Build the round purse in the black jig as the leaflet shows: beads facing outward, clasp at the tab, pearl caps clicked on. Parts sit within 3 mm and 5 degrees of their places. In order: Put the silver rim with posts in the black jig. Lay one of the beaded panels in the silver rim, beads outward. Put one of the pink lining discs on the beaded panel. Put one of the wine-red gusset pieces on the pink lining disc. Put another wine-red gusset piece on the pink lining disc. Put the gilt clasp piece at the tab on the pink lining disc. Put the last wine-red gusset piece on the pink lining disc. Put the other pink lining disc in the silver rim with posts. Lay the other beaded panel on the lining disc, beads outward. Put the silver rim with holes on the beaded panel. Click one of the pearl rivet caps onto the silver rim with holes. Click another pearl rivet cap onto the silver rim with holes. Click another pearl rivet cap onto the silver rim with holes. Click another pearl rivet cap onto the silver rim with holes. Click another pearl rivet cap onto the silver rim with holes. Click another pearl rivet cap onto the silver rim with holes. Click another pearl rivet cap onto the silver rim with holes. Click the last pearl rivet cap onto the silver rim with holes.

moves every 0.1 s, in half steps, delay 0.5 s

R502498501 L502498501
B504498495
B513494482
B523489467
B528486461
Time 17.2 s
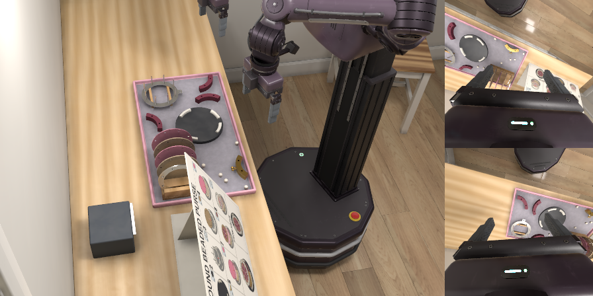C549 R505778621500600500551500414110e524685691 L536763517500600500551500414110e611681507

B525487466
L500500504 B515492481
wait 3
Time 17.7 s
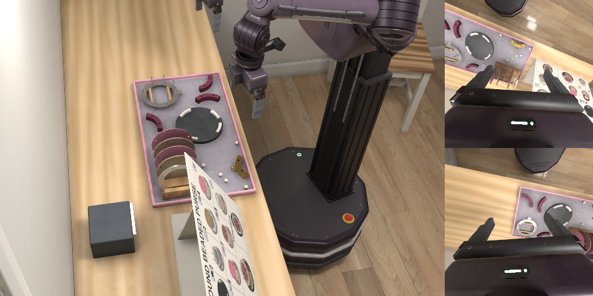C549 R497778629500600500543500410110e521685697 L519763523500600500543500410110e592681508

hold
hold
hold
hold
hold
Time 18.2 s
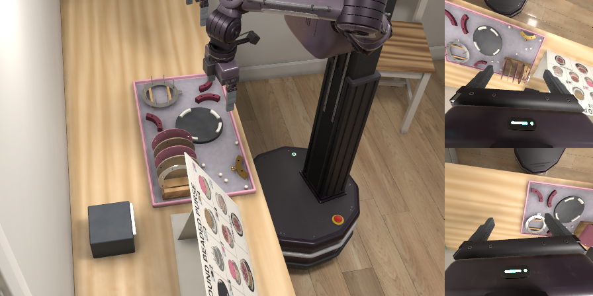C549 R495777633499600500540500409110e520685701 L514762526499600500540500408110e586681508

hold
hold
R500500500
R495500502 L498502499
R493498506498500499500
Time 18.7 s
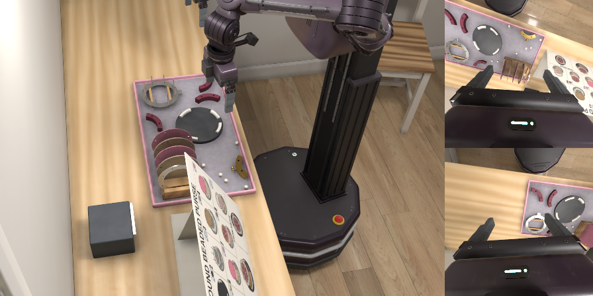C549 R492779633501600500540500408110e520685700 L511764527501600500540500408110e584681508

R491494512496500500500
R487492517495500502500e512504515
R483490522495498502500e515502516
R480490525492498504500e516508521
R478492526490498503500e516512527
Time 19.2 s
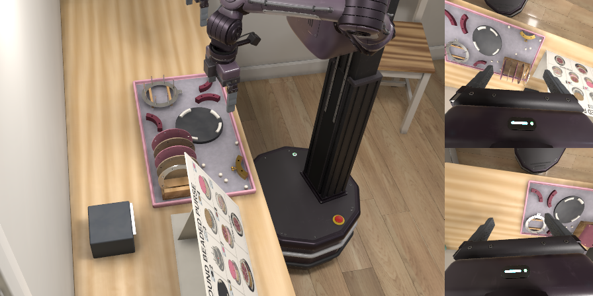C549 R492778634500600500540499408110e520686701 L511764526500600500540500408110e585681508

R474494529490496503500e517516530
R475494533489494502500e520520533
R477496534488494504500e523526536
R477498532485492505500e523532536
R480504531483490504500e521536536
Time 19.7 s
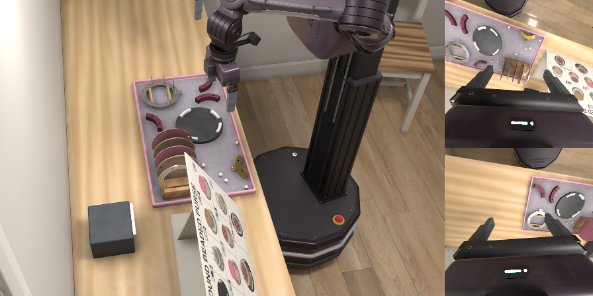C549 R487776639498600494541495409110e524688706 L512763526500600500540500408110e585681508

R481508529482486504500e519542535
R485514524482484504500e515548533
R487520517481482506500
R490524505478478507500
R493530495478474507500e499566521
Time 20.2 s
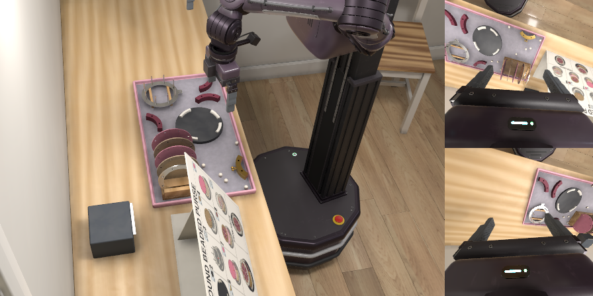C549 R480776648497598480548484413110e530695717 L512763527500600500540500408110e585681508

R499534485478470509500e493572514
R502538473478466509500e483578506
R505538459479462511500e475576499
R508540445480458514500e467576490
R509538435479454516500e464574482
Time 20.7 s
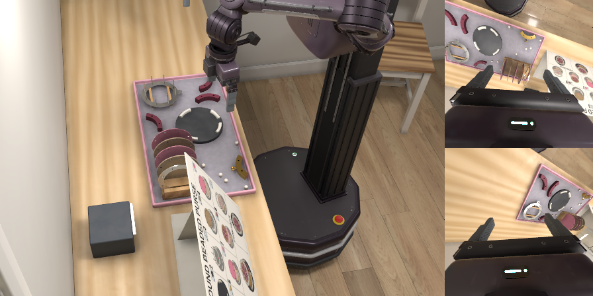C549 R475781652498592461563471428110e535710727 L512763527500600500540500408110e585681508

R515536426480450518500e454568474
R517530419482448521500e447554465
R521528416485446524500e443544458
R524526417486444525500e440536450
R526524420488442526500e439520445
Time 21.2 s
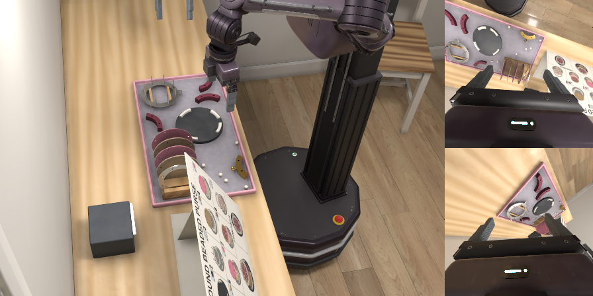C549 R475792641506582443587467462110e531729728 L512763527500600500540500408110e585681508

R525522426491442529500e437510440
R524520434494440532500e440500437
R522520442497440531500e443486434
R516520452499442532500e449474436
R510518463501444532500e453472436
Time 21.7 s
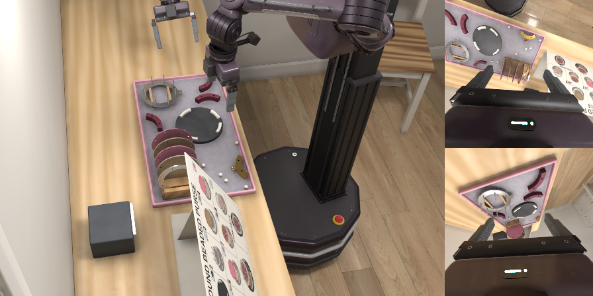C549 R480802617524575439597487522110e514743716 L512763527500600500540500408110e585681508

R503516475505446532500e458464435
R497516486507448533500e465452440
R487512495508450531500e472450443
R480508503510452529500e477452447
R473504509513456528500e483450449
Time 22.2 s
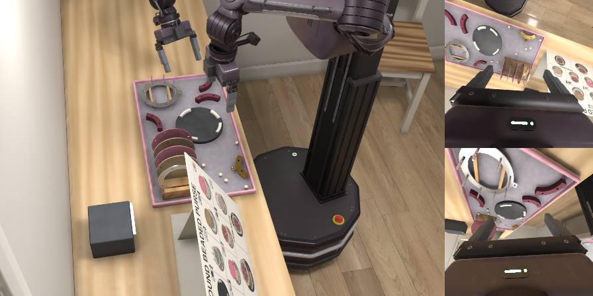C549 R484808602532582453569514571110e500739699 L512763526500600500540500408110e585681508

R467500515514460526500e488450451
R463494518514464525500e493452457
R462492522513468522500e498454461
R462490522513472522500e501456464
R464486523512476519500e502462467
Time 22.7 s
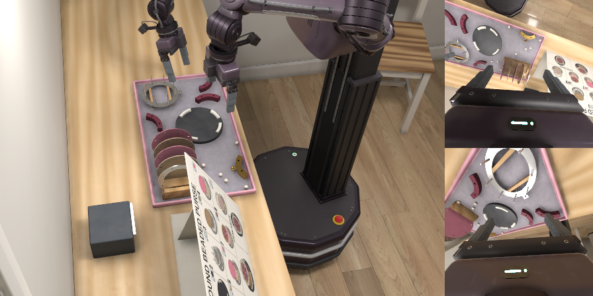C549 R480811601525593472528520594110e494728687 L512764526500600500540500408110e585681508

R466484522512480515500e502468471
R471486519510482512500e503474475
R477488515508486512500e502482477
R483490511507490509500e503484482
R490492509e501490485
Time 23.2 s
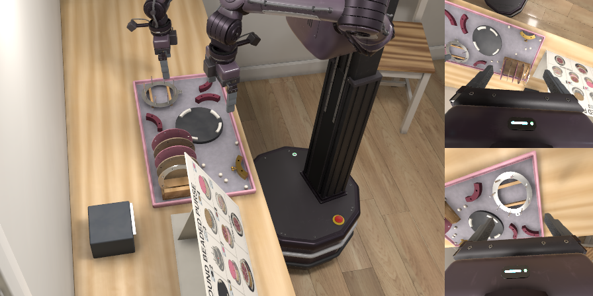C549 R470809606510599491494510599110e493715677 L512763526500600500540500408110e585681508

R496494505501498503500
hold
hold
hold
hold
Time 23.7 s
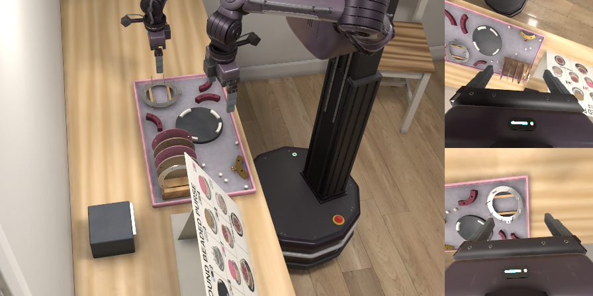C549 R462806610501600500480501598110e494707672 L512763526500600500540500408110e585681508

R504498501
R506498502
hold
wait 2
R502532501500500500460e488532491 L468496499498504506460
R502564501502500501460e483552489 L433496496497508514460
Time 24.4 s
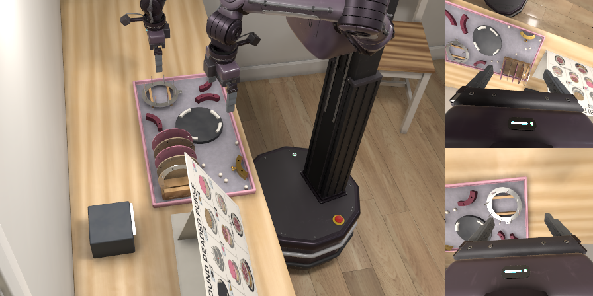C549 R462806611500600500479500598110e494707672 L512763526500600500540500408110e585681508

R501572503500500500460 L410518494495512519460e451524505
R500558500500500500500 L406546495494514523460e446544491
R502532501 L425574496494514523460e453566472
R504506500500500500460 L448590496494512523460e466580460
R506496500500500500460 L470600495494512523460
R504496500499500502462 L484602498494512521460
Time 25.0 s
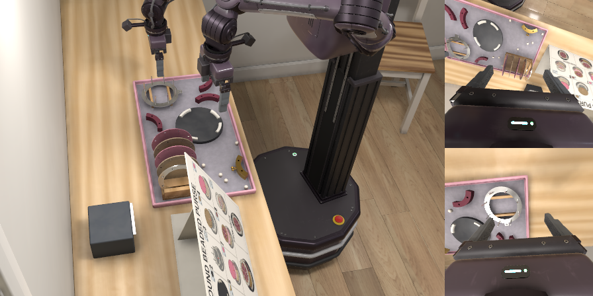C549 R462815611500600500479500598110e492714671 L502763526494600499536501407100e579683510

L494586500494508517472
L499564502495506513500
L501534503
hold
L504500500
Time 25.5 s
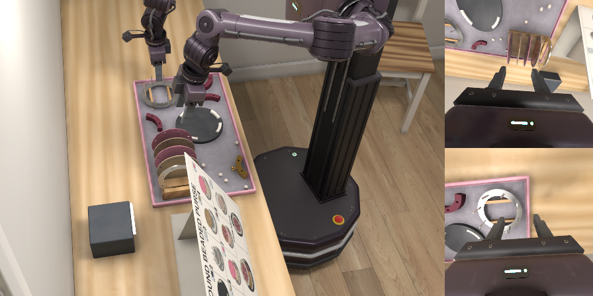C549 R462821611500600500479500598054e491716670 L486783525475597495525501403047e571697503

hold
hold
L502498501
hold
hold
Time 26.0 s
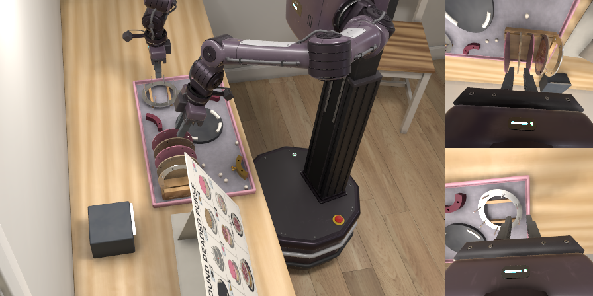C549 R462821611500600500479500598031e491716671 L484798525466594493520500402019e571705499

L504496501
hold
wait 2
R501514503 L494516500
R499530504 L485534499
R499538504 L485540499
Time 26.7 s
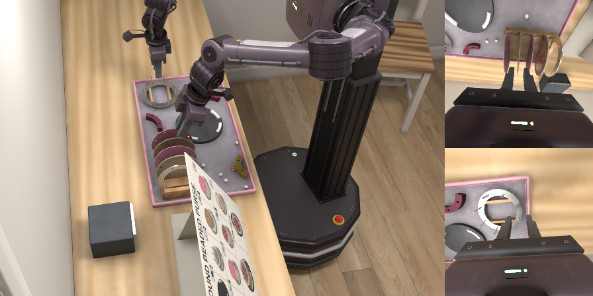C549 R462821611500600500479500598031e491716670 L485798525466594493520500402019e571704499

R500536500 L487534500500500500480
R502534501 L494520500
R504530501500500500500
R504516501
hold
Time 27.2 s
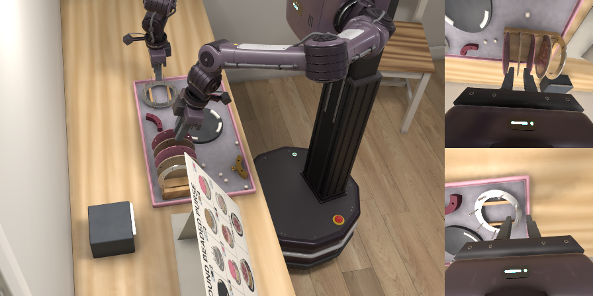C549 R462825611500600500479500598031e491718670 L482803524466594493521500402019e569707500

hold
R502498501500500500469
hold
hold
hold
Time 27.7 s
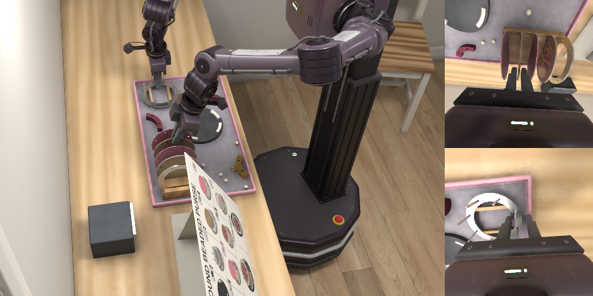C549 R462833611500600500479500598031e490723668 L481806524466594493521500402003e566709500

hold
hold
hold
hold
R519478484
R539462463
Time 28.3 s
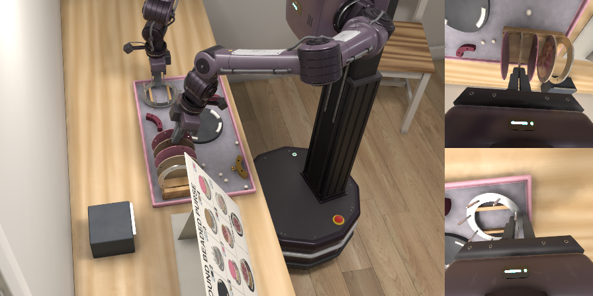C549 R462833611500600500479500598015e490723668 L481806524466594493521500402002e566709500

R559468445
R574486434e498496452
R578496427e499502440
R579498425e501510434
R580500427e504514433
R574500432e507512436
R561506446498500499500e508512445
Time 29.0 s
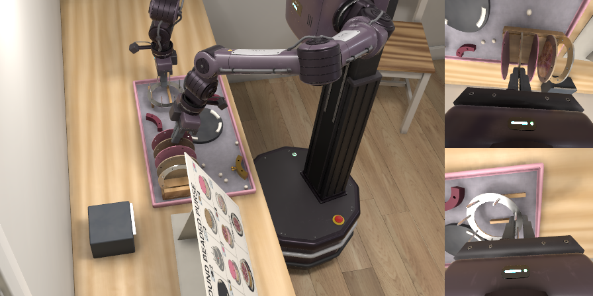C549 R469828604500600500479500598015e490721665 L481806524466594493521500402002e566709500

R541512464
R521508482
hold
hold
hold
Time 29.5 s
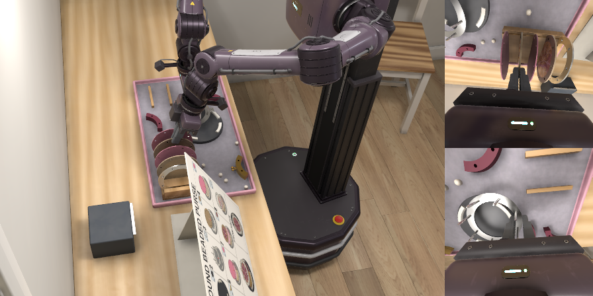C549 R492828582500600501479499598015e491723646 L481806524466594493521500402002e566709500

hold
hold
R499498502
R499498504
hold
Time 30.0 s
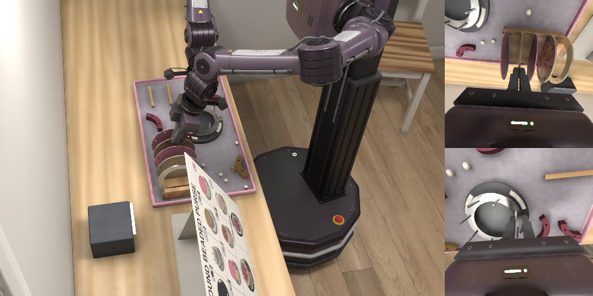C549 R496829579500600500479500598015e491724643 L481806524466594493521500402002e566709500

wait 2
R502500501
R499504502
R499508502
R501510503
R501510503
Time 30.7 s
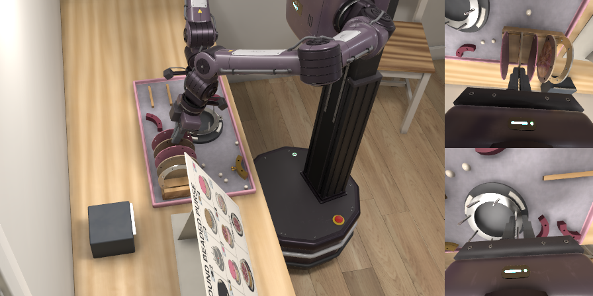C549 R495829579500600500479500598015e491724644 L481806524466594493521500402002e566709500

R499508502
R501506503502500501513
hold
hold
hold
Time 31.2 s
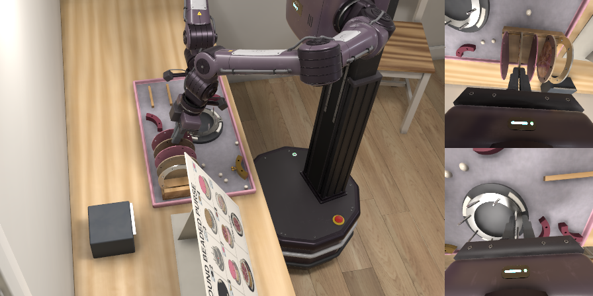C549 R495832579500600500479500598015e491725643 L481806524466594493521500402002e566709500

hold
hold
hold
hold
R502482501 L504464501
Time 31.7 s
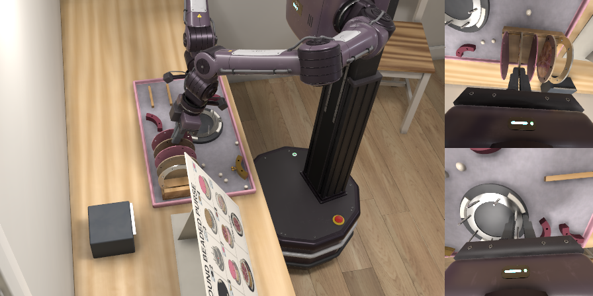C549 R495833579500600501479499598024e491726642 L481806524466594493521500402002e566709500

R501462503 L507432503497502501500
R500438504 L533420510494512504500
R501422513500500500488 L561428519491526507500e563464479
R501420532 L582438522490534509500e581470472
R498432552 L592450523488538510500e588484469
R494464557498500499500 L592458528484542513500e592496470
R493492553 L585468536482546515500e587512473
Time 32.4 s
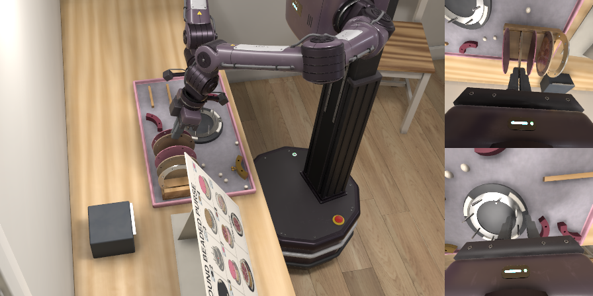C549 R495827579500600501479499598028e491722645 L482797524465594493519499402002e572704499

R496504533 L558490545476552519500e559536473
L530514552471556526500
L509530557470554529500e507548481
L500538558467552531500e494554483
L497540559465550532500e491562484
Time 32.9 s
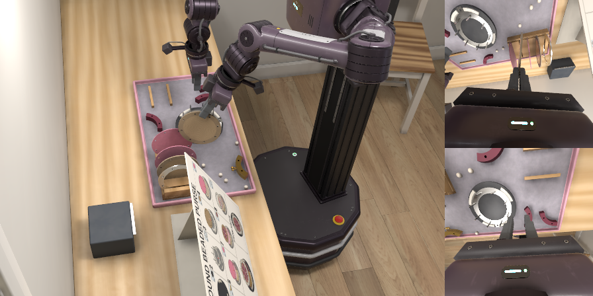C549 R494812588500600500479500598016e491714657 L502783529454589496489489401002e592700492

L496538556465546532500e495568485
L497534548468536529500
L499528538472528524500
L498526533475524521500
L496526533477524521500e483546500
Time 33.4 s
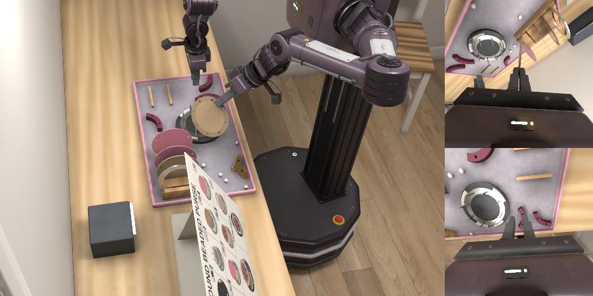C549 R493812592500600500479500598016e491714660 L510788543434575501450457425002e600711486

L496526528479520522500e474558501
L498526523479514522500e458564510
L501526520479514522500e455568513
L501526522481514523500e459572519
L499534525482512532500e460592528
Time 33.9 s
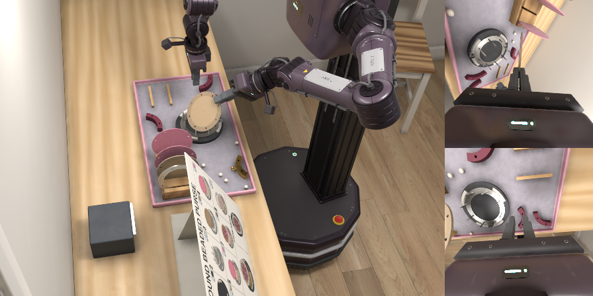C549 R494812592500600500479500598016e491714660 L509797555419558506445427460002e598726484

L503546527481512540500
L505550526481510544500e475612550
L505544526484506543500e501606549
L504538523487504536500e518588543
L503522514492502521500e514550525
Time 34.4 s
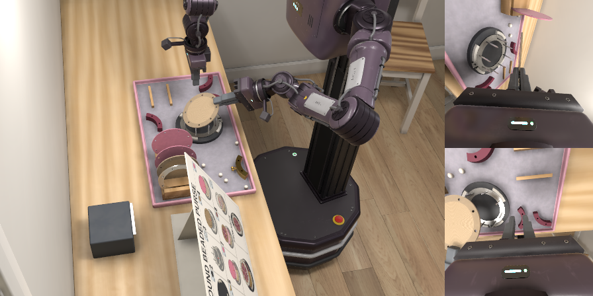C549 R493812592500600500479500598016e491714660 L509805562410543510456412483002e589743486

L502506505
L502500501
hold
hold
hold
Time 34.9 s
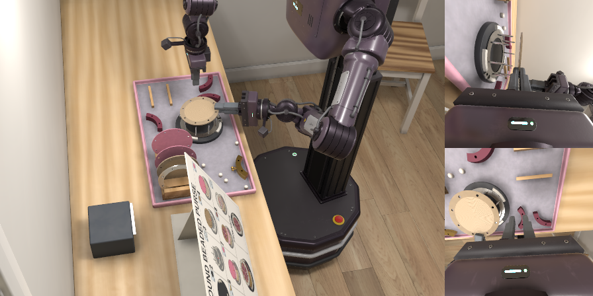C549 R493812592500600500479500598016e491714660 L509817568401510513490400500002e585771499

L501502503499498502500
L501508503499494502500e508518512
L501514503500494500500e515522512
L501518503e514518509
L501520503e512514507
L502520501e511512506
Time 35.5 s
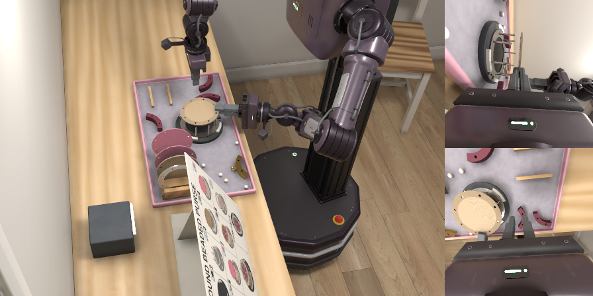C549 R493812592500600500479500598016e491714660 L509818569401507514493400501002e586773500

L502512501e507506505
hold
hold
hold
L502498501500500500511
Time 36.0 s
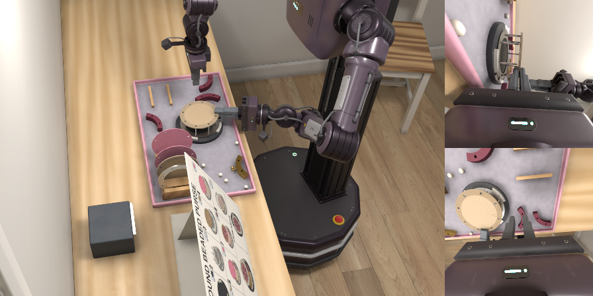C549 R493812592500600500479500598016e491714660 L509823569401507510493400501002e590779503

hold
hold
hold
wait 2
L501500503
hold
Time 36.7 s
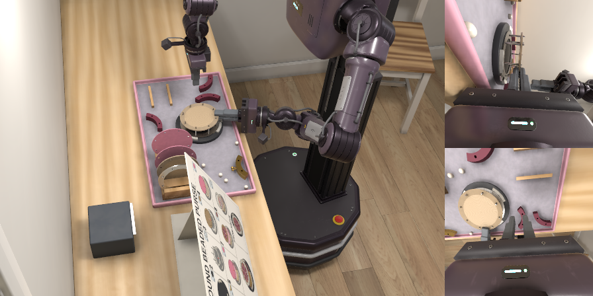C549 R493812592500600500479500598016e491714660 L509824569401507510493400501002e590779503

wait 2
L508500501499500491500e513494488
L513502500499500480500e529488479
L515502499498500478500e536484477
L517502500496500477500e533482480
L513504500496500475500e520480482
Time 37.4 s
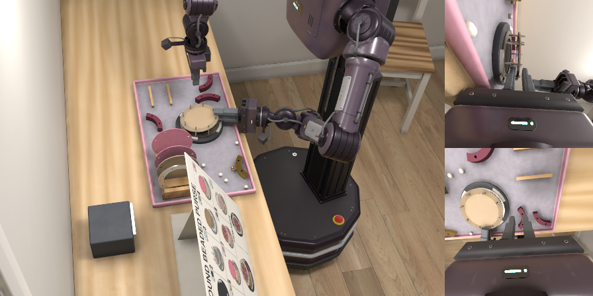C549 R493812592500600500479500598016e491714660 L509824569401507510493400501013e590779503

L508508501498500476500
L504508500498500478500
L506506500497500480500
L519494501497502486500
L529476498493504491500
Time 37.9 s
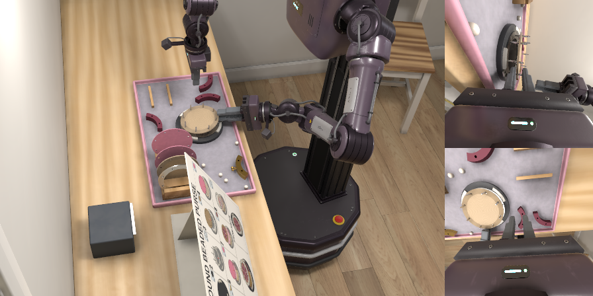C549 R494812592500600500479500598016e491714660 L513825569404528510473404503013e598775498

L520444499473510486500
L506420500456518480500
L497436497461516483500e490448475
L495464496476512489500
L495478496484508492500
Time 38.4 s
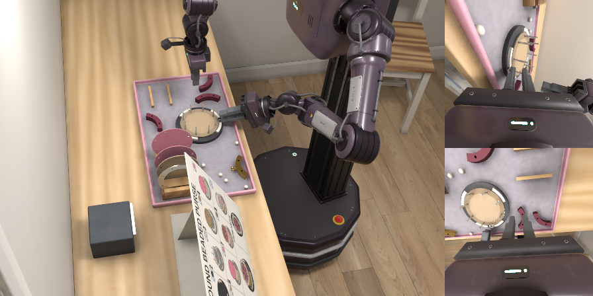C549 R493812592500600500479500598016e491714660 L516825568410543509458410507013e601770494

L496478494486508493500
L497478497486508493500
L498480495486508493500
L496482499486510491500
L497482497485510490507
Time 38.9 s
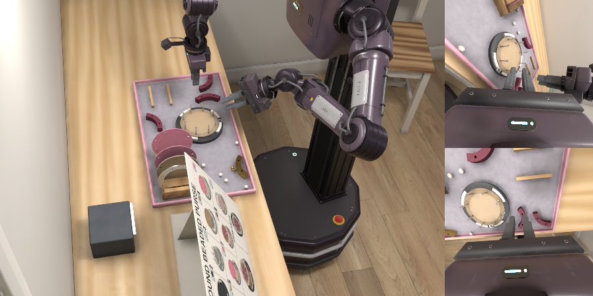C549 R493812592500600500479500598016e491714660 L516811567417556506449422536013e600760489

L496488488482510491500
L491492484483512489500e464504504
L488492481483512487500e451494505
L489490479483512487500e449480506
L488492481483512487500e451474505
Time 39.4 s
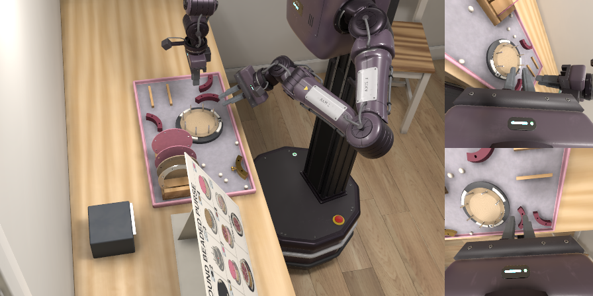C549 R494812592500600500479500598016e491714660 L514805565422563504447431550013e602754487

L487490482481512489500e453476506
L481490471478516485500e459466506
L460492447466528477500e460454504
L442494427459538468500
L438494421459540466500e453448510
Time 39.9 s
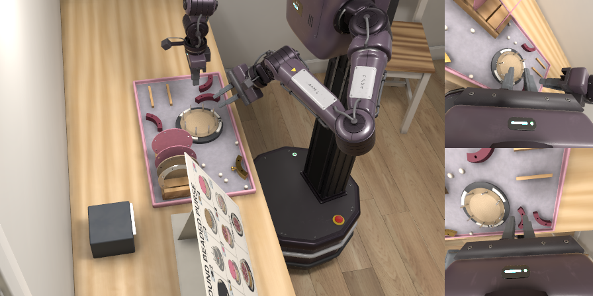C549 R493812592500600500479500598016e491714660 L510802560429570502448445566020e593752487

L444500428465540468500e454434515
L458508446471534474500e458446516
L475510469481524482500e466464517
L492504488
L501498498498502499500
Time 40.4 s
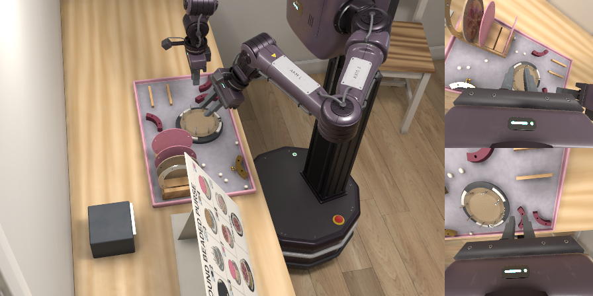C549 R493812592500600500479500598016e491714660 L499800546445583495460478589020e582742489

hold
L504500501500500500500
L497506501498500499500
L490520498
L486532497498500499500
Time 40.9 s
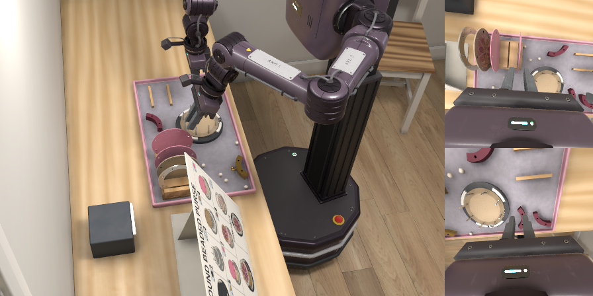C549 R493812592500600500479500598016e491714660 L491802535458590490479501598020e573730492

L484536496
L487528500
L496512499
L502502501
hold
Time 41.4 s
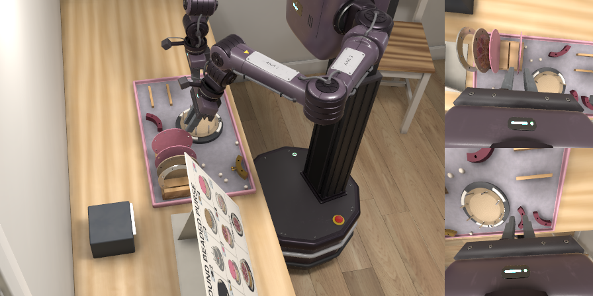C549 R493812592500600500479500598016e491714660 L489805535459590489479502598020e572731493

L504498501500500500480
L502498501
hold
hold
hold
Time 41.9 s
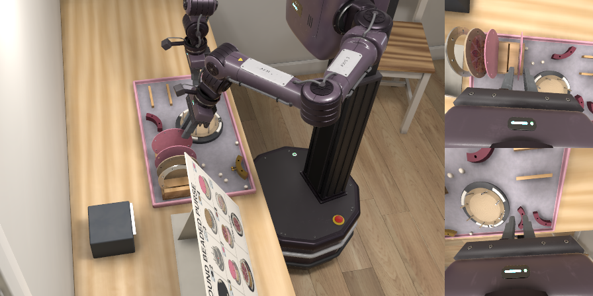C549 R493812592500600500479500598016e491714660 L487810534459590489479503598020e570734494

hold
hold
hold
L501468503
L506438507501498503500
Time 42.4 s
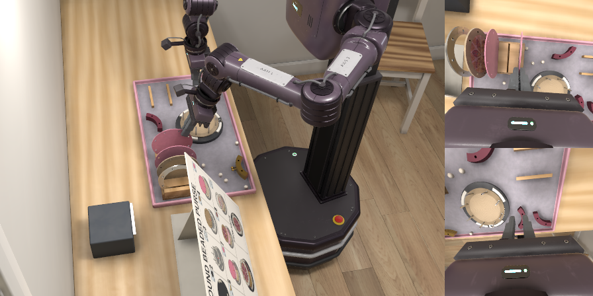C549 R493812592500600500479500598016e491714660 L487810534459591489479502598001e570734494

L521438529511486517500
L539458555524474532500
L548484565533468542500
L548502565539466544500
L539512551539472538500
L527512536535480532500
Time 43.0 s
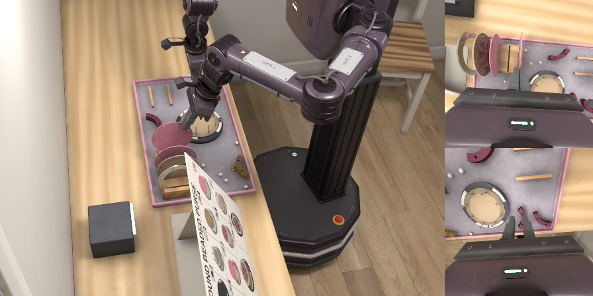C549 R493812592500600500479500598016e491714660 L488802535457590490477501597001e571731493

L524512528532482529500e588552488
L523512525531484526500e584554497
L520510520530486524500e571546503
L519510518528488523500e553542507
L516510519528490523500e537550514
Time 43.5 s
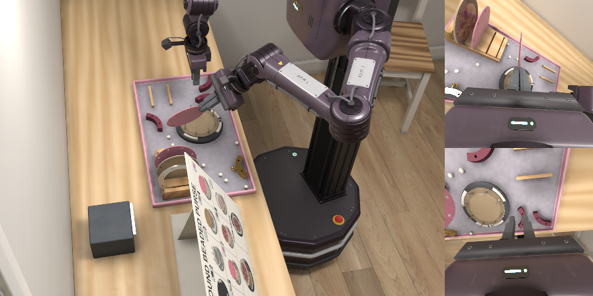C549 R493812592500600500479500598016e491714660 L499800551427568501459455579001e591742486

L519514524534488528500e529560519
L522520527543486533500
L520530531548486537500
L513546539554490539500
L508552541551494536500
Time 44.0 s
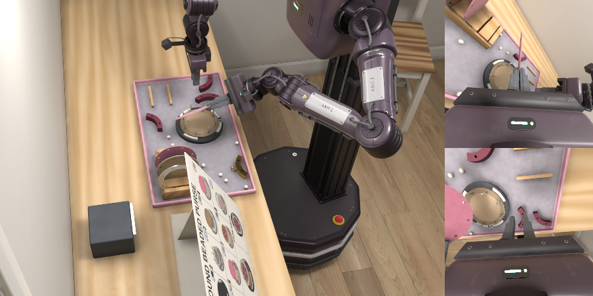C549 R494812592500600500479500598016e491714660 L505803556415552506461429559001e607752486

L506546536539496527500
L502530524526498516500
hold
L501500503
hold
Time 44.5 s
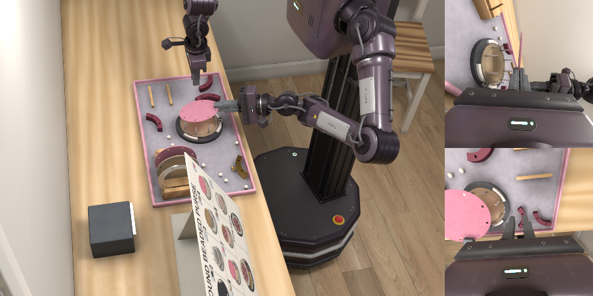C549 R494812592500600500479500598016e491714660 L509813565403519513483403517001e611771494

hold
L501506503500502500500
L501514503
L501518503
L502518501
L502516501
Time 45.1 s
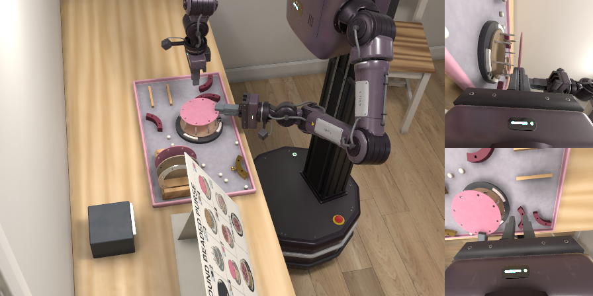C549 R493812592500600500479500598016e491714660 L509818569401507513493400501001e609781501

L502516501
hold
hold
hold
L501500503499500502512
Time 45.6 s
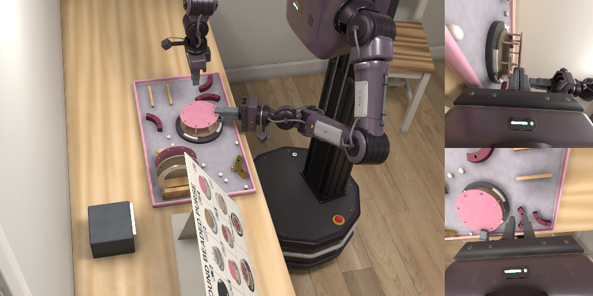C549 R493812592500600500479500598016e491714660 L509822569401507514493400501001e609782502

hold
hold
hold
L502498501
hold
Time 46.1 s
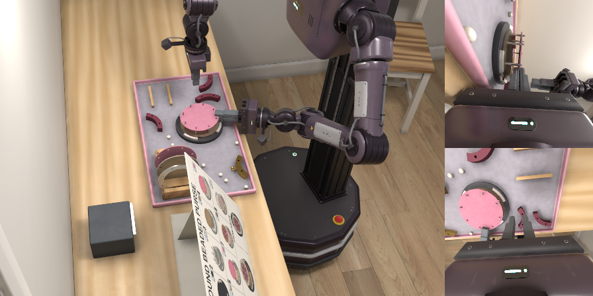C549 R493812592500600500479500598016e491714660 L509824569401507514494400501001e609783503

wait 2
L506500500498500489500
L513502500497500480500
L515502499496500477500e501476479
L515504499496500477500
L511506500496500475500
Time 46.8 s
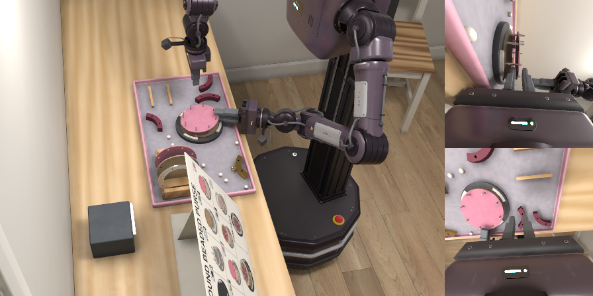C549 R493812592500600500479500598016e491714660 L510824569401506514494400501013e609783503

L508508501498500476500
L506508502498500478500
L506506500497500480500
L518496498495502485500
L529484498490504492500
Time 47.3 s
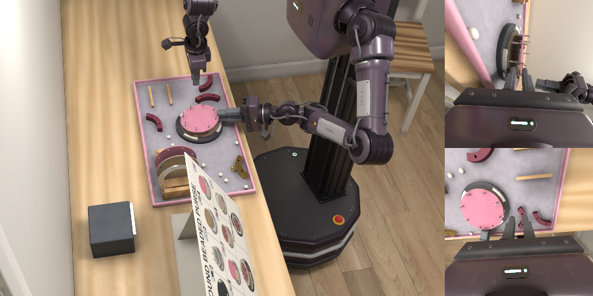C549 R493812592500600500479500598016e491714660 L513826568405528513473404504013e610777498

L523470500474514490500
L508458501454524485500
L494456500447530482500
L487464500448534480500
L482474496453532483500
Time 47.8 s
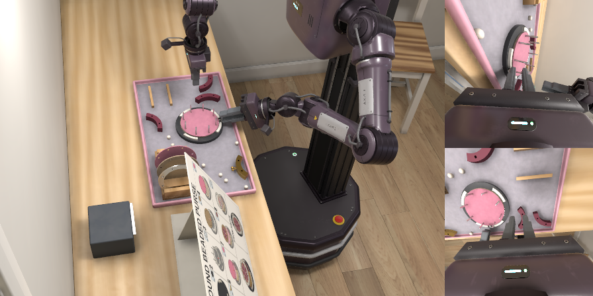C549 R493812592500600500479500598016e491714660 L515826568410543513458410508013e611774496

L481484493461528485500
L482490491465528485516e452474493
L478494490466532483500e429470495
L473498486464534482500e418472503
L470500484461538479500e413480510
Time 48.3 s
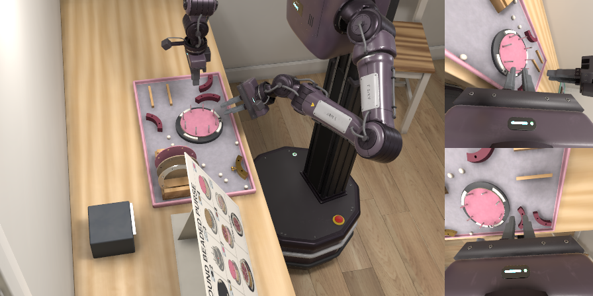C549 R493812592500600500479500598016e491714660 L514816567422562512455433559013e608762489

L465500480459544478500e415476515
L461500479460548476500
L459500478460552475500
L458500480462554475500
L458500480467556475500
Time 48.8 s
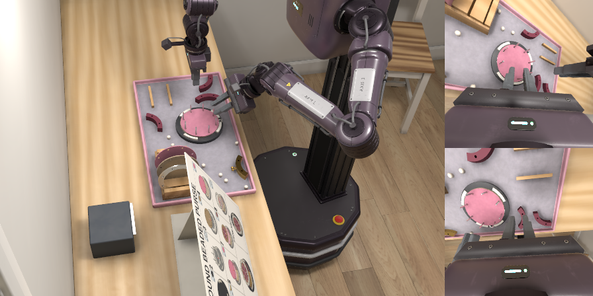C549 R493812592500600500479500598016e491714660 L508814563434574510468460586025e595756488

L458500480471556474500
L456498480473558475500e432446539
L456498480477560476500e432426545
L457496478481560476500e436432553
L458498480484560475500e437440566
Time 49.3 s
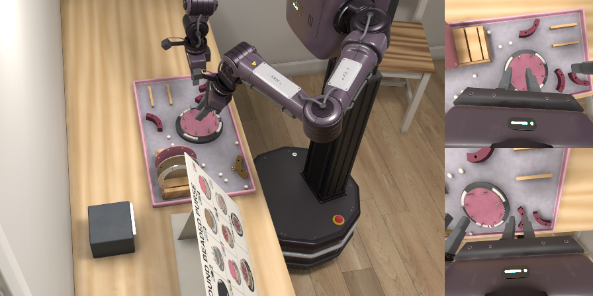C549 R493812592500600500479500598016e491714660 L494814557459591506515500599029e570746496

L458500480486560474500e436438581
L464502482489556477500e442448587
L476504489494544483500e458470572
L493508495498528489500e473492550
L501506496500512496500e486504525
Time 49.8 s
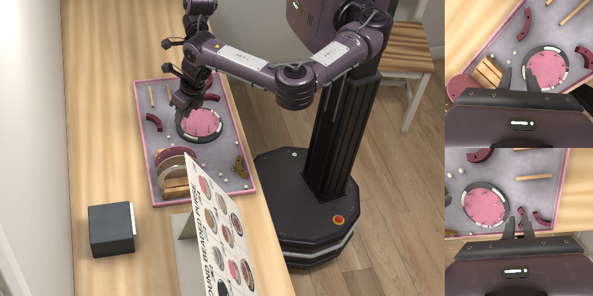C549 R493812592500600500479500598016e491714660 L482814551485599503567508574029e552730509

hold
hold
L504498501500500500500
hold
hold
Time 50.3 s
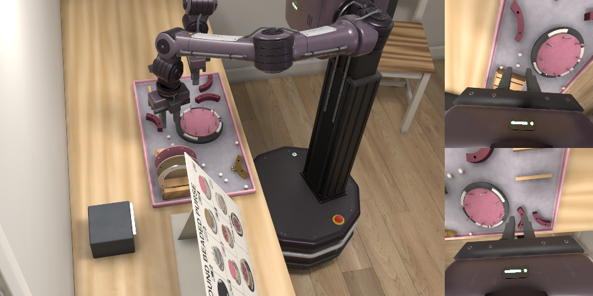C549 R493812593500600500479500598016e491714660 L476816548500600500589500546029e543722524

hold
L504500500
L505500498
hold
L504498500
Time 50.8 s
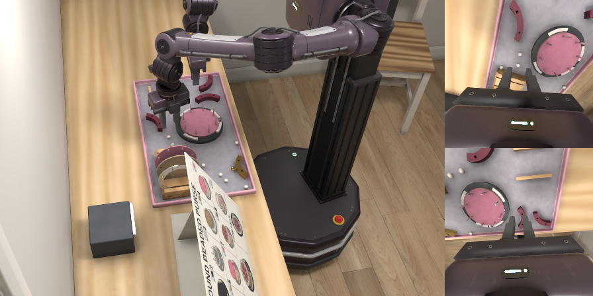C549 R493812592500600500479500598016e491714660 L476816548500600500589500546029e543722524

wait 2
R523500513499504502513 L487496529
R545508523499508502500 L470496557
R548532526500508500500e496516505 L463512578
R540556524500506500500e494528493 L460530579
R525558514e494530493 L470544557
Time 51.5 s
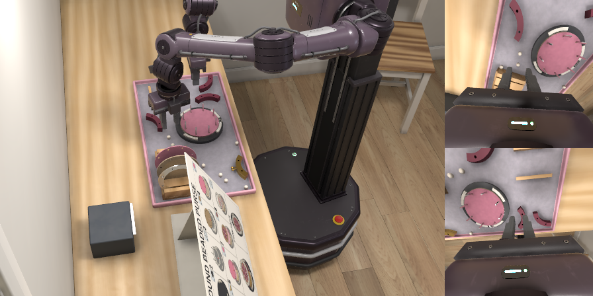C549 R493812592500600500479500598016e491714660 L476816548500600500589500546029e543722524

R511546504 L486546527499500502500
R503522497 L498528506
R503504497
L507498498
hold
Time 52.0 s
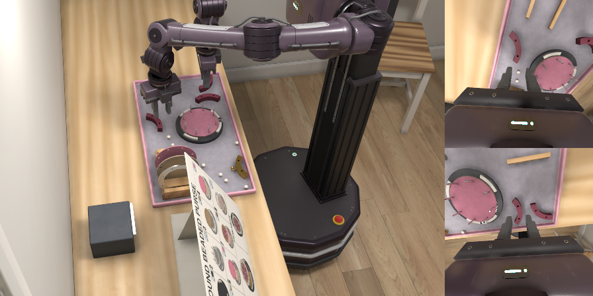C549 R503821598500600500485500599029e490719662 L467820565500600500589500546029e535729545

hold
hold
R501498496
hold
hold
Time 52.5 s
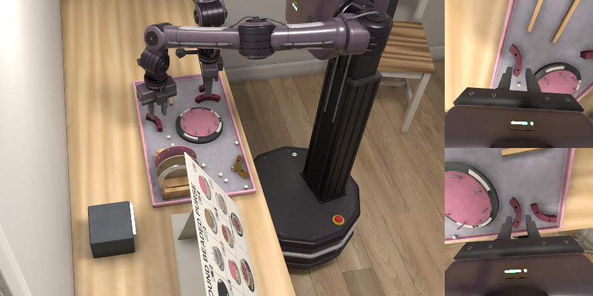C549 R503826598500600500485500599029e490721661 L466825566500600500589500546029e535732547

hold
hold
R505518498 L505516498
R505536498 L503534497
R503540499 L503542499
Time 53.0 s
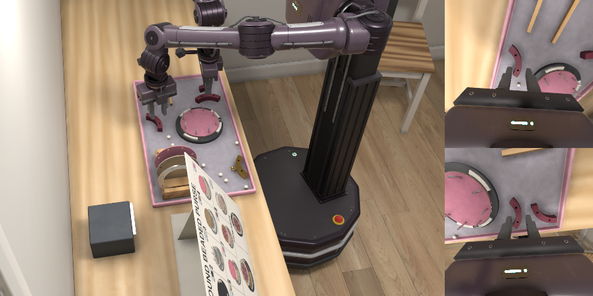C549 R503825598500600500485500599029e490721661 L466825567500600500589500546029e535732547

R500536500 L503536499
R503520499 L504520500
hold
R503498499
R502498501500500500471 L507498498500500500471
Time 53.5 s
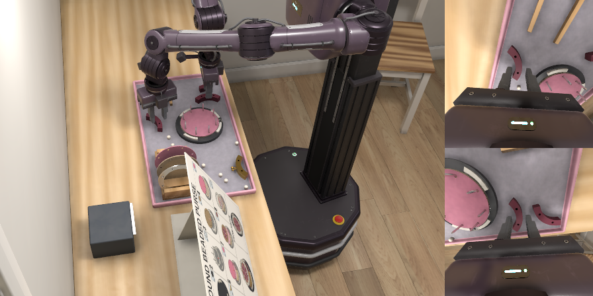C549 R504831597500600500485500599029e489723660 L465830566500600500589500546029e535735549

hold
hold
hold
hold
hold
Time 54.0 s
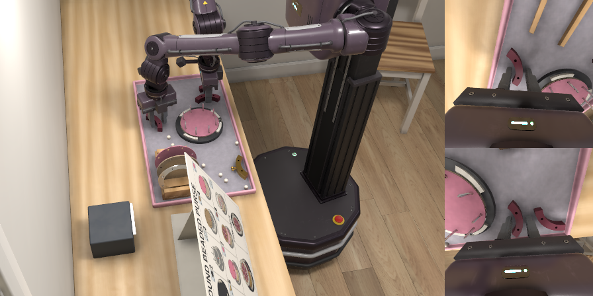C549 R503834597500600500485500599029e489726659 L465834566500600500589500546029e535738551

hold
hold
hold
hold
L508498496
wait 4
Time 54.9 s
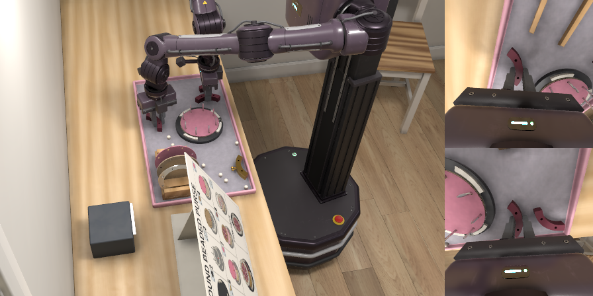C549 R503834598500600500485500599015e489726659 L465834567500600500589500546015e535738551

L507486498500478500500
L507474498500456500500
L507466498500442500500
L506462500500436500500
L506460500500434500500
L507462498500432500500e501484498
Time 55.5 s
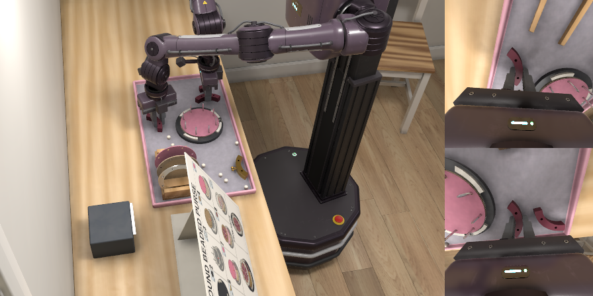C549 R503834598500600500485500599015e489726659 L465834566500600500589500546015e535738551

L509464499500432500500e501478496
L511466498500432500500e501476492
L516472497500432500500e501476485
L520478499500432500500e501478479
L526482499502432501500e507480470
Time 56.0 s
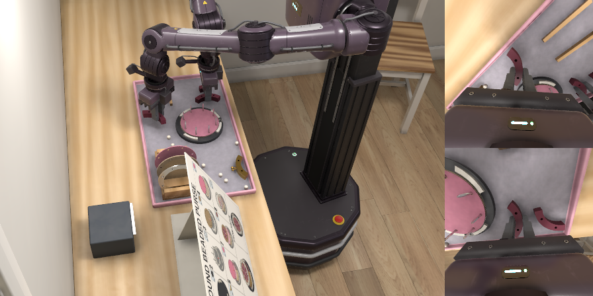C549 R503834598500600500485500599015e489726659 L466825566500600500547500588015e535734547

L530486499500430500500e507480469
L535492498500430500500e509484471
R503500499 L539496499500432500500e511488470
L539496499500432500500e511492470
L539498499500430500500e510496472
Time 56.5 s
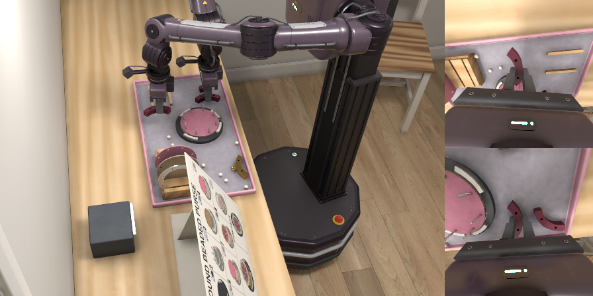C549 R503834598500600500485500599015e489726659 L468818566500600500491500600015e536728542

L539498499500430500500e512490473
L539502499500432500500e511496476
L532506499501432498500e508512479
L524512498501436498500e506512485
L513516499500448500500e501504496
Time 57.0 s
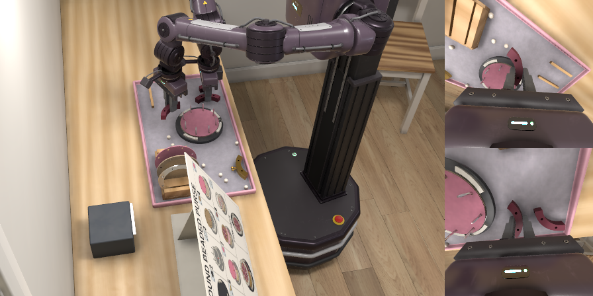C549 R503834597500600500485500599015e489726659 L478816566499600500428500569015e540723531

L506516500500462500500e496510505
L504510501500478500500e495510507
hold
hold
hold
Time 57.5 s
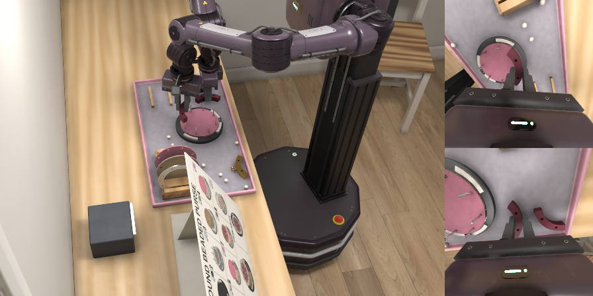C549 R503835597500600500485500599015e489726659 L485818566500600500401500514015e542723525

hold
hold
L500498500
hold
hold
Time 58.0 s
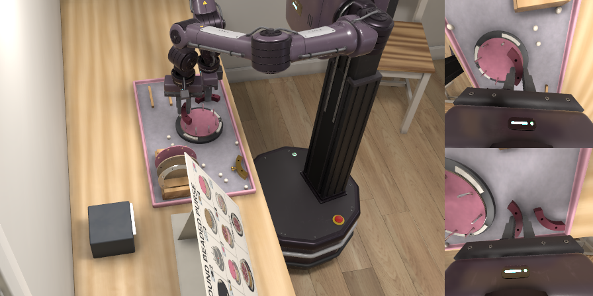C549 R503835597500600500485500599015e489726659 L486820566500600500400500500015e542724526

hold
L502500501500498500500
L501504498500496500500
L501508498500496500500
L503510499
L502508501
L502508501
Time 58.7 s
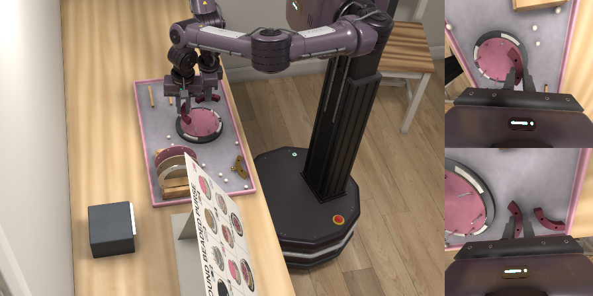C549 R503835597500600500485500599015e489726659 L485820566500600500400500500015e542724526

L503510499
L503510499
L502510501
L502508501
L503508499
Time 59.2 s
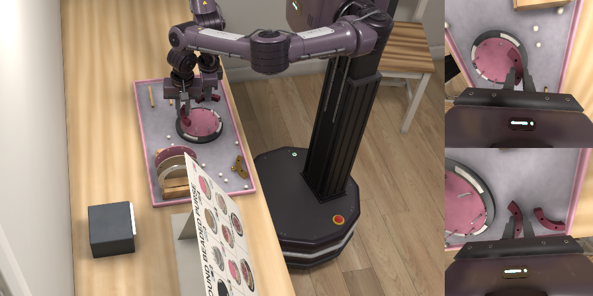C549 R503835597500600500485500599015e489726659 L485823566500600500400500498015e541726526

L504510500
L504510500
L503510499
L503510499
L502508501
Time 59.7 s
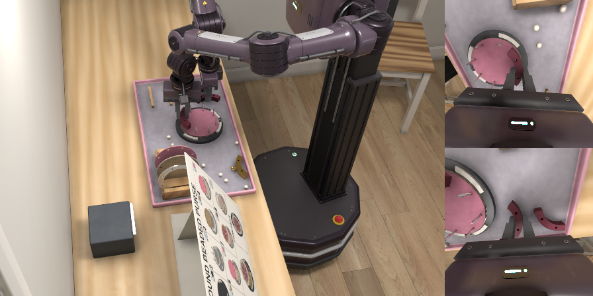C549 R503835597500600500485500599015e489726659 L485825566500600500400500498015e541727527

L502506501502500501514
hold
hold
hold
hold
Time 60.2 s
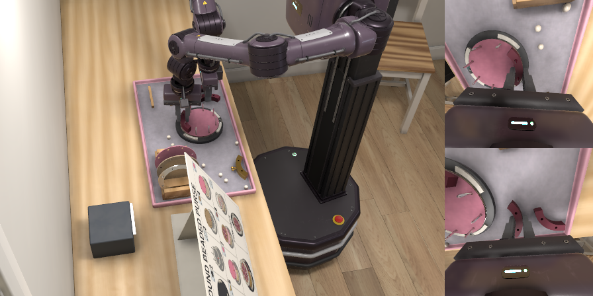C549 R503835597500600500485500599015e489726659 L485829566500600500400500498015e541729527

hold
hold
hold
L503480499
R503494499 L508462496
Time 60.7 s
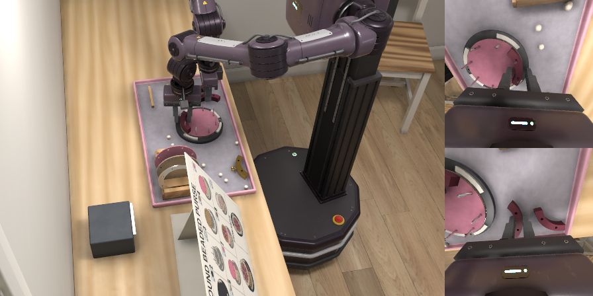C549 R503835597500600500485500599015e489726659 L485829566500600501400500498029e541730527

R501468498 L523454483499502502500
R500438494 L546458464500506500500
R494420476500498500500 L565472445500508500500e544472433
R487420459502496501500 L578490435500510500500
R474448437502494501500 L583498433500512500500
R467482422500494500500e509490431 L581498432500512500500
R473510435500494500500 L581500432499510497500
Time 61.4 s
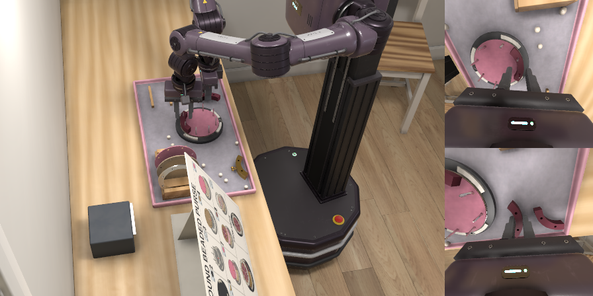C549 R503832597500600500485500599015e489725659 L487823564500600500400500498029e543726523

R483522460 L581500432499510497500
R495516485 L579502436500512500500
R500504500 L575504441500512500500e579496455
L559514456498508499500e553500473
L538522473498504499500
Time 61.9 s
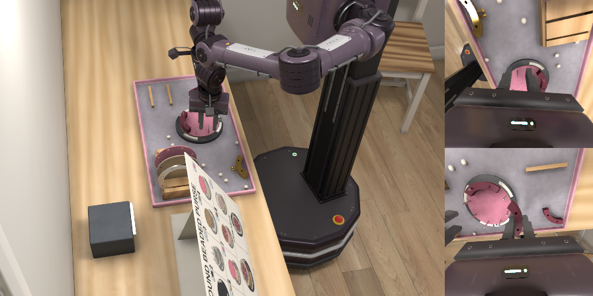C549 R498817584500600500481500598015e491717651 L506819547499600500400499508029e559721503

L515516488
L503506497
hold
hold
hold
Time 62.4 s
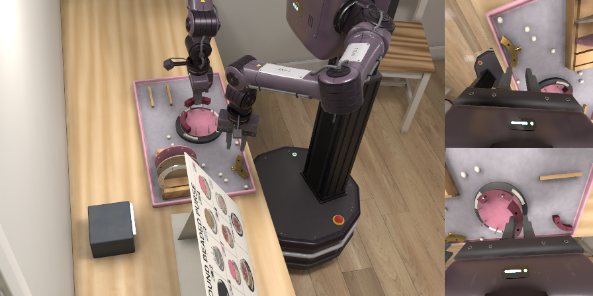C549 R496820578499600500479500598015e492719645 L527822530499600500402499518029e581721489

hold
L499498504
R500498504
L500498504
hold
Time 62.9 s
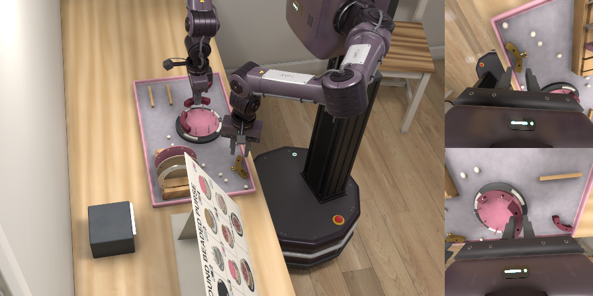C549 R495820579500600500479500598015e492719645 L528824528500600500402500518029e581721489

hold
hold
R501502503 L501500503
R501506503 L501504503
R501510503 L502508501
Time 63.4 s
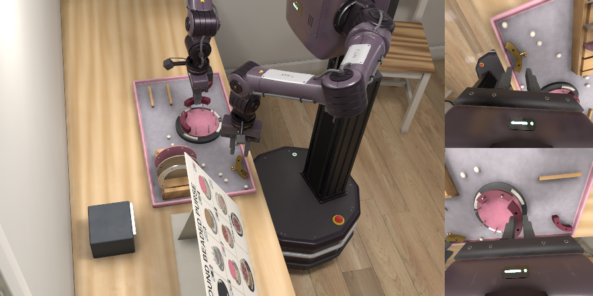C549 R495820579500600500479500598015e492719646 L528824529500600500402500518029e581721489

R501510503 L502510501
R501510503 L501510503
R501508503 L501508503
R501508503 L501508503
R501510503 L501508503
R503510503 L501508503
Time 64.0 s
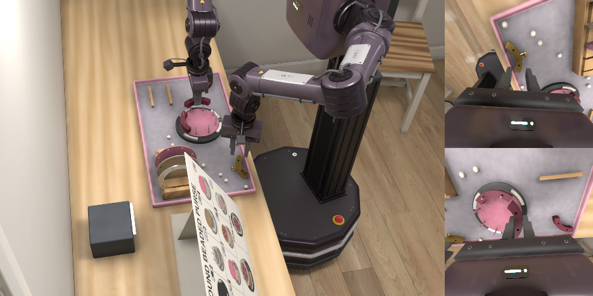C549 R495821579500600500479500598015e492719645 L528825529500600500402500518029e580722489

R503508503 L501508503
R501508503 L501508503
R501510503 L501508503
R501510503 L501508503
R501510503 L501508503
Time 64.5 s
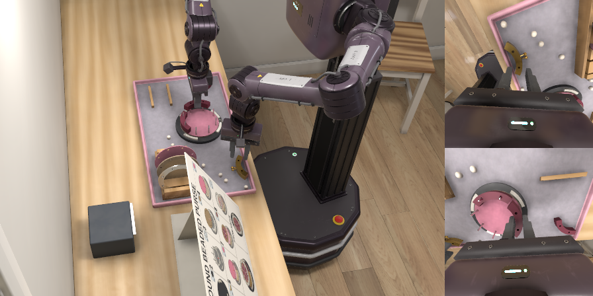C549 R495824579500600500479500598015e491721645 L528828529500600500402500518029e580723489

R501508503 L502510501
R501508503 L502510501
R501508503 L501506503
hold
hold
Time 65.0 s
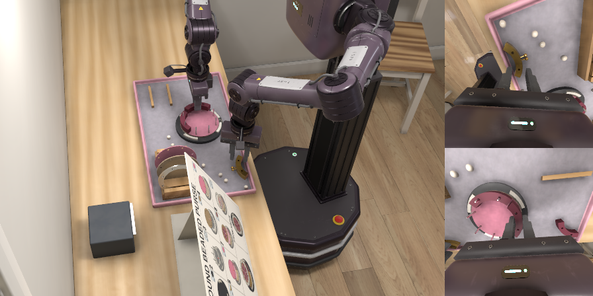C549 R495827579500600500479500598015e491723644 L528830529500600500402500518029e579725489

R501498503498500499513 L501498503500500500471
hold
hold
hold
hold
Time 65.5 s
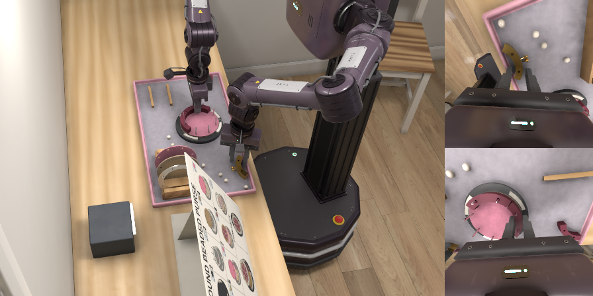C549 R495830579500600500479500598015e491724644 L528833529500600500402500518029e578726490

hold
hold
hold
R501480503 L501484503500524500500
R502462505500496500500 L501468503500548500500
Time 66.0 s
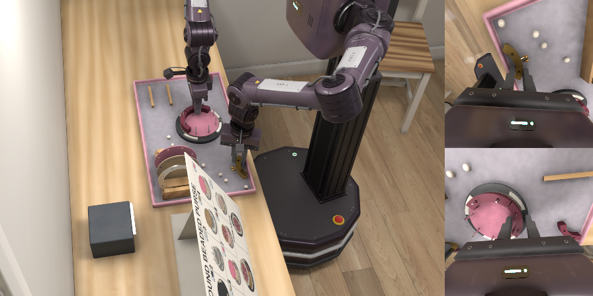C549 R495829579500600500479500598028e491724644 L528833529500600500402500518016e578726490

R506450519500480500500 L503458503500562500500e500466504
R511450538500462500500 L503454503500568500500
R517464564500452500500 L500454506500572500500
R522482585500450500500e501466566 L498462510500574500500
R523494592500450500500e503474572 L493470519498574499500
R524500590500450500500 L488478526498572499500
R523512587500448500500 L484484530500572500500
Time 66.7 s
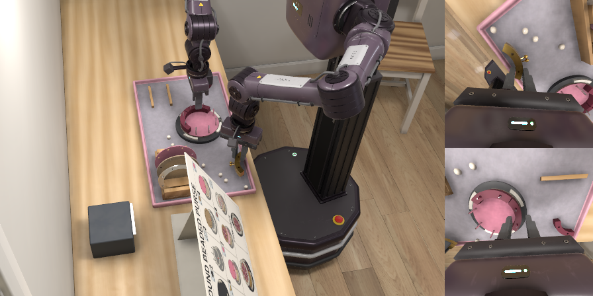C549 R496823580500600500473500596028e491720647 L528827529500600500412500547016e579721490

R522524579502448501500 L484488532500574500500e466480524
R515532552502458501500e500522534 L485492535500574500500e466476524
R508534524500470500500e495536519 L483494539500572500500
R504524508501484498500e495528502 L482496538500572500500
L481498540502574501500
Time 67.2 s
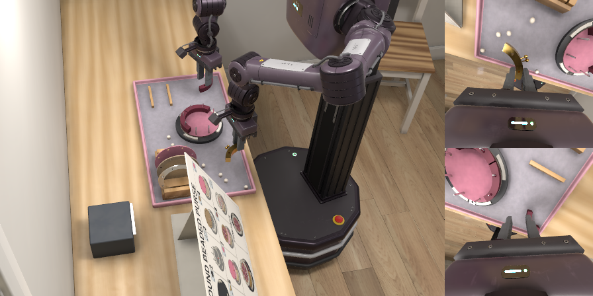C549 R501818601500600499432500573028e492712666 L526818532500600500463500593016e578714492

L483498541501574503500
L482498542499574502500
L482498542500572500500
L482498542500572500500
L480498542500574500500e468482541
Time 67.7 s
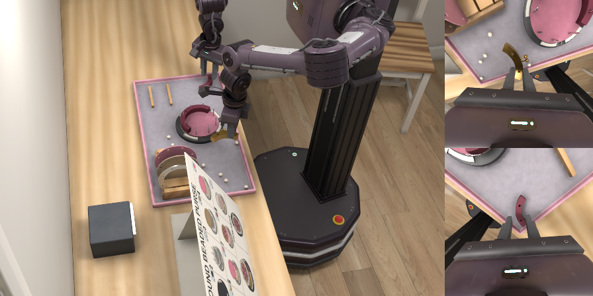C549 R504826613500600500411500546028e492717675 L521816542500600500531500595016e568709499

L481498540500574500500
L483498541500572500500
L483500539502570501500
L488506526501558503500
L496510511499542502500
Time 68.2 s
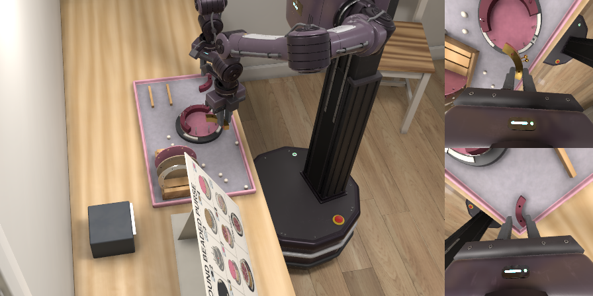C549 R504826613500600500411500546028e492717675 L516816553500600500585500552016e559706508

L501508503500522500500
hold
hold
L503498499500500500500
hold
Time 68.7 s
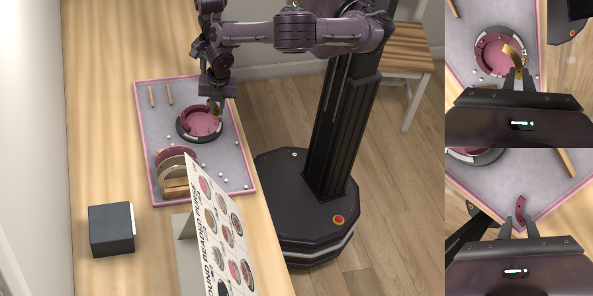C549 R504826613500600500411500546028e492717675 L510817564499600500599501486016e552703519

hold
hold
L503498499
R503500497 L505498498
hold
L503500499
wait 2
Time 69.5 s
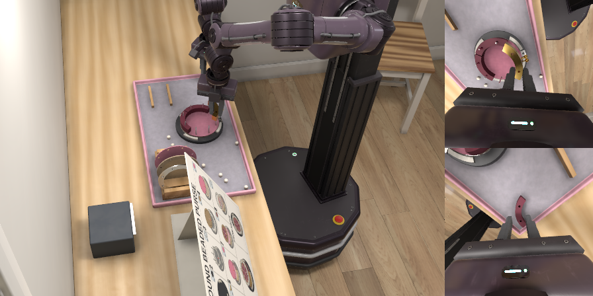C549 R504826613500600500411500546028e492717675 L510818564500600500598500479016e551703520

R502500501 L502500501
R502506501 L502504501
R503510499 L502508501
R503510499 L503510499
R502510501 L503510499
R502510501 L503510499
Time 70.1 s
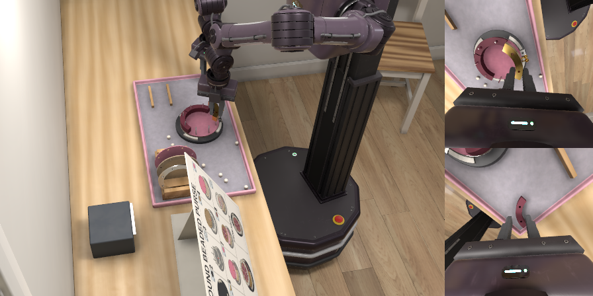C549 R504826613500600500411500546028e492717674 L510818563500600500598500479016e551703519

R502510501 L504510500
R503510499 L504508501
R503510499 L502508501
R503510499e497516501 L503510499
R504510501e497522503 L503510499e498516495
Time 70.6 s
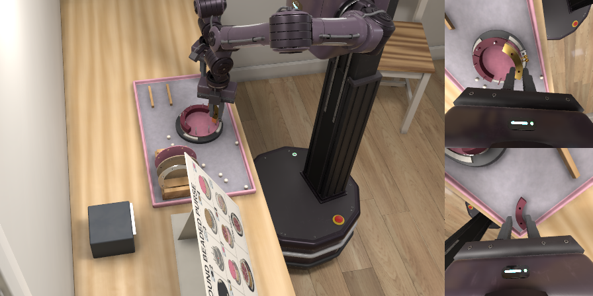C549 R504828613500600500411500546028e491719674 L510821563500600500598500479016e550705520

R502510501e499522504 L502508501e497524490
R503510499e497518501 L502508501e496522492
R503510499 L502510501
R502508501499500502471 L503510499
L503508499
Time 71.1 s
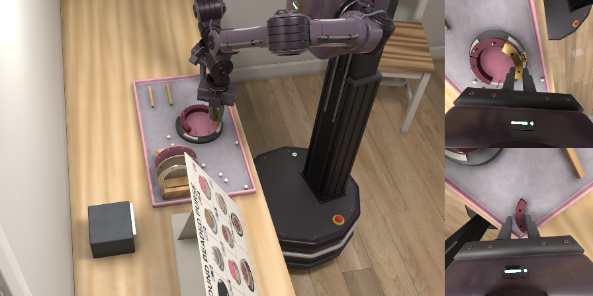C549 R504832613500600500411500546028e491723674 L511824563500600500598500479016e549707519

L503506499500500500511
hold
hold
hold
hold
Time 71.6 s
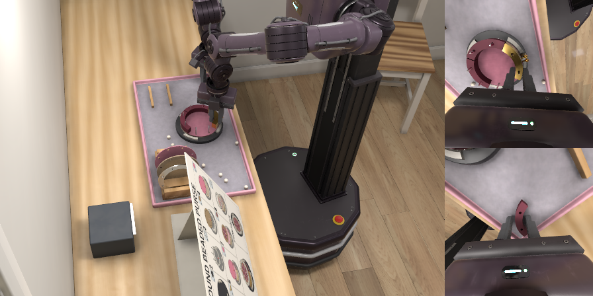C549 R504835613500600500411500546028e490725674 L510827564500600500598500479016e549711519

hold
hold
hold
L504488501
L504474501499496502500
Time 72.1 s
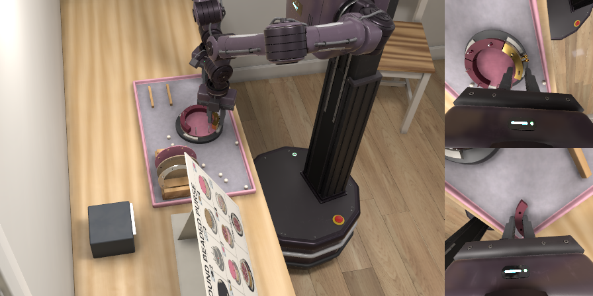C549 R504835613500600500411500546016e490725674 L510828563500600500598500479027e548711519

L502446501500476506500
L503422499500452511500
L501412492500438513500
R503494499500502500500 L499412485501432515500
R502468494500512500500 L495422473503430516500
R502438484500522500500 L489436460504428517493
R501428458500534500500 L485450448508428518500e545488465
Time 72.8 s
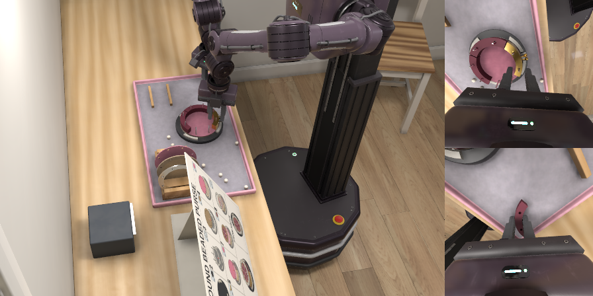C549 R504835613500600500411500546015e490725674 L510819564497600500600503492027e553706515

R499434434503540499500 L483462436510430519500
R497450411503542499500 L478474421512432519500
R496468401500540500500 L475484412512432519500
R498484397500536500500 L473492407515432518500
R496492396499534502500e509502401 L472496404516434519500
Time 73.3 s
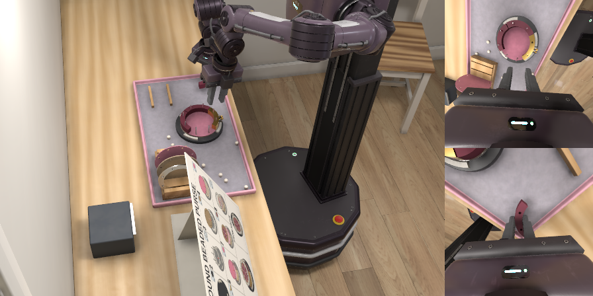C549 R504828611500600499416500554015e491722675 L509800558484599496586515549027e562700508

R497498399499532502500e521486399 L472500404518434521500
R496498401497532501500e525494403 L474500409519438522500
R495498400497532501500e530508409 L481504431517450517500
R494504406498532499500e533520412 L488510457512462513500
R496516430500528500500e528532431 L494510483505480508500
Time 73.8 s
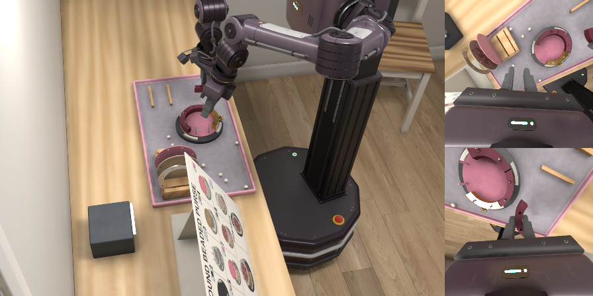C549 R502816585500600501444500583015e491719649 L501793533470595493528516595020e579705494

R496522458499522502500e522526453 L498502499501494503500
R499516485e510518478
R501504498e502510494
R501500503498500499500e501502498
hold
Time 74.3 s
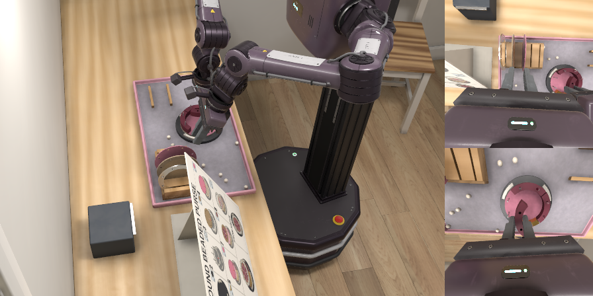C549 R501817559500600500470500595015e497720628 L495795514459591490481502598020e587711489

R501498503
hold
hold
R502498507 L500496504
L500496506
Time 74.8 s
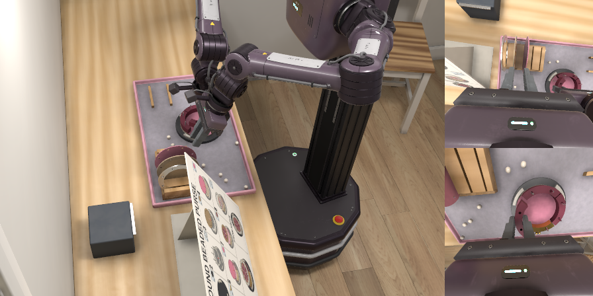C549 R501820553500600500479500598015e500724623 L495795514459590490478501598020e587711489

R500498504
hold
hold
hold
R500500504
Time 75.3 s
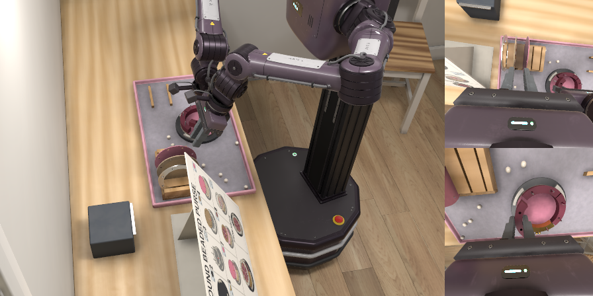C549 R501820553500600500479500598015e500724623 L495795514459591490478501598020e587711489

R499504504499500502500
R499508502
R501510503
R501510503
R501510503
R501508503
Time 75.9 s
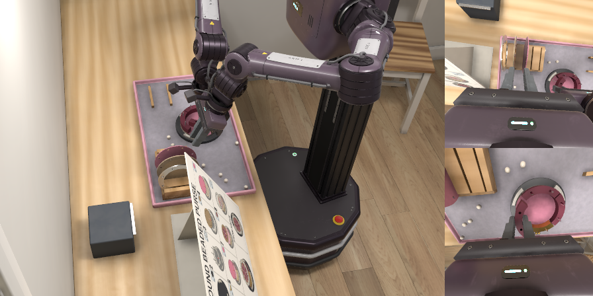C549 R500820554500600500479500598015e500724623 L495795514459591490478501598020e587711489

R501508503
R501508503
R501510503
R501510503
R501508503
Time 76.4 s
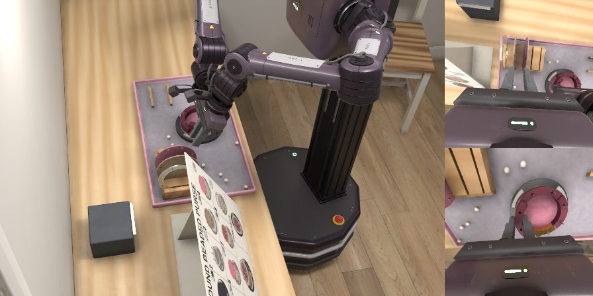C549 R500824554499600500479500598015e500726623 L495795514459591490479501598020e587711489

R501508503
R501508503
R503510503
R501510503
R501506503500500500511
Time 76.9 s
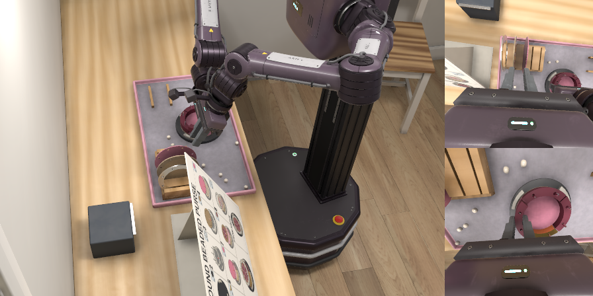C549 R500826553499600500479500598015e500727622 L495795514459591490479501598020e587711489

hold
hold
R500498504
hold
hold
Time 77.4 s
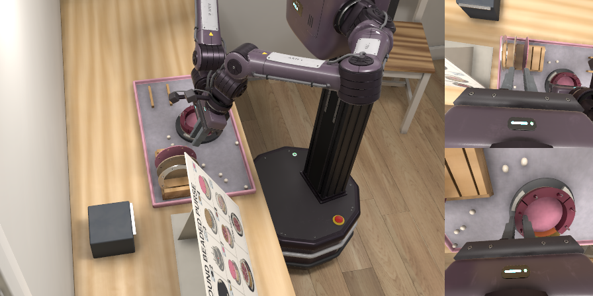C549 R500829553499600500479500598015e500729621 L495795514459591490479501598020e587711489

hold
R501480503 L499508521
R500460504 L496520535
R499440515 L495530530
R498430527500500500489 L497532514
R493434553e482454549 L500520504
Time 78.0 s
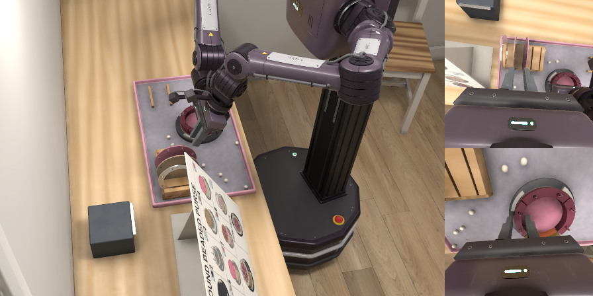C549 R500829554499600500479500598026e500729621 L495795514459591490479501598020e587711489

R489448577e479446569
R486470595e478456582
R486486601501500498500
R483496603
R482500596 L501498503
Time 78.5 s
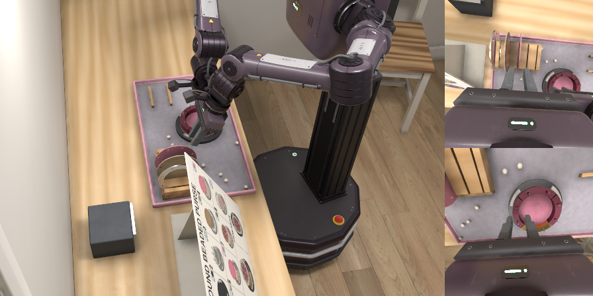C549 R500816557499600500479500598026e497719629 L494802519459591490479501598020e582714490

R487508576
R493512553
R498508527
hold
hold
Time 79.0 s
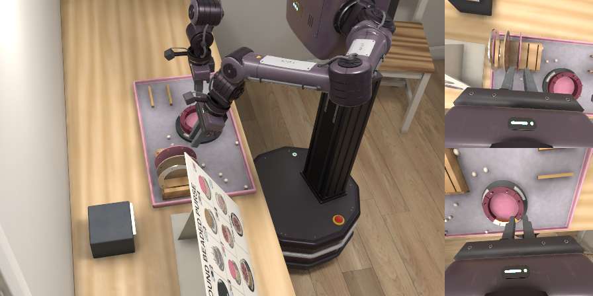C549 R495810583499600500479500598015e492713654 L494802519459591490479501598020e582714490

hold
hold
hold
L494514500498502499500e483502506
L486530497e473508509
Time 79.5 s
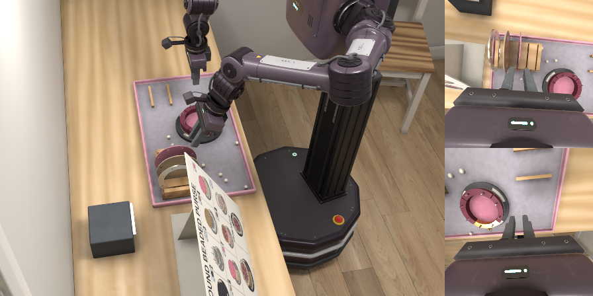C549 R493812593500600500479500598015e491714661 L494802519459591490479501598020e582714490

L484536496498502499500e473512509
L486532497
L492516499
hold
L503498503
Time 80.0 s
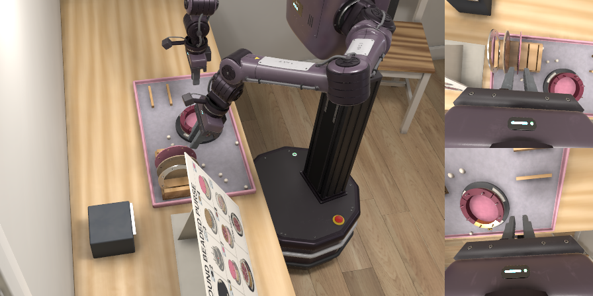C549 R494812592500600500479500598015e491713660 L492806519459591489479502598020e580714491

L503498503499500502480
hold
hold
hold
hold
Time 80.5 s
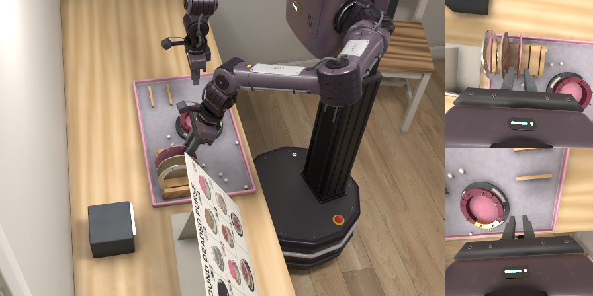C549 R493812592500600500479500598015e491714660 L490810518459591489480503598020e577716492

hold
hold
hold
L501466503
L504436508501498503500
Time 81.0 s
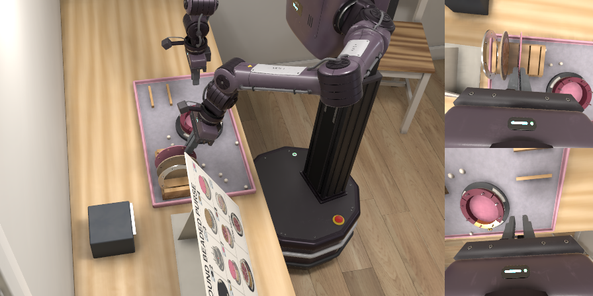C549 R493812592500600500479500598015e491714660 L490810518459590489480503598001e578716491

L516438536510488514500
L532460569521478525500
L536482586530470535500
L538500593536468541500e537536480
L537514589542468543500
L533518576547470541500
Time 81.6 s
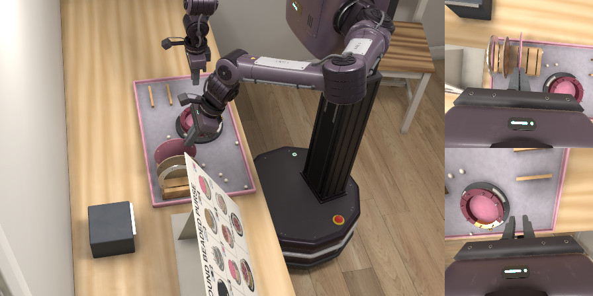C549 R493812592500600500479500598015e491714660 L491801522455589490476499597001e582713490

L527516559542476535500e555576484
R502500501 L523512543536482528500e554574488
L518512537533486527500e544576497
L518512539533486527500e524580505
L518516539535486526500e508584512
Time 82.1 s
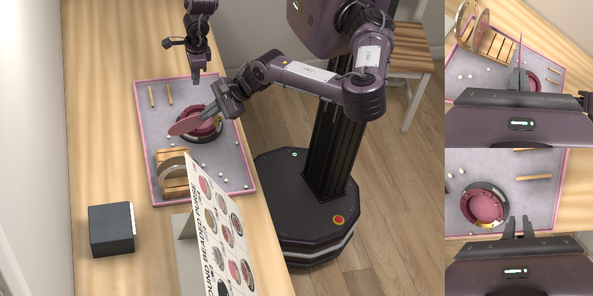C549 R493812592500600500479500598015e491714660 L501801545427568501458454578001e594725484

L516518538536488528500e496586518
L514524542540490530500
L512542549549490535500
L508552552553492537500
L507548543545494529500
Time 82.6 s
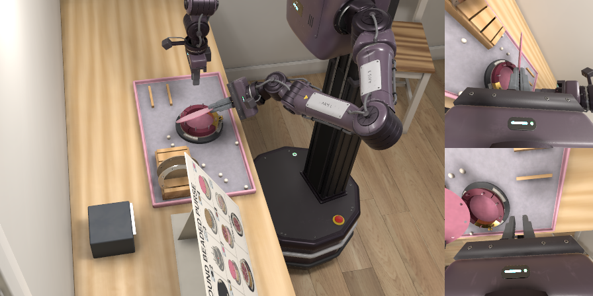C549 R494812592500600500479500598015e491714660 L506804555413549508462424553001e603742484

L504534529531498520500
L503516516514500509500
L502504505
hold
hold
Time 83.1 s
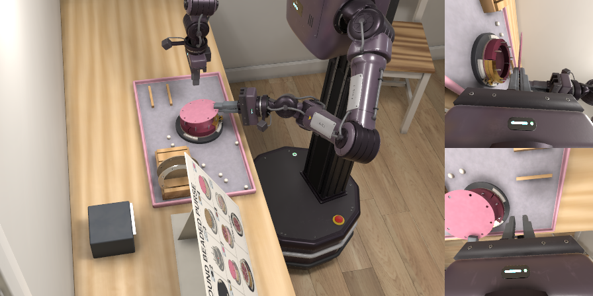C549 R493812592500600500479500598015e491714660 L509816567402515514486401508001e597772495

hold
hold
L500500500
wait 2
L502508501499500502500
L502516501
L502518501
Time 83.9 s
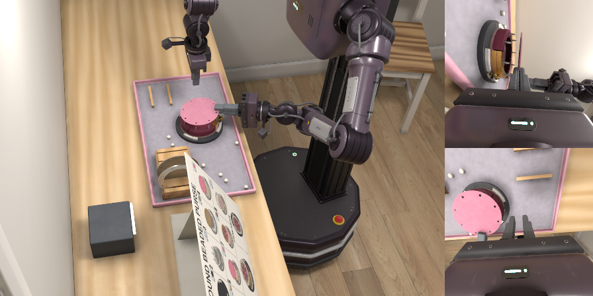C549 R493812592500600500479500598015e491714660 L509818569402510515490401502001e596775498

L500516500
L501510503
hold
hold
hold
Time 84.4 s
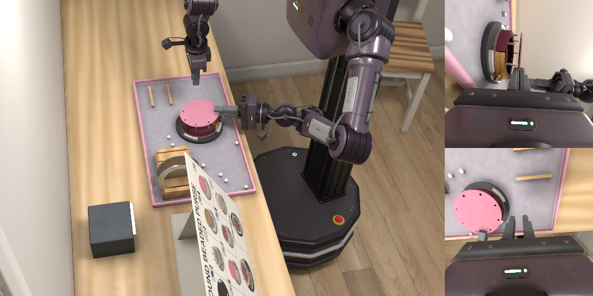C549 R493812592500600500479500598015e491714660 L509820569402510515491400502001e596776499

L502498501500500500512
hold
hold
hold
hold
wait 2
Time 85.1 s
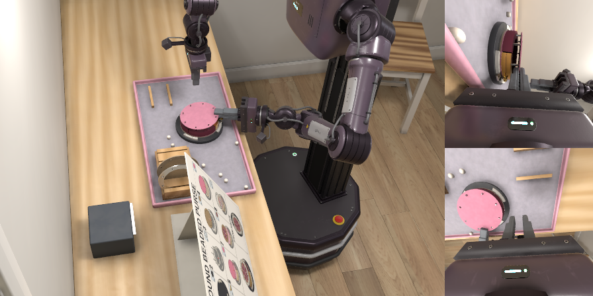C549 R493812592500600500479500598015e491714660 L509822568402510515491400502001e596777499

hold
hold
hold
L515500499e520502499
L531498497e538502495
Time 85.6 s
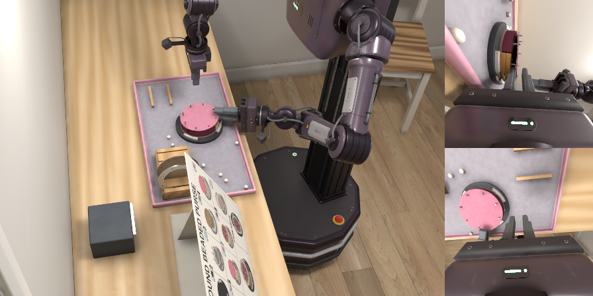C549 R493812592500600500479500598015e491714660 L509822568402510515491400502013e596777499

L544490495498500499500
L544474495493500495500
L524446492476502485500
L501422485457504473500
L486424469446508467500
L481440453445514465507
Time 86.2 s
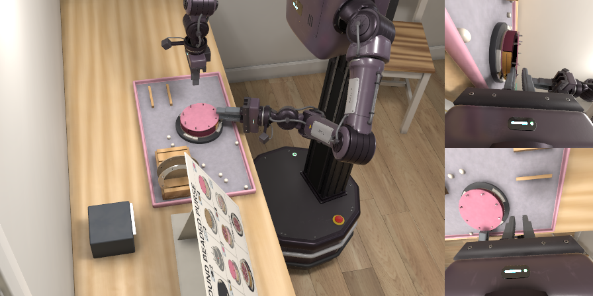C549 R493812592500600500479500598015e491714660 L513822568402510515490400502013e602777498

L482460446452514469500e531390462
L483476449462512475500e525412477
L482486451468512477500e522432487
L483490449470514478500
L479496441469516476500
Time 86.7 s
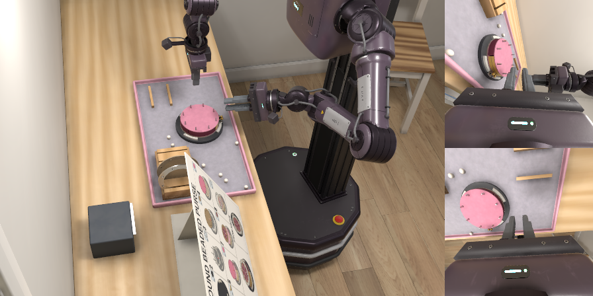C549 R493812592500600500479500598015e491714660 L516808563406531512474408530013e608763489

L478500434467516473500
L476500427466518470500
L471502417462524465500
L468502407459528461500
L465500404462530460500e428466505
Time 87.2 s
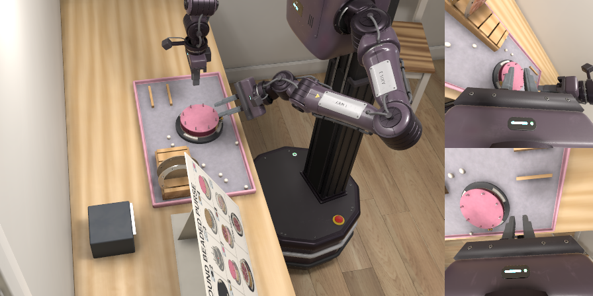C549 R494812592500600500479500598015e491714660 L510800549417556507461434564020e615740483

L469502412466530460500e424466510
L477508436474526467500
L487512461481520476500
L496508482490510488500
hold
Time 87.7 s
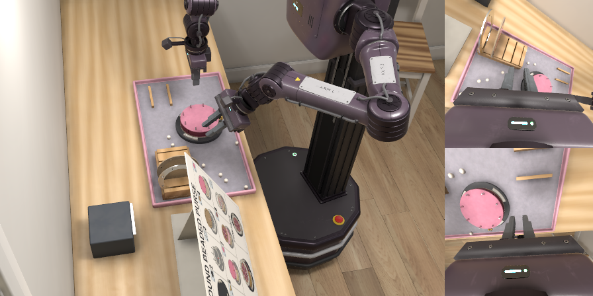C549 R493812592500600500479500598015e491714660 L501800524440580498465476591020e601730483

hold
L503498503
hold
hold
L496510500
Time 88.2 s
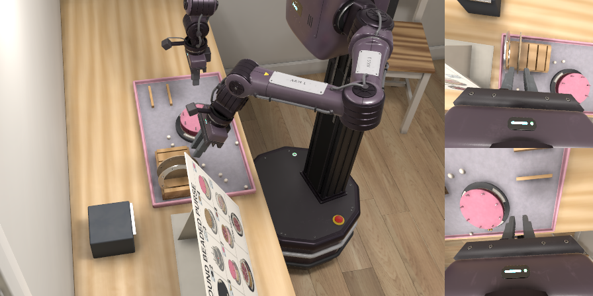C549 R493812592500600500479500598015e491714660 L496802510458591492479500598020e591727485

L489526500498502499500
L485534499
L485534499
L489522500
L497508501
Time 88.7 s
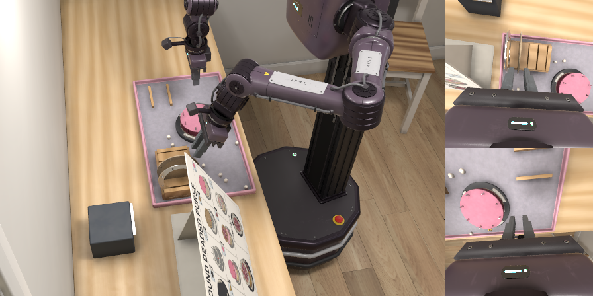C549 R493812592500600500479500598015e491714660 L496802510458590491479500598020e591727485

hold
L503496503500500500480
hold
hold
hold
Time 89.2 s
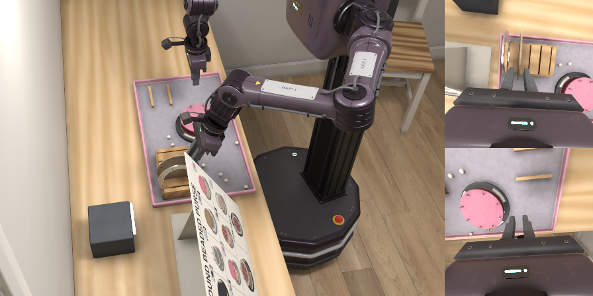C549 R493812592500600500479500598015e491714660 L492810510459591491480500598020e587730486

hold
hold
hold
hold
hold
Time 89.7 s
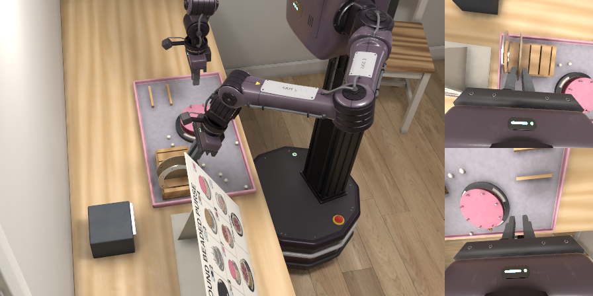C549 R493812592500600500479500598015e491714660 L492810510459591491480500598005e587730486

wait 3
L503464503
L505432510501498503500
L514436542510488514500
L525460576519478524500
L531484595527472531500e540512491
L530500603531472537500
L531512601538470540500
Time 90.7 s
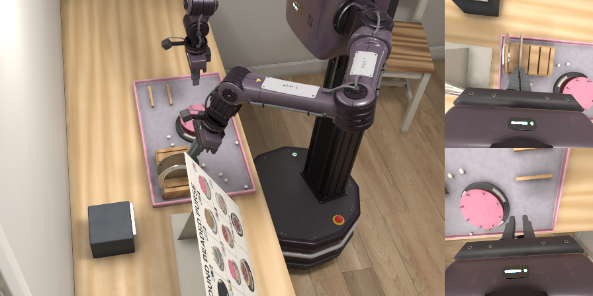C549 R493812592500600500479500598015e491714660 L492803510458590491479500598002e588728486

L530516592545470540500
L526514574542474537500
L521512557538480531500e548548503
L518512549534484528500e538556508
L516514549534486528500e526566512
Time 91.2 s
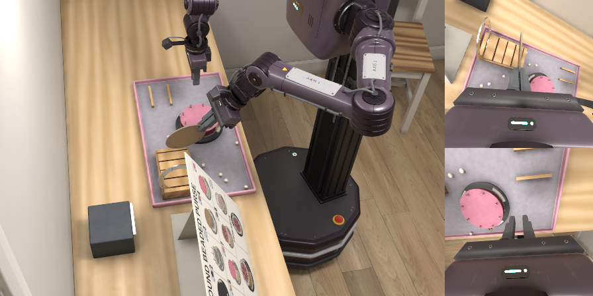C549 R494812592500600500479500598015e491714660 L499799532437577498462471588002e597730484

L516516549536486528500e511574517
L515516551538486529500
L514526554544486531500
L512544560555486535500
L510552555553490535500
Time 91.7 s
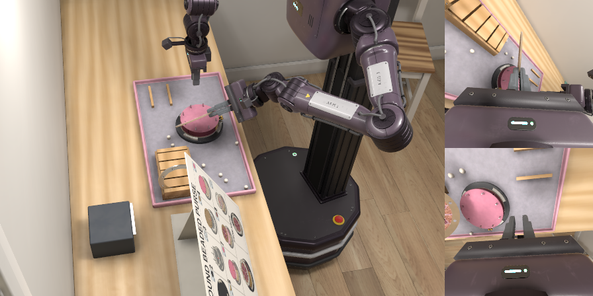C549 R494812592500600500479500598015e491714660 L506804551415552508462428557002e612747484

L505548543543494529500
L501532526527498519500
L500514511512500509500
hold
L502498501
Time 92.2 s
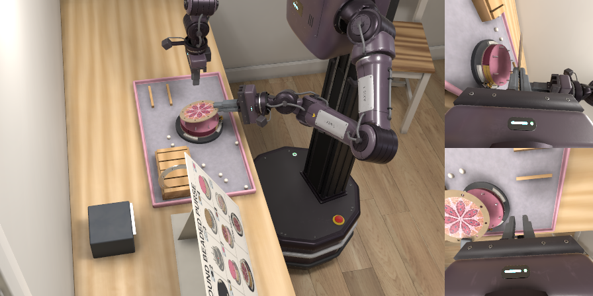C549 R493812592500600500479500598015e491714660 L509813566403520514482403514002e607772494

hold
hold
hold
L500498500
hold
L500500500
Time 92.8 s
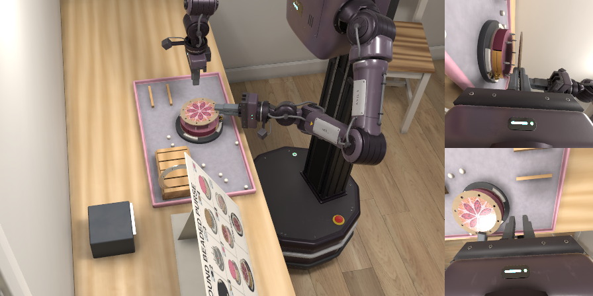C549 R493812592500600500479500598015e491714660 L509818569402510515491400501002e606778499

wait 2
L502502501500502500500
L502508501500506500500
L502516501
L502518501499502502500
L501512503
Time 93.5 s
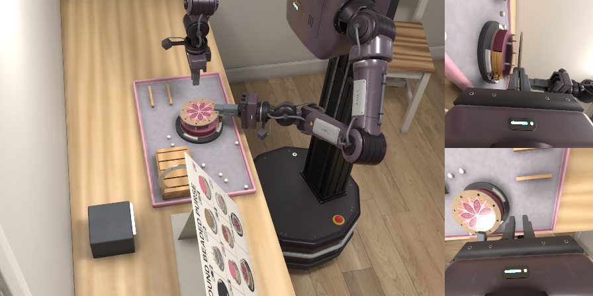C549 R493812592500600500479500598015e491714660 L509818568402510515490400502002e606778499

hold
hold
hold
L502498501500500500511
hold
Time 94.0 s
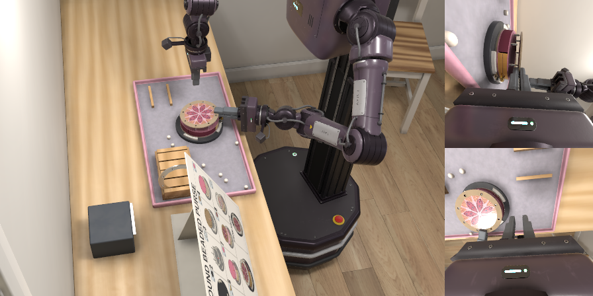C549 R493812592500600500479500598015e491714660 L509821568402509518491400502002e606778499

hold
hold
hold
hold
hold
hold
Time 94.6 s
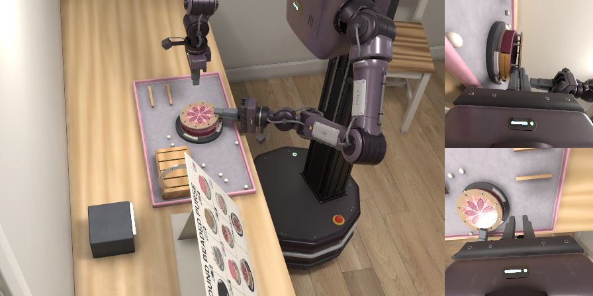C549 R493812592500600500479500598015e491714660 L509822568402509518491400502013e606778499

hold
L515498499
L529498496
L540492496
L540482496496500499500e516480485
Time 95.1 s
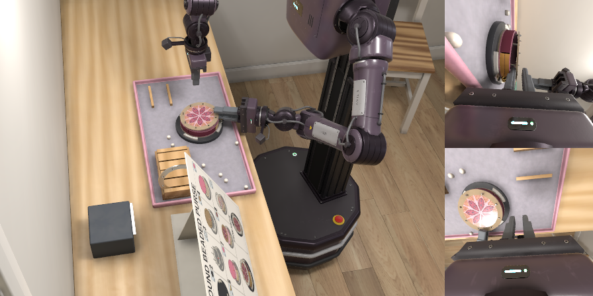C549 R493812592500600500479500598015e491714660 L509822568402509518491400502013e606778499

L526454493481500489500e513458471
L507428486465502479500
L492426469451506471500
L485436449445510469507
L482454440451512471500
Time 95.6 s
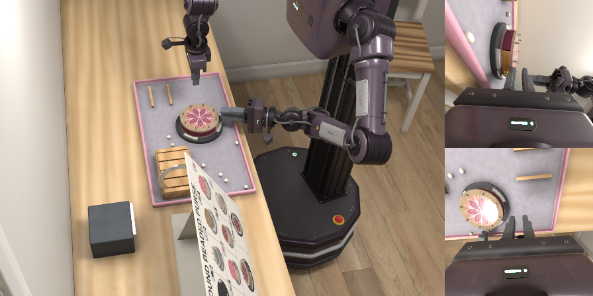C549 R494812592500600500479500598015e491714660 L516820567402510518490401503013e610776497

L483472438458512474500
L483482438463514473500e522424487
L481488435465514474500e508440490
L481494431465514474500
L479498424464516472500
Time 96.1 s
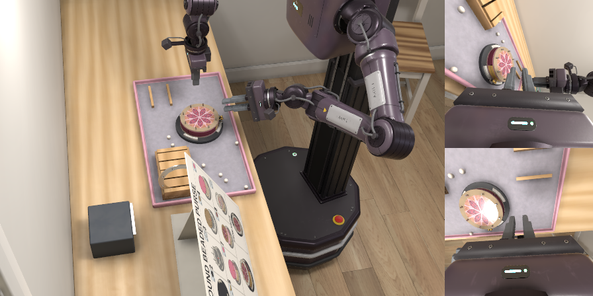C549 R493812592500600500479500598015e491714660 L515804558408538513470413540013e615758488

L476500414462520469500
L475502407463524467500
L475502407464524465500
L474500409465526463500
L473498411466528464500
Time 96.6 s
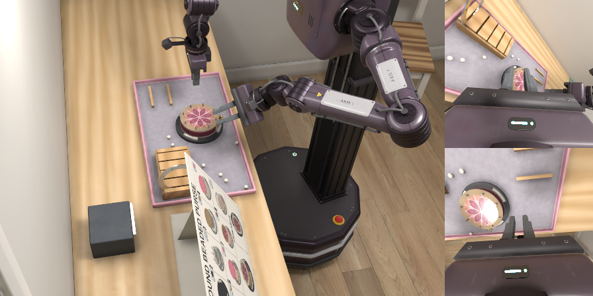C549 R494812592500600500479500598015e491714660 L508800537423564505460445573020e619738484

L477502423471524468500
L486510446477520475500
L494512470485514482500e456490505
L498506489e475492504
L502500501498502499500
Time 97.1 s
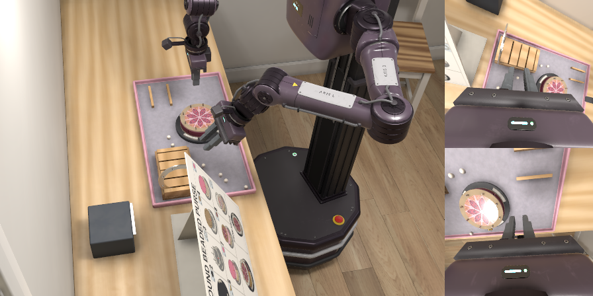C549 R493812592500600500479500598015e491714660 L501800513444583497468481593020e608735483

L503498503
hold
L497508501
L489524500498500499500
L485534499
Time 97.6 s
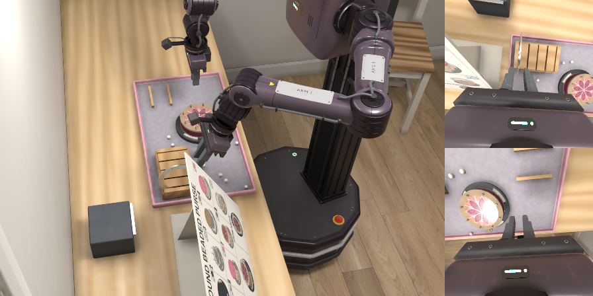C549 R493812592500600500479500598015e491714660 L497802502458591492479499598020e596732484

L484534498
L489524500
L497510503
hold
hold
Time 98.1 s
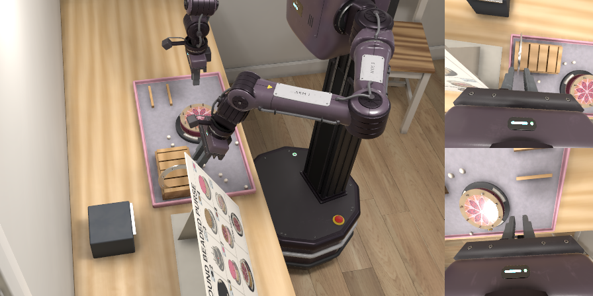C549 R494812592500600500479500598015e491714660 L496806502459591491480500598020e595733484

L501498503500500500480
hold
hold
hold
hold
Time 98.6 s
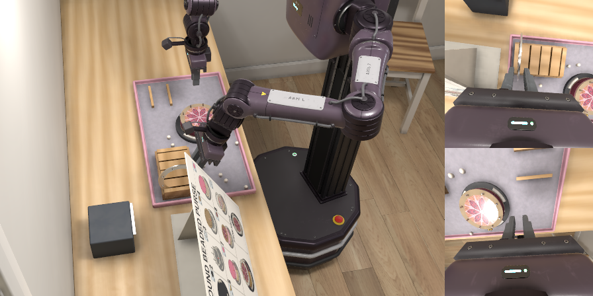C549 R494812592500600500479500598015e491714660 L494810502458591491480500598020e592735485

hold
hold
hold
hold
hold
hold
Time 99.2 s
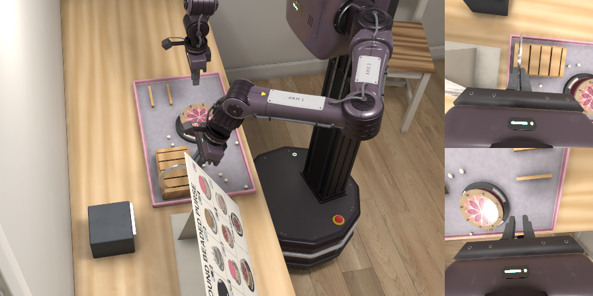C549 R493812592500600500479500598015e491714660 L494810502459591491480500598002e592735485

hold
L503496503
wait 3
L501462503
L503432510503498503500
L513440541516482521500
L523466575529468536500
L527488593541462545500
L527500600546462547500
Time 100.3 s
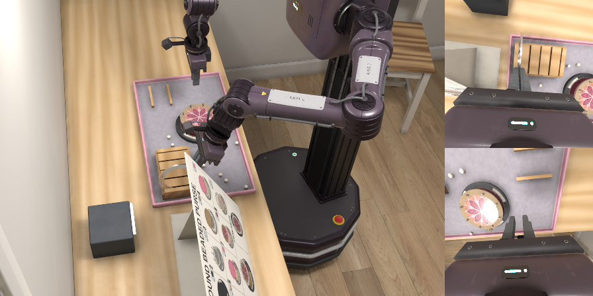C549 R493812592500600500479500598015e491714660 L494809502459591491480500598002e593735485

L526510603547466545500
L523512605549472542500
L524514603546476536500
L525516599542480531500
L524520596541484528500e486572514
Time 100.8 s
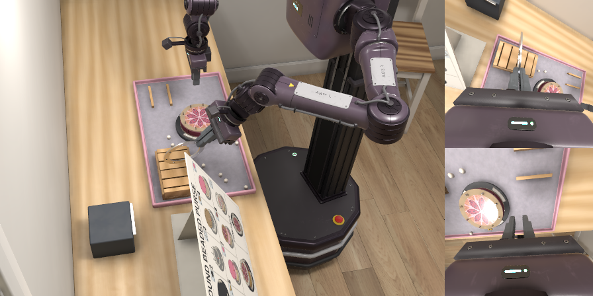C549 R494812592500600500479500598015e491714660 L498799518436577499461469587002e606735483

L522522596540486530500e475594521
L520530591544488531500
L516546583551488534500
L511554568549490533500
L505548549542492526500
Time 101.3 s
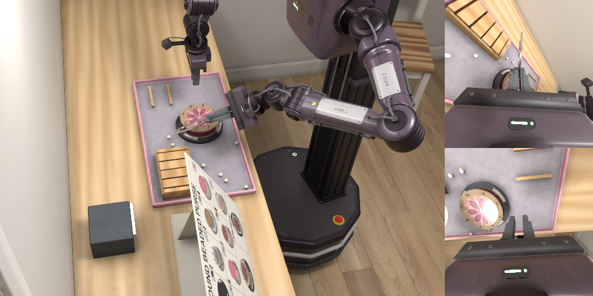C549 R493812592500600500479500598015e491714660 L505803545414550508462425553002e618745484

L502534529528496517500
L501514513
hold
hold
hold
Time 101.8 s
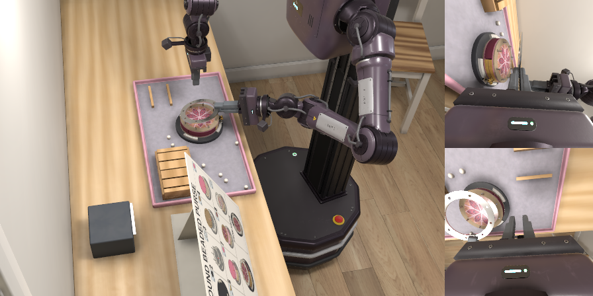C549 R493812592500600500479500598015e491714660 L509814566403518514483402511002e610772495

hold
L502500501
L500500500
L500500500
hold
hold
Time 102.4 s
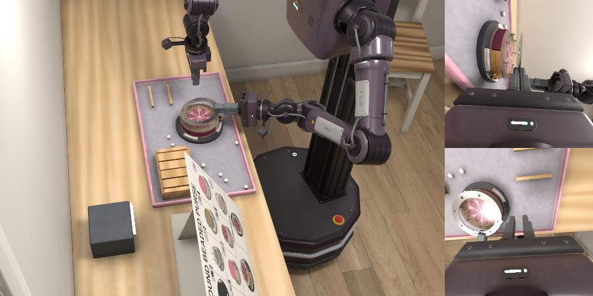C549 R493812592500600500479500598015e491714660 L509817569402512514488401502002e609779499

L502504501501502503500
L502512501500506504500
L502516501
L502514501
L502510501
hold
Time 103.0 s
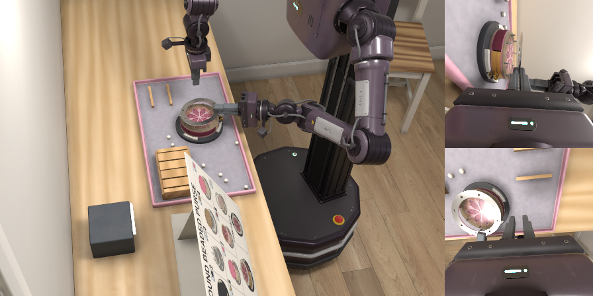C549 R493812592500600500479500598015e491714660 L509818568402512515489401502002e609779499

hold
L501498503
L501498503500500500511
hold
hold
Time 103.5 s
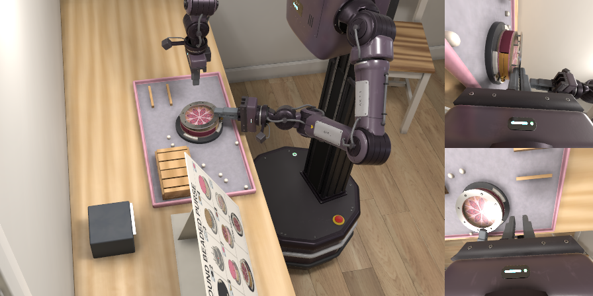C549 R493812592500600500479500598015e491714660 L509821568402511517490401502002e609779500

hold
hold
hold
hold
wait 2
L516500497
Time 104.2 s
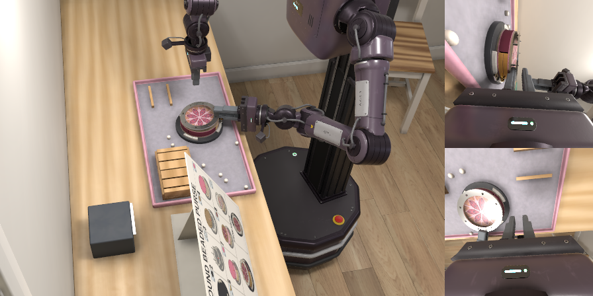C549 R493812592500600500479500598015e491714660 L509821568402510517490401502013e609779500

L531498497
L543492495
L543484488500500494510
L524480460500500470500
L505484434499498446500
L497488428498498444500e528382447
L497494435497498452500e518398464
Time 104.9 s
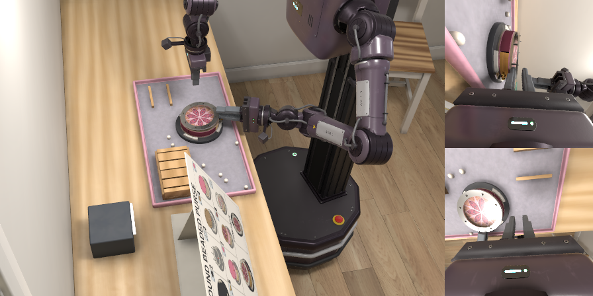C549 R493812592500600500479500598015e491714660 L513821568402511517490401502013e612778499

L498498437497498456500e513414477
L499500440497498456500e504428482
L499500440497496456500e488448487
L498500437497496456500e467460490
L497504433497496452500e441466491
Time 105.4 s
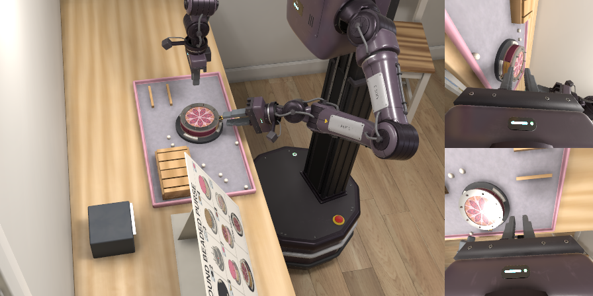C549 R493812592500600500479500598015e491714660 L517818554412545515455411503023e620753487

L496510424494494442500e412472491
L498514420493492433500e386478498
L497526428492490431500e364484511
L497536450492490435500
L499544478494494447500
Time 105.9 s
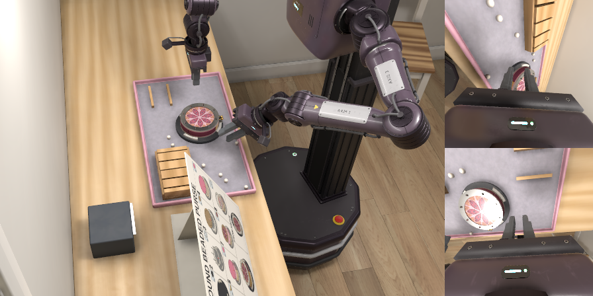C549 R494812592500600500479500598015e491714660 L516817536436576511424435503023e616738483

L503540499495496462500e402502534
Re501496496 L504524506e449498524
L503504503500500496500
hold
hold
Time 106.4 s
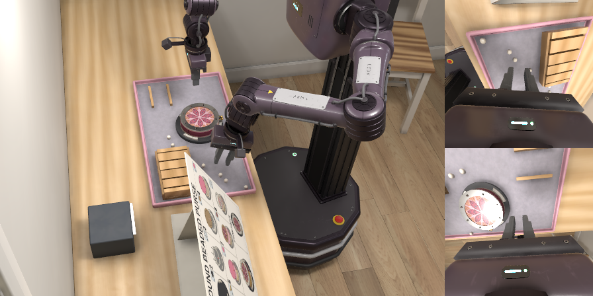C549 R493812592500600500479500598015e491714660 L514824516487599502401487497023e585735487

hold
hold
L500498506
hold
hold
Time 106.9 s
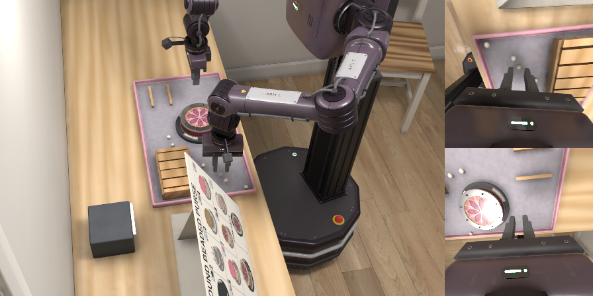C549 R494812592500600500479500598015e491713660 L515828517500600500400500497023e579735489

hold
R476492506500514500507 L502514501
R451488512500526500500 L500528500
R429492514500534500500 L499532502
R417498516500538500500 L501526503500500500477
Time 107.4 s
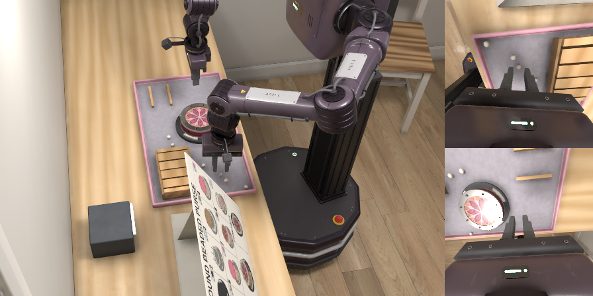C549 R493812592500600500479500598015e491713660 L514829517500600500400500497023e578735489

R415504517500540500500 L501514503
R422510516500540500500
R446520512500534500500
R472526507499526502500
R490518503499514502500
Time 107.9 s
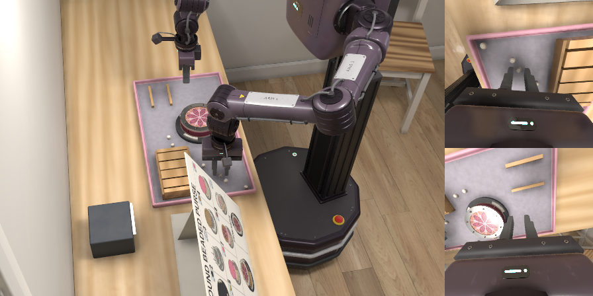C549 R484811594500600500496500600022e491713662 L514834517500600500400500497023e577737490

R499504502
hold
hold
hold
hold
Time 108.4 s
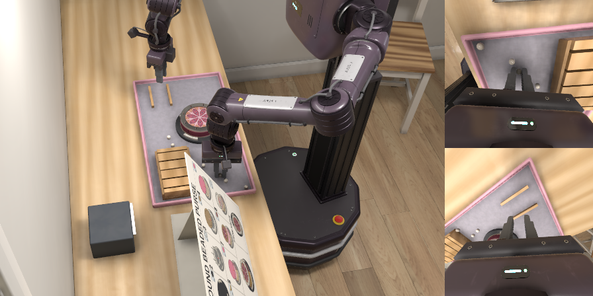C549 R466815597500600500529500596022e490718662 L514836517500600500400500497011e577738490

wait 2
R502500501 L504498501
L504498500
hold
R504498501
hold
L500492504
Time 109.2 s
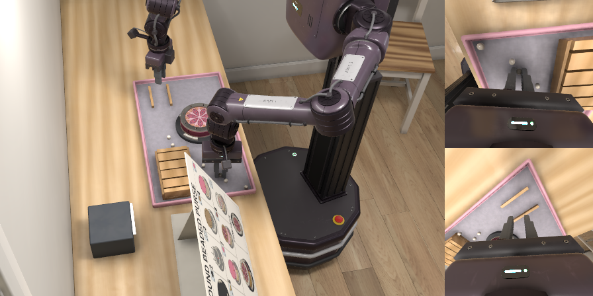C549 R466816597500600500531500595022e490719662 L514836517500600500400500497011e577738490

L498464510
L493436519e490464503
R501498503 L480428544e464442516
L465436570e438434535
L456458588498500499500e424450549
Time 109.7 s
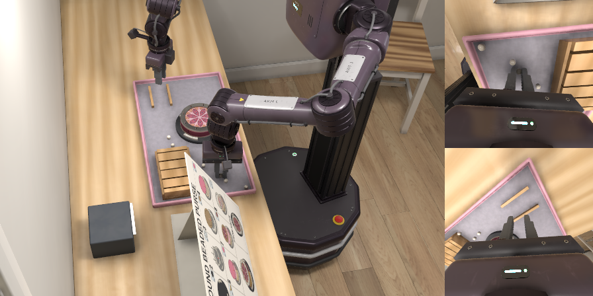C549 R466816597500600500531500595022e490719662 L515836517500600500400500497011e578738490

L452480595e420466560
L451492597e422480567
L453498593e427496569
L464506574
L476512553
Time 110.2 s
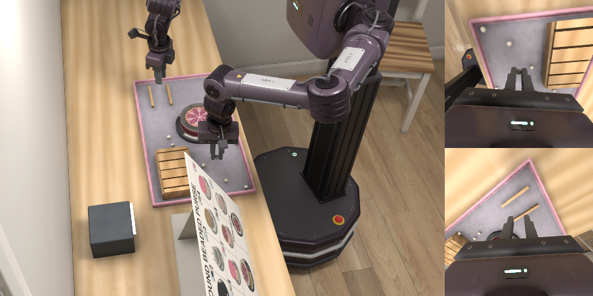C549 R466816597500600500531500595022e490718662 L510821526499600500400499497011e571727493

L490510526
hold
L503498499
hold
hold
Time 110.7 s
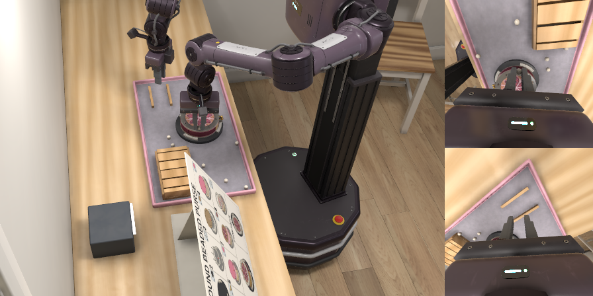C549 R465816597500600500531500595022e490719662 L497819550500600499400500497011e552722510

hold
L503500499
L503500497
hold
hold
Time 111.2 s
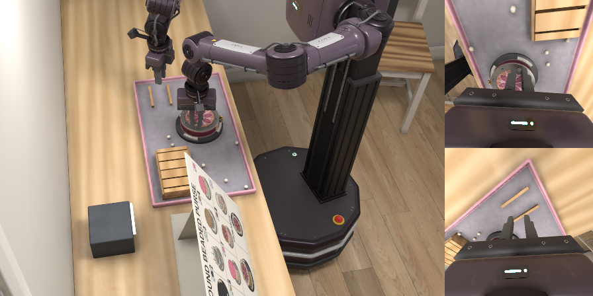C549 R466816597500600500531500595022e490719662 L495821554500600500400500497011e550724512

hold
L502504501
L502508501
L504510501
L502508501
L502504501
hold
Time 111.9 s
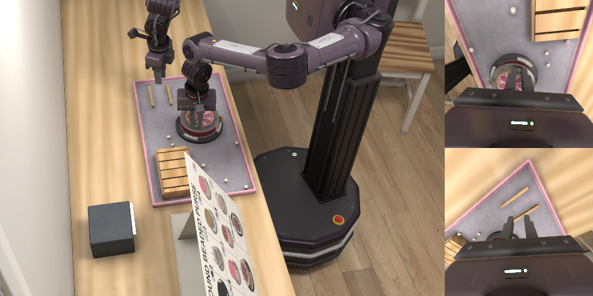C549 R466816597500600500531500595022e490719662 L495821553500600500400500497011e550724512

hold
L502498501
L502492501
L502488501
L504488500
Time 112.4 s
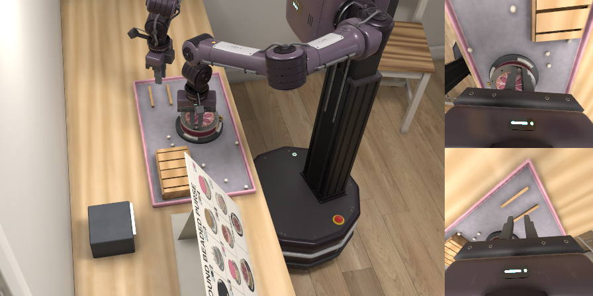C549 R466816597500600500531500595022e490719662 L495822553500600500400500497011e550725512

L504494500
hold
hold
L502504501
L502508501
L502510501
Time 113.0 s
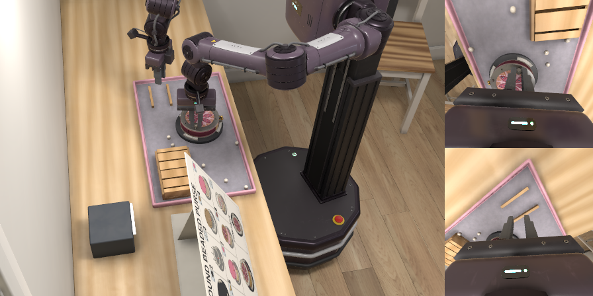C549 R466816597500600500531500595022e490719662 L495821553500600500400500497011e550724512

L502508501
L502504501
hold
hold
L503508499
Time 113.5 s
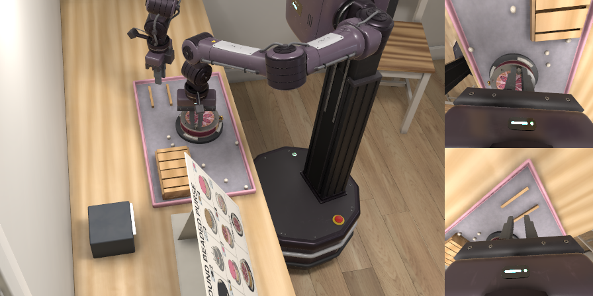C549 R466816597500600500531500595022e490719662 L495822553500600500400500497011e550725512

L503518499
L504514500
L503512499
L503506499
L504498500
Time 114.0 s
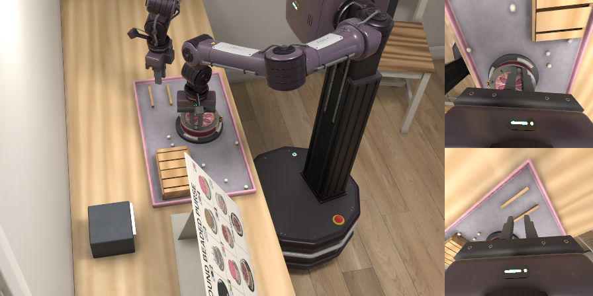C549 R466816597500600500531500595022e490719662 L495823554500600500400500497011e550725512

hold
hold
hold
hold
hold
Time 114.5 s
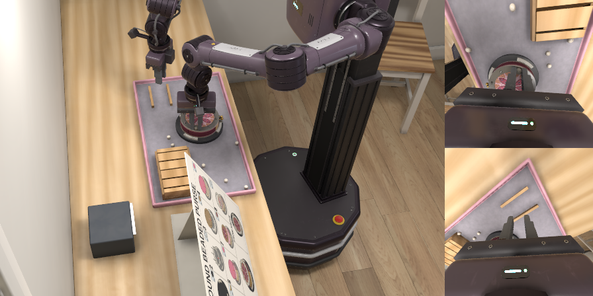C549 R466816597500600500531500595022e490719661 L495824554500600500400500497011e550726513

hold
L503498499500500500512
hold
hold
hold
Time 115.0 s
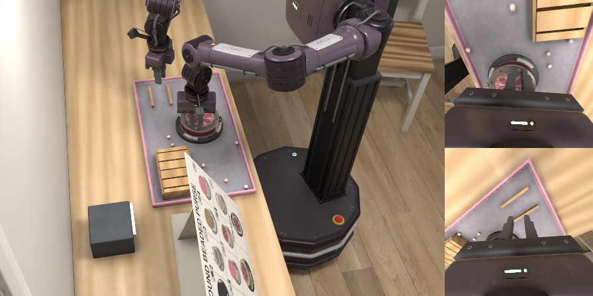C549 R466816597500600500531500595022e490719662 L495824554500600500400500497011e550726512

hold
L502498501
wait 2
L502484501
L504472495500504500500
L510474467500524500500
L519482439500546500500e527472474
L524494417500560500500
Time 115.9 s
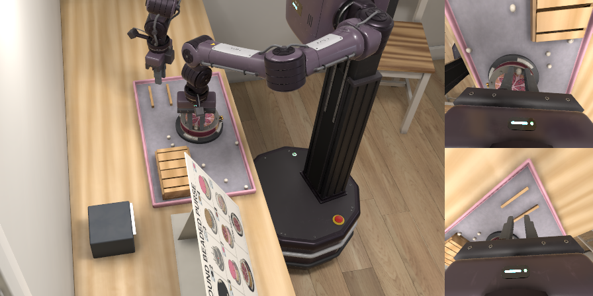C549 R466816597500600500531500595022e490719662 L495824553500600500400500497023e550726512

L524502407500566500500
L525516411500568500500
L520528424500566500500
L512540455500554500500
L506540483500540500500
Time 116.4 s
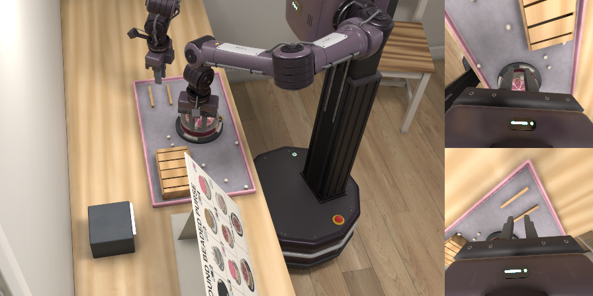C549 R466816597500600500531500595022e490719662 L498819542500600500404500527023e556720506

L503526497500522500500
hold
hold
hold
hold
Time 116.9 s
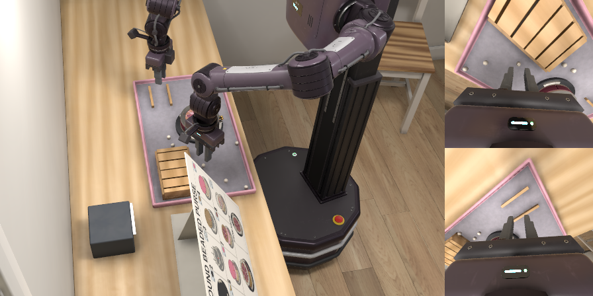C549 R466816597500600500531500595022e490719662 L502826525500600500429500570023e562719500

L501512503
L501526503e486514510
L502532501e486516510
L500528500e489516507
L502516501
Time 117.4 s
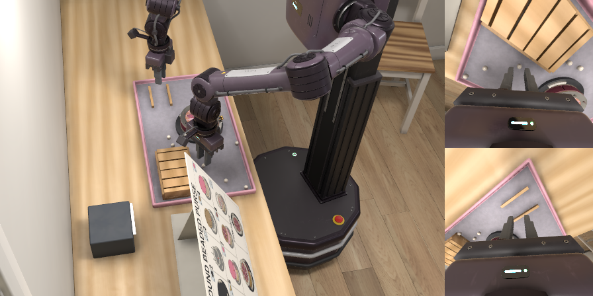C549 R466816597500600500531500595022e490719662 L502828525500600500433500574023e562721501

hold
hold
L502498501499500502477
L502498501
hold
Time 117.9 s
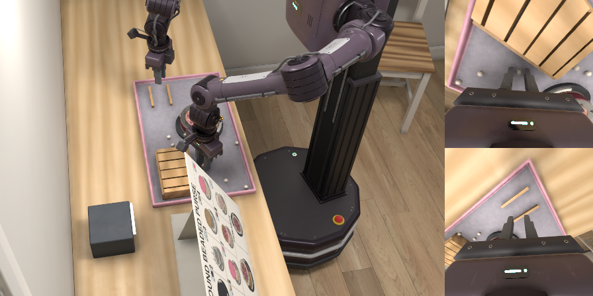C549 R466816597500600500531500595022e490719662 L502836525500600500433500574023e560724502

hold
hold
hold
hold
hold
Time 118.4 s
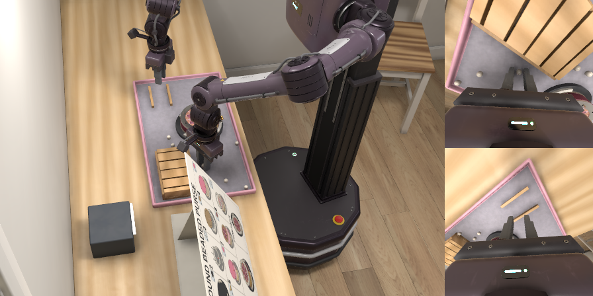C549 R466816597500600500531500595022e490719662 L502836525499600500433499574012e560724502

L502470505
L503440510
L505422527
L508424548
L508444569
L511470585e472484530
L513490592
L511502590
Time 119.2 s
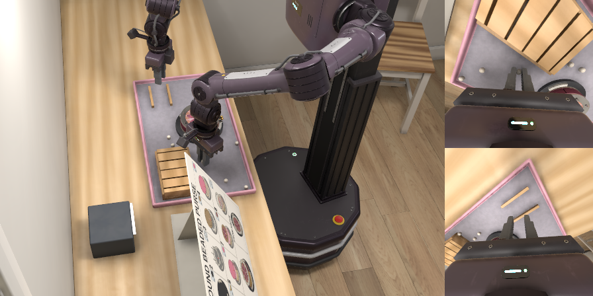C549 R466816597500600500531500595022e490719662 L502829526499600500433499574011e562721501

L508516569
L506522543
L506516519
L503504503500500500500
hold
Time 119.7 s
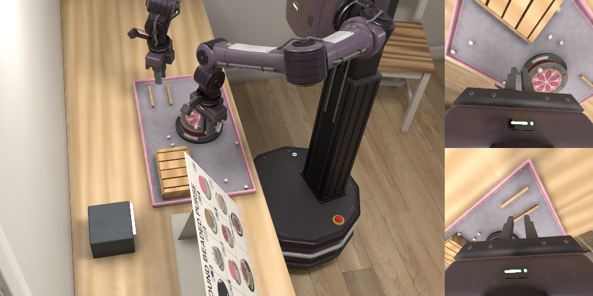C549 R466816597500600500531500595022e490719662 L504817547499600500433500574011e556715507

hold
L502504501
L502510501
L503510499
L503508499
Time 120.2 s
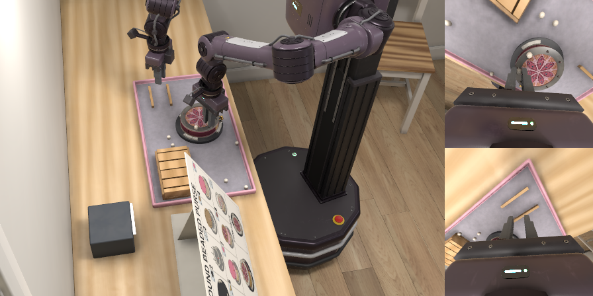C549 R466816597500600500531500595022e490719662 L505821556500600500433500574011e553717510

hold
hold
hold
L503510499
L503518499
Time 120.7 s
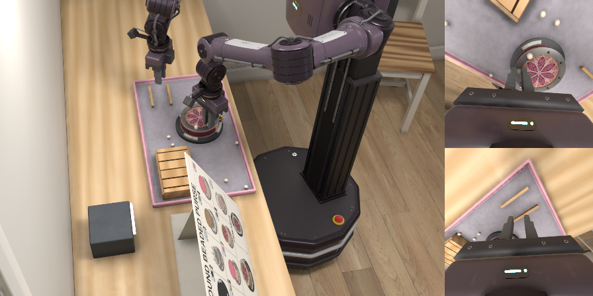C549 R466816597500600500531500595022e490719662 L505823555500600500433500574011e553718510

L502514501
hold
L503506499
L503500499500500500512
L503498499
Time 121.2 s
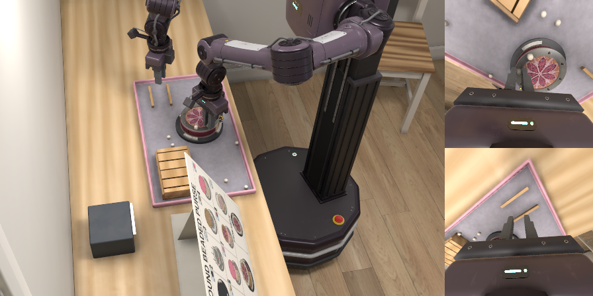C549 R466816597500600500531500595022e490719662 L505824555500600500433500574011e552719510

hold
hold
L504498501
hold
hold
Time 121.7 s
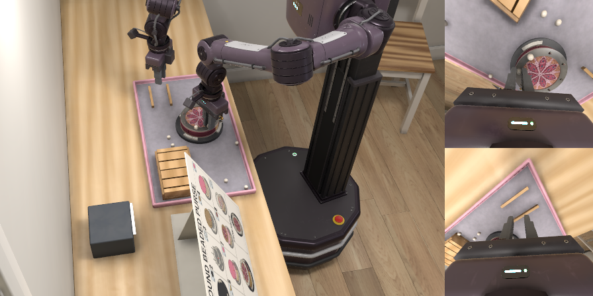C549 R465816597500600500531500595022e490719661 L505824555500600500433500574011e553719510

L502486501
L507474498500502500500
L527474491500518500500
L551484485500536500500
L569494476500548500500e536478471
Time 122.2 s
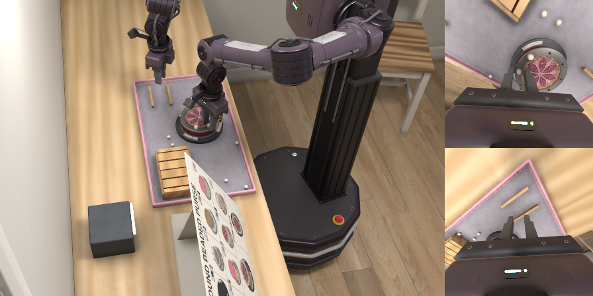C549 R466816597500600500531500595022e490719662 L505824555499600500433500574023e553719510

L576502473501554498500
L569518476500548500500
L553534483500538500500
L529540491501522498500
L510538497
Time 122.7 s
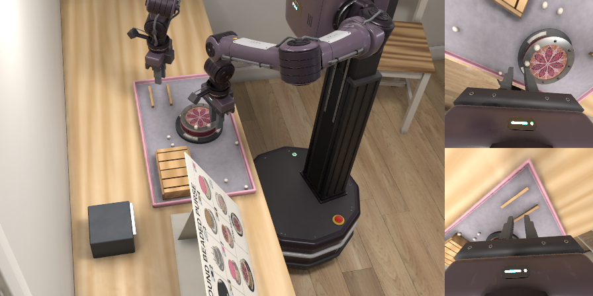C549 R466816597500600500531500595022e490719662 L514819552499600499452500588023e559714505

L502522501e494524498
L502506501
hold
hold
L501512503
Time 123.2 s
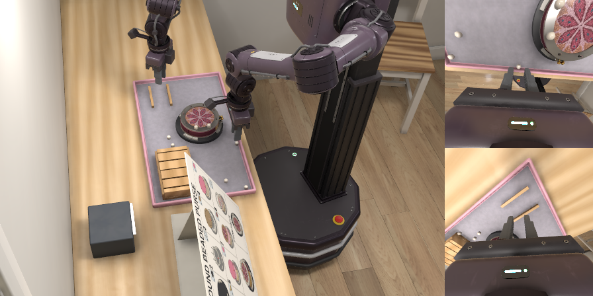C549 R466816597500600500531500595022e490719662 L526826548500600500480500598023e564715500

L499526502
L502532501e494532498
L502528501e500538494
L502516501499500502500e502528494
Le497510501
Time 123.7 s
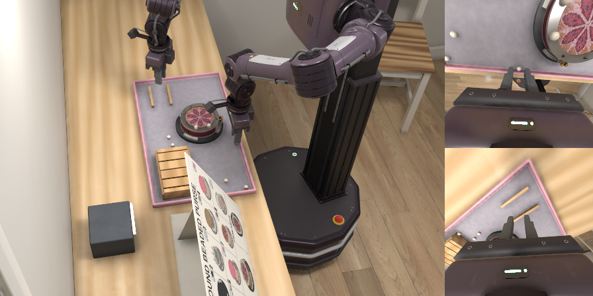C549 R466816597500600500531500595022e490719662 L526829548500600500479500598023e564718499

hold
L502498501500500500477
hold
hold
hold
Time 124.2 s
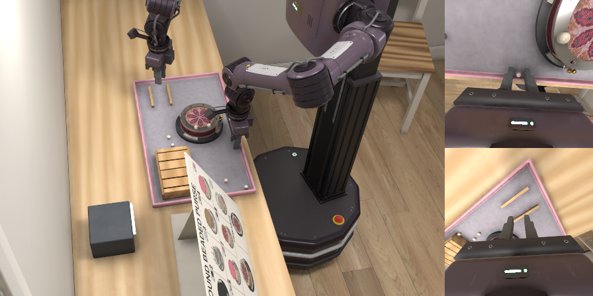C549 R466816597500600500531500595022e490719662 L525835548500600500479500598023e563725499

hold
hold
hold
hold
L501468503
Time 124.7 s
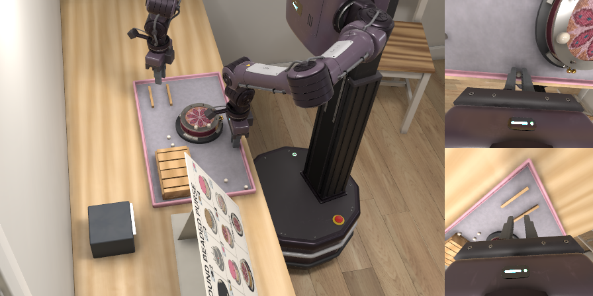C549 R466816597500600500531500595022e490719662 L525835548500600500479500598011e563725499

L495434507
L482416521
L468420535
L449450551
L435484561e436494562
L446510553
L466522534
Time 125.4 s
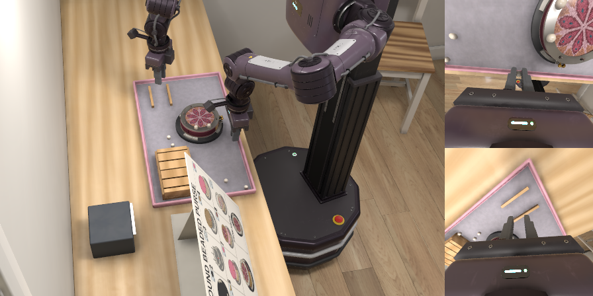C549 R466816597500600500531500595022e490719662 L524826549499600500479500598011e565721498

L486516516
hold
hold
hold
L502506501
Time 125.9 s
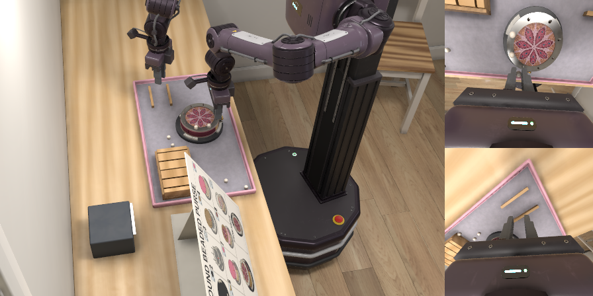C549 R465816597500600500531500595022e490719662 L510819562500600500479500598011e553717510

L502510501
L503510499
L503508499
hold
L504502501
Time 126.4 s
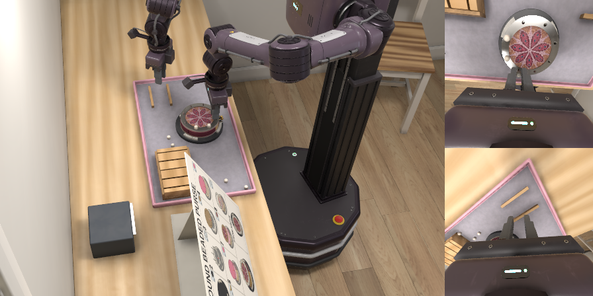C549 R466816597500600500531500595022e490719662 L509821563500600500479500598011e551718512

hold
hold
L503508499
L503516499
L503516499
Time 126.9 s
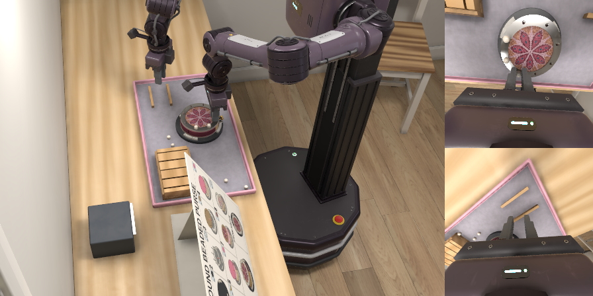C549 R466816597500600500531500595022e490719662 L509823563500600500479500598011e551720512

hold
L503508499
L504502500500498500512
L504500500
L504500500500500500500
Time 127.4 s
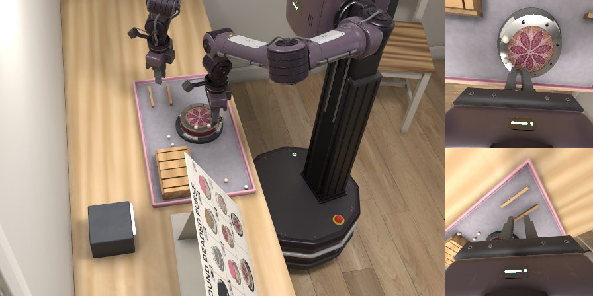C549 R466816597500600500531500595022e490719662 L509824563499600500480500598011e551720512

hold
L502498501
hold
hold
L502484501
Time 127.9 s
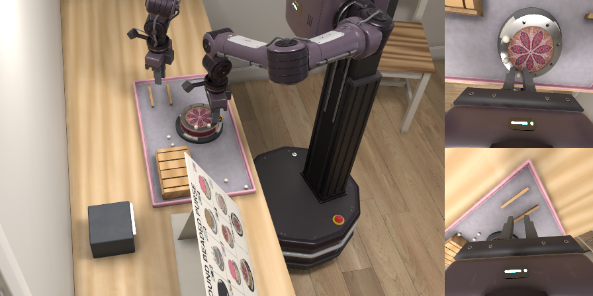C549 R465816597500600500531500595022e490719662 L509824563500600500479500598023e551720512

L499472497500498500500
L478472485500490500500
L457480471500480500500
L438488460500474500500
L428498454500472500500
L426504453500470500500e480510525
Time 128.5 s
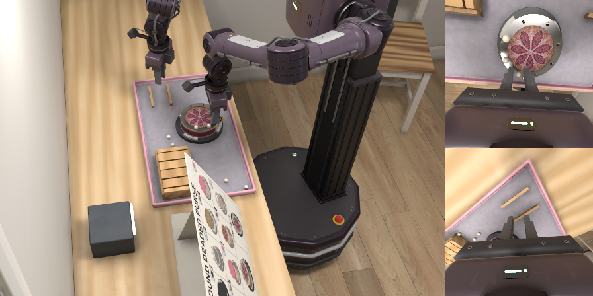C549 R465816597500600500531500595022e490719662 L509822563500600500479500598023e551719512

L427510456499468502500e476514531
L432520458499466502500
L442530461500468500500
L462538475500474500500
L485536490499482502500
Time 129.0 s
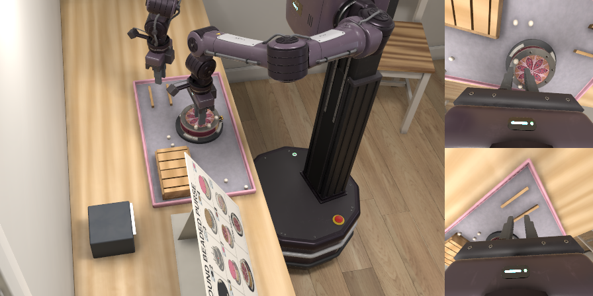C549 R466816597500600500531500595022e490719662 L496818555500600500461500592023e550719514

L499522497499490502500
L503506499
hold
hold
L502512501
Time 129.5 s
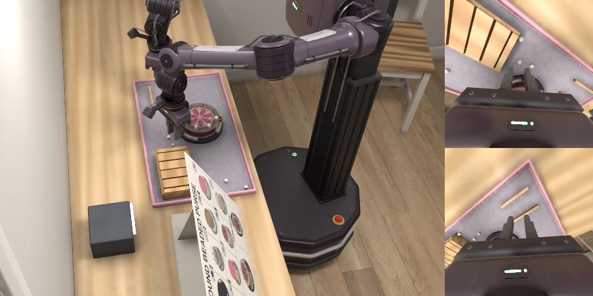C549 R465816597500600500531500595022e490719662 L478826545501600500435500576023e543728522

L502526501
L503532499
L503528499
L504516500
hold
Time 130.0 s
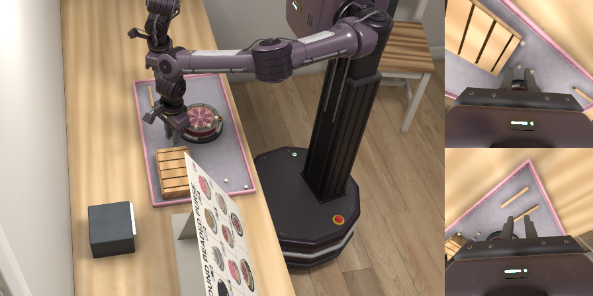C549 R466816597500600500531500595022e490719662 L478828544500600500433500574023e543728522

hold
L502498501500500500477
hold
hold
hold
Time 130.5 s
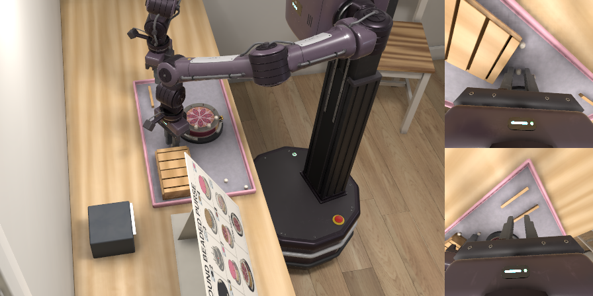C549 R466816597500600500531500595022e490719662 L478835544500600500433500574023e542733524

hold
L504498500
hold
hold
L505464504
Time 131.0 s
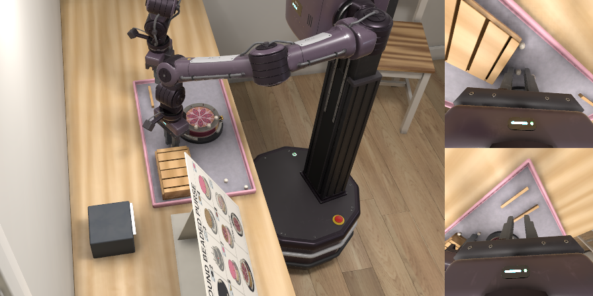C549 R466816597500600500531500595022e490719662 L477835544500600500433500574013e542733524

L507428511
L514414531
L521422557
L528452581500500500500
L531484595
L525512577e484504530
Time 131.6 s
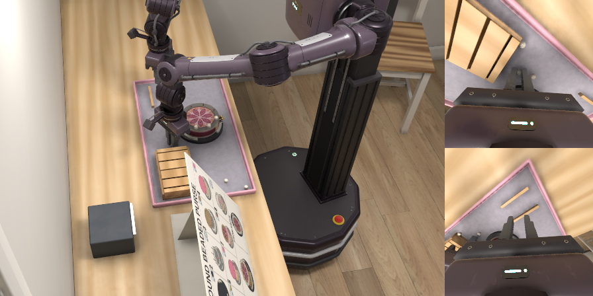C549 R465816597500600500531500595022e490719662 L478830545500600500433500574011e543728522

L517524551e486512527
L510518525
hold
hold
hold
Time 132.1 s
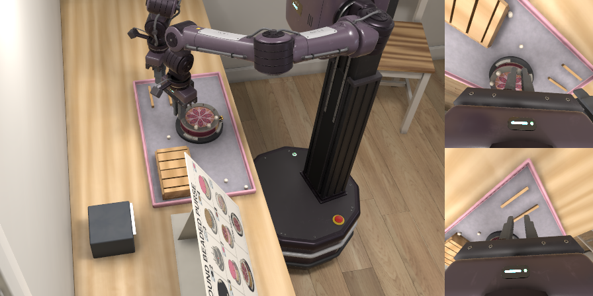C549 R466816597500600500531500595022e490719662 L483817562499600500433500574011e543723524

L503504499
L501508498
L501510498
L503508499
L504506500
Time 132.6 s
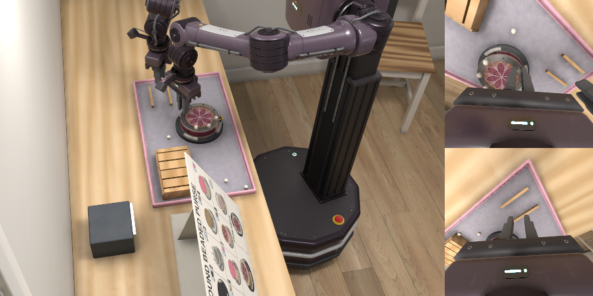C549 R466816597500600500530500595022e490719662 L485821569500600500433500574011e541725527

hold
hold
hold
L503508499
L503516499
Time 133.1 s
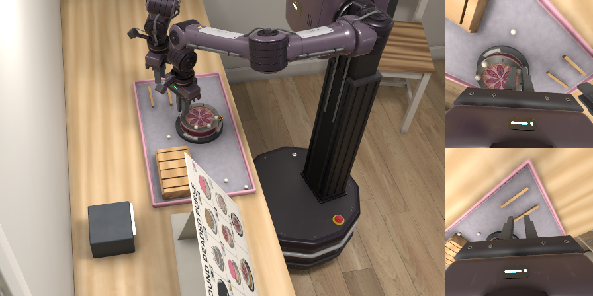C549 R465816597500600500531500595022e490719662 L485823568500600500433500574011e541726528

L503516499
L504514500
L504508500
L504500500500500500512
hold
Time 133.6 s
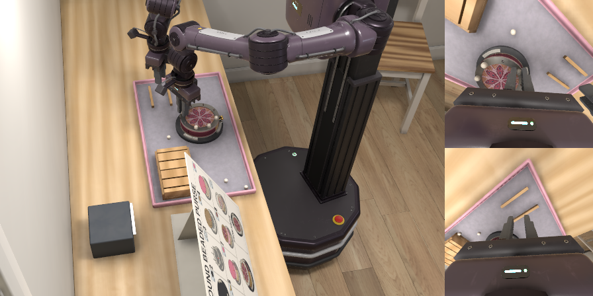C549 R466816597500600500531500595022e490719662 L485824568500600500433500574011e541726528

L504498500500500500500
hold
hold
hold
hold
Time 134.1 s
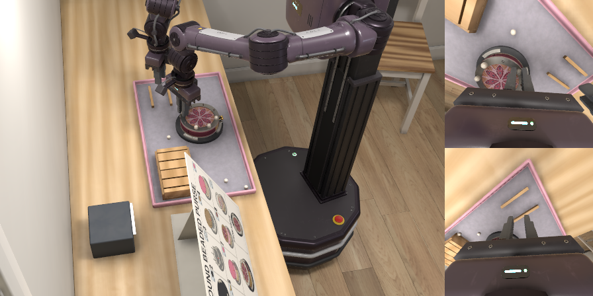C549 R465816597500600500531500595022e490719661 L485824568499600500433500574011e541726528

L503486499
L500472496500496500500
L489472477500476500500
L477480453500456500500
L467490434500442500500
L463496427500432500500e499500502
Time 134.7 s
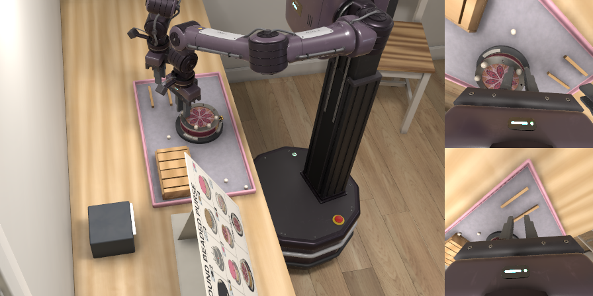C549 R465816597500600500531500595022e490719662 L485823568500600500433500574023e541726527

L464500425500430500500e495504507
L461502426499430502500e492520516
L464516429500432500500e484534526
L469530435500438500500e483546539
L477540453499458502500e485544539
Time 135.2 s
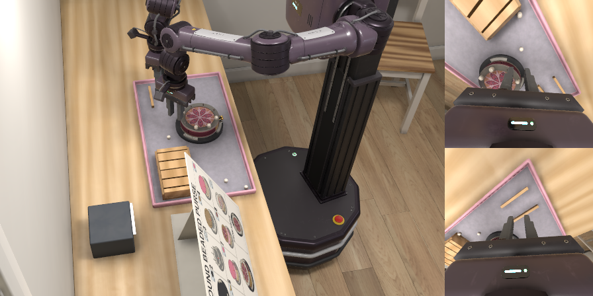C549 R465816597500600500531500595022e490719662 L478819555500600500408500540023e542725526

L491544478499478502500
L500526494
L504508500
hold
L506498500500500500500
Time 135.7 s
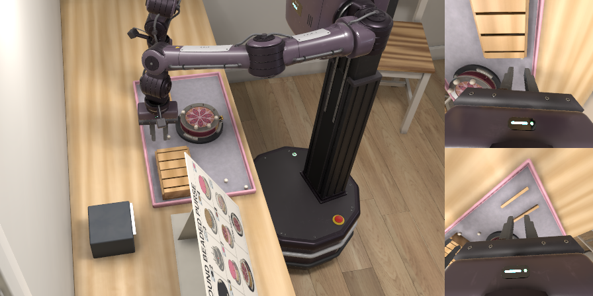C549 R465816597500600500531500595022e490719662 L467825538500600500401500483023e539733531

hold
hold
hold
hold
L508498501
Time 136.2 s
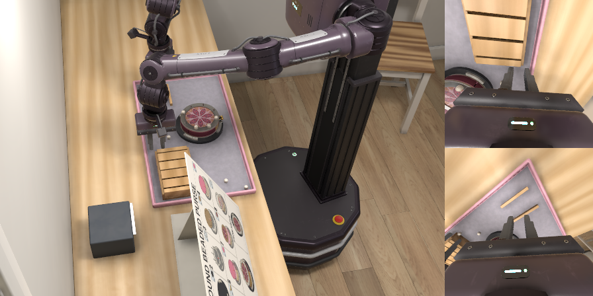C549 R466816597500600500531500595022e490719662 L467828537500600500402499479023e539736533

L510498502
hold
L507498498
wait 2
L506512500
L506526502
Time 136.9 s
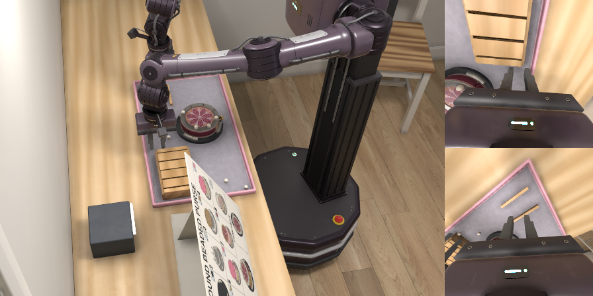C549 R466816597500600500531500595022e490719662 L467828537500600500402500479023e539736533

L506532502
L506528500
L506516500
hold
hold
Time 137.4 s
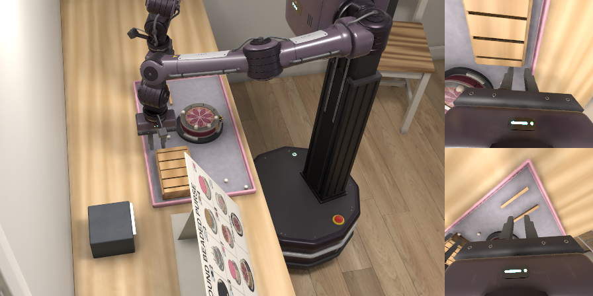C549 R466816597500600500531500595022e490719662 L467829537500600500402500479023e539736533

L508498501500500500477
hold
hold
hold
hold
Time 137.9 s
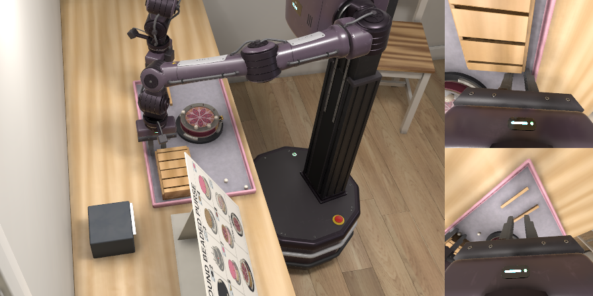C549 R466816597500600500531500595022e490719662 L467835537500600500402500479023e538740535

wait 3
L508468501
L512440507
L523424517
L536424535e513446460
L549442552e517444466
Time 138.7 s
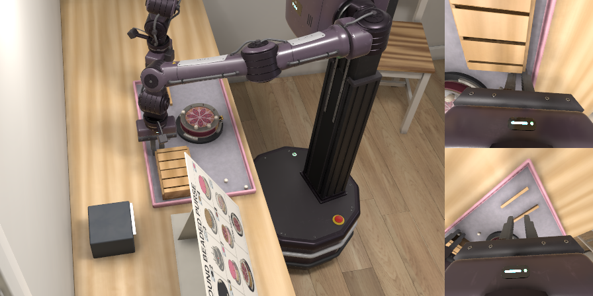C549 R466816597500600500531500595022e490719662 L467835537500600500402500479011e538740535

L561468565e515456476
L565490571e510480485
L560502569e506496489
L547516552e501508496
L529524532
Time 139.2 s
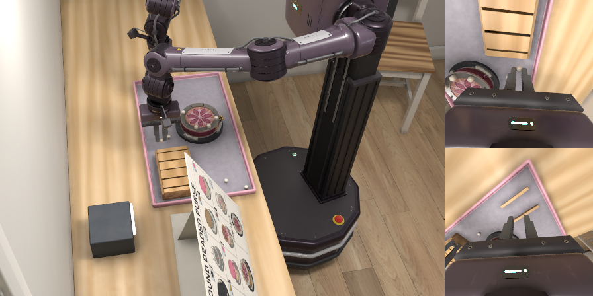C549 R466816597500600500531500595022e490719662 L471821541499600500402499479011e541730526

L514518514
L507504505
hold
L503498499
hold
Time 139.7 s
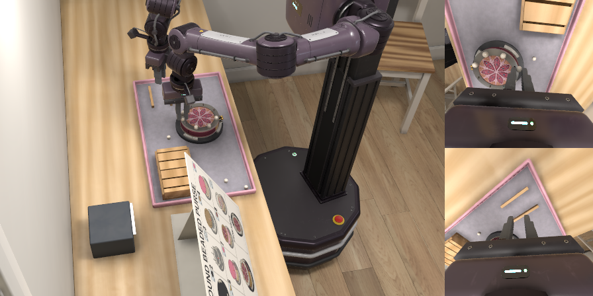C549 R466816597500600500531500595022e490719662 L486818558499600499402499479011e545724520

L502504501
L502508501
L502510501
L502508501
L503504499
hold
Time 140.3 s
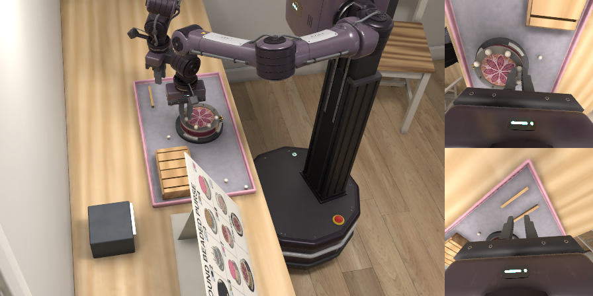C549 R466816597500600500531500595022e490719662 L487821560500600500402500479011e544725521

L504500500
hold
L504502501
L504510500
L504516500
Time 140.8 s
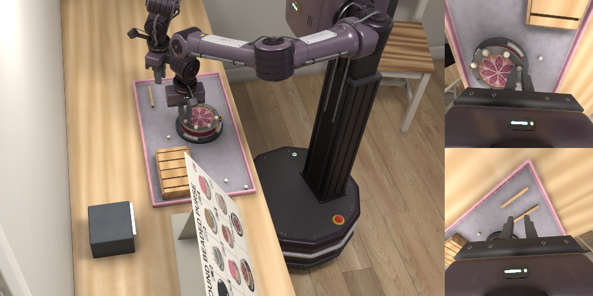C549 R466816597500600500531500595022e490719662 L487823560500600500402500479011e544726521

L504516500
hold
L504506500
L504500500503500499512
hold
L504498500
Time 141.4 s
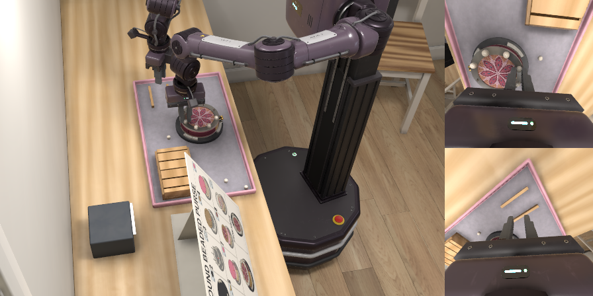C549 R466816597500600500531500595022e490719662 L487824560499600500402499479011e544727521

hold
hold
hold
hold
hold
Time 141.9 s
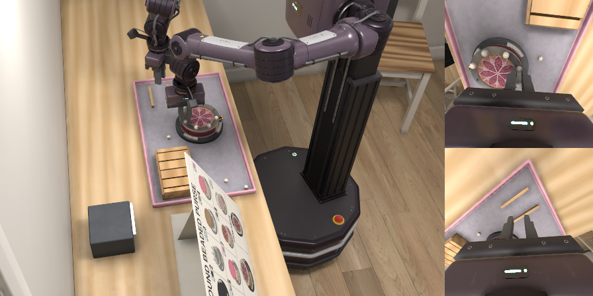C549 R465816597500600500531500595022e490719662 L487824560500600500402500479014e544727521

hold
hold
L500498500
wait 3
L503486499
L507472494
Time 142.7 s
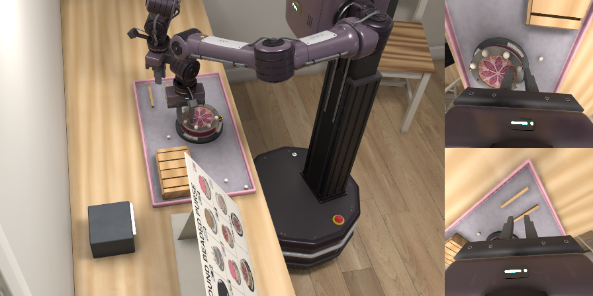C549 R466816597500600500531500595022e490719662 L487824560500600500402500479023e544727521

L522472470
L541480443
L555488422e550482435
L561496412500500500500
L561498410
L561500412
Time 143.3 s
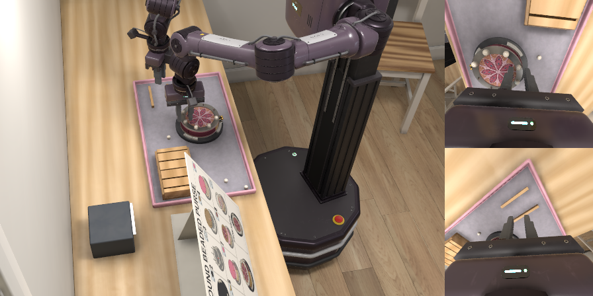C549 R465816597500600500531500595022e490719662 L487820559500600500402500480023e546725518

L561502412
L561508412
L560518413
L555530422e556510470
L539540446e532512484
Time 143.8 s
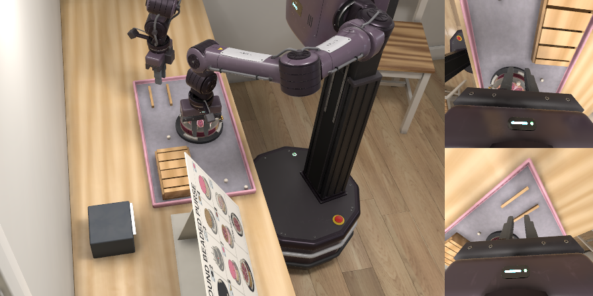C549 R466816597500600500530500595022e490719662 L502818537499600500402499479023e563722499

L521542472e508516495
L508528490
hold
hold
hold
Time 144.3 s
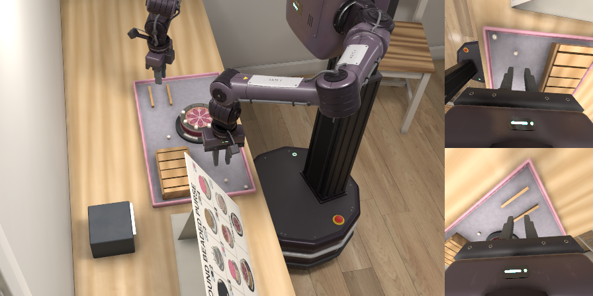C549 R466816597500600500531500595022e490719662 L516822515500600501402500479023e579723490

hold
hold
hold
L500498504
hold
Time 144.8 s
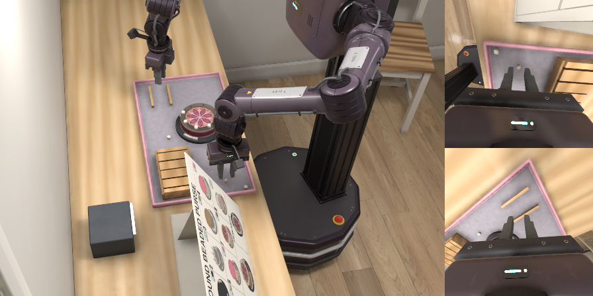C549 R466816597500600500531500595022e490719662 L518829511500600500402500479023e581725489

L501498503
hold
hold
L502514501
L502526501
L502530501
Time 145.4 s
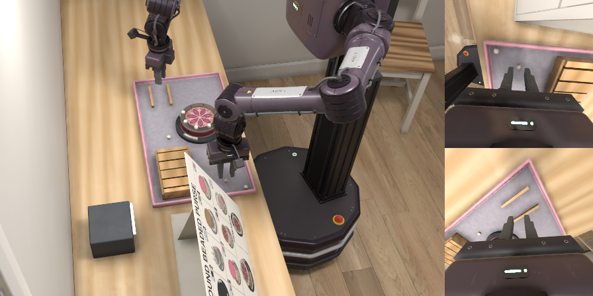C549 R466816597500600500531500595022e490719662 L518828512500600500402500479023e581725489

L502528501
L502516501
hold
hold
L503498503500500500477
hold
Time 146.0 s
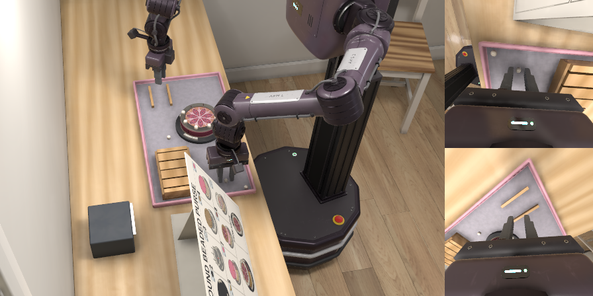C549 R466816597500600500531500595022e490719662 L518835511500600500402500479023e579728489

hold
hold
hold
L502498501
hold
hold
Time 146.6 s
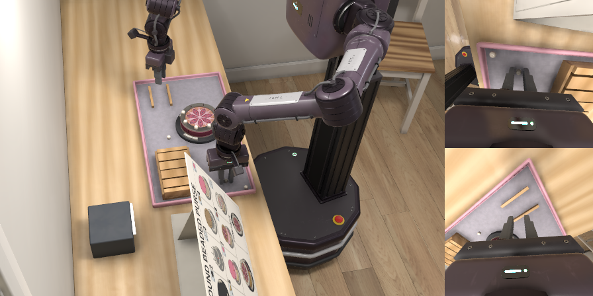C549 R466816597500600500531500595022e490719662 L518835511500600500402500479011e579729489

L499466508
L498434523
L495424549e486466510
L492434574e470470517
L487450591e454480526
L485468603e443488532
L484484607500500500500
L484492607
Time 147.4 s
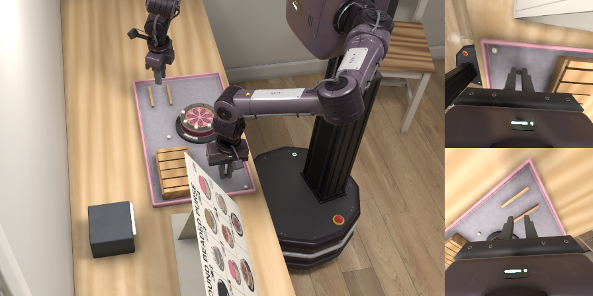C549 R466816597500600500531500595022e490719662 L518828513499600500402500479011e580726489

L486496608e430492555
L485498610e429484565
L484502607e434492567
L486504601
L490514578
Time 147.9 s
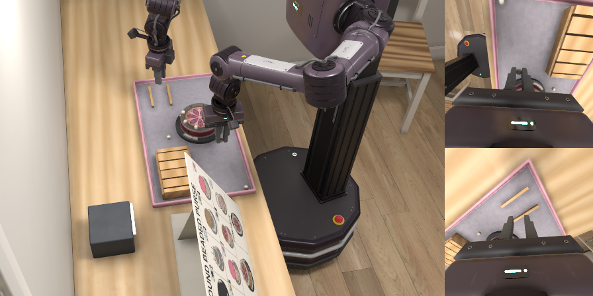C549 R466816597500600500531500595022e490719662 L513817541500600500402500479011e565721498

L495524549
L498518523
hold
hold
hold
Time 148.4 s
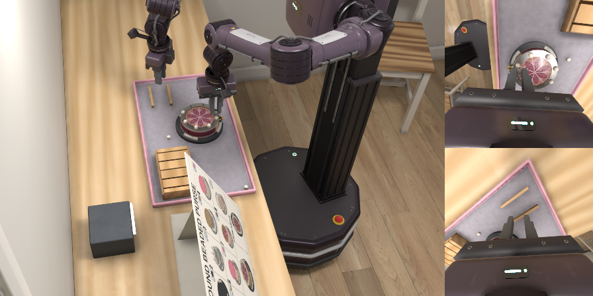C549 R466816597500600500531500595022e490719662 L509817567500600500402500479011e551719513

hold
hold
hold
L503500497
hold
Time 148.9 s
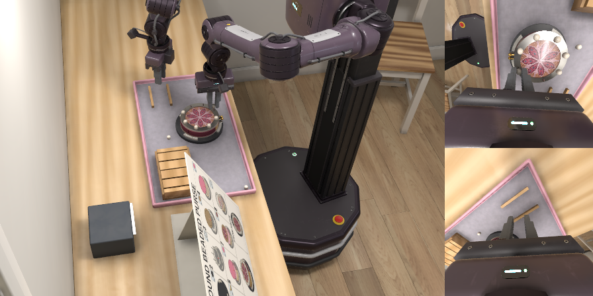C549 R466816597500600500531500595022e490719662 L508821574500600500402500479011e547722518

hold
hold
L504504500
L504508500
L503510499
L502508501
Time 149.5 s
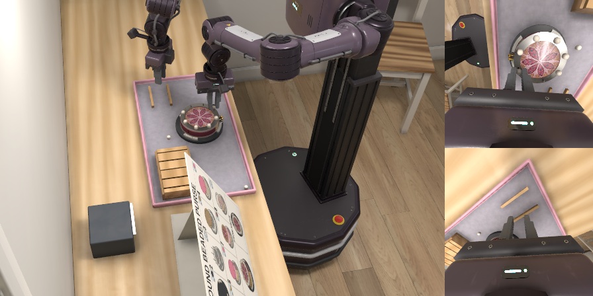C549 R466816597500600500531500595022e490719662 L508821573500600500402500479011e547722517

L502504501
hold
hold
L503510499
L503518499
L503516499
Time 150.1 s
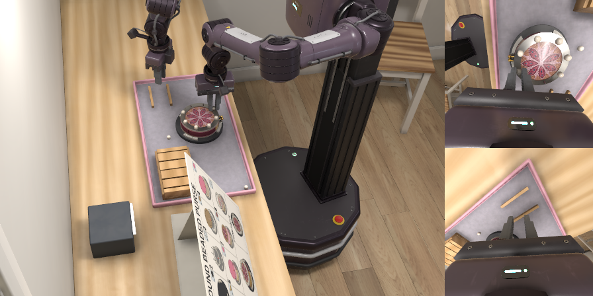C549 R466816597500600500531500595022e490719662 L508823573500600500402500479011e546723518

L503514499
L503508499
L503502499500500500510
L503500499500500500505
hold
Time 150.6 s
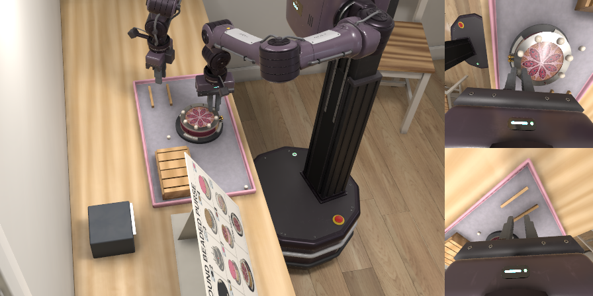C549 R466816597500600500531500595022e490719662 L508824573499600500402499479011e546724518

hold
hold
hold
hold
hold
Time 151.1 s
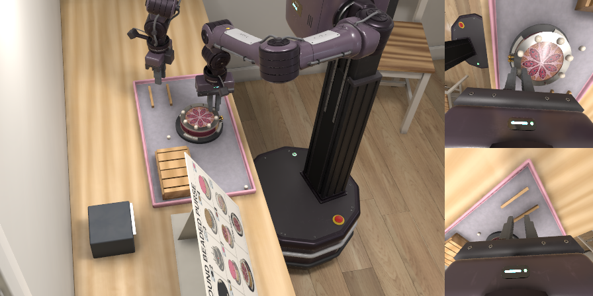C549 R466816597500600500531500595022e490719662 L508824573500600500402500479011e546724518

R509490469 L502484501
R516484435e503496435 L504472495
R522490408e508500409 L516472463
R525500394e515510397 L528478431
R527508388 L536488409
R525516392 L540496399e564488436
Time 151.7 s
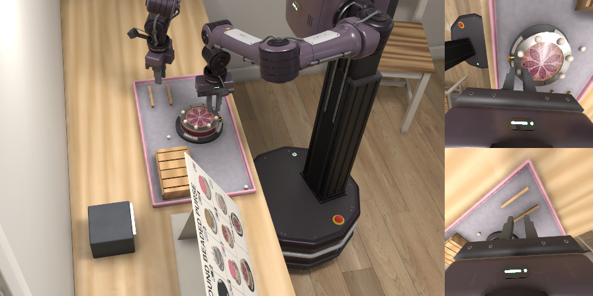C549 R466816597500600500531500595022e490719662 L508824573500600500402500479016e546724518

R524532402 L540500398
R519546413 L540498399
R513552443 L539498401
R508548473 L540500399
R502528494497502501500 L537502401e578498463
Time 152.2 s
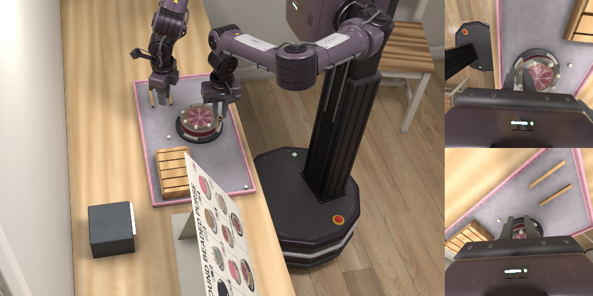C549 R471816570500600500530500595022e493720639 L514818558500600500402500479016e555720507

L536506403e572500471
R500500506 L535516406e564510477
L535530411e554520482
L526540437e529522490
L514542467e508522496
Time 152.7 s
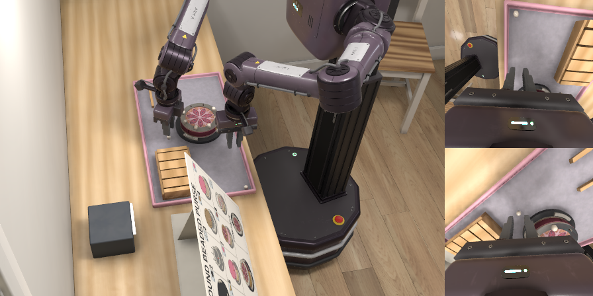C549 R475828552500600501531499595022e503731617 L525819529499600501402500479016e578719491

L504526489e496518499
L500506500
hold
hold
hold
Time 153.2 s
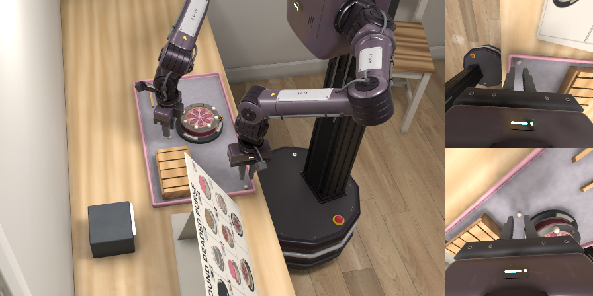C549 R475829552500600500531500595022e503732617 L533828506500600501402500479016e595723485

hold
L500498504
L500498506
hold
hold
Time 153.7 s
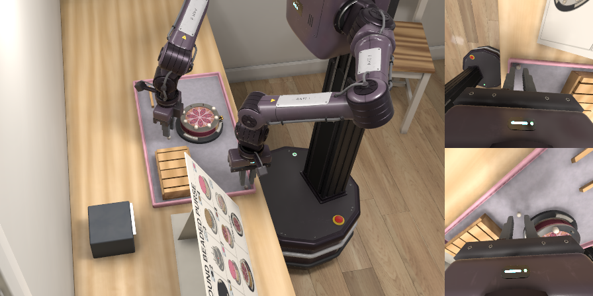C549 R474828552500600500531500595022e503732617 L533829506500600500402500479016e595724484

hold
R501512503 L499512502
R500526504 L500526500e494526500
R502532505 L502530501
R503528503 L503526503
R503514503 L499514504
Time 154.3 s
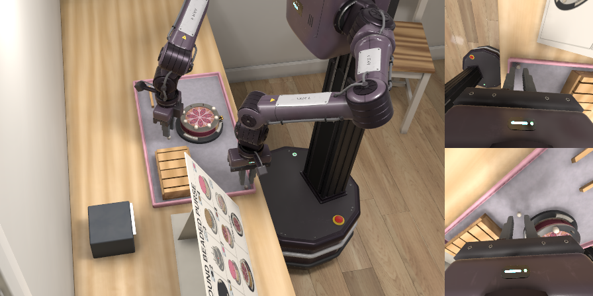C549 R474828552500600500531500595022e503732617 L533829506500600500402500479016e595724484

hold
hold
R503498503500500500477 L501496503500500500484
hold
L502498501
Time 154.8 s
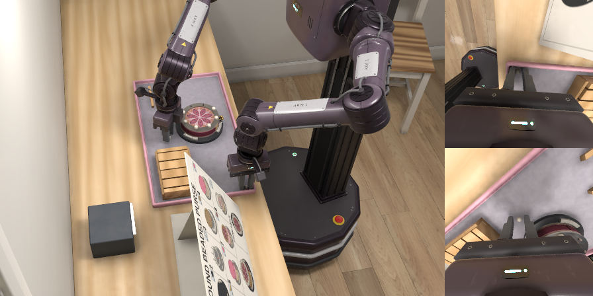C549 R474835552500600500531500595022e504737616 L532835506500600500402500479016e593729484

hold
hold
hold
hold
hold
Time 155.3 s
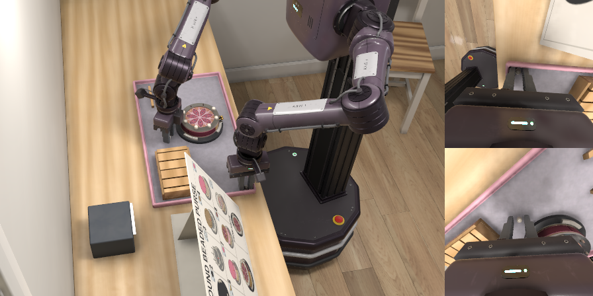C549 R474835552500600500531500595022e504737616 L532835506500600500402500479016e593729485

hold
R502498505
R502498507
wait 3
R504470506
R507440511e489460513
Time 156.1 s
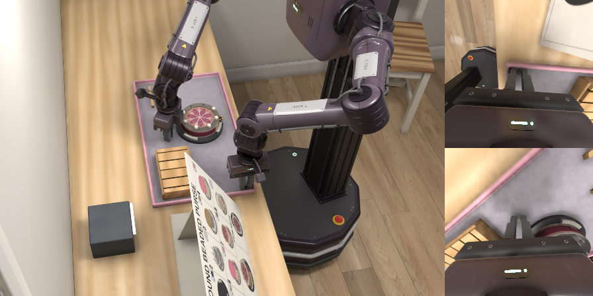C549 R474835553500600500531500595011e504737616 L532835506500600500402500479011e593729484

R514424525e475444533
R527426542e470444551
R538444559 Le497510501
R547466573e469476572
R552488577e474486571
R549500574e479490567
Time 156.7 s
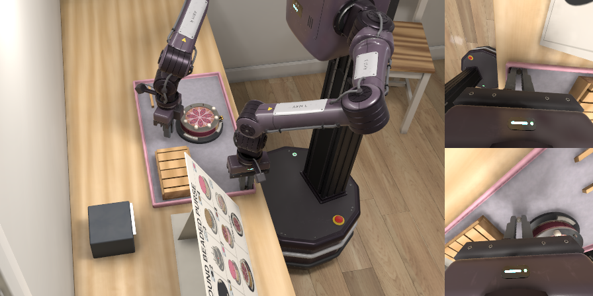C549 R475829553500600500531500595011e502732618 L532835506500600500402500479011e593728484

R539520557
R524524534
R513516518
hold
hold
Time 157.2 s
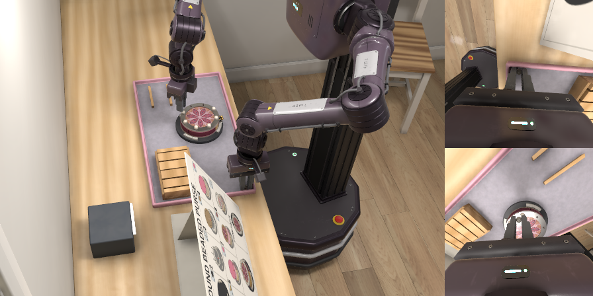C549 R486817571499600499531501595011e492721642 L532835506500600500402500479011e593728485

hold
hold
hold
R499500502
hold
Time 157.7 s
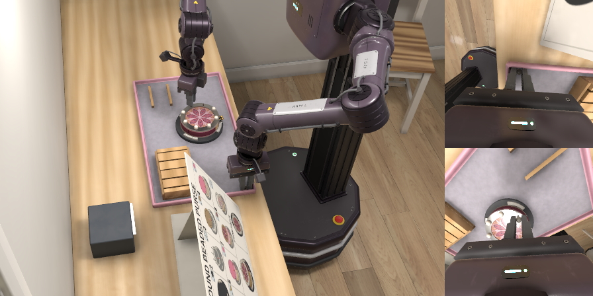C549 R491821577500600500531500595011e491723646 L532835506500600500402500479011e593728484

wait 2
R501504503
R502508501
R502510501
R501508503
hold
R501502503
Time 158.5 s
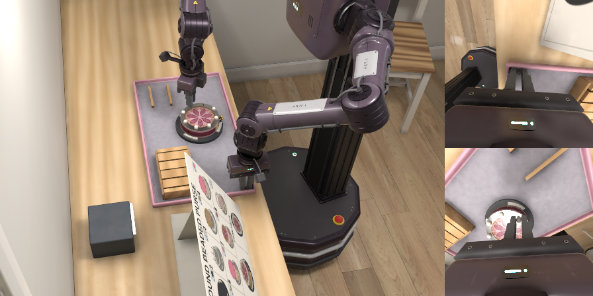C549 R490821577500600500531500595011e491723646 L532835506500600500402500479011e593728484

R501500503
hold
R501500503
R501508503
R501516503
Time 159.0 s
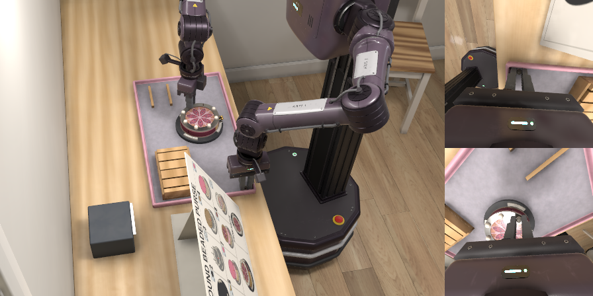C549 R490823577500600500531500595011e491724645 L532835506500600500402500479011e593728484

R501516503
R501514503
R501508503
R501500503501500498510
R501500503500500500509
hold
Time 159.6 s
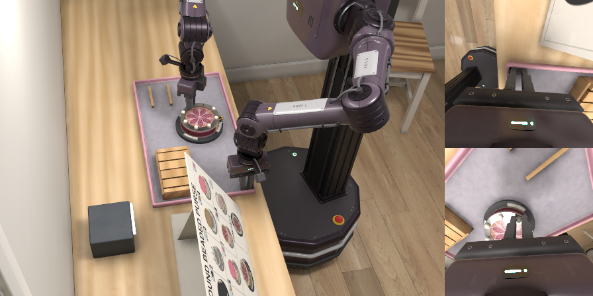C549 R490824577500600500531500595011e491725645 L533835506500600500402500479011e593728485

hold
hold
R501498503
hold
hold
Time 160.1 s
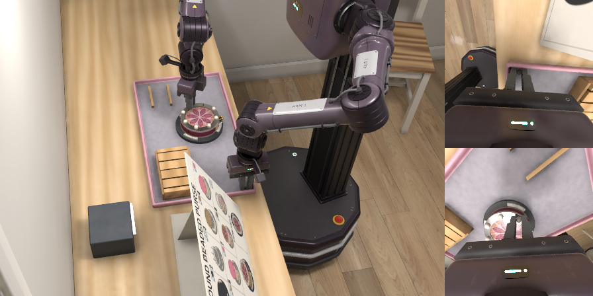C549 R490824577500600500531500595011e491725645 L532835506500600500402500479011e593728485

hold
R501484503 L497466514
R500468504 L489436530
R503442510500498500500e505458504 L477432556
R504420518e509432516 L467444582
R505412538500496500500e509430540 L460460596498500499500
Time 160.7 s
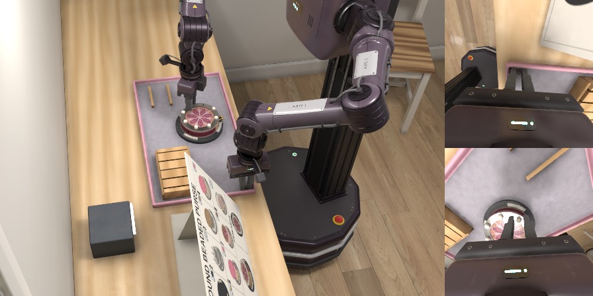C549 R490824577500600500531500595020e491725645 L532835506500600500402500479011e593728484

R507420562500492500540e510434559 L457474599
R511444585500488500540e509450578 L456486601
R514470601501486498540e509474591 L455492603
R515488608501486498540e511492598 L457496604
R515498604500486500540 L457496604e416496565
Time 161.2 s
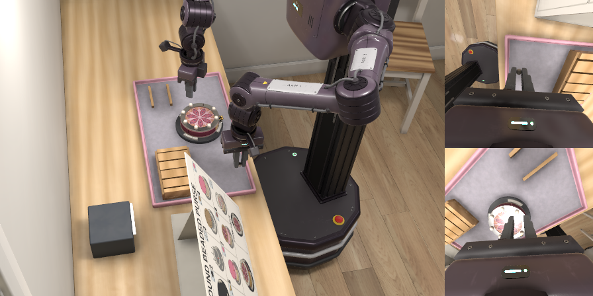C549 R491809579499600500530500595020e492715648 L527822519500600500402500479011e588724486

R512508583500488500540 L456498601e423486569
R509512557503492499540 L457498599e426496577
R505508527502496501536 L457498599e435504576
R504502508 L459502594e444508577
L468508574
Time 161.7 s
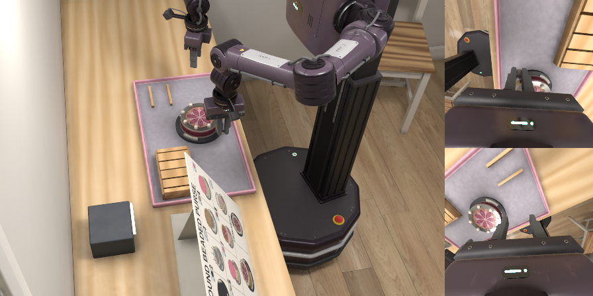C549 R494799604500600499519501598052e495704671 L514819547500600500402500479011e565722498

L480512552
L492508527
hold
hold
hold
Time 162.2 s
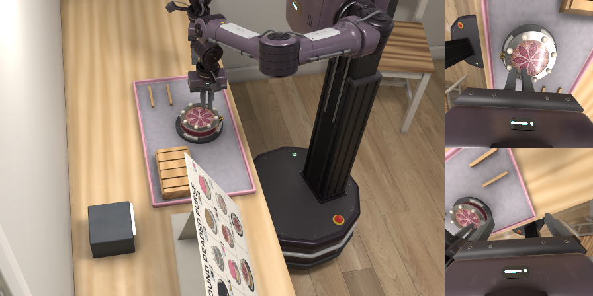C549 R495801615500600500513500599110e498706684 L501820576500600499402500479011e544722522

hold
hold
R503500499 L503500497
R503500497 L504500495
hold
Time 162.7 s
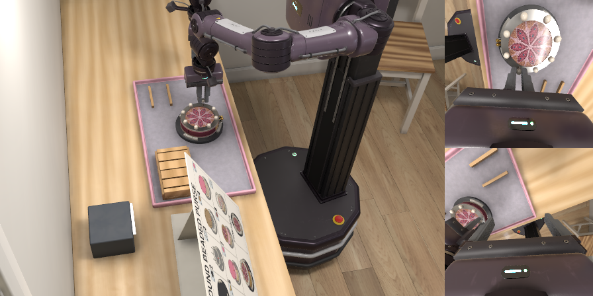C549 R495801615499600500513500599110e497706684 L500821579500600500402500479011e542723525

hold
hold
hold
L503504499
L503508499
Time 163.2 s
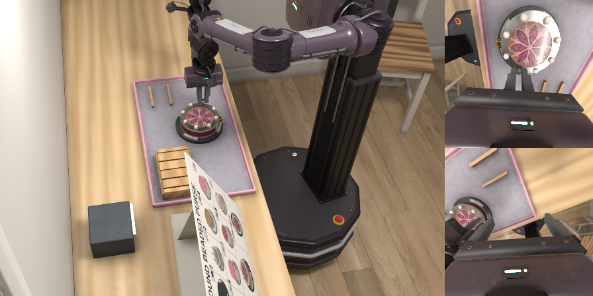C549 R495801614500600500513500599110e497706684 L500821579500600500402500479011e542723525

L504510500
L503508499
L502504501
hold
hold
hold
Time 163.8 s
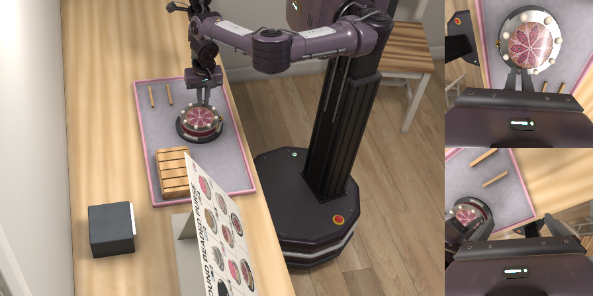C549 R495801614500600500513500599110e497706684 L500822579500600500402500479011e542724525

L503508499
L503516499
L503516499
L503514499
L503508499
L503500499500500500510
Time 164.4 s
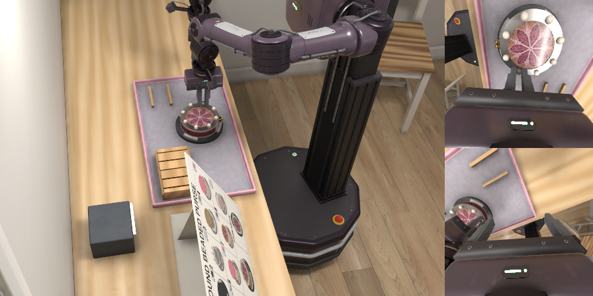C549 R495801614500600500513500599110e497706684 L500823579500600500402500479011e542725526

L503500499500500500509
hold
L503498499
hold
hold
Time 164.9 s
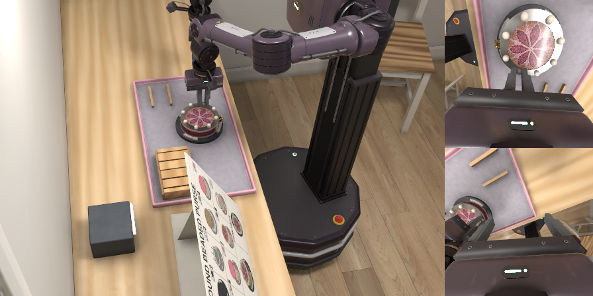C549 R495801614500600500513500599110e497706683 L500824579500600500402500479011e542725526

hold
hold
L503486499
L503468499500502500500
L504442495502516501500e506452500
L507424488500534500500e517424496
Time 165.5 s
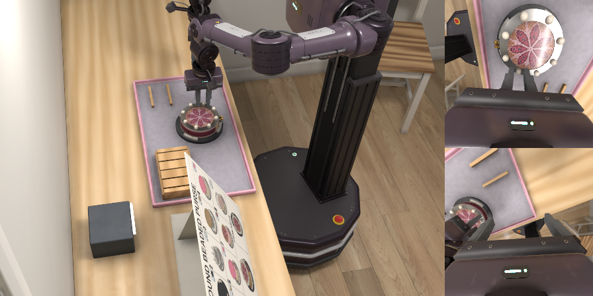C549 R495801614500600500513500599110e497706684 L500824579500600500402500479020e542725525

L513418464500550500500e532422478
L520426439500558500540
L524446417500558500540
L527466403500556500540
L527480399500552500540
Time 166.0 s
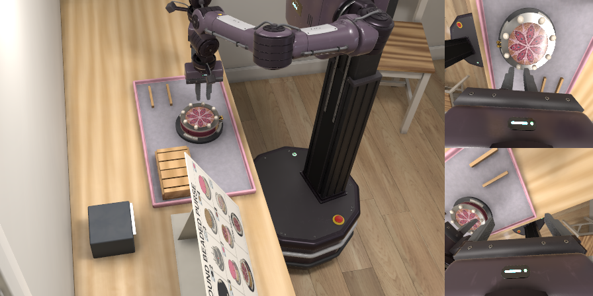C549 R495801614500600500513500599110e497706684 L500815578500600500401500488020e543720525

L529490400498548499540
L531496400498546499540e557486457
L529498400500546500540e557488461
L529500400500546500540e556492465
L527502403500544500540e550500469
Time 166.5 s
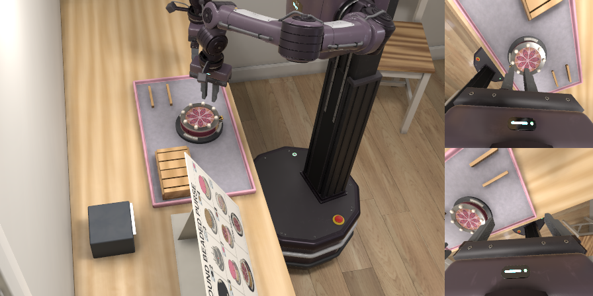C549 R495801614500600500513500599110e497706684 L506799555499600500410499544020e559703509

L522506425498536499540e536512473
L514512450498528499540e521522478
L508510478498516499540e506518489
L504502495500506500540
L501498503500500500532
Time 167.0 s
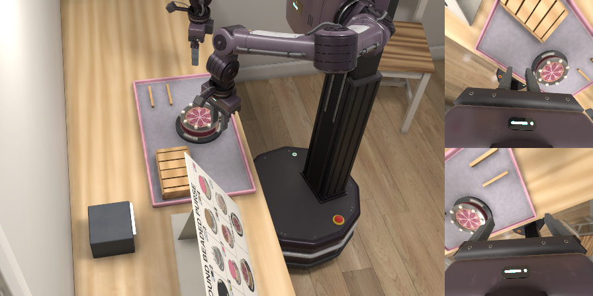C549 R495801614500600500513500599110e497706684 L513799531499600500434499575035e573700500

hold
hold
hold
hold
hold
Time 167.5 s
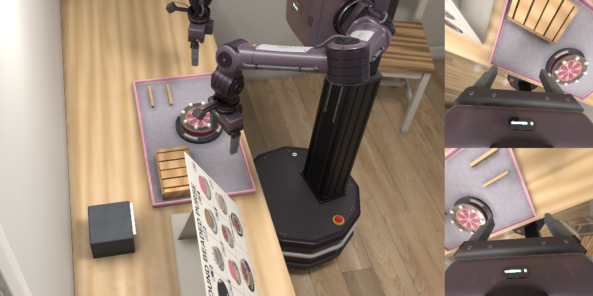C549 R495801614500600500513500599110e497706684 L515801521500600501448499585099e580704495

hold
L501498503
hold
hold
hold
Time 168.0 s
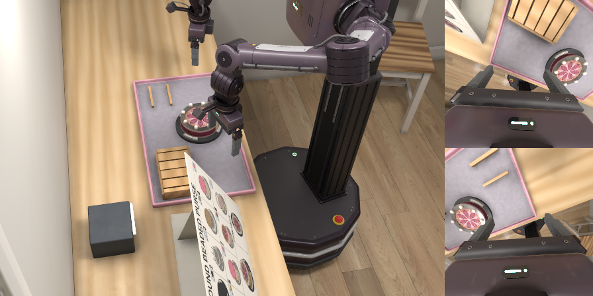C549 R495801614500600500513500599110e497706684 L515801521500600500447500585110e579704495

hold
hold
hold
hold
hold
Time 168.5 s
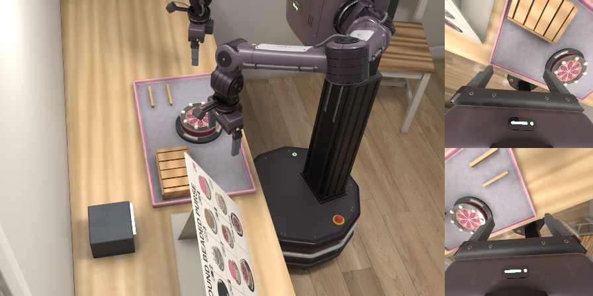C549 R495801614500600500513500599110e497706684 L515801521500600500447500585110e579704495

done
